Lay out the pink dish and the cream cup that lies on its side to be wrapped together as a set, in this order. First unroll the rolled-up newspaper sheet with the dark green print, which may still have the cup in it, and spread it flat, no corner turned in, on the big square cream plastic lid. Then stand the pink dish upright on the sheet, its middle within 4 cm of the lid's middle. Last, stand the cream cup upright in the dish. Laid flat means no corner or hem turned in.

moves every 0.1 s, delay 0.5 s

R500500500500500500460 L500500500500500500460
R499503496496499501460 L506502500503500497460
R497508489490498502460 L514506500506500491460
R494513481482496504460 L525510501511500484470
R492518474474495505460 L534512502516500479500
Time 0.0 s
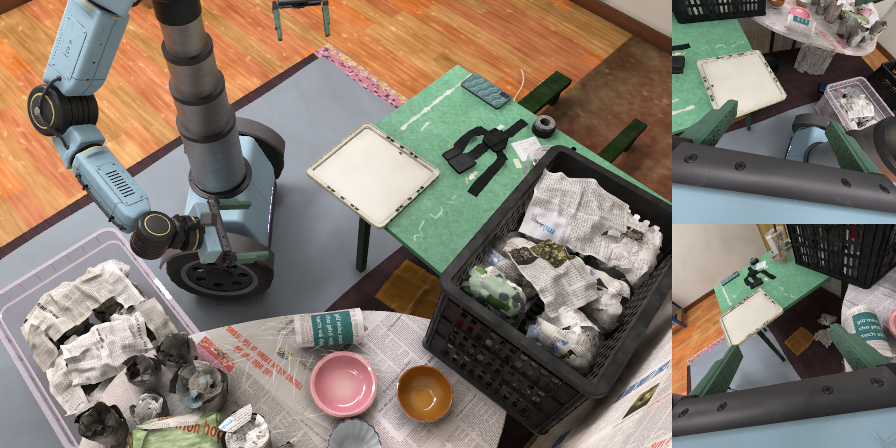C557 R462752409580547537536513407110e372702442 L480746548512559420402497483110e399716604

R491519469470493506470 L539510502518501476500
R491517467469492506500 L540507502519502474500
R490514466469491507500 L540502502520503473500
R490512465470490507500 L538497502520504474500
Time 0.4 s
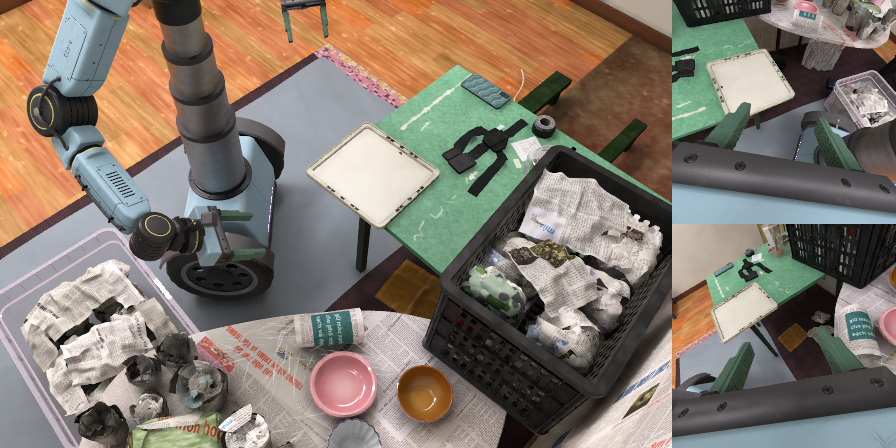C557 R461755406578552534537504407072e372702441 L484748548518562424402507483073e400716604

R490508465470489507500 L536492501519505474500
R490505466470489508500 L534488499519505474500
R491502466470488508500 L532484497520506474500
R492499466471487509500 L530481495520507474500
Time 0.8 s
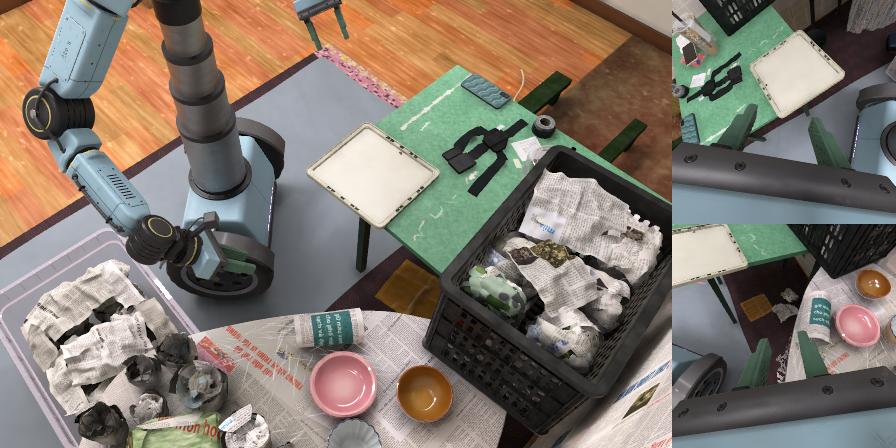C557 R457762392571569515548468418034e372700438 L501752549541570441411546493065e406718602

R493496466472487509500 L527478492519507475500
R494494468472487509500 L525475490519507475500
R495492469472486510500 L522473488519507475500
R497489470473485510500 L519471486519508475500
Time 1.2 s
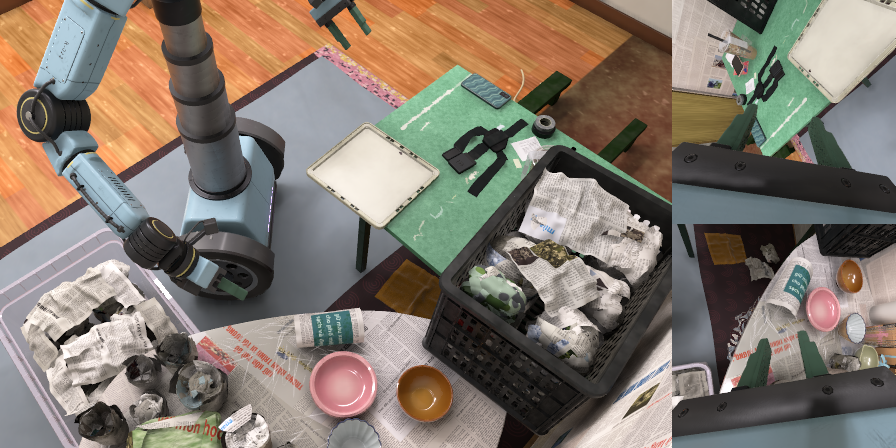C557 R453766377562578491565444449034e371698434 L516748549564564457436575517065e411718599

R498487471473485510500 L515470483519508475500
R499485473473485511500 L512469480520508475500
R500484475474485512500 L509468477520509475500
R502482476474484512500 L506468476519509476500
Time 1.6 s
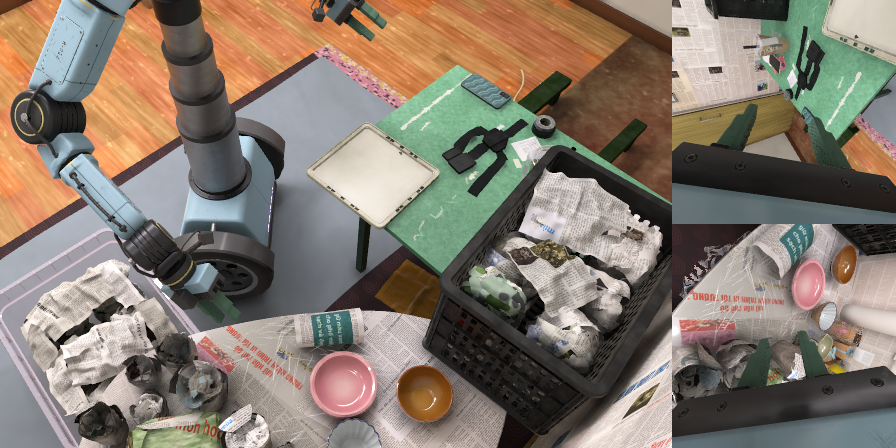C557 R450764363555578469579440489034e371695431 L528738545581547465471584546065e416719597

R504482478474484512500 L503469474519509475500
R505481480474484512500 L499470472519509475500
R507480482474484512500 L495471470519509475500
R508479485475484512500 L492473469519509475500
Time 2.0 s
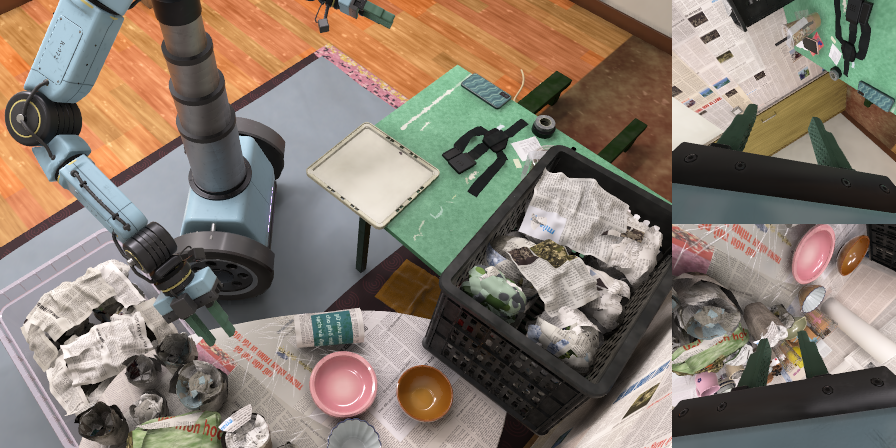C557 R449758350552570451585458530034e371693427 L534724537590525465509570571065e420719594

R509479487475484512500 L489475467519510475500
R510479489475484513500 L486477466518510476500
R511480492475484513500 L483480466518509476500
R512480494475484513500 L480482465518509475500
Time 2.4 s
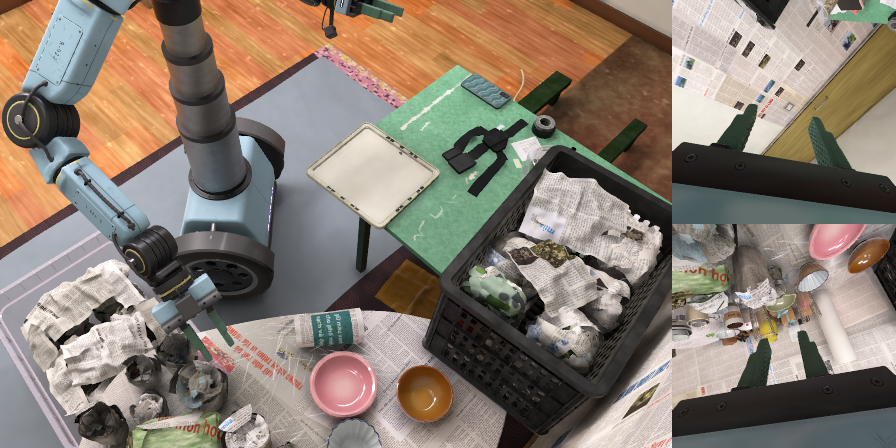C557 R451750341554558439579492561034e372691424 L535711526590502456540537584065e424719592

R512481496475484513500 L478486465519510474500
R514481498475484514500 L476490466519510475500
R514483501475484514500 L475494468518510475500
R514484502475484513500 L473496468518510475500e514497501
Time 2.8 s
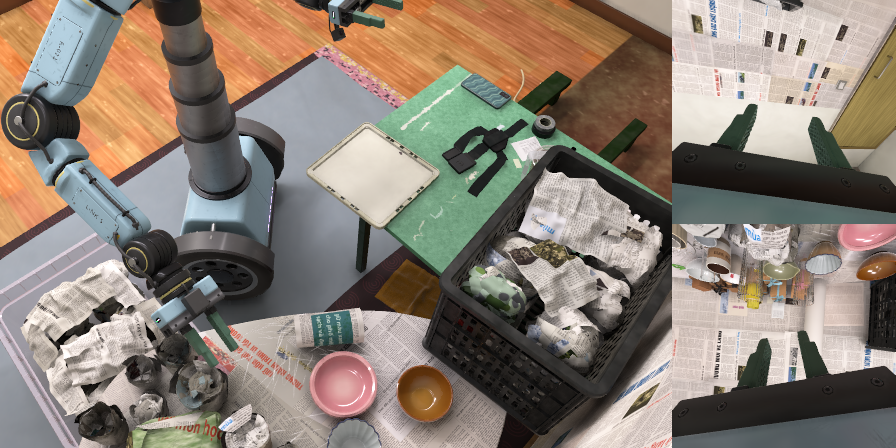C557 R455740336560544433559532574034e372690422 L530700511580484442558495581065e429719591

R514486504476483513500 L471501468518511475500e516496502
R515487506476483514500 L471505470518511475500e519494505
R514489508475483514500 L471508473517511475500e522492506
R514491510475483513500 L470511474517511475500e524491507
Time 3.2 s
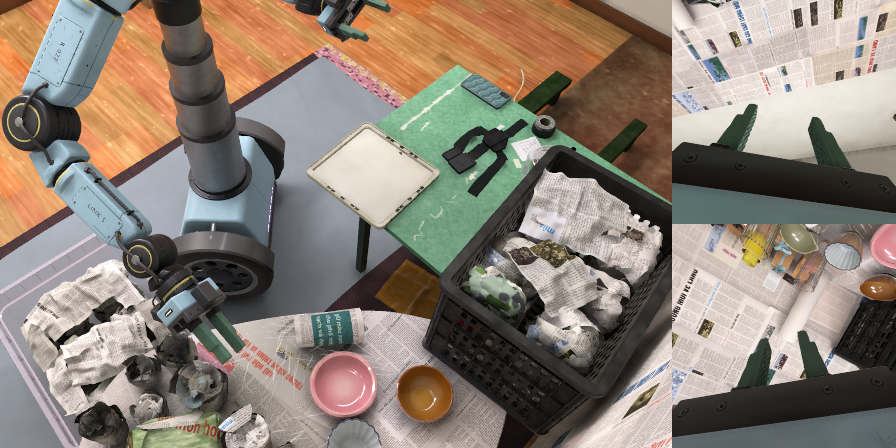C557 R461732334568532434531569566034e373689421 L520695496562475425558451565065e434718591

R514493511476483513500 L471515476517511475500
R513494512476483513500 L473517479517510476500
R512496514476483513500 L478515485514509480500
R511498515476482513500 L484512490510507486500
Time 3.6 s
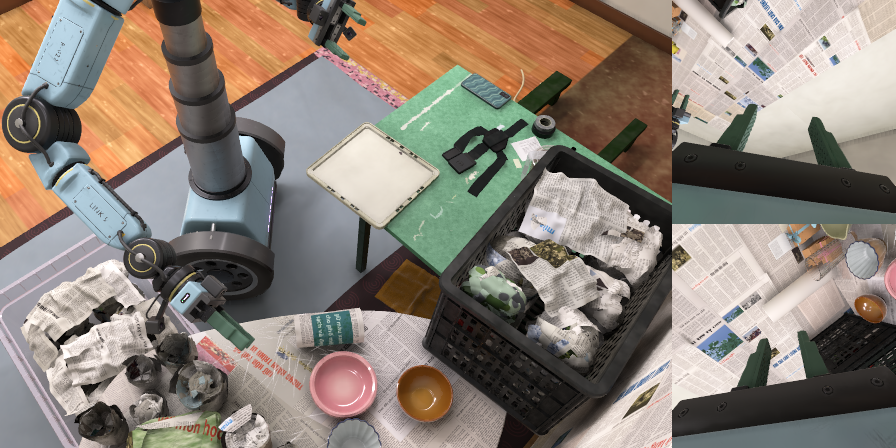C557 R467726337578524443500592539034e374688419 L508695483539478411540417538065e441716591

R510500515476482513500 L491508494506504492500
R508503515476482512500 L497503497
R507505516477481512500
R506506516477481513500 L500499500500500500500
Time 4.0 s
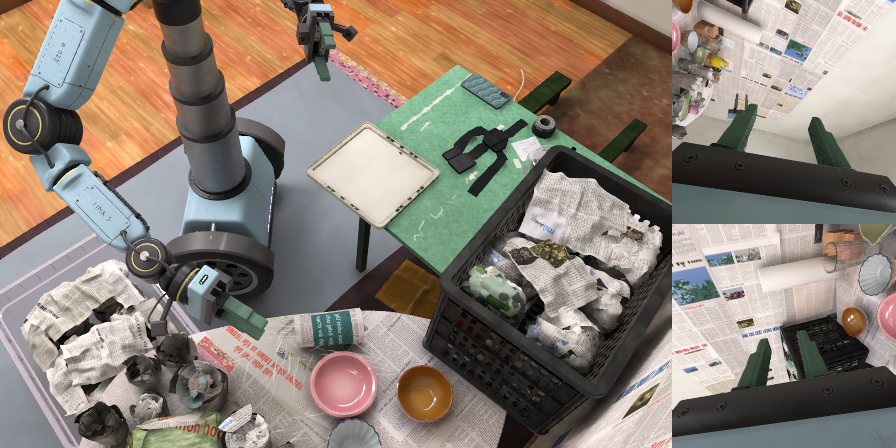C557 R473723342587522456476597500034e376688417 L495702473519491402510401511065e452711594

R504508516477481513500
R502509517477480512500
R500511516478479512500
R498513515478479512500 L500500500
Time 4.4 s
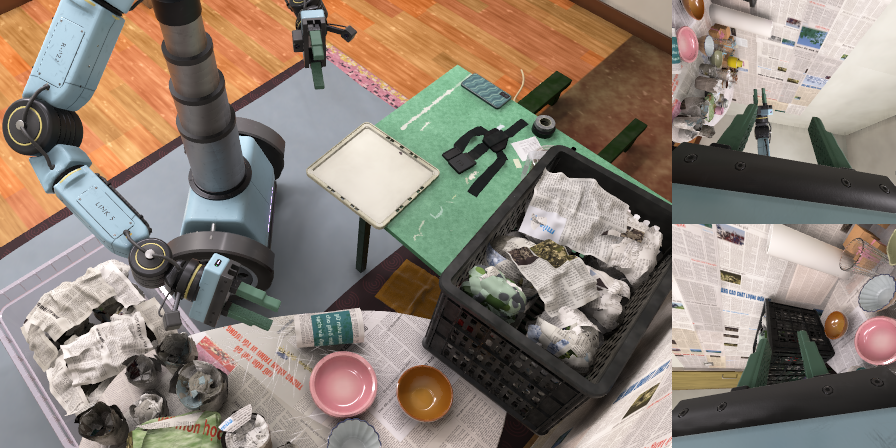C557 R477724348592525472464583458034e377686416 L492704471513496401500400504065e458708595

R495514513479479512500
R493514512479479513500
R492515511480479512500
R491515511481478512500
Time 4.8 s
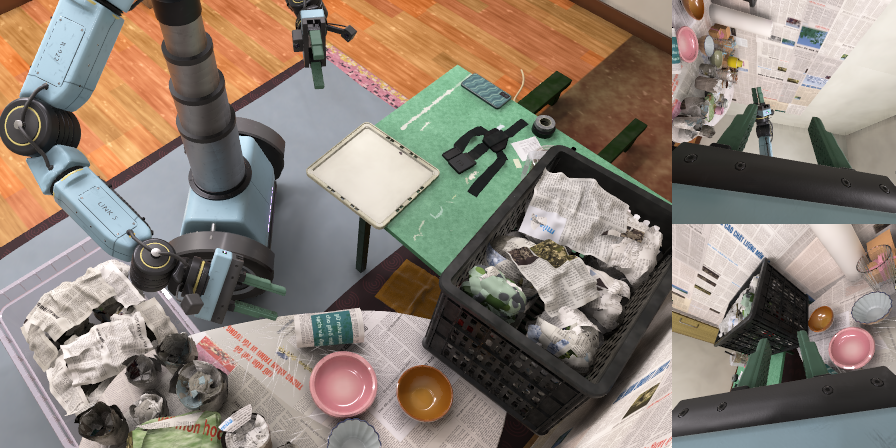C557 R478727355593536489469555423034e377684413 L492704471513497401500400504065e458708595

R491514508484482510500
R494510506488487507500
R496505503493493504500
R498501501498497502500
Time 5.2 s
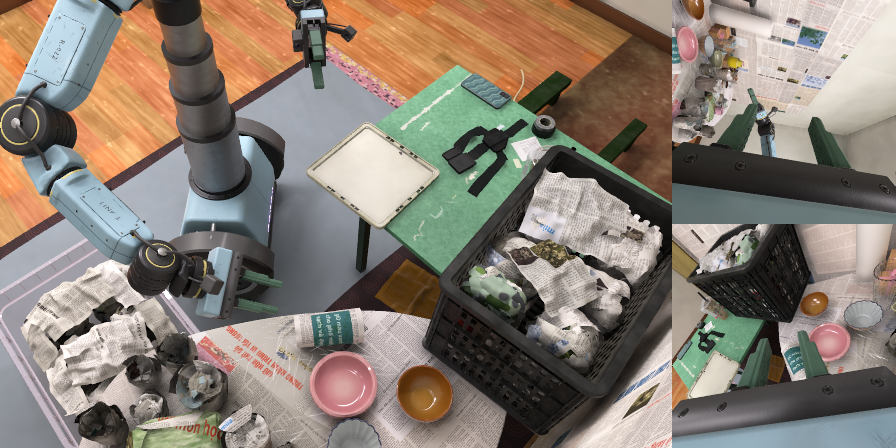C557 R476733361586552503490522403034e378680409 L492704471513496401500400504065e458708595

R500500500
hold
hold
R500501500 L500501500
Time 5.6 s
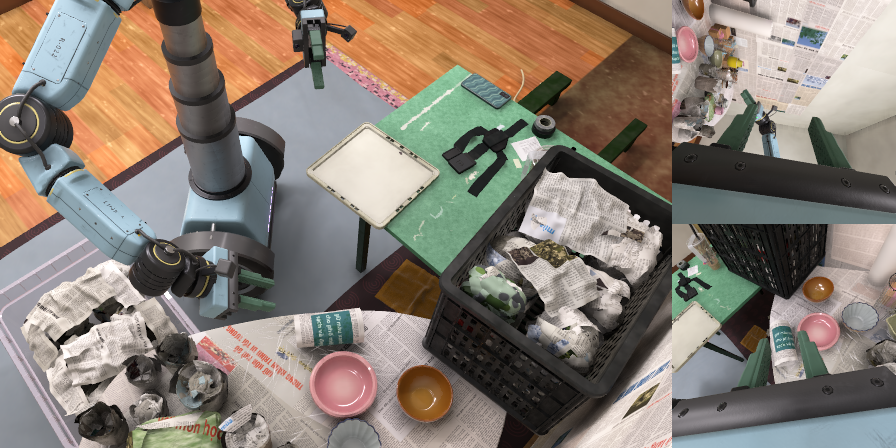C557 R473739364577564510512501401034e379676406 L492704471513496401500400504065e458708595

R500505500e500506501 L500505500e499505500
R500510500e499511501 L500510500e500511500
R500515500e499515500 L500515500e501516500
R500519500e499518500 L500519500e500519500
R500523500e501522501 L500523500e497522499
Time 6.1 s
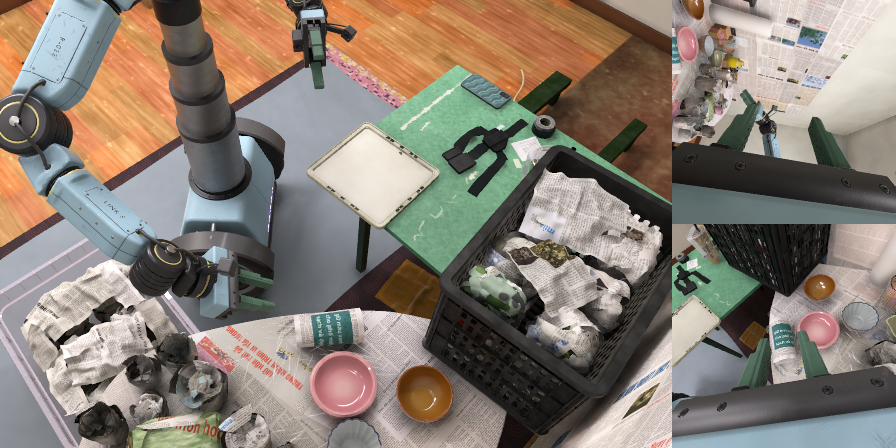C557 R473739364576565510513500401034e380675405 L492704471513496401500400504065e458708595

R500525500e502524501 L500526500e494524497
R500524500e501523501 L500525500e495523498
R499522500e500521500 L500522500e498522499
R500520500e499520500 L500520500e500521500
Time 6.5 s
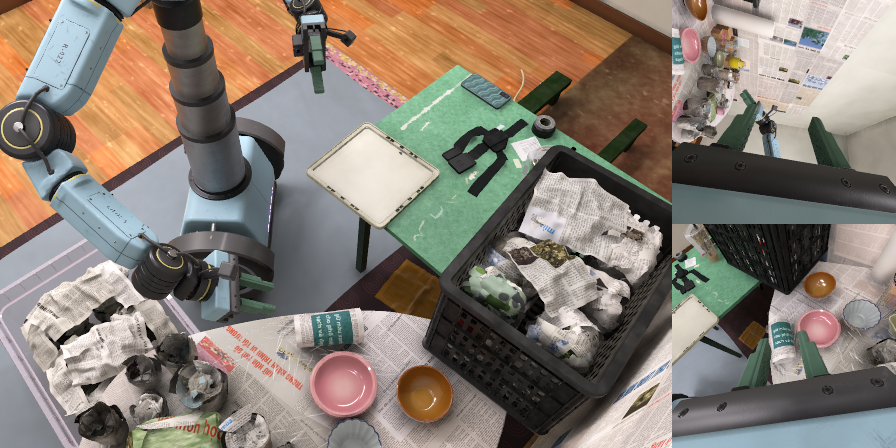C557 R473743364576564510513500401034e380679406 L492708471513496401500400504065e457712595

R500521500e500520500 L500520500e501521500
R500521500e500521500 L500521500e500521500
R500520500e499520500 L500520500e501520501
R500520500e500520500 L500521500e501520500
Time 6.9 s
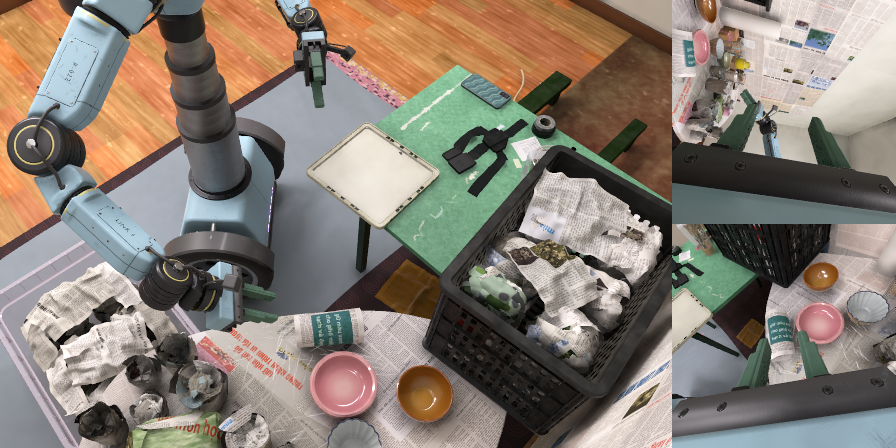C557 R473754364576564510513500401034e380689406 L492719471513497401500400504065e455722594

R500520500e500520500 L500520500e501520500
R500521500e500521500 L500521500e500521500
R500521500e500521500 L500521500e500521500
R500520500e500520500 L500520500e501520500
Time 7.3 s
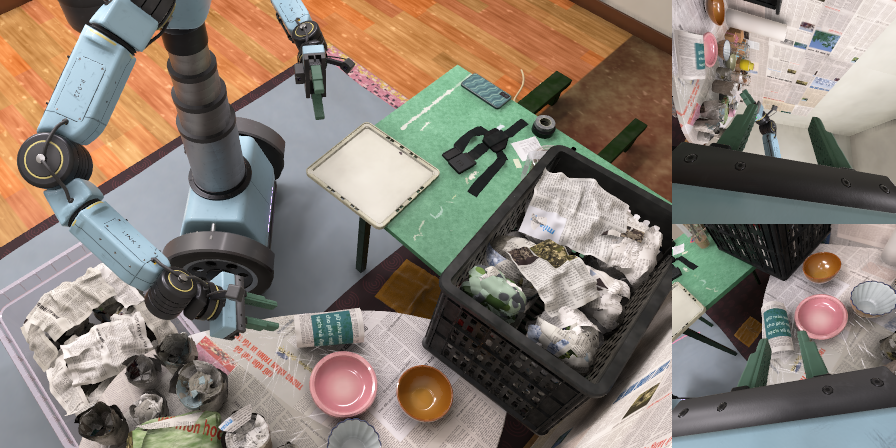C557 R473763364576564510513500401034e380698406 L492728471513496401500400504065e455732594

R500520500e500520500 L500520500e500520500
R500520500e500520500 L501520500e500520500
R500520500e500520500 L500520500e500520500
R500519500e500520500 L500519500e501520500
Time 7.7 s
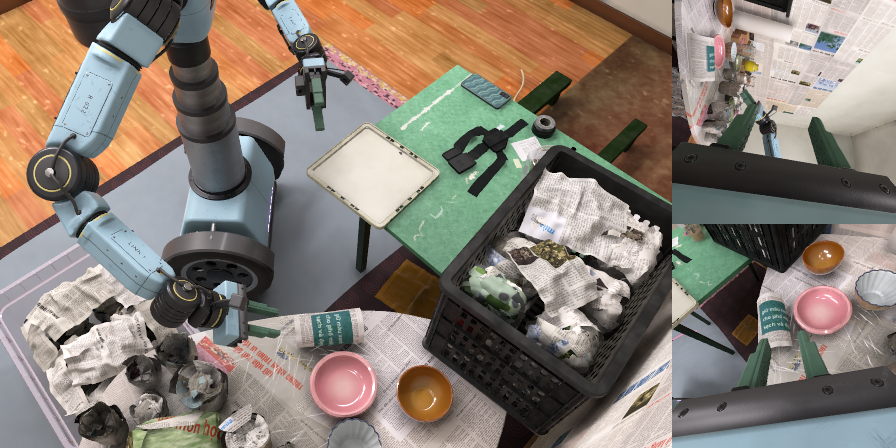C557 R473772364576564510513500401034e380707406 L492737471513496401500400504065e455741594

R500519500e499520500 L500519500e501520501
R500521500e500520500 L500520500e501520500
R500521499e500520500 L500521500e500520500
R500520499e500520500 L500521500e500520500
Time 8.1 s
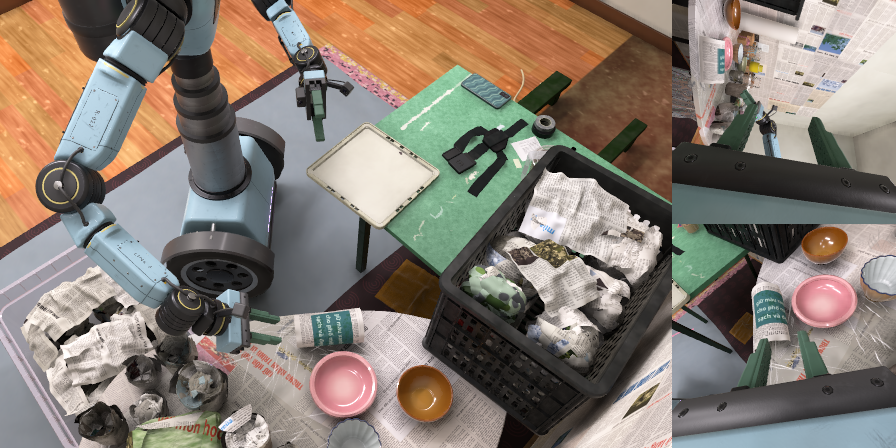C557 R473781365576564510513500401034e380716406 L492746471513496401500400504065e455750594

R500517500e498519500 L500518500e503519501
R500513500e497515499 L500513500e508515503
R500508500e498509499 L500508500e506509503
hold
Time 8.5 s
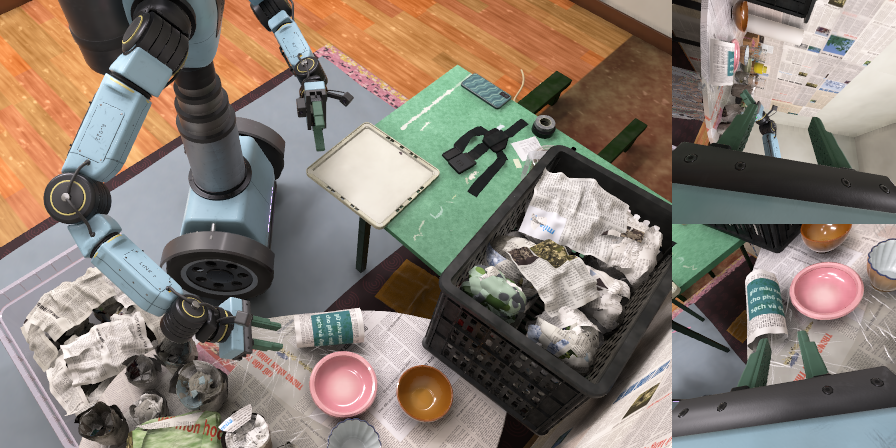C557 R473789365576564510513500401034e380725406 L492755471513496401500400504065e456758594

hold
hold
hold
hold
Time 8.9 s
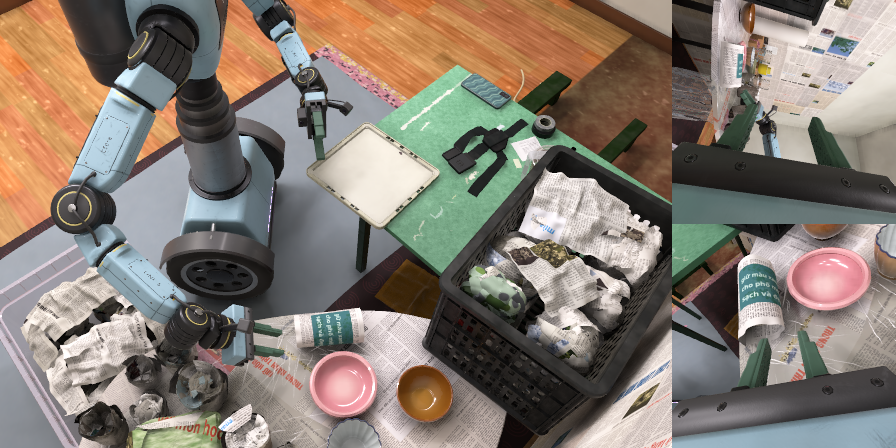C557 R473797364576564510513500401034e380733406 L492762471513496401500400504065e457766595

R504507501
R508514501500499500500
R512517501
R515515502 L500500500
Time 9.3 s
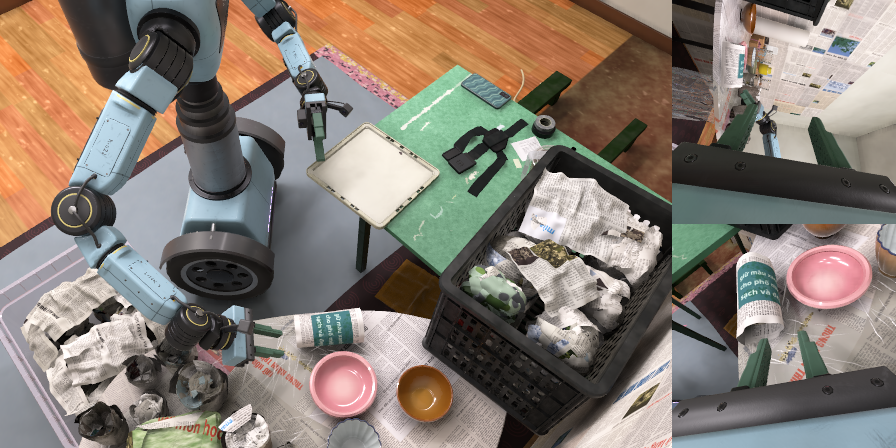C557 R473797364576564510513500401034e380734405 L492763471513496401500400504065e458767595

R516511503
R516508503
R514506502
R512504501
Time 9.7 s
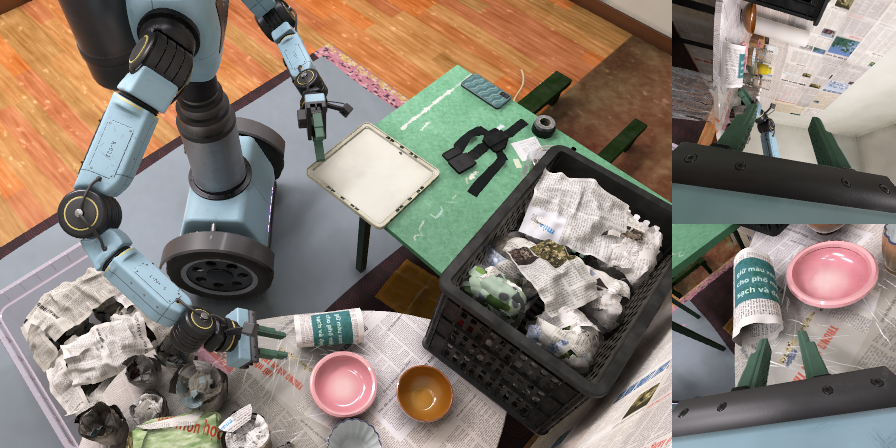C557 R475801365576564511514500401034e382736405 L492763471513496401500400504065e458767595

R507502501
hold
R500500500
R500500500500499500466
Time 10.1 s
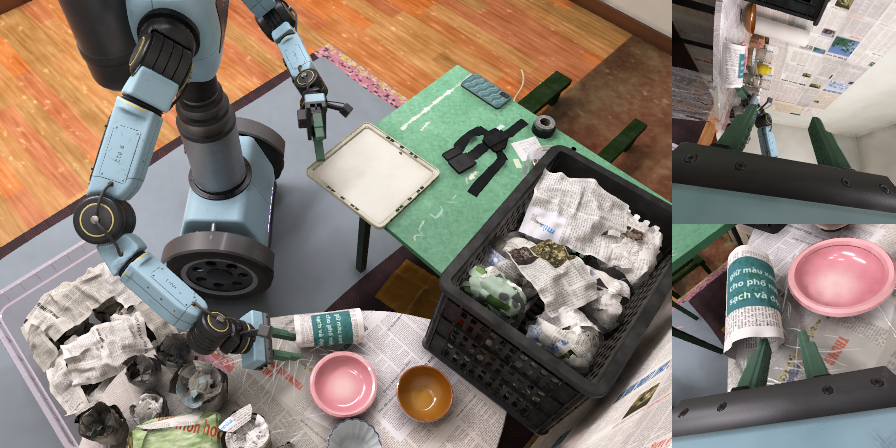C557 R482806366576564511514500401034e388739405 L492763471513496401500400504065e458767595

hold
hold
hold
hold
hold
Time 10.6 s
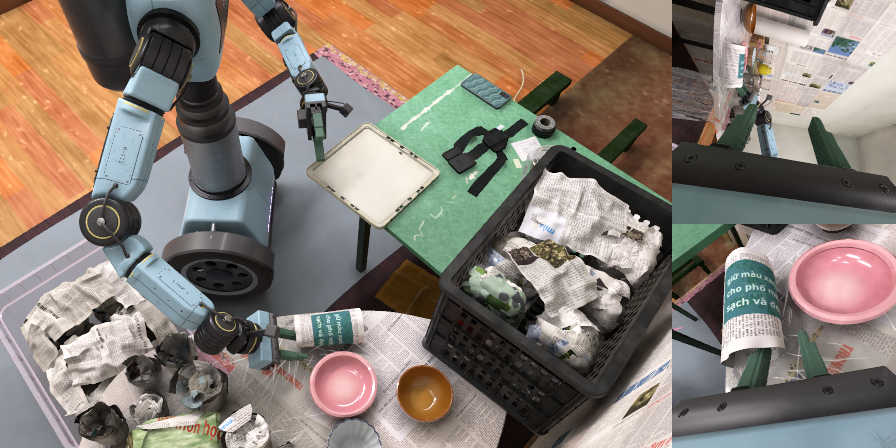C557 R485806366576564511514500401034e391740404 L492763471513496401500400504065e458767595

hold
hold
hold
hold
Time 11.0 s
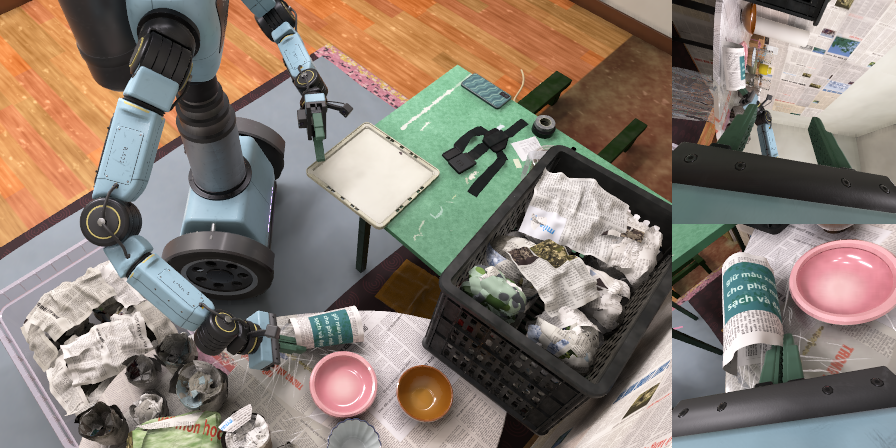C557 R485806366576564512515500401002e391740404 L492763471513496401500400504065e458767595

hold
R501499493 L500502501
R502497487 L500503501
R503495485
R502493487 L500501500
R501490491
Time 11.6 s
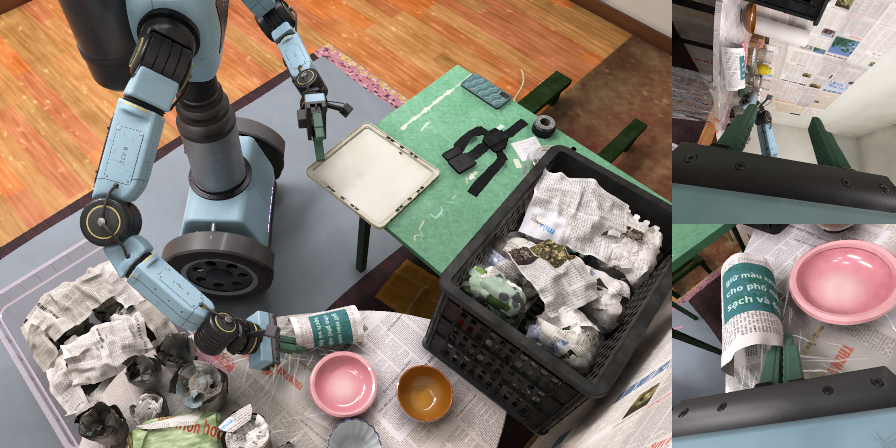C557 R485806366576564512515500401002e391740404 L492763471513496401500400504065e458767595

R501489494
R501488496
R501487496
R501487497
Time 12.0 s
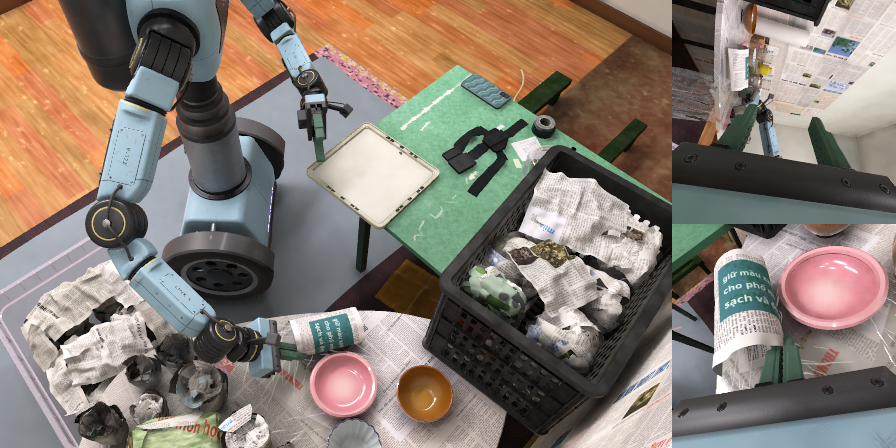C557 R485805361576564512515500401002e394740403 L492764471513496401500400504065e457768595

R501487497
R500487497
R500487497
R501482498
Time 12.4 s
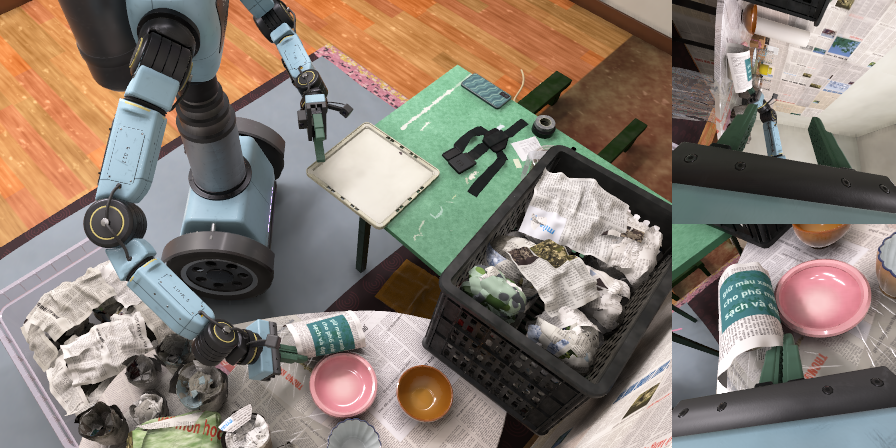C557 R486800358575565512515500401002e395737401 L492764471513496401500400504065e457768595

R501476499
R500468503500501499500
R499463510502502499500
R499470525508504498500e477497508
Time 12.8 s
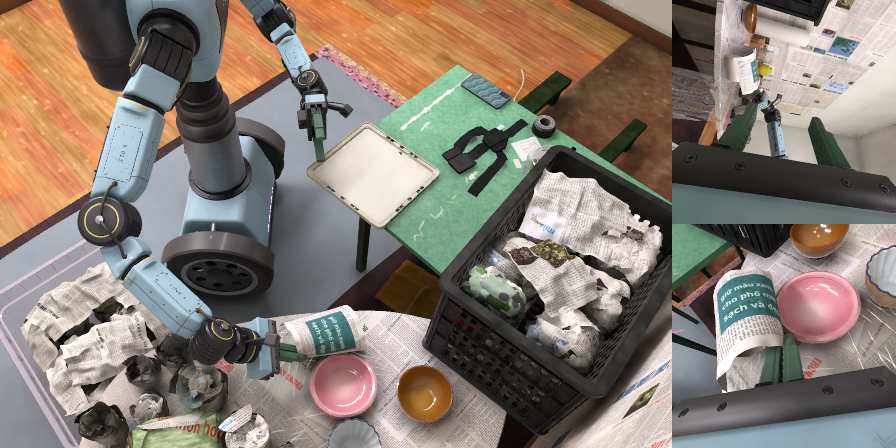C557 R486794357576564512515500401002e393734400 L492764471513496401500400504065e456768595

R499483540513507497500e475517519
R499494549516510496500e474528527
R500499552517510496500e476523526
R500502553517510496500e478521526
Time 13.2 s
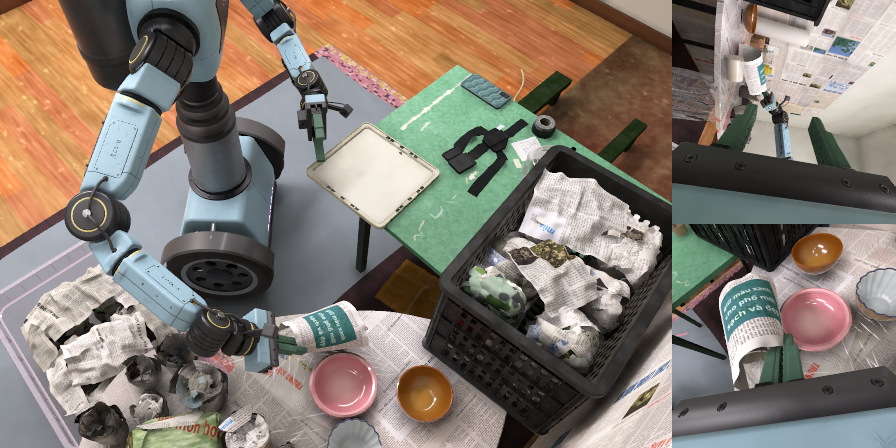C557 R486782358576564511514500401002e390728398 L492764471513496401500400504065e456768595

R499503553518510496500e479520528
R499502553518510496500e481515526
R499502552518510496500e482509524
R499503552518511496500e483508524
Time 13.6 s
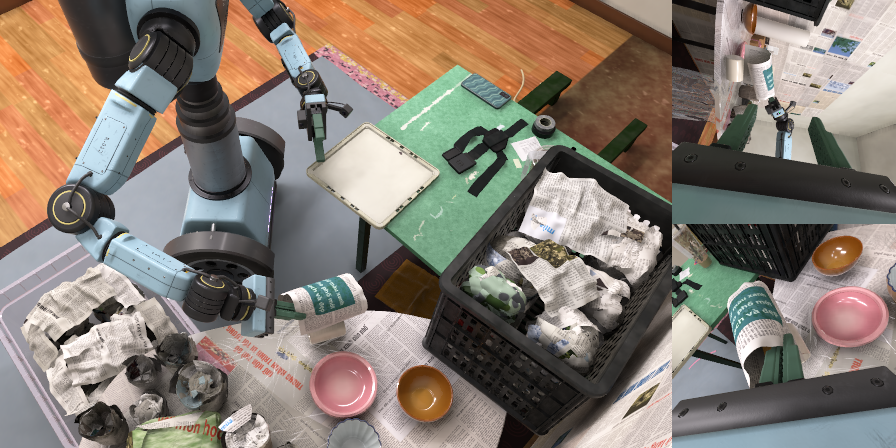C557 R486776375580558513503519402002e379732405 L492764471513496401500400504065e456768594

R500503552519512496500e484511527
R500502552521513496500e487518534
R500501552523513495500
R500502550523513495500
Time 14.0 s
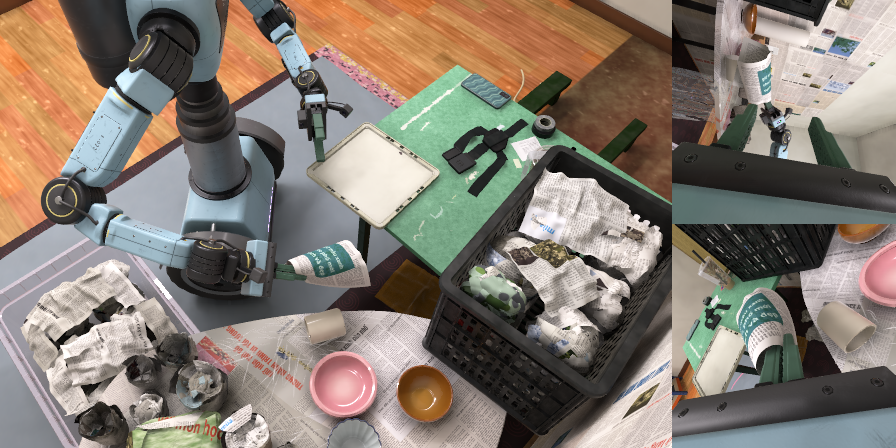C557 R485777398586550515490544411002e370740416 L492764471513496401500400504065e457768595

R500502546522513495500
R501501536518510496500
R501500525512507498500
R500500512506503499500
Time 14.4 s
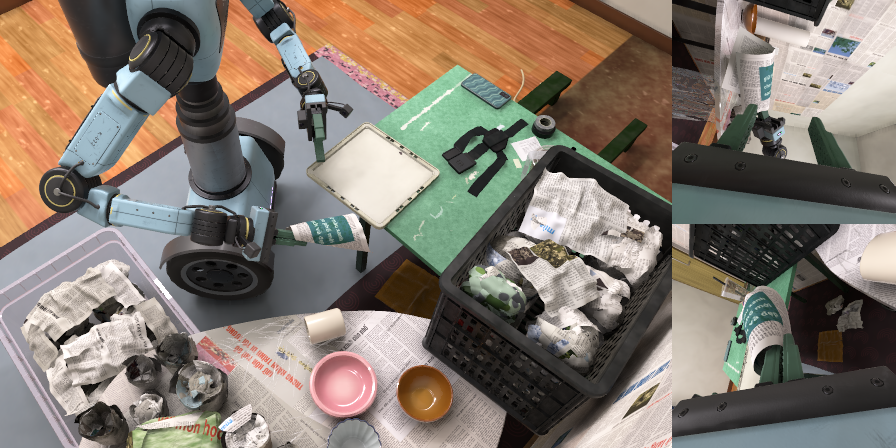C557 R485778421591540512479568430002e363745429 L492764471513496401500400504065e456768594

hold
hold
R500501500
hold
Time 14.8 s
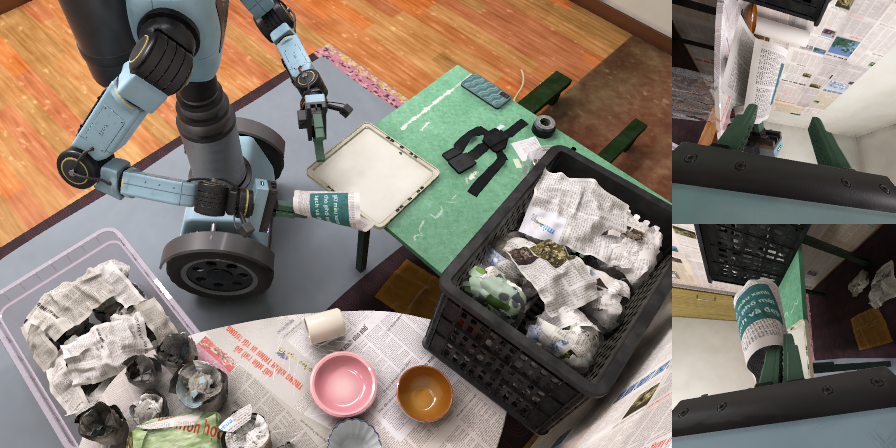C557 R485778439595531506475587457002e361756454 L492764471513496401500400504065e456768595

hold
hold
hold
hold
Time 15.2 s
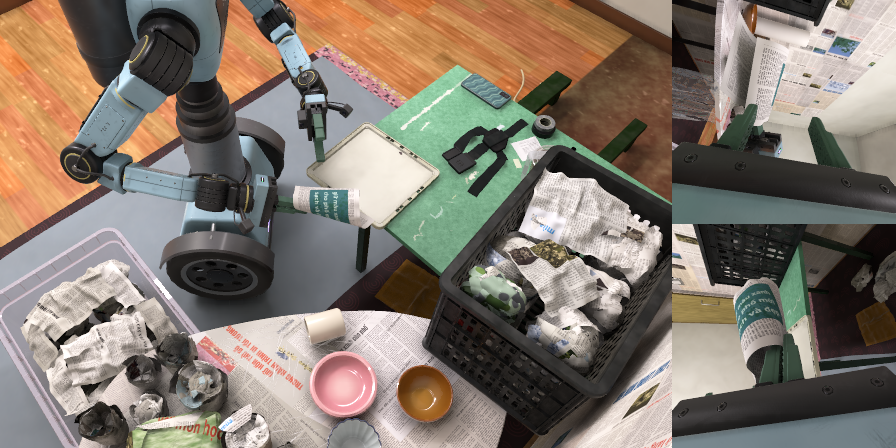C557 R485778440595530506474588460002e361757459 L492764471513496401500400504065e456768595

hold
hold
L500506491501497500510
L500511482501494500500e502500485
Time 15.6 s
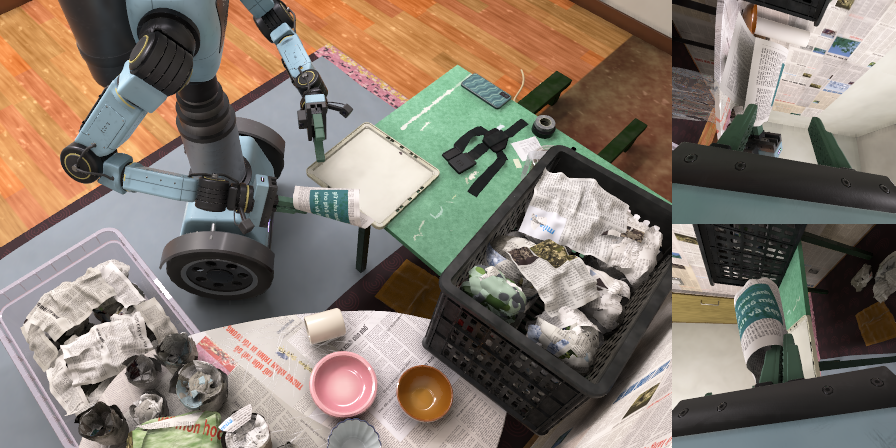C557 R485778440595530506474588460002e361757459 L492764471513496401500400504065e456768595

L501512477501492499500e487508475
L501512475502491499500e470515466
L502512475502491500500e464514462
L504511476501492500500
L505508476501495500500
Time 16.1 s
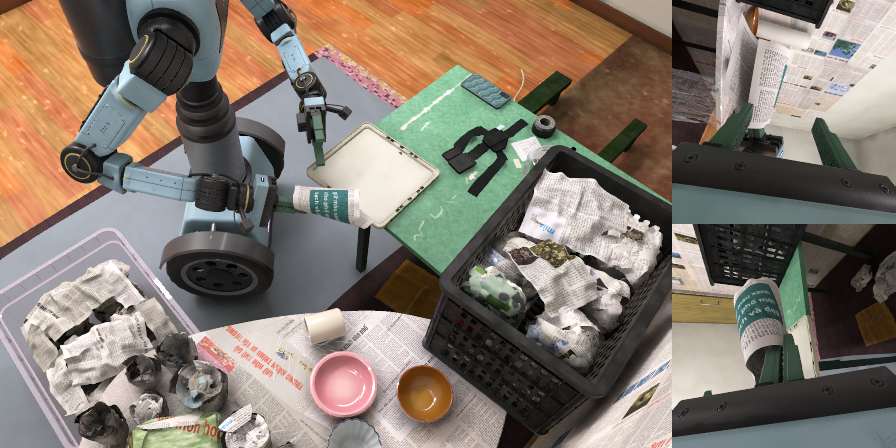C557 R485778440595530506474588460002e361757459 L492766468516497401500400503075e457767594

L507504476501497500500
L508502476
L508499477
L508496480499500500500
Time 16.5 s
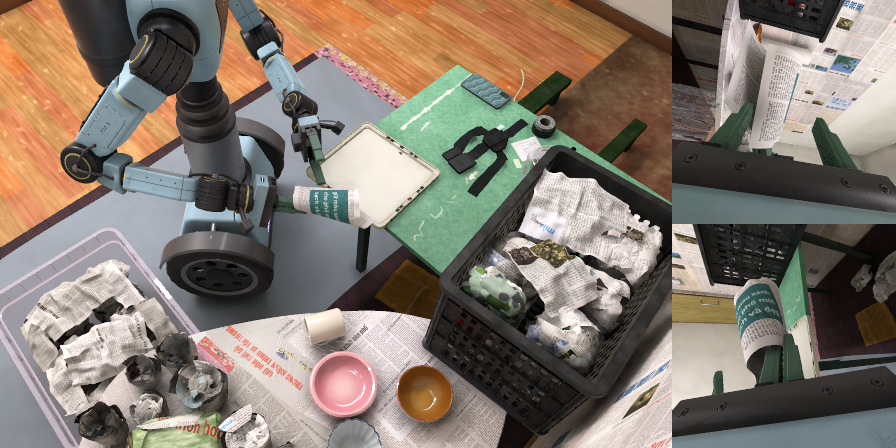C557 R485778440595530506474588460002e361757459 L492770458528499404499400501075e448772580

L504490488497500500500
L502484498495500500471
L500481503493500500500e512496507
L500481504493500501500
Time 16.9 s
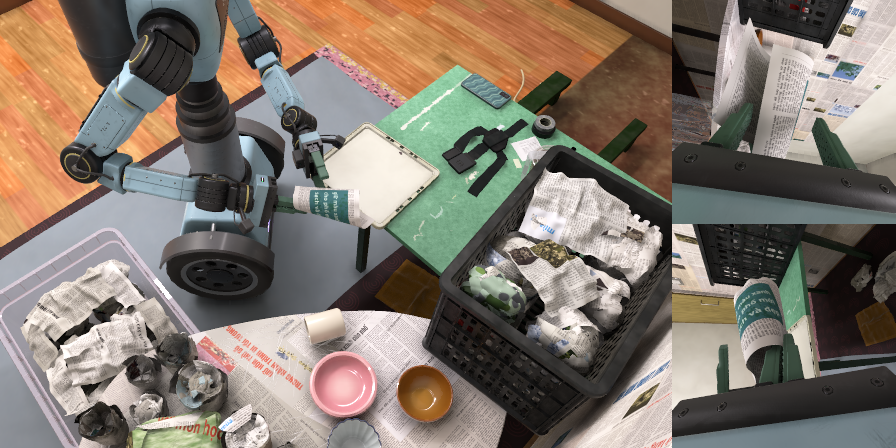C557 R485778440595530506474588460002e361757459 L495772447532500405499400500075e447770569

L500482502492501501500
L500485501492501500500
L501492501495500500500
hold
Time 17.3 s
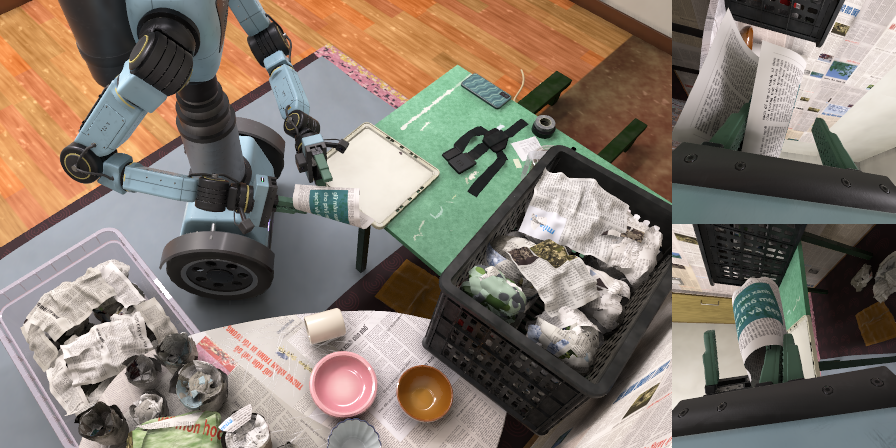C557 R485778440595530506474588460002e361757459 L497767443532494405499400506066e455765566

L499499500
hold
hold
L500500500500500500460
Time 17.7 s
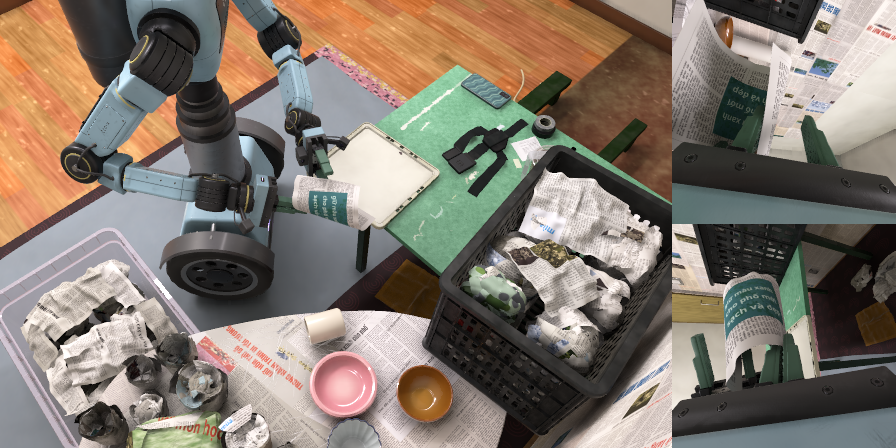C557 R485778440595530506474588460002e361757459 L497760444531484406500401517046e462762568

L500501500500500500460
L500500500500500500460
L500500500500500500471
hold
hold
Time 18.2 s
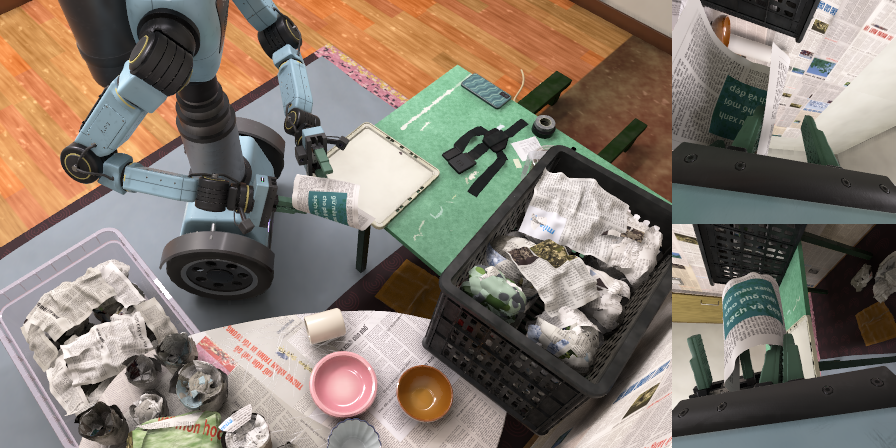C557 R485778440595530506474588460002e361757459 L497759444531483407500402518046e463761568

L500500500501500500500
R500500499495499500500 L500501500505500499500
R499501499490498501500 L499500500508500498500
R499501498485497501500 L498500501511500498500e435525476
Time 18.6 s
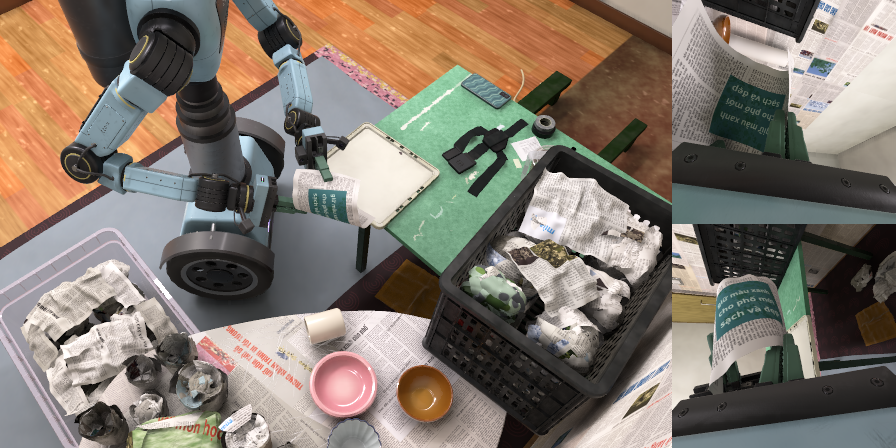C557 R485778440595530506474588460002e361757459 L497759444531483407500402518002e463761568

R500501498482496501500 L500504504514500498500
R500500497479495502500 L503509505514499499500
R500500497476495502500e499498494 L503506504511499499500
R499501496475494502500 L501503502507499499500
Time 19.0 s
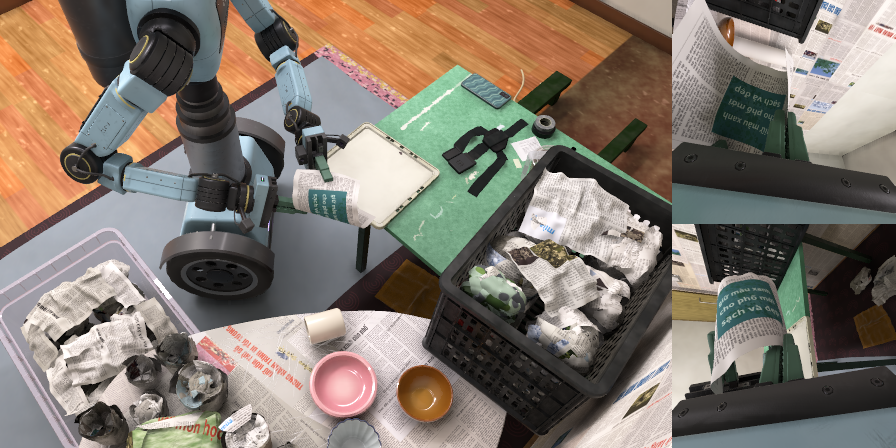C557 R485778440595531505475586455002e361757459 L497760444531488406499401513002e460763568

R499501496476494502500 L500501500503500500500
R500500498480496501500
R500500499486497501500 L500500500
R500500499492498501500
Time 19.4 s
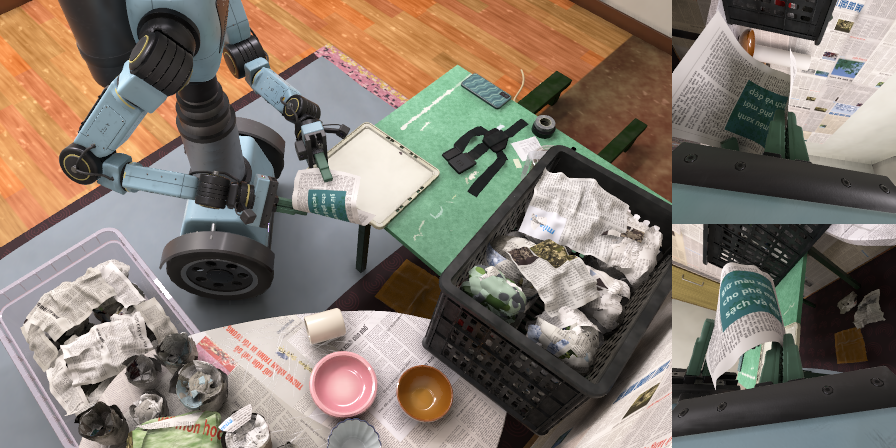C557 R485778439594534501476569432002e361757458 L497761445531504405497400495002e438770559

hold
hold
L500500500501500500500
hold
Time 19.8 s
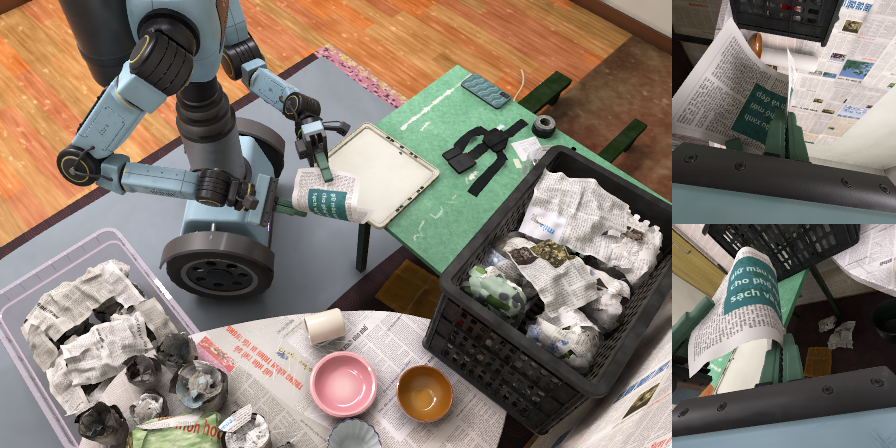C557 R485779438593536497481543412002e360756456 L497762446531508405496401490002e436770557

R500500500500500500528
hold
hold
hold
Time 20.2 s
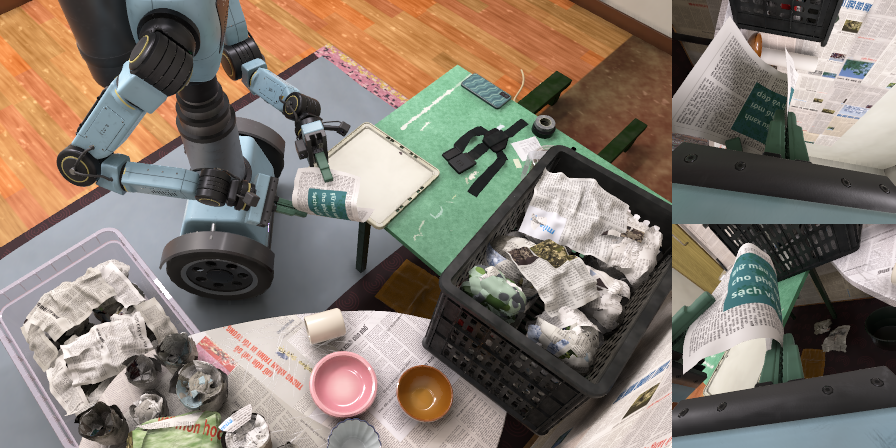C557 R485779438593536496481538410002e360756456 L497762446531508405496401490002e436770557

hold
R494500503
R484500507
R472499511500499500500e474473507
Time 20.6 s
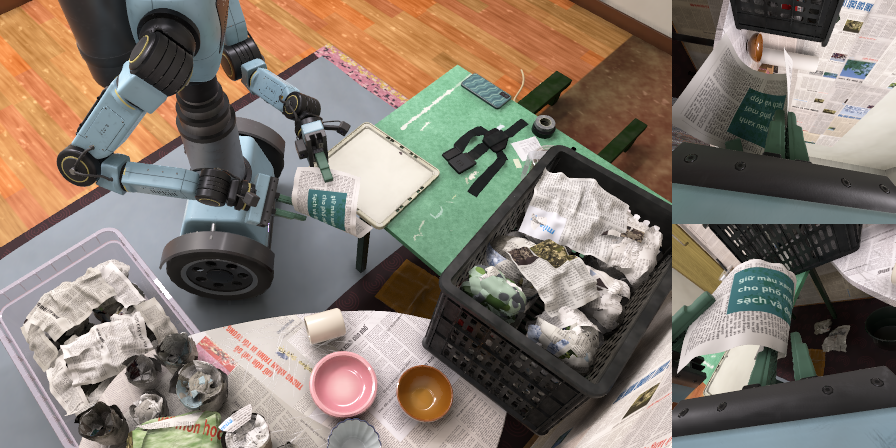C557 R485779438593536496481538410025e360756456 L497762446531509405496401489002e436770557

R464498512499497500500e467459496
R467497508497494500500e472455479
R479497501496492501500e484465472
R488497497496492502500e493483488
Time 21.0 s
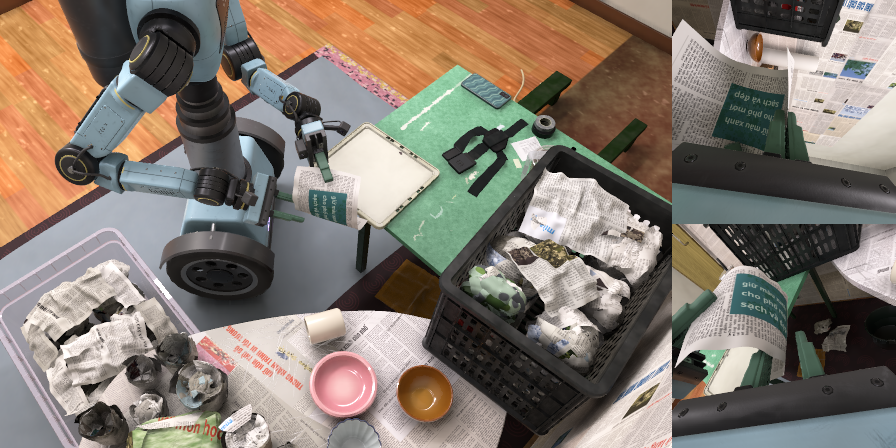C557 R483779439593536496481538409030e359755456 L497762446531509405496401489002e436770557

R490496496496492502500e495494505
R489495497496491501500e496497511
R489495497496491501500e496498511
R489495497496490501500e497499509 L498506500500504500500e515500511
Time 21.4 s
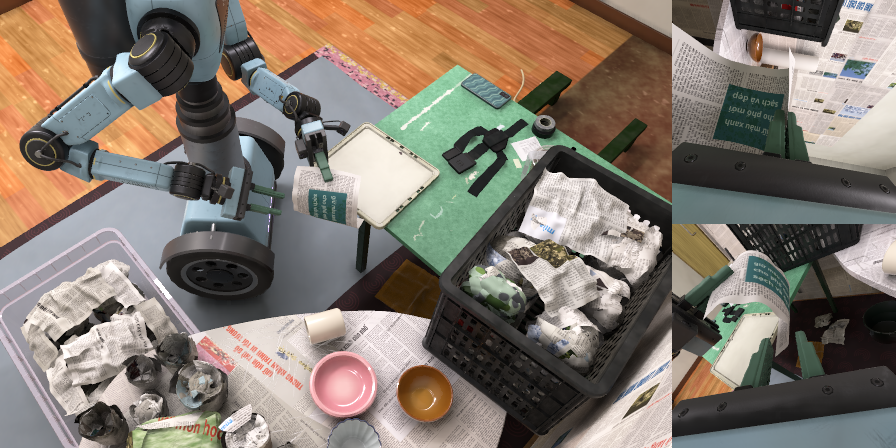C557 R469778443593537501487536407030e347740454 L497762446531509405496401489002e436770557

R488494496496489501500e498499507 L495515500499510500500e533498523
R491495497497492501500e499499504 L494523502499514501500e540494525
L494527503500516501500e531493516
L495526503500516501500
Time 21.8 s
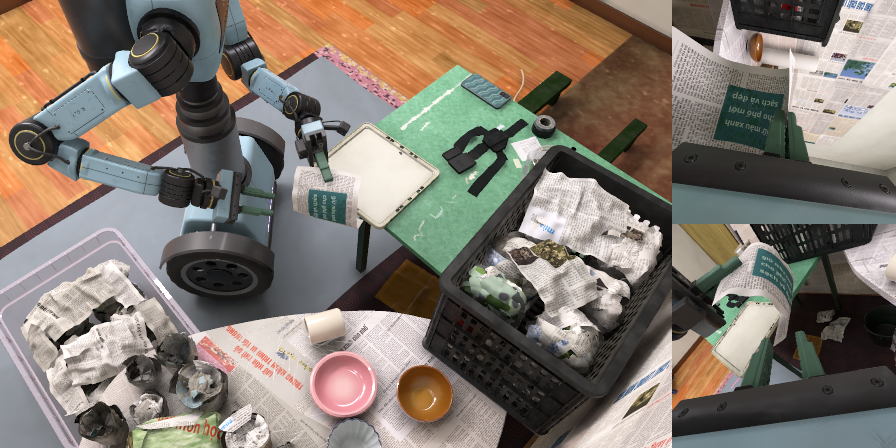C557 R465776441591539510498530404030e345735453 L497762446531509405496401489002e436770557

L493529503500519502500
L491535505500522502500
L492527504499518501500e516485486
L496511502499509500500e517489497
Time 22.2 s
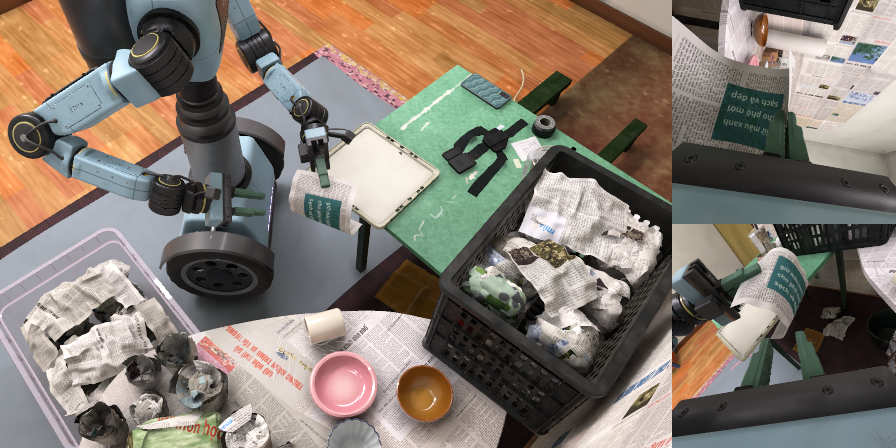C557 R460774440589542520510525404030e344734456 L495769446517508402495401491002e447769564

Le516493506
L500501501500500500500e514494509
Le513493507
R501501501499499500540 L500503501501501500500e513493505
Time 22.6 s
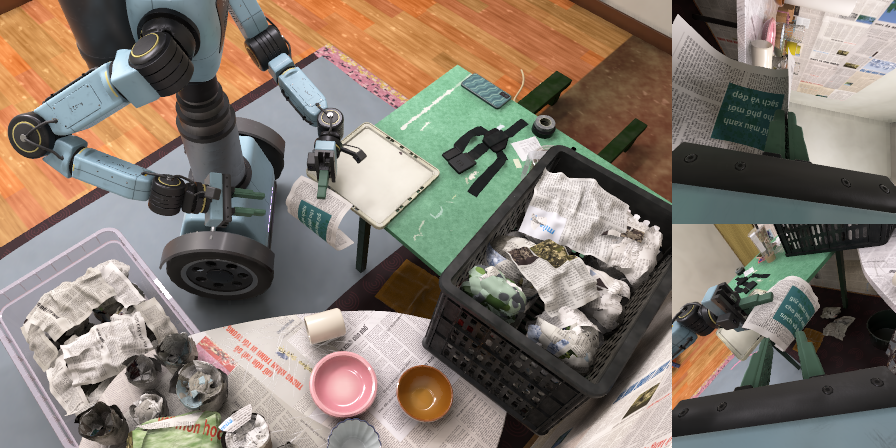C557 R460774440589542519510525404030e344734456 L492783448488508401496400493002e454765562

R508503505497495501500e507511496 L502516509503507498500e513489498
R517506511496491502500e515524492 L505528520507513495500e514485493
R528510518494485502500e527537487 L513527531511511491500
R535513523492481503500e536539473 L520521538515505487500
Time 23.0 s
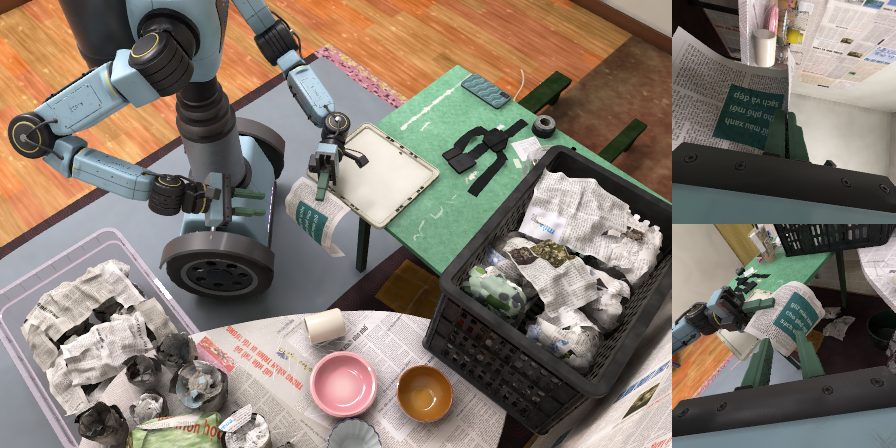C557 R460774440589542519510525404030e344734456 L491784448483507402495400494002e460761562

R539514526490479504500e543534460 L524517538515502486500
R540514526489478504500e550528454 L525514533514500487500
R540514526490477504500e557521450 L525513529513500488500
R540515527490477504500e562516453 L526512528513500488500
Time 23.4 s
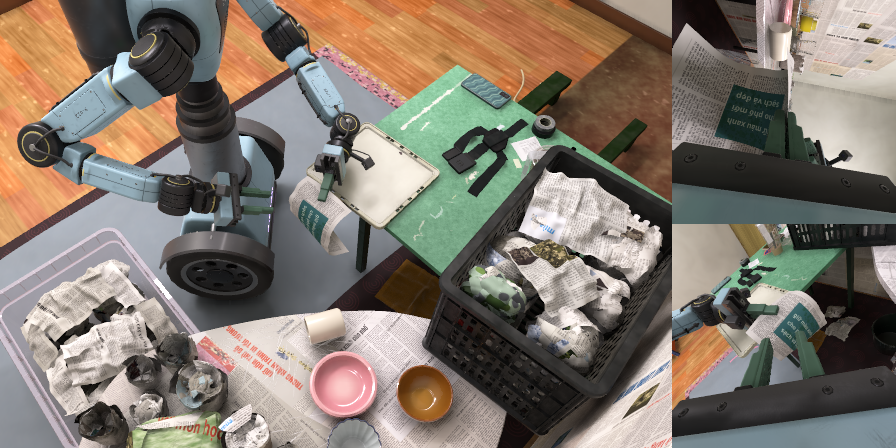C557 R465776443586544526519521404030e347739455 L493792454473515405489401488002e466756562

R538517526491480503500e562514466 L526512527513500488500
R536519526492483503500e559515482 L525512526512500489500
R533523528495488502500 L521510523510500491500
R530526529498494501500 L515507516508500493500
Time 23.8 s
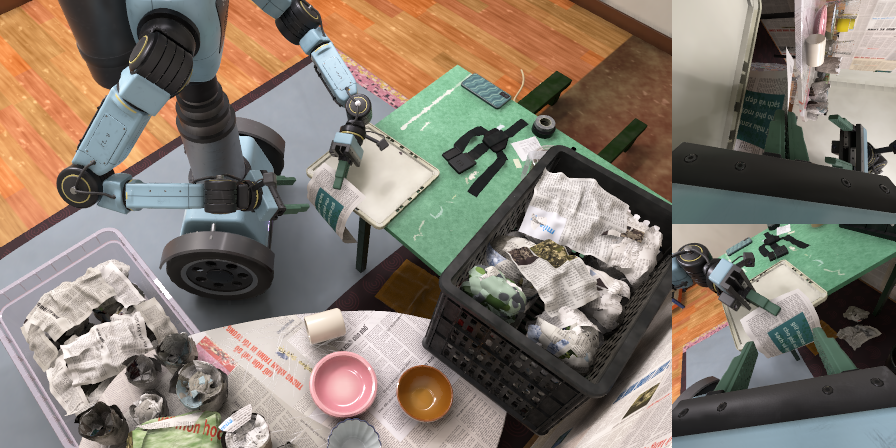C557 R483782454572553544548508413070e365754440 L503799469476540412469411468002e475752574

R525527527499498500500 L507504508
R521527524
R516526518 L500500500500500500500
R511523512
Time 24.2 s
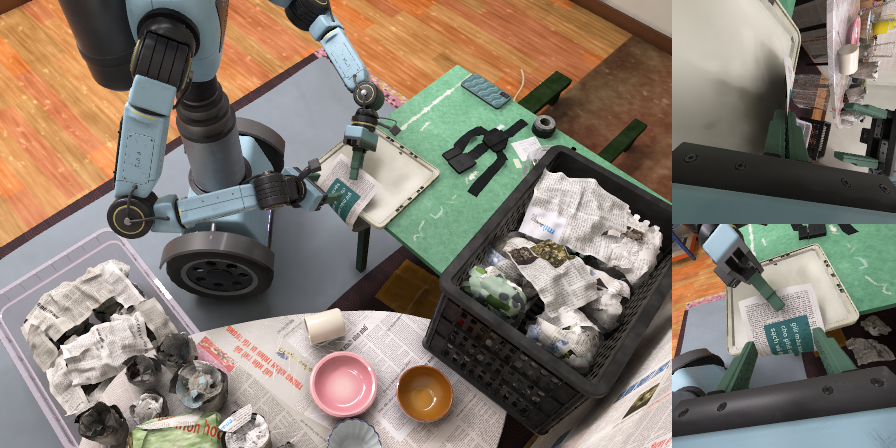C557 R499790466555563555570500429070e392761425 L514804481484559421455424453002e481746581

R506519507 L500500500
R502515504
R501511501
R500509500
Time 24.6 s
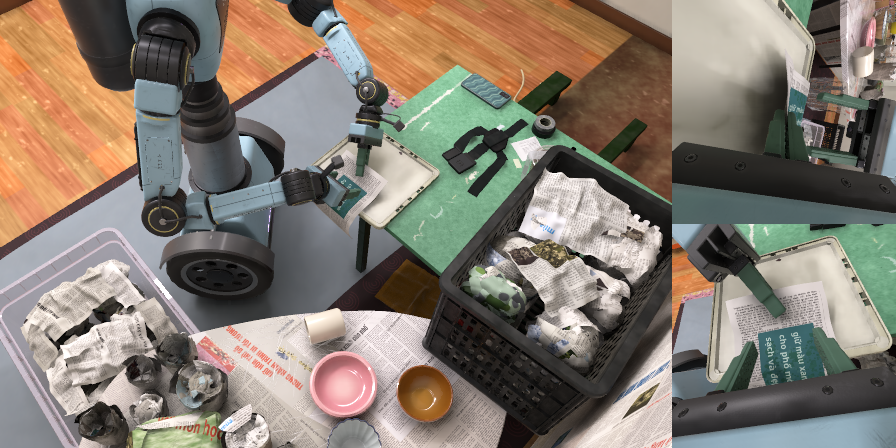C557 R510802476553564556573500431070e406768431 L517805484487564424452429449002e483744583

R499507500
hold
hold
hold
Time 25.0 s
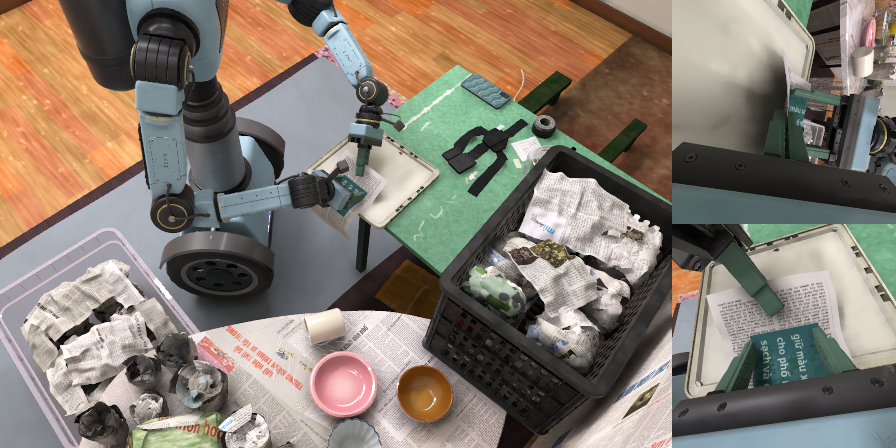C557 R512810479553564555573500431070e409771435 L517805484487564424452429449002e483744583

hold
hold
hold
hold
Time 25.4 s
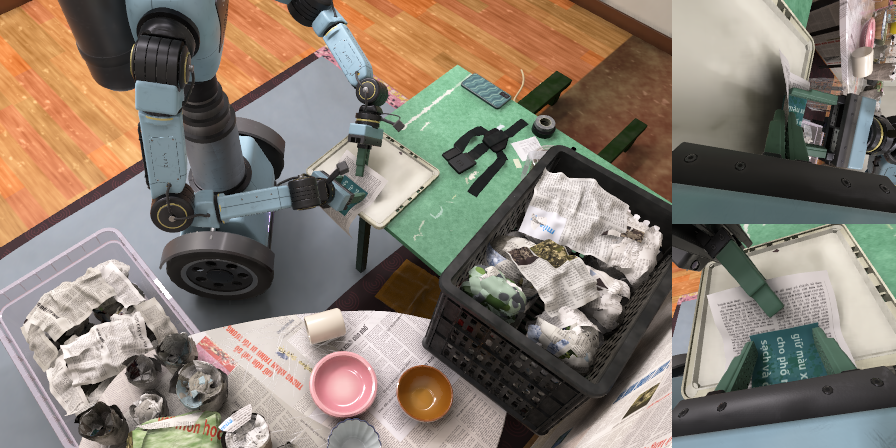C557 R512810479554563556573499431069e409771435 L517805484487564424452429449002e483744582

hold
R499502499
R499499499 L500499500501500499500
R499498500 L500493500505500495500
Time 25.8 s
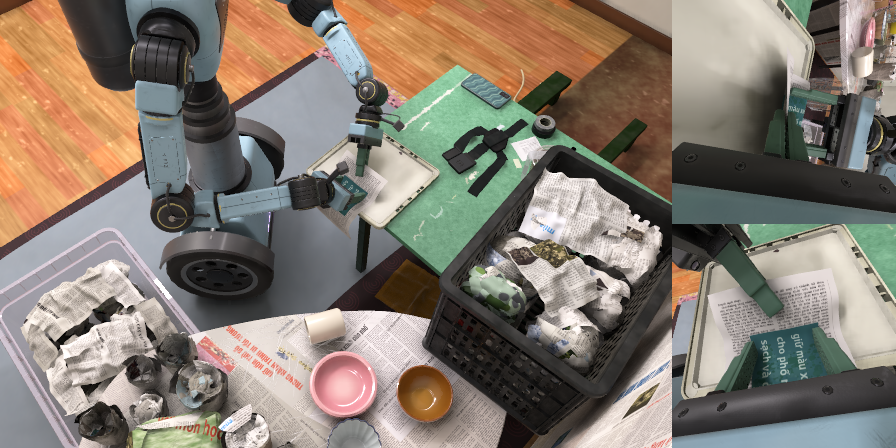C557 R512810479554563556573499431069e409771435 L517805484487564424452429449002e483744582

L500485500510500491500
R500499500 L501477501514500487500
L501472501515500486500
L503467503512500489500
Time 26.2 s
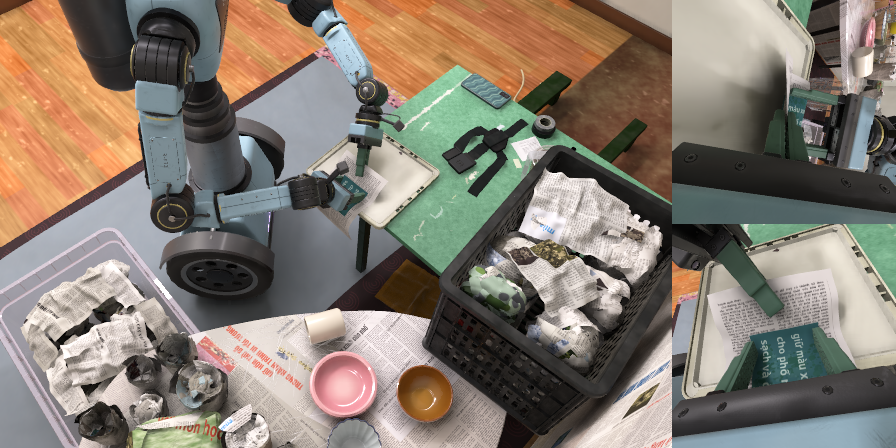C557 R512810479553564556573499431069e409771435 L517805484487564424452429449002e483744582

L504465505508500493500
L506465507505500497500
L508468509502500499500
L515479516499500501500
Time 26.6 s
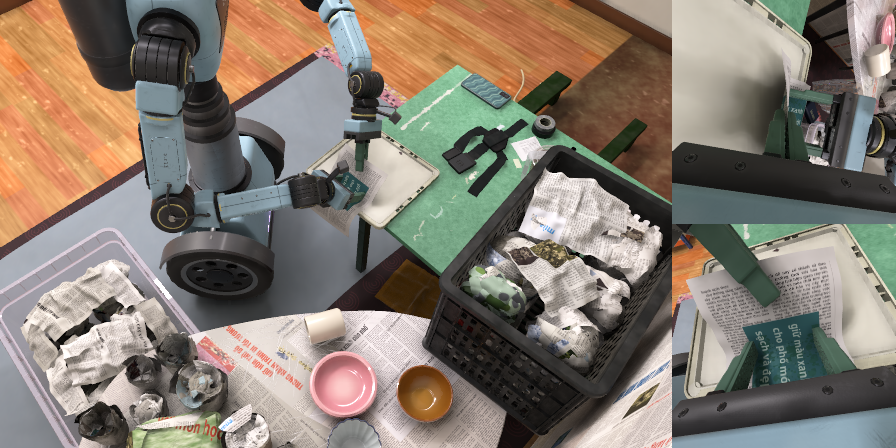C557 R512809479553564555573500431070e409771435 L517798484498576435442446439002e489734585

L522494523497500503500
L527511528496500504500
L527526529495500505500
L522538524495500504500
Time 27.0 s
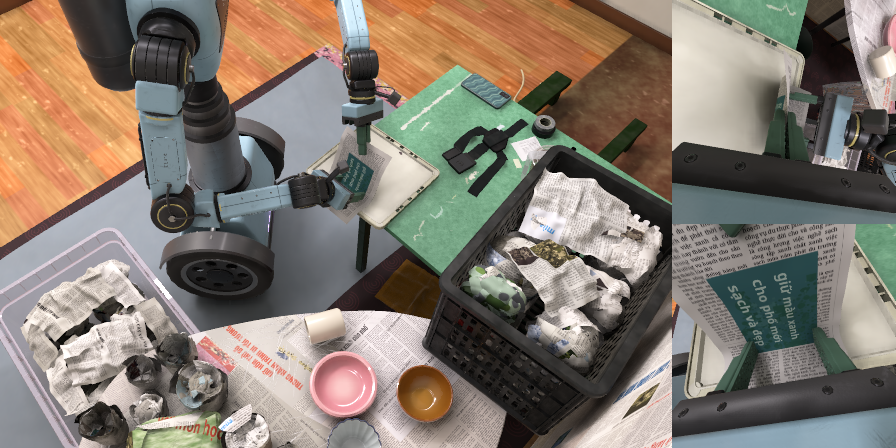C557 R512809479553564556573500431070e409771435 L519783486505582444437459434002e495717586

L516543517496500503500
L510539510
R500500500 L507531506499500501500
R500501500 L505523505
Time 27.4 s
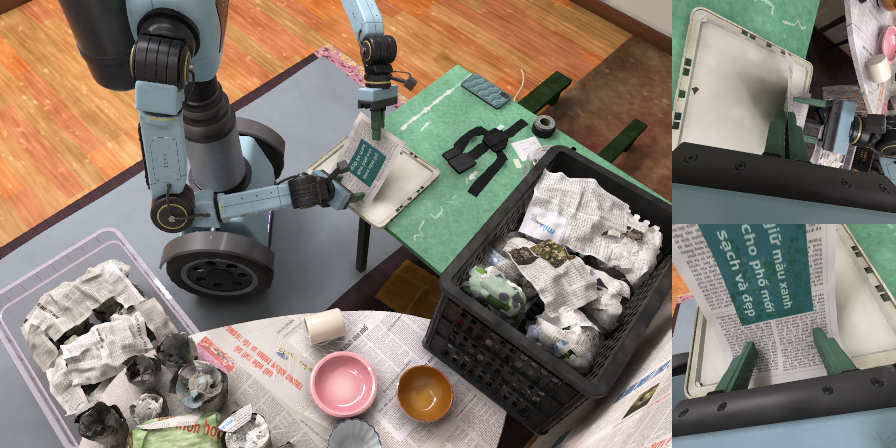C557 R512809479553564555573500431070e409771435 L529783497502580440439453436002e495718593

R500503500 L503518504
R500504500 L502510502
R500503500 L501504500
hold
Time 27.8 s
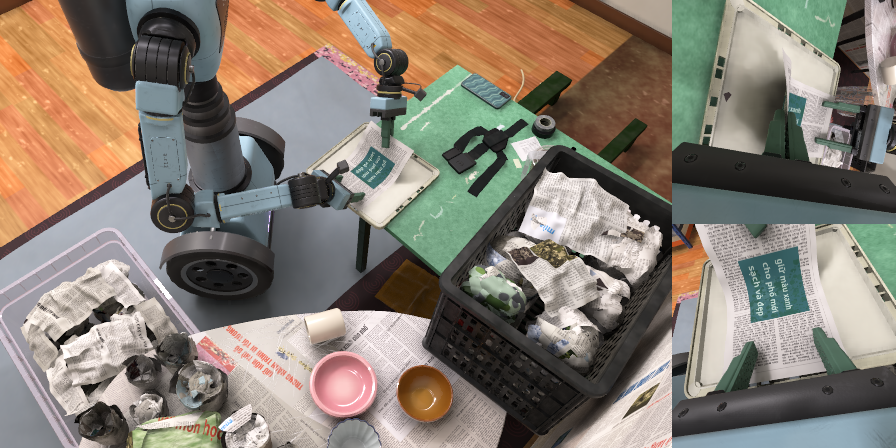C557 R512809479553564555573500431070e409771435 L535800504498577436441447438002e490731592

hold
hold
L500498500500500500532
L500496500
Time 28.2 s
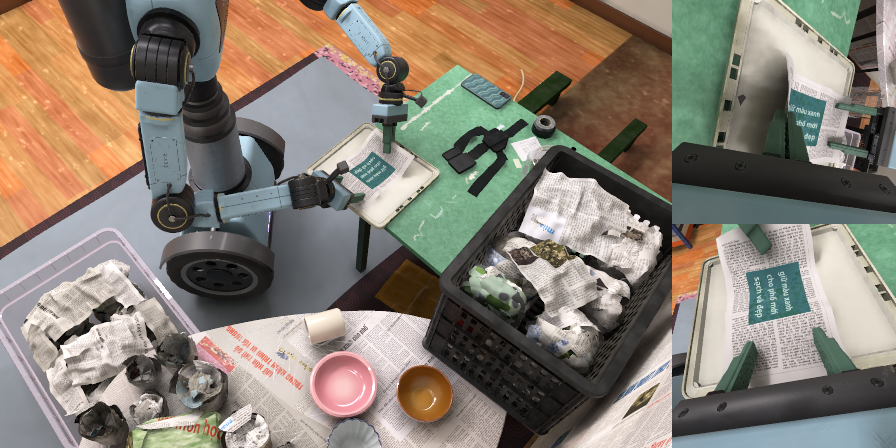C557 R512810479553564555573499431069e409771435 L537806505498577436442447439002e488736589

hold
L501499501
L506496506
L512492513
L512487517
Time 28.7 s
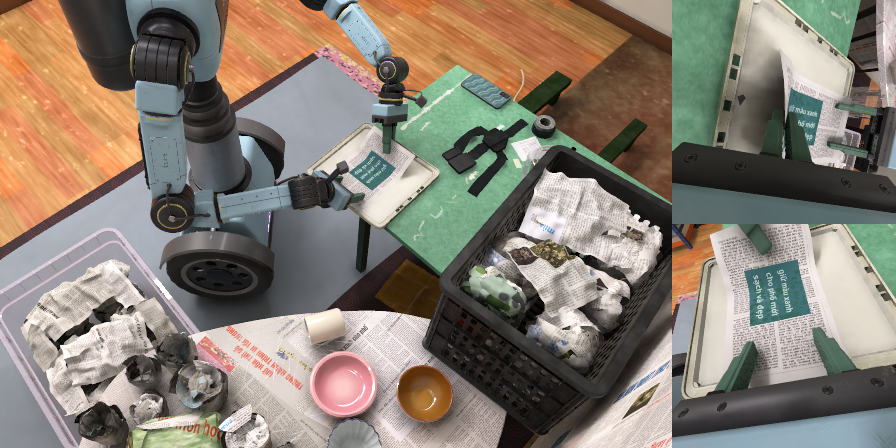C557 R512810479553564556573499431069e409771435 L536806505498577436442447439013e488736589

R499501500 L508482518
R499493500 L498472520500499500500
R499481498 L487465522
R494469493e495495491 L478463524502495502500
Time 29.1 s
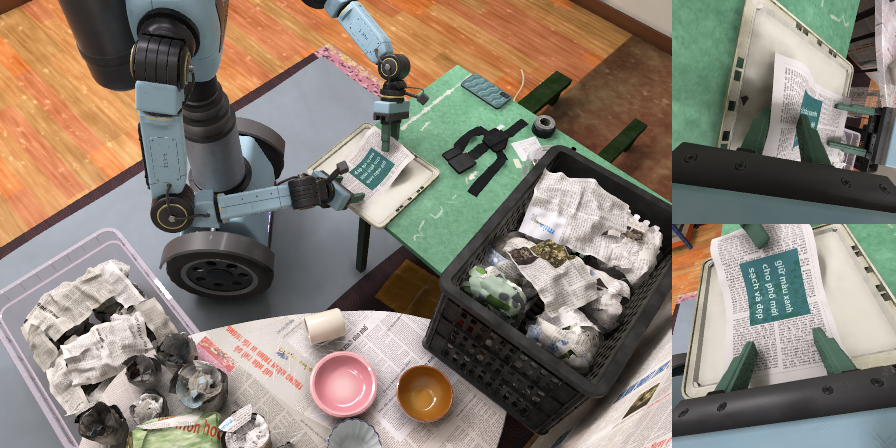C557 R512810479553564556573499431069e409771435 L538804507498577436442447439034e489735590

R488464486500500500466e490492485 L472466525504489504500
R484462479499500500500e488488479 L467473526505482507500
R483463473497499501500e488484475 L463481527507476510500e493464537
R485472463494499502500 L463485527508474510500
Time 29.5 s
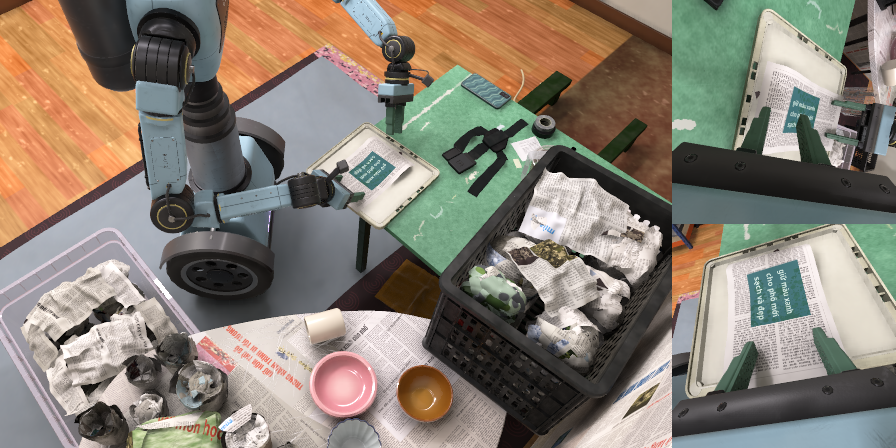C557 R512808479553564556573500431070e409771435 L540794515499577436442447438034e490730599

R487482453491500502500 L464487525508474510500
R488490448488500502500 L471491520506479509500
R490494446487500503500 L480494514505485506500
R491496445487500503500 L490497508503492503500
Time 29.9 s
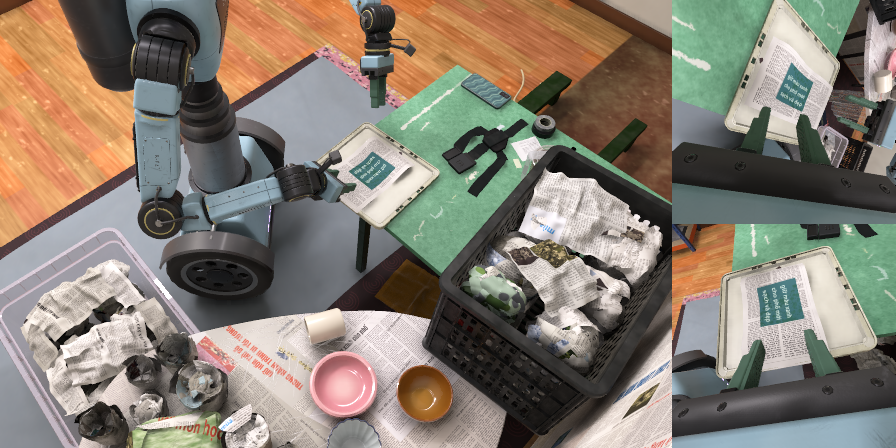C557 R506792472553565555573499431043e405767429 L527781526505581441460448425034e489718619

R491496445487500503500e492479482
R490496444486501503500 L500500500
R490496444486501503500
R490496444486500503500
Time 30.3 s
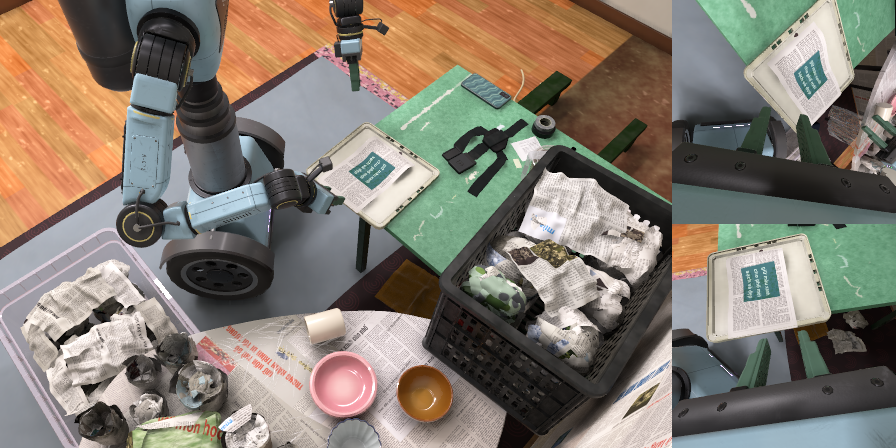C557 R501785452550574544573491432036e400757416 L513776536513587453495453412034e485707630

R491496445486500504500
R491496445487500504500
R490495444487501503500
R489495444486501503500
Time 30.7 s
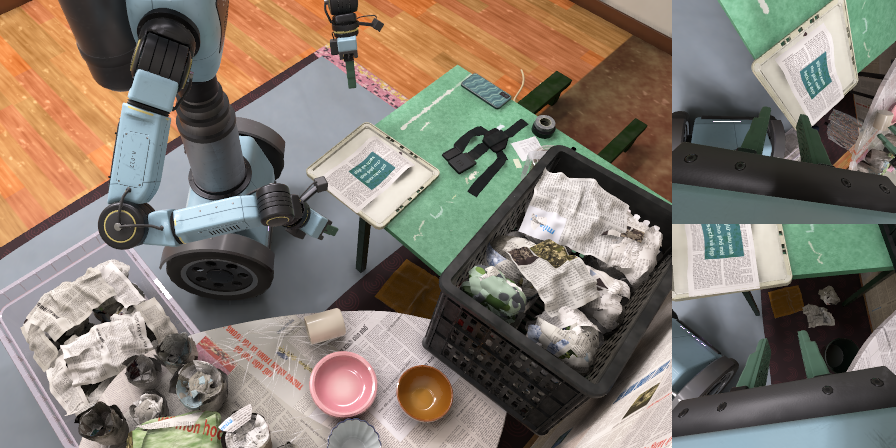C557 R496783427547583528573481434036e397747408 L512775537513588455499454411034e485706632

R490495444486500503500
R490495444486500503500
R490495444486501503500
R492500445486501503500
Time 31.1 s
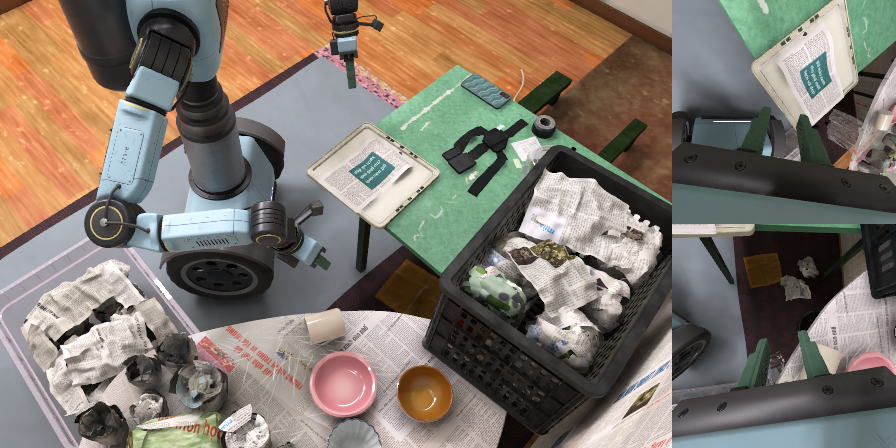C557 R492781403543590511574472439036e394739402 L512775537513588455499454411034e485706631

R494507448488500503500
R499522462492500502500
R505536478495500501500
R507536489
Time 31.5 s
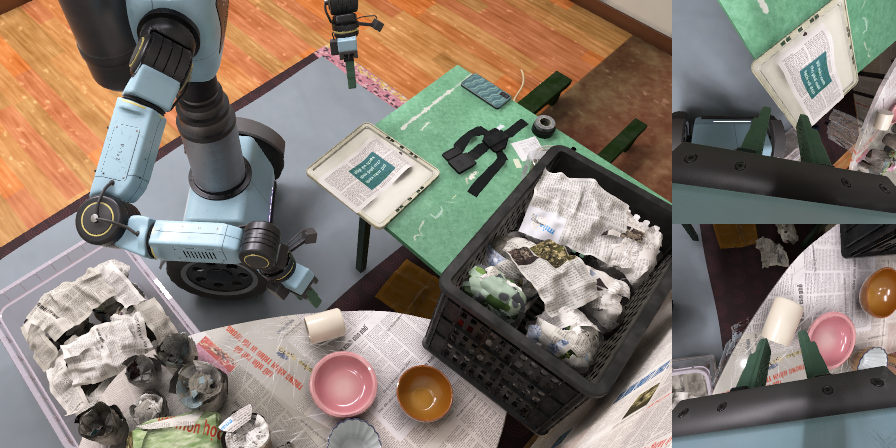C557 R488779379539592492575463445036e393734399 L512775537513588455499454411034e485706631

R506526495e510509502
R504514499
hold
R500501501
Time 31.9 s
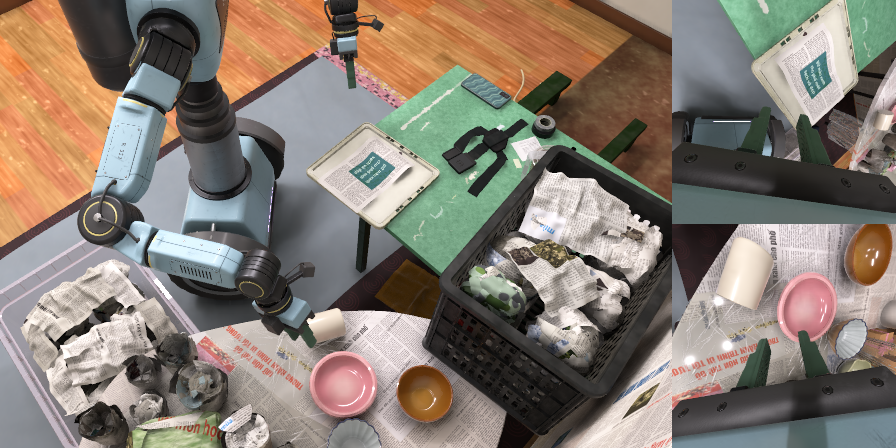C557 R486785360536591479577458451036e396730397 L512775537513588455499455411034e485706631

hold
hold
hold
R505510498
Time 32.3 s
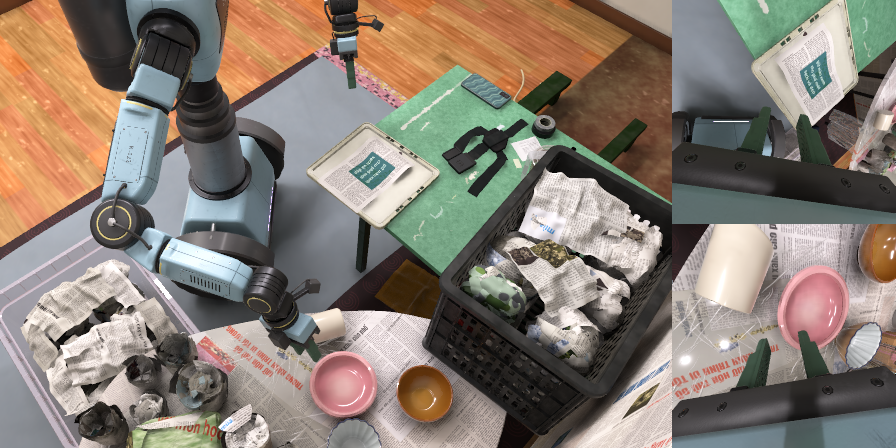C557 R489794357536591478577458452036e400733397 L512775537513588455499455411034e485706631

R509520496
R511524495
R511524495
R509522495
R507517496
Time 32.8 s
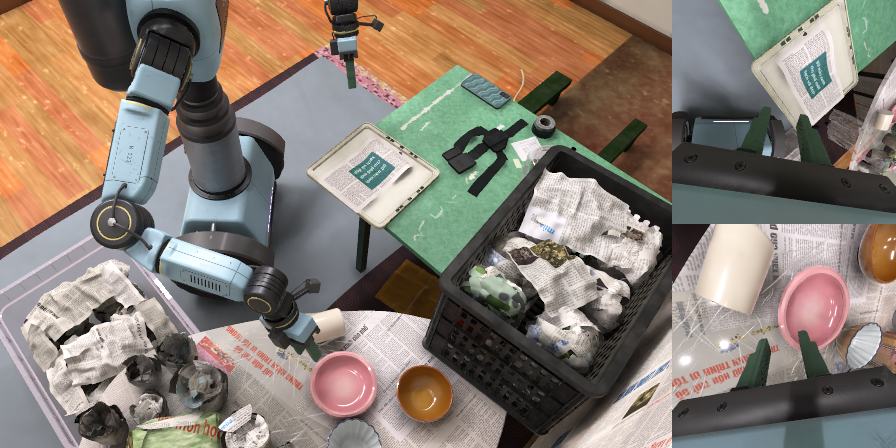C557 R488794358536591477577458452036e400733397 L512775537513588455499455411034e485706631

R504510498
hold
hold
R499500500500500500464
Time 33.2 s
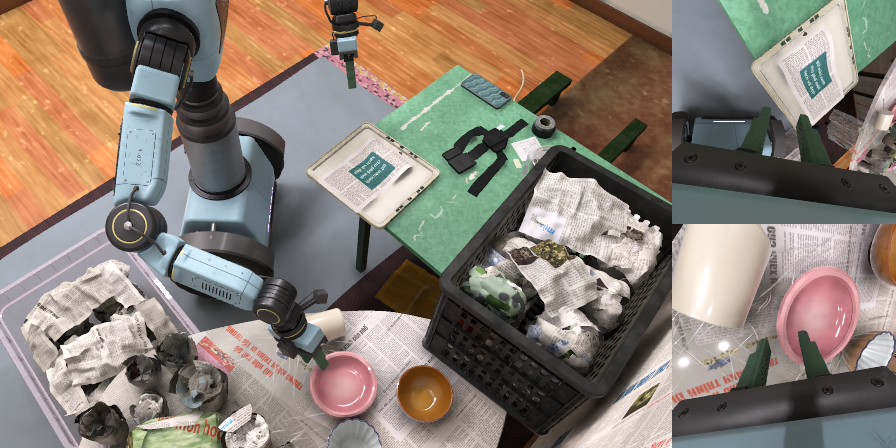C557 R493804356535591478577458451036e407736398 L512775537513588455499455411034e485706631

hold
hold
hold
hold
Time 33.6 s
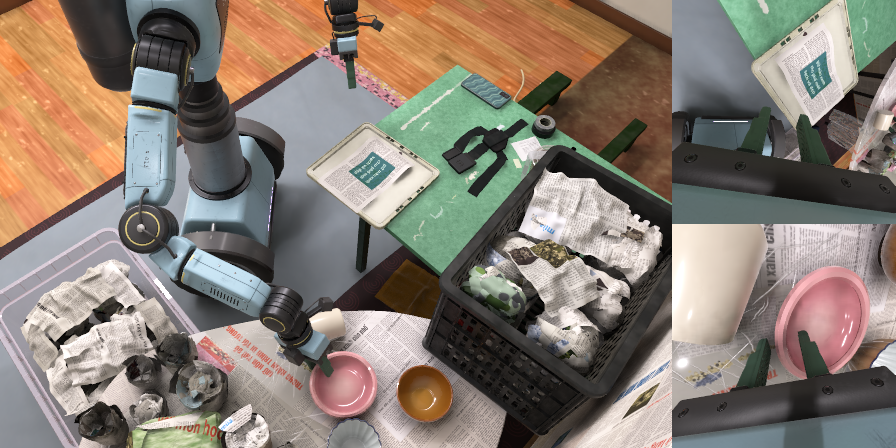C557 R495809354536591477577458452036e411739399 L512775537513588455499455411034e485706631

R500501501
hold
hold
hold
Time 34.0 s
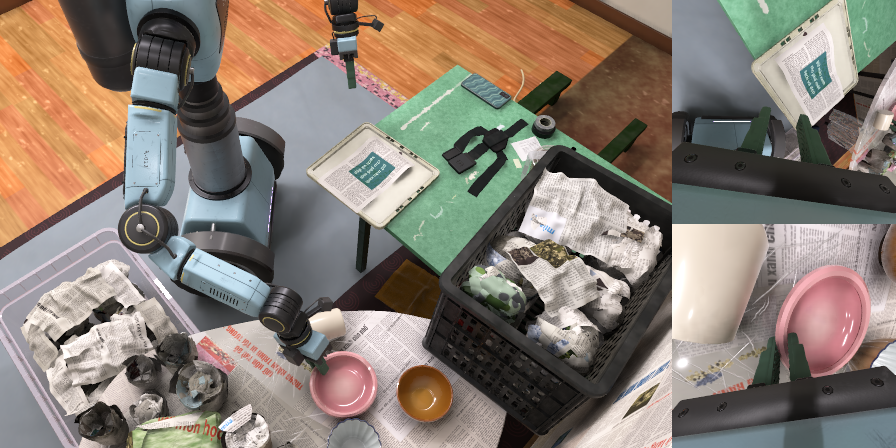C557 R495809354536591477576458452011e410739399 L512775537513588455499455411034e485706631

R498489501
R496477502
R498464502e487484493
R497460506e485485494
R498461514500498499500
R500467524500495499500
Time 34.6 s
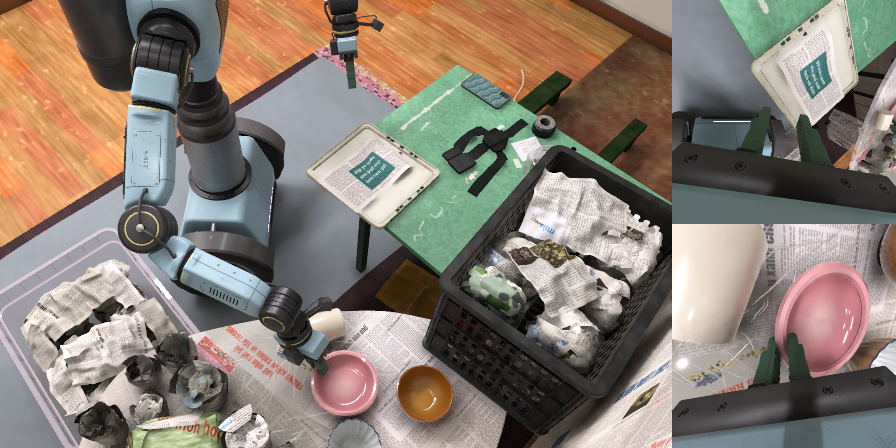C557 R494809355536591478576458451011e410739399 L512775537513588455499455411034e485706631

R504479537499492499500
R507490549499490499500
R509497554500488500500
R510499555500488500500
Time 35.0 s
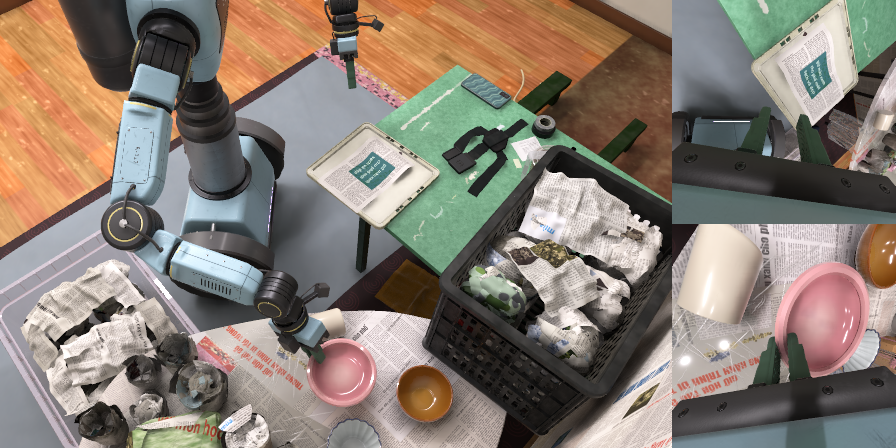C557 R493794357535591478577458452011e405733396 L512775537513588455499455411034e485706631

R510500555500488499500
R509500555501488499500
R509500555501488499500e509504501
R510500555500488499500e513506501
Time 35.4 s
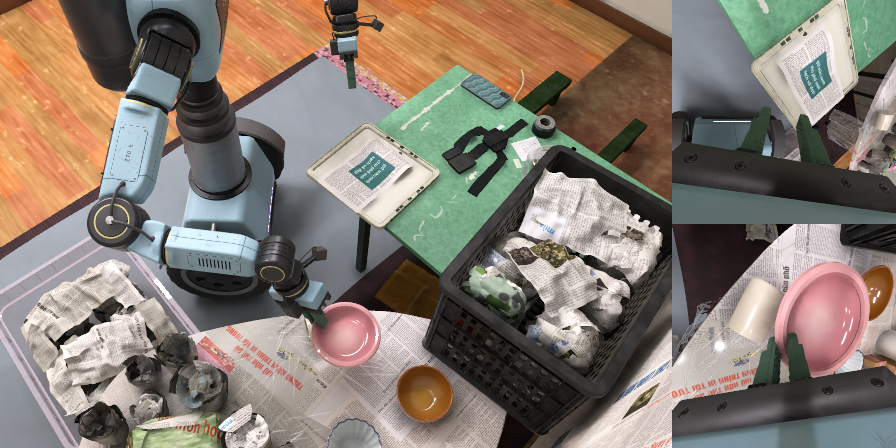C557 R494787375538591482582458462011e400730396 L512775537513588455499455411034e485706631

R510500555500488499500e517507501
R509500555500488500500e519510502
R509500555501488499500
R509500556501488499500
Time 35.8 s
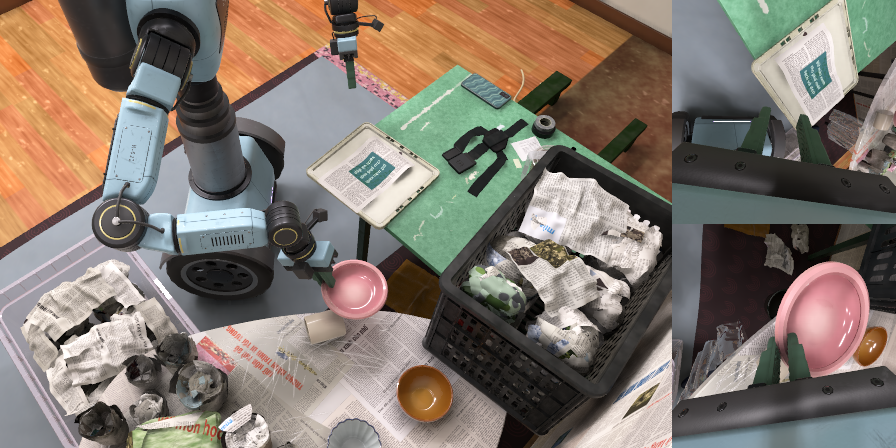C557 R498787398540591489588458477011e401730396 L512775537513588455499455411034e485706631

R509500556501489499500
R509500555500489499500
R508500555500488500500e525529523
R508500555501488500500e525529526
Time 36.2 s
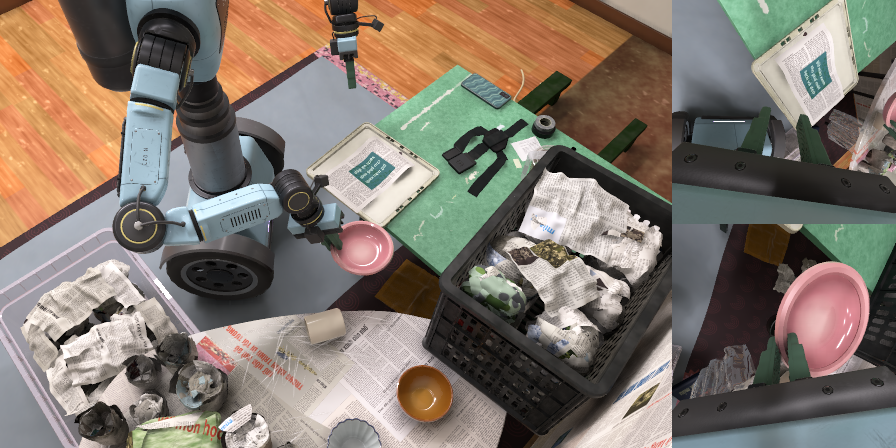C557 R502787422541591496591458494011e409734396 L512775537513588455499455411034e485706631

R509500555501488499500e526526528
R508501555501488499500
R508503553500489499500
R507507550500490499500
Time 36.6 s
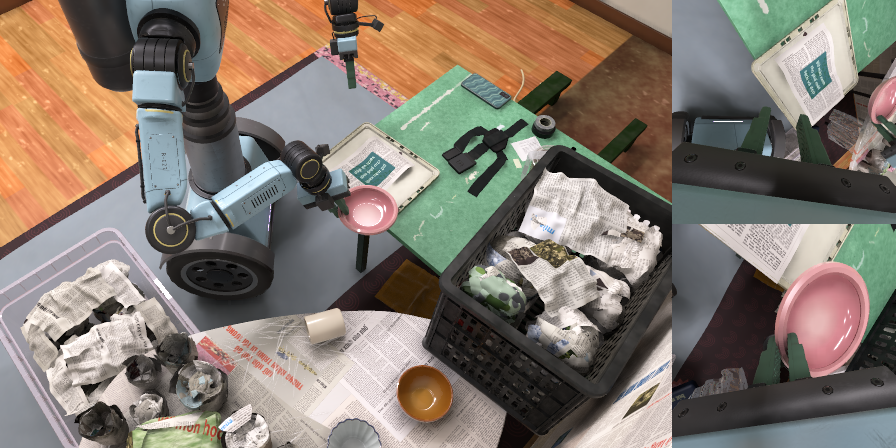C557 R506788446542591503590458509011e419744402 L512775537513588455499455411034e485706631

R505516540501494499500
R504525530501497499500
R502527519e497512517
R501523511e495510512
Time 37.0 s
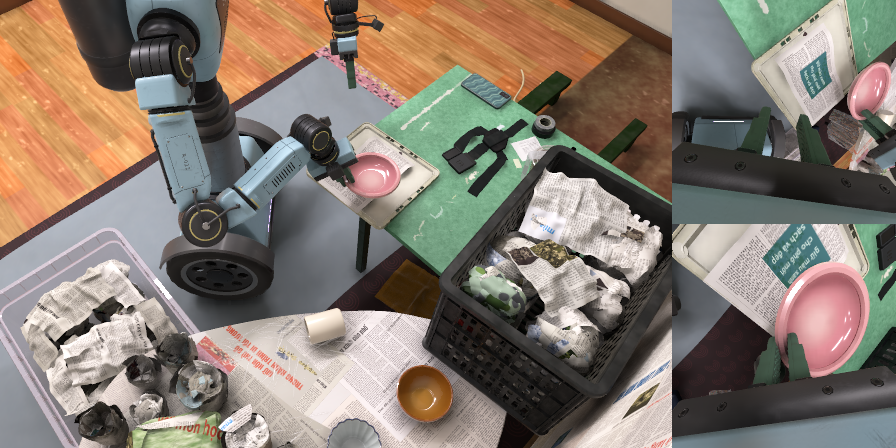C557 R510788470540591511587458525011e431755414 L512775537513588455499455411034e485706631

R500520505e494506506
R500518502
R500516500
R499514500
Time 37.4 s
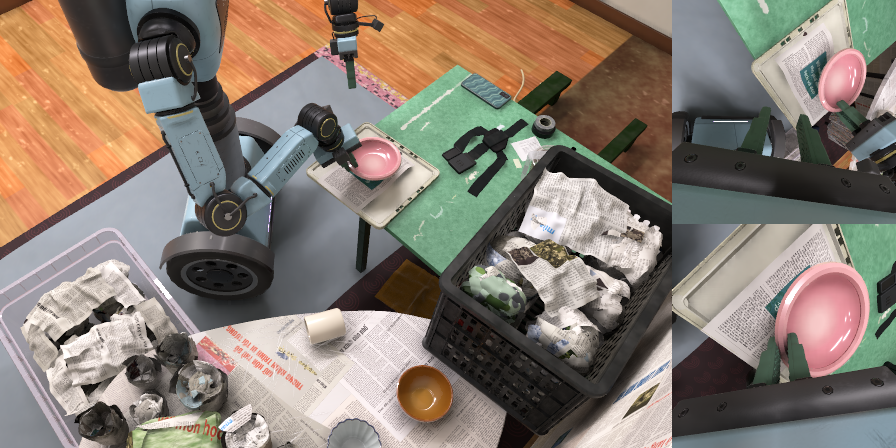C557 R512797486539591515585458532011e438762426 L512775537513588455499455411034e485706631

R499508499
R499504499
hold
hold
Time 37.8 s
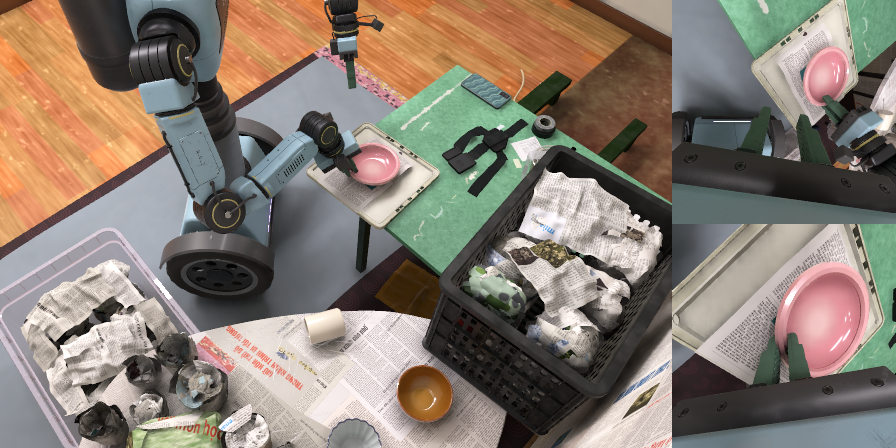C557 R512806488539591515585458532011e437765429 L512775537513588455499455411034e485706631

R499502499499500501515
R499500499
hold
R499497499
R496490498
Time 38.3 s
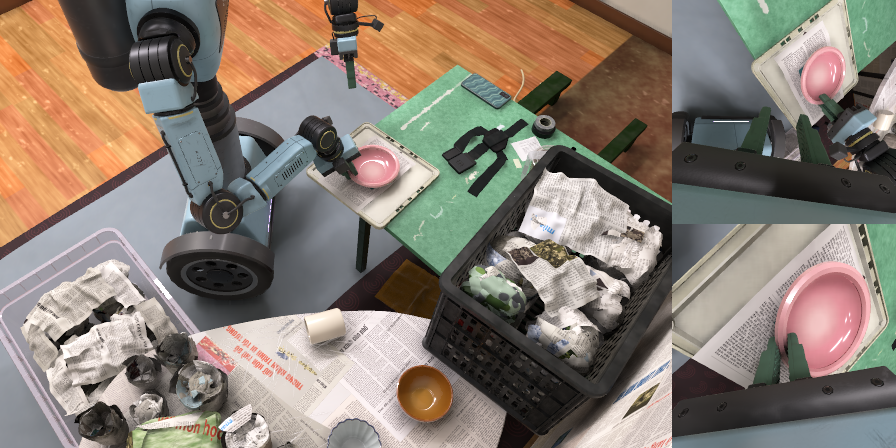C557 R512808489541590516584456532011e435765429 L512775537513588455499455411034e485706631

R492480496
R488472494500501501500
R485469489501502501540
R485473479504506500540e485491481
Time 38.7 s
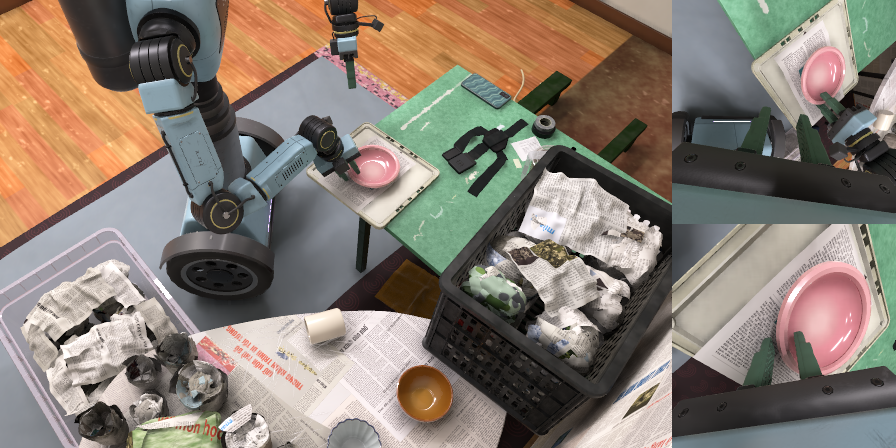C557 R512808488540590515584457532026e435765429 L512775537513588455499455411034e485706631

R485479468507511501540e474488475
R486486458509515501540e467482469
R488491452510517501536e462476467
R489494450511518501500e460473469
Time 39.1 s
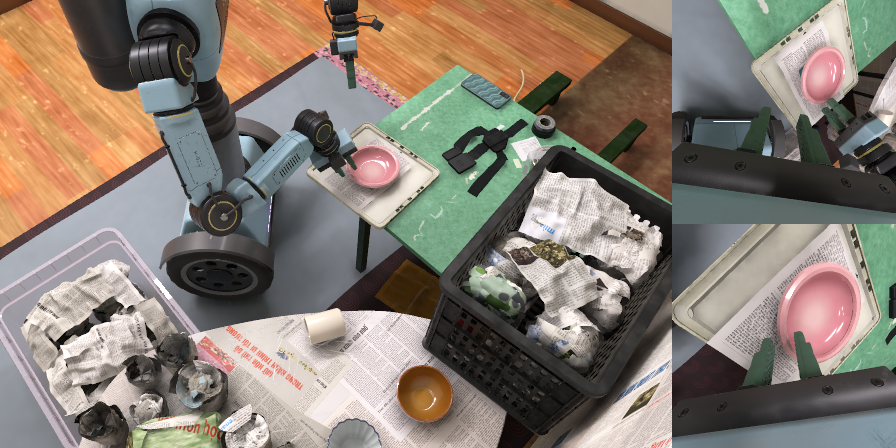C557 R509800487540591515585458531026e435763426 L512775537513588455499455411034e485706631

R489494450512518501500e460470472
R488494450511518501500e460469477
R489494449511518501500e461472484
R489494449511518501500e462478492
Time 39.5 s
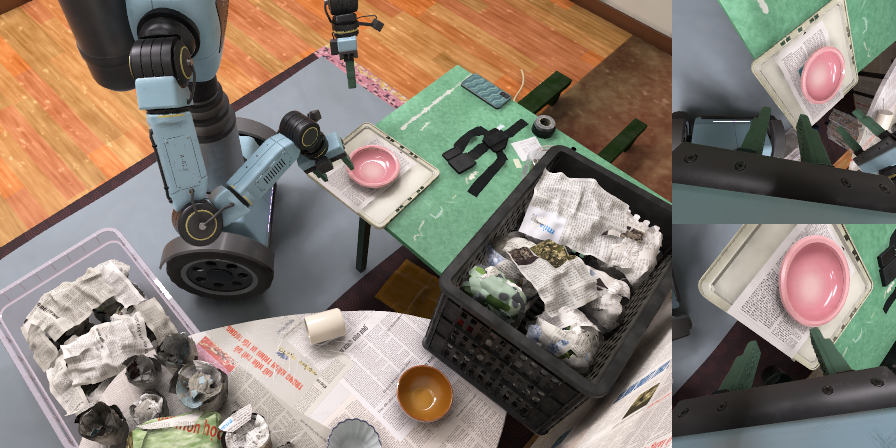C557 R502790474541589517589456515070e425758416 L512775537513588455499454411034e485706631

R489494449511519501500
R489494449511519501500
R488495449511518501500
R488494448510518501500
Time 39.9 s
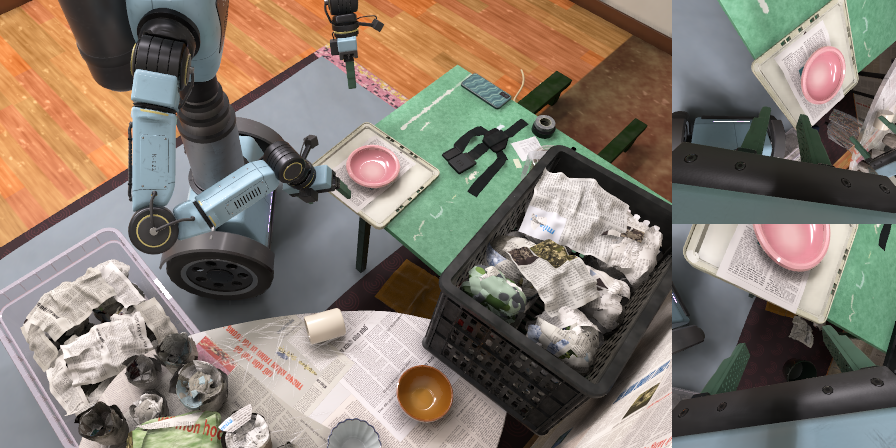C557 R497788452545587521589458483092e408745403 L512775537513588455499454411034e485706631

R489494449510518501500
R489494449511518501500
R489494449511518501500
R488494449511519502500
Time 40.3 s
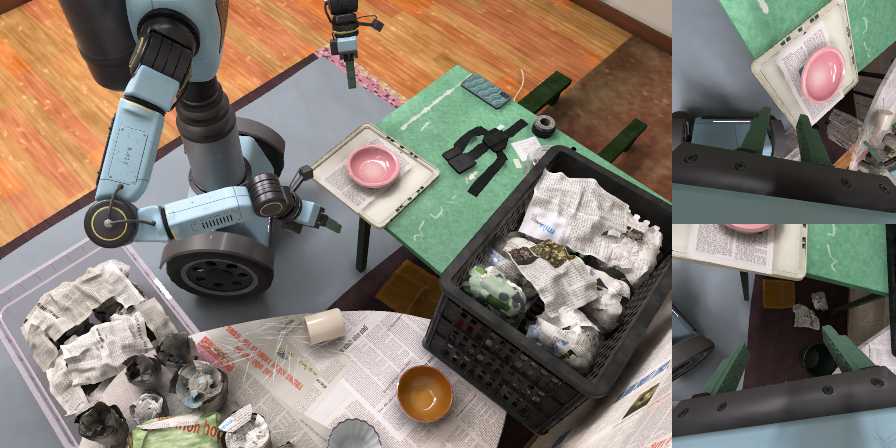C557 R492785431550584523581465452092e392738402 L512775537513588455499454411034e485706631

R489495450511518502500
R489496450511518501500
R491500452510518501500
R499516466508513501500
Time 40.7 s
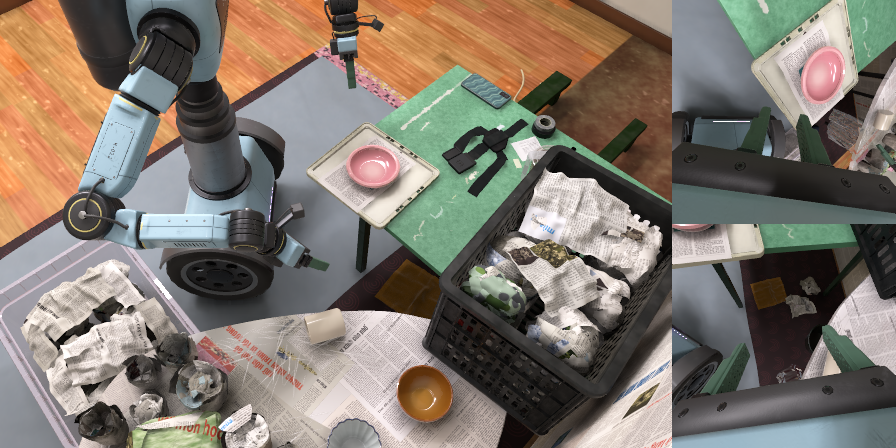C557 R487782408555580523565476428092e383738406 L512775537513588455499454411034e485706631

R508530482504508500500
R511531494
R508523501500501500500
R504512502
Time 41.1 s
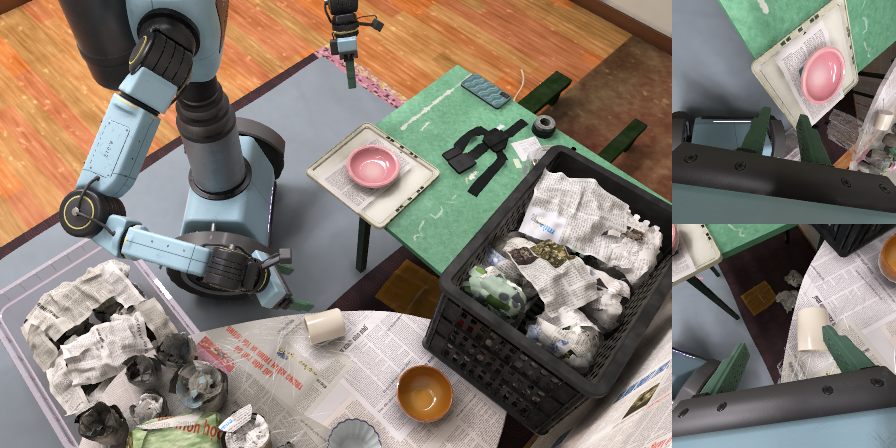C557 R482780386559578521543492410092e382738407 L512775537513588455499454411034e485706631

hold
hold
hold
R507508500
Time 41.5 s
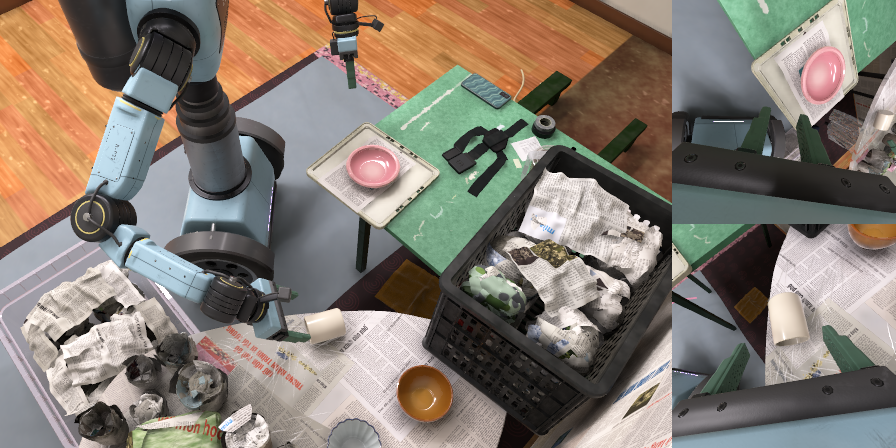C557 R484789376562576519530500405092e387741406 L512775537513588455499455411034e485706631

R513516501
R517520502
R518522503
R518522504
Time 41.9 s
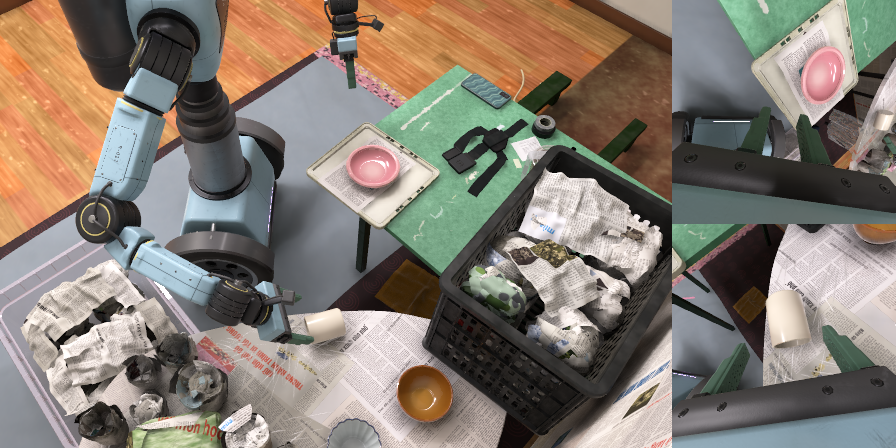C557 R485792377562576519530500405092e388742407 L512775537513588455499455411034e485706631

R516520505
R513516505
R511513503
R507508501
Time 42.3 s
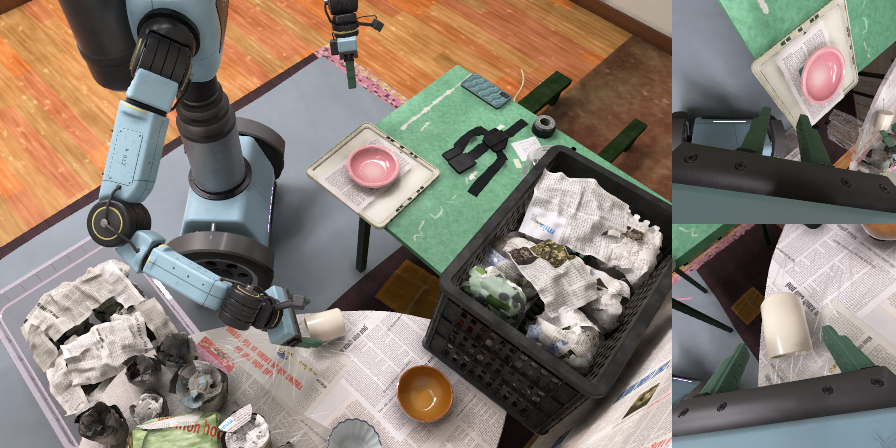C557 R491799377562576519530500405092e393744406 L512775537513588455499455411034e485706631

hold
R499500501
R499500501500500500460
R500500500500500500460
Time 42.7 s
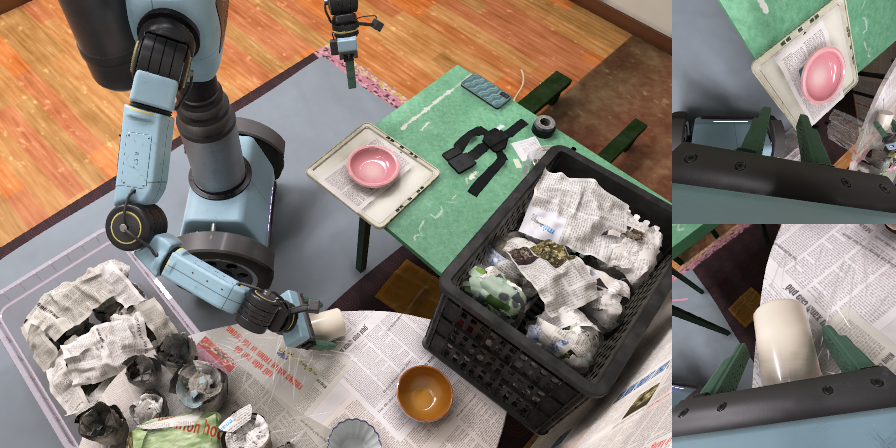C557 R497807379562576519530500405092e401748407 L512775537513588455499455411034e485706631

R500500500500500500460
R500500500500500500460
R500500500500500500490
R500500500500500500490
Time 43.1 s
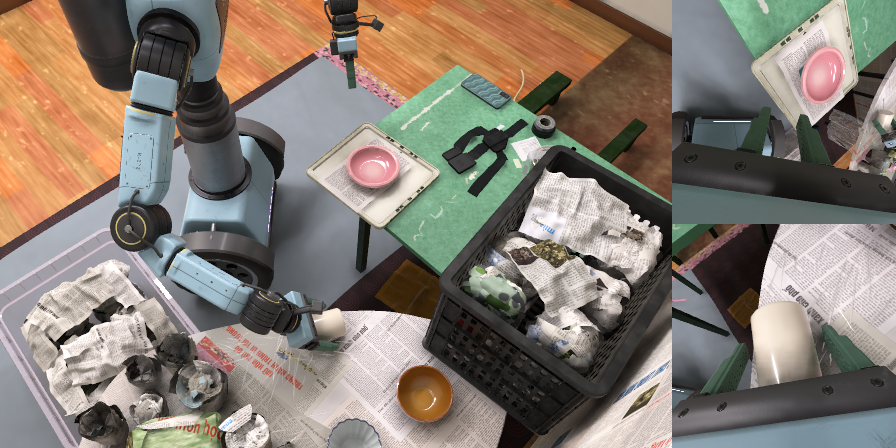C557 R498809380562576519530500405091e403749407 L512775537513588455499455411034e485706631

R500500500500500500490
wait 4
R500489500
R500477500e494492495
R501466501501501501500e492489493
R502463505503503501500
R505467517509509502500
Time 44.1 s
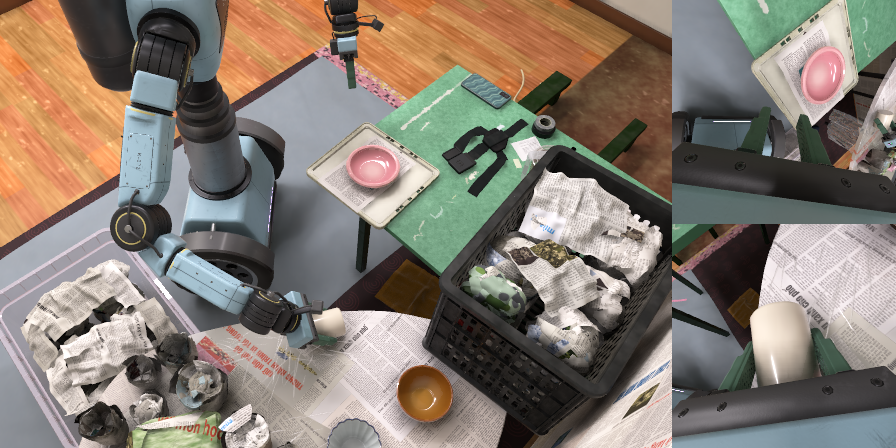C557 R499809379562576519530500404063e403749407 L512775537513588455499455411034e485706631

R508475530515516504500
R510484538519520505500
R511490541521522505500
R511492542522523506500
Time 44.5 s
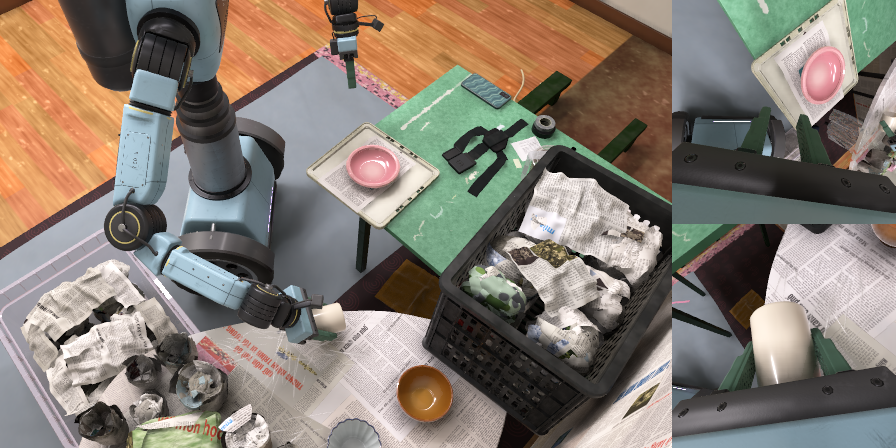C557 R498800380561577519529500404063e400746406 L512775537513588455499455411034e485706631

R511491542522524506500e503514511
R512492543521524506500
R512492543522523506500
R511493542522523506500
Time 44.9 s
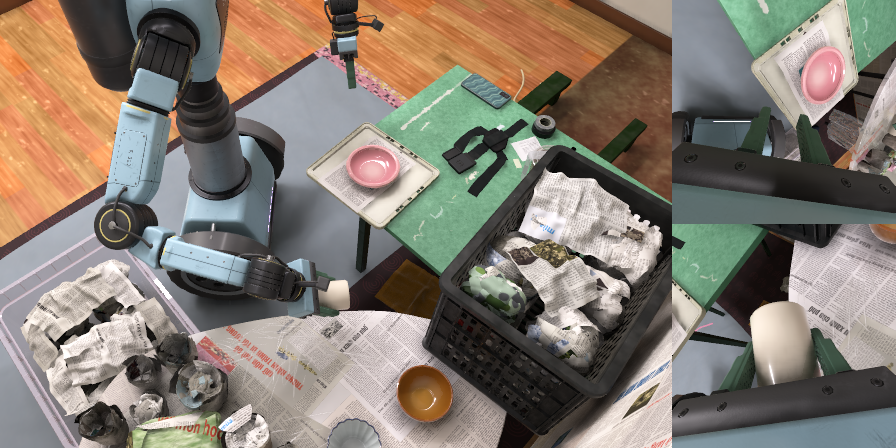C557 R502789391561576521508520402063e397744405 L512775537513588455499455411034e485706631

R511493542522523506500
R512494543522523506500
R512495542522522507500
R511496542522522507500
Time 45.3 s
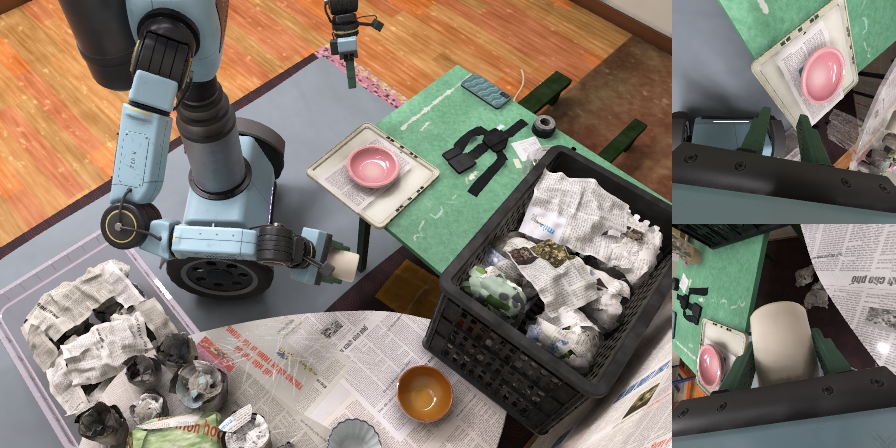C557 R506786409562575523473549417063e398749409 L512775537513588455499455411034e485706631

R511497542522522507500
R511499542522522507500
R511500543522522508500
R511501543523522508500
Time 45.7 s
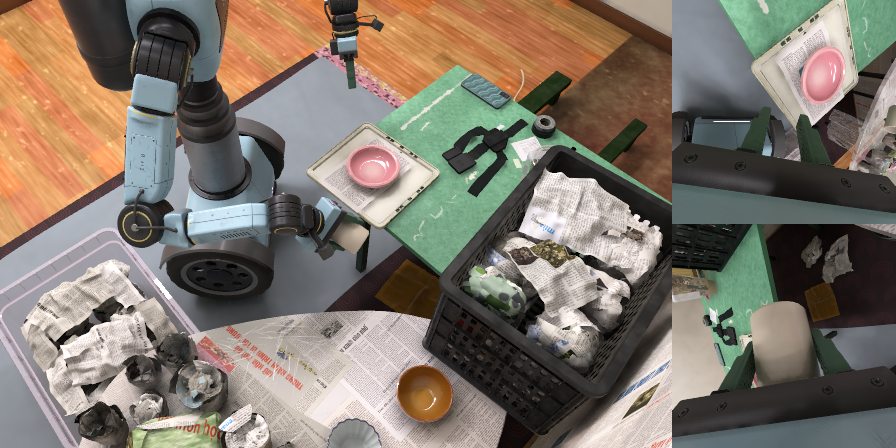C557 R511783428564572525444567451063e403758417 L512775537513588455499455411034e485706631

R511501543523522508500
R511502543522521508500
R511503542522521508500
R511503542523521508500
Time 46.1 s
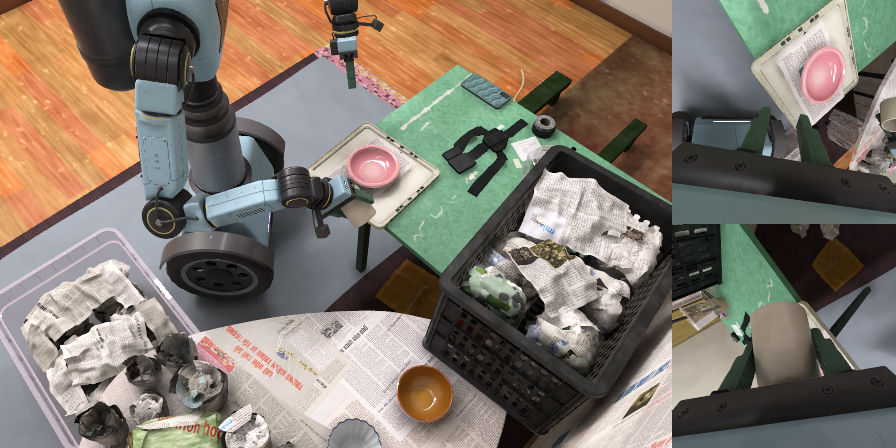C557 R516782446565570528428569495063e410769431 L512775537513588455499455411034e485706631

R511503542523521508500
R511503543522521508500e507499549
R511503541522520508500e504499524
R510506534518517506500e502501483
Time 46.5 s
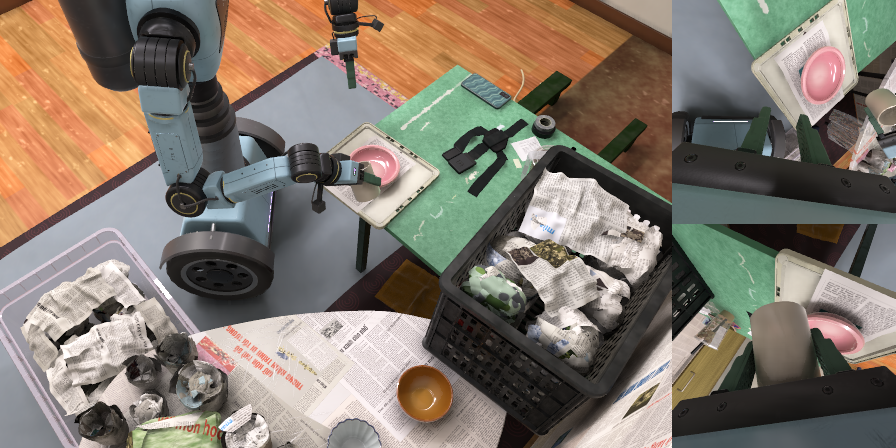C557 R521782465567568530426554541063e417776452 L512775537513588455499455411034e485706631

R508512526514514505500e505500441
R504521517510509504500e505497437
R500530507506503502500e499497463
R499530501e494499485
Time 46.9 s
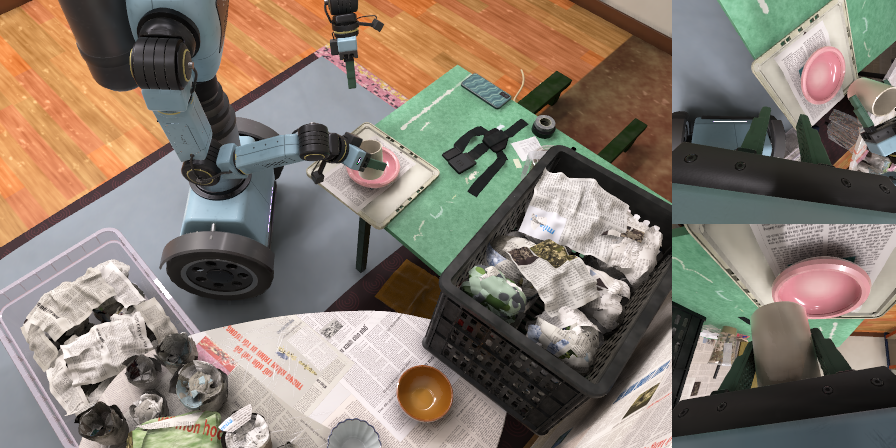C557 R526784483568566531441525577063e421778475 L512775537513588455499455411034e485706631

R499524499500500500500e495500494
R499518499e496500499 L500500500
R499515499e495501505
R499510499
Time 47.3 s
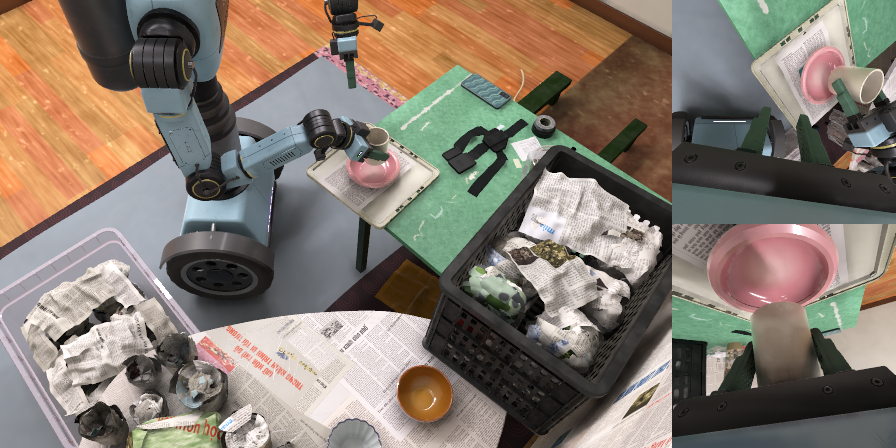C557 R530789495570565531458502591063e423777460 L512775537513588455499455411034e485706631

hold
hold
R500501500
hold
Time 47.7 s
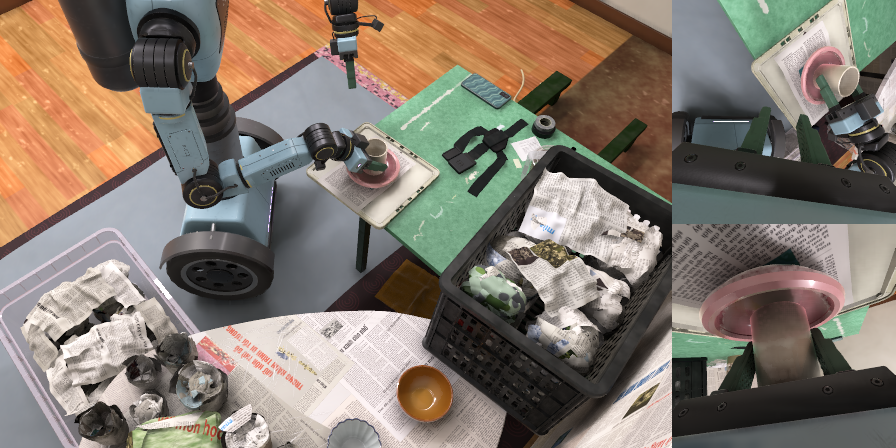C557 R530800496570564532458500591063e421777457 L512775537513588455499455411034e485706631

R500502500e499501506
R500503500500500501524e498501508
hold
hold
hold
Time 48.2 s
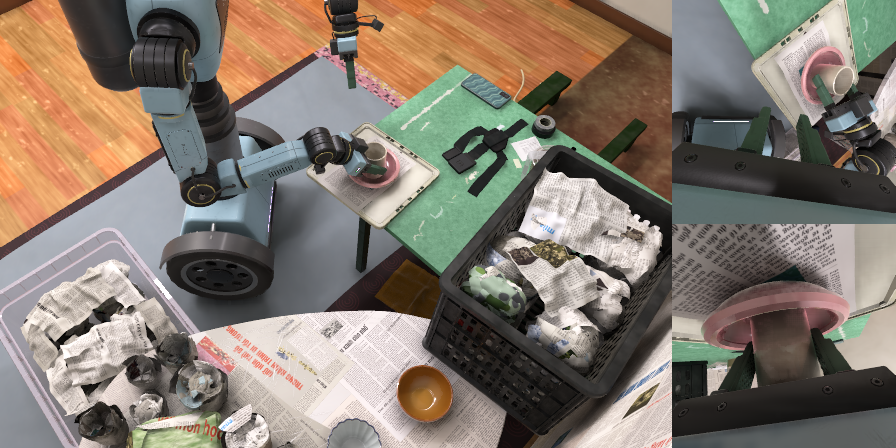C557 R530802496570564532458500591063e420777458 L512775537513588455499455411034e485706631

R499498500
R493493497e491501506
R487488494e484502513
R483483493e481502518
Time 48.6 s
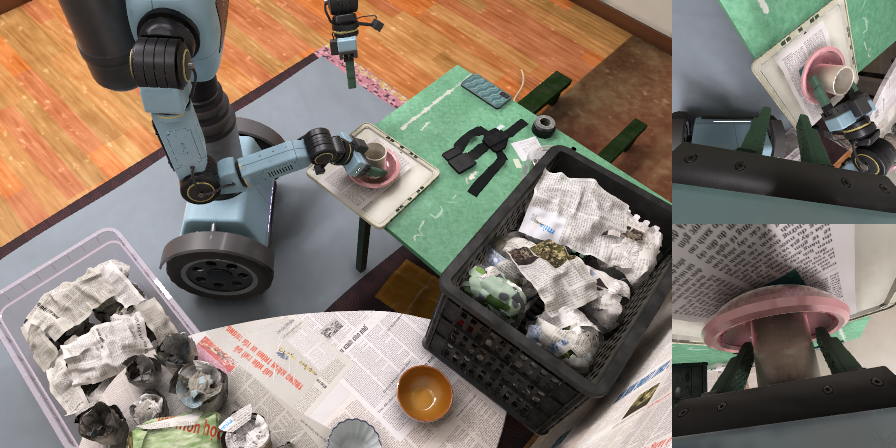C557 R530803496569565532458500591083e419778460 L512775537513588455499455411034e485706631

R481481491e480501521
R481479491e482499524
R481477491e485499523
R482471491
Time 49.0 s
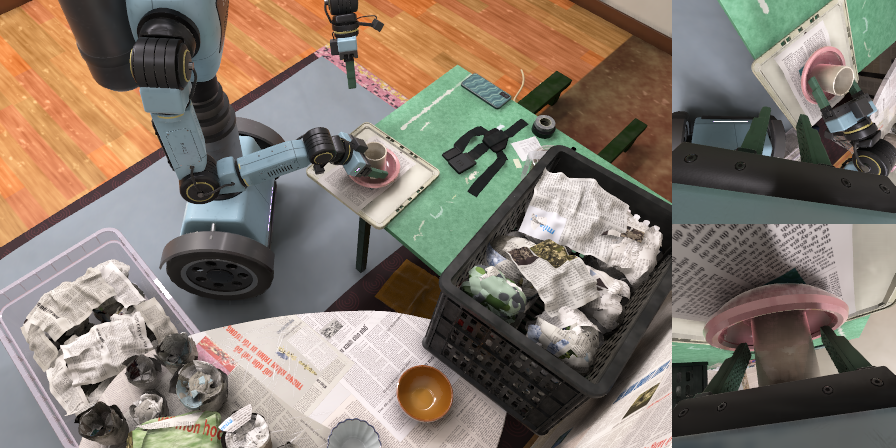C557 R529802495569565532458500591087e418778461 L512775537513588455499455411034e485706631

R482466491
R483463492
R485465493
R489472495
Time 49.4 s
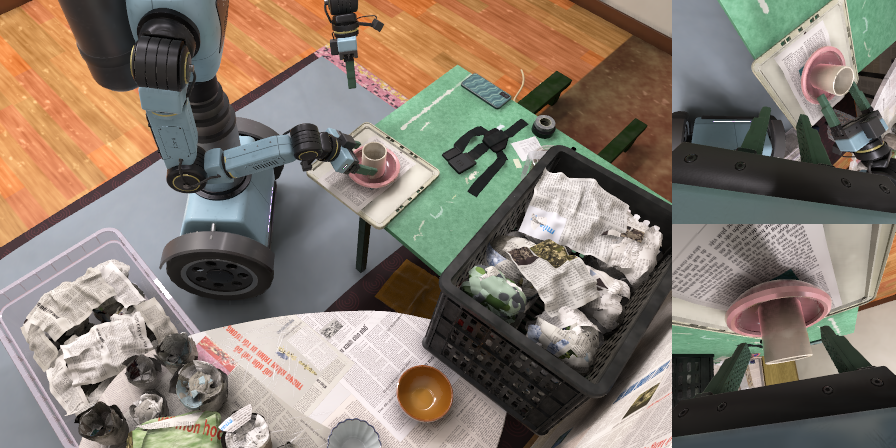C557 R521794492569565532458500591087e410778470 L512775537513588455499455411034e485706631

R493481497
R497491498
hold
R500500500
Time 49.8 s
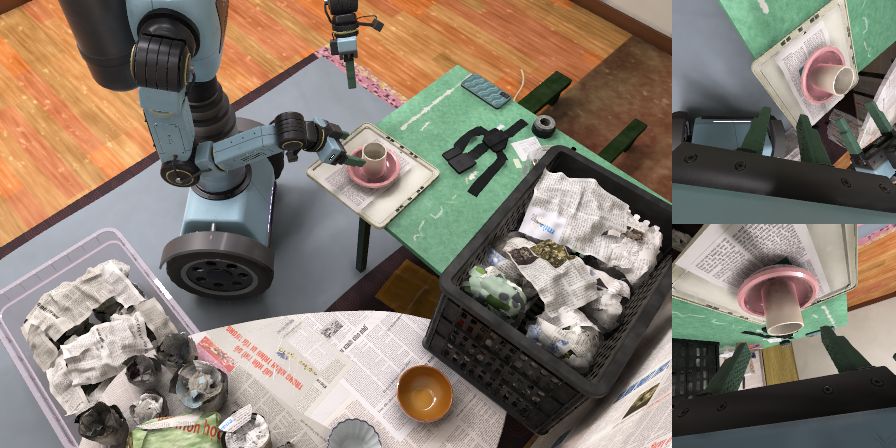C557 R512780488569565532458500591087e407778473 L512775537513588455499455411034e485706631

hold
hold
hold
hold
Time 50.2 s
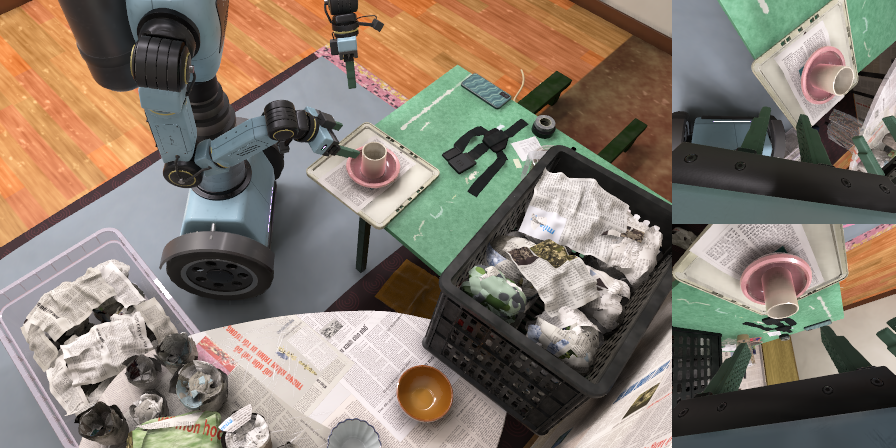C557 R509771486569565532458500591087e409778472 L512775537513588455499455411034e485706631

hold
hold
hold
hold
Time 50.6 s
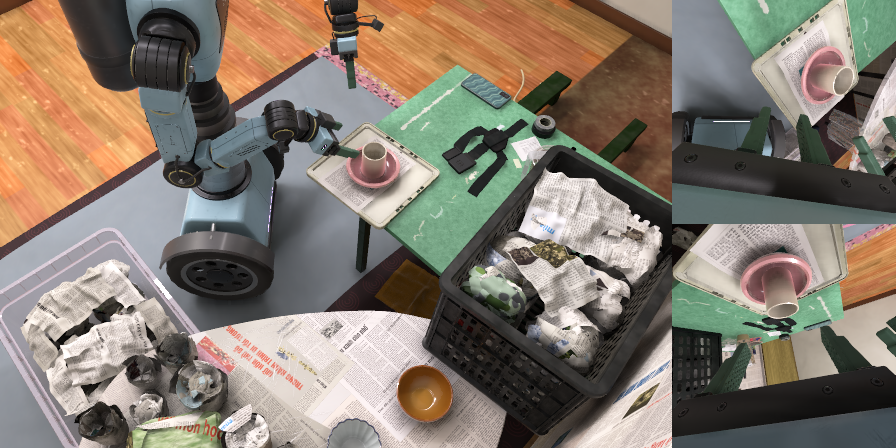C557 R509771486569565532458500591087e409778472 L512775537513588455499455411034e485706631

hold
hold
hold
hold
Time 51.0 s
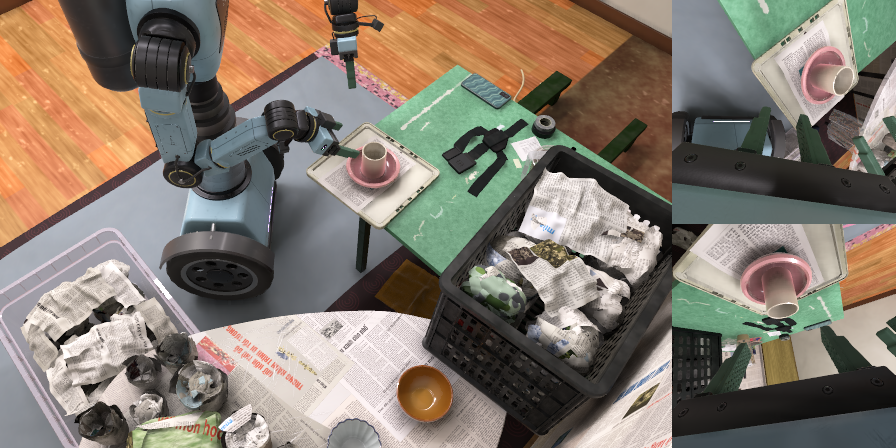C557 R509771486569565532458500591087e409778472 L512775537513588455499455411034e485706631

done
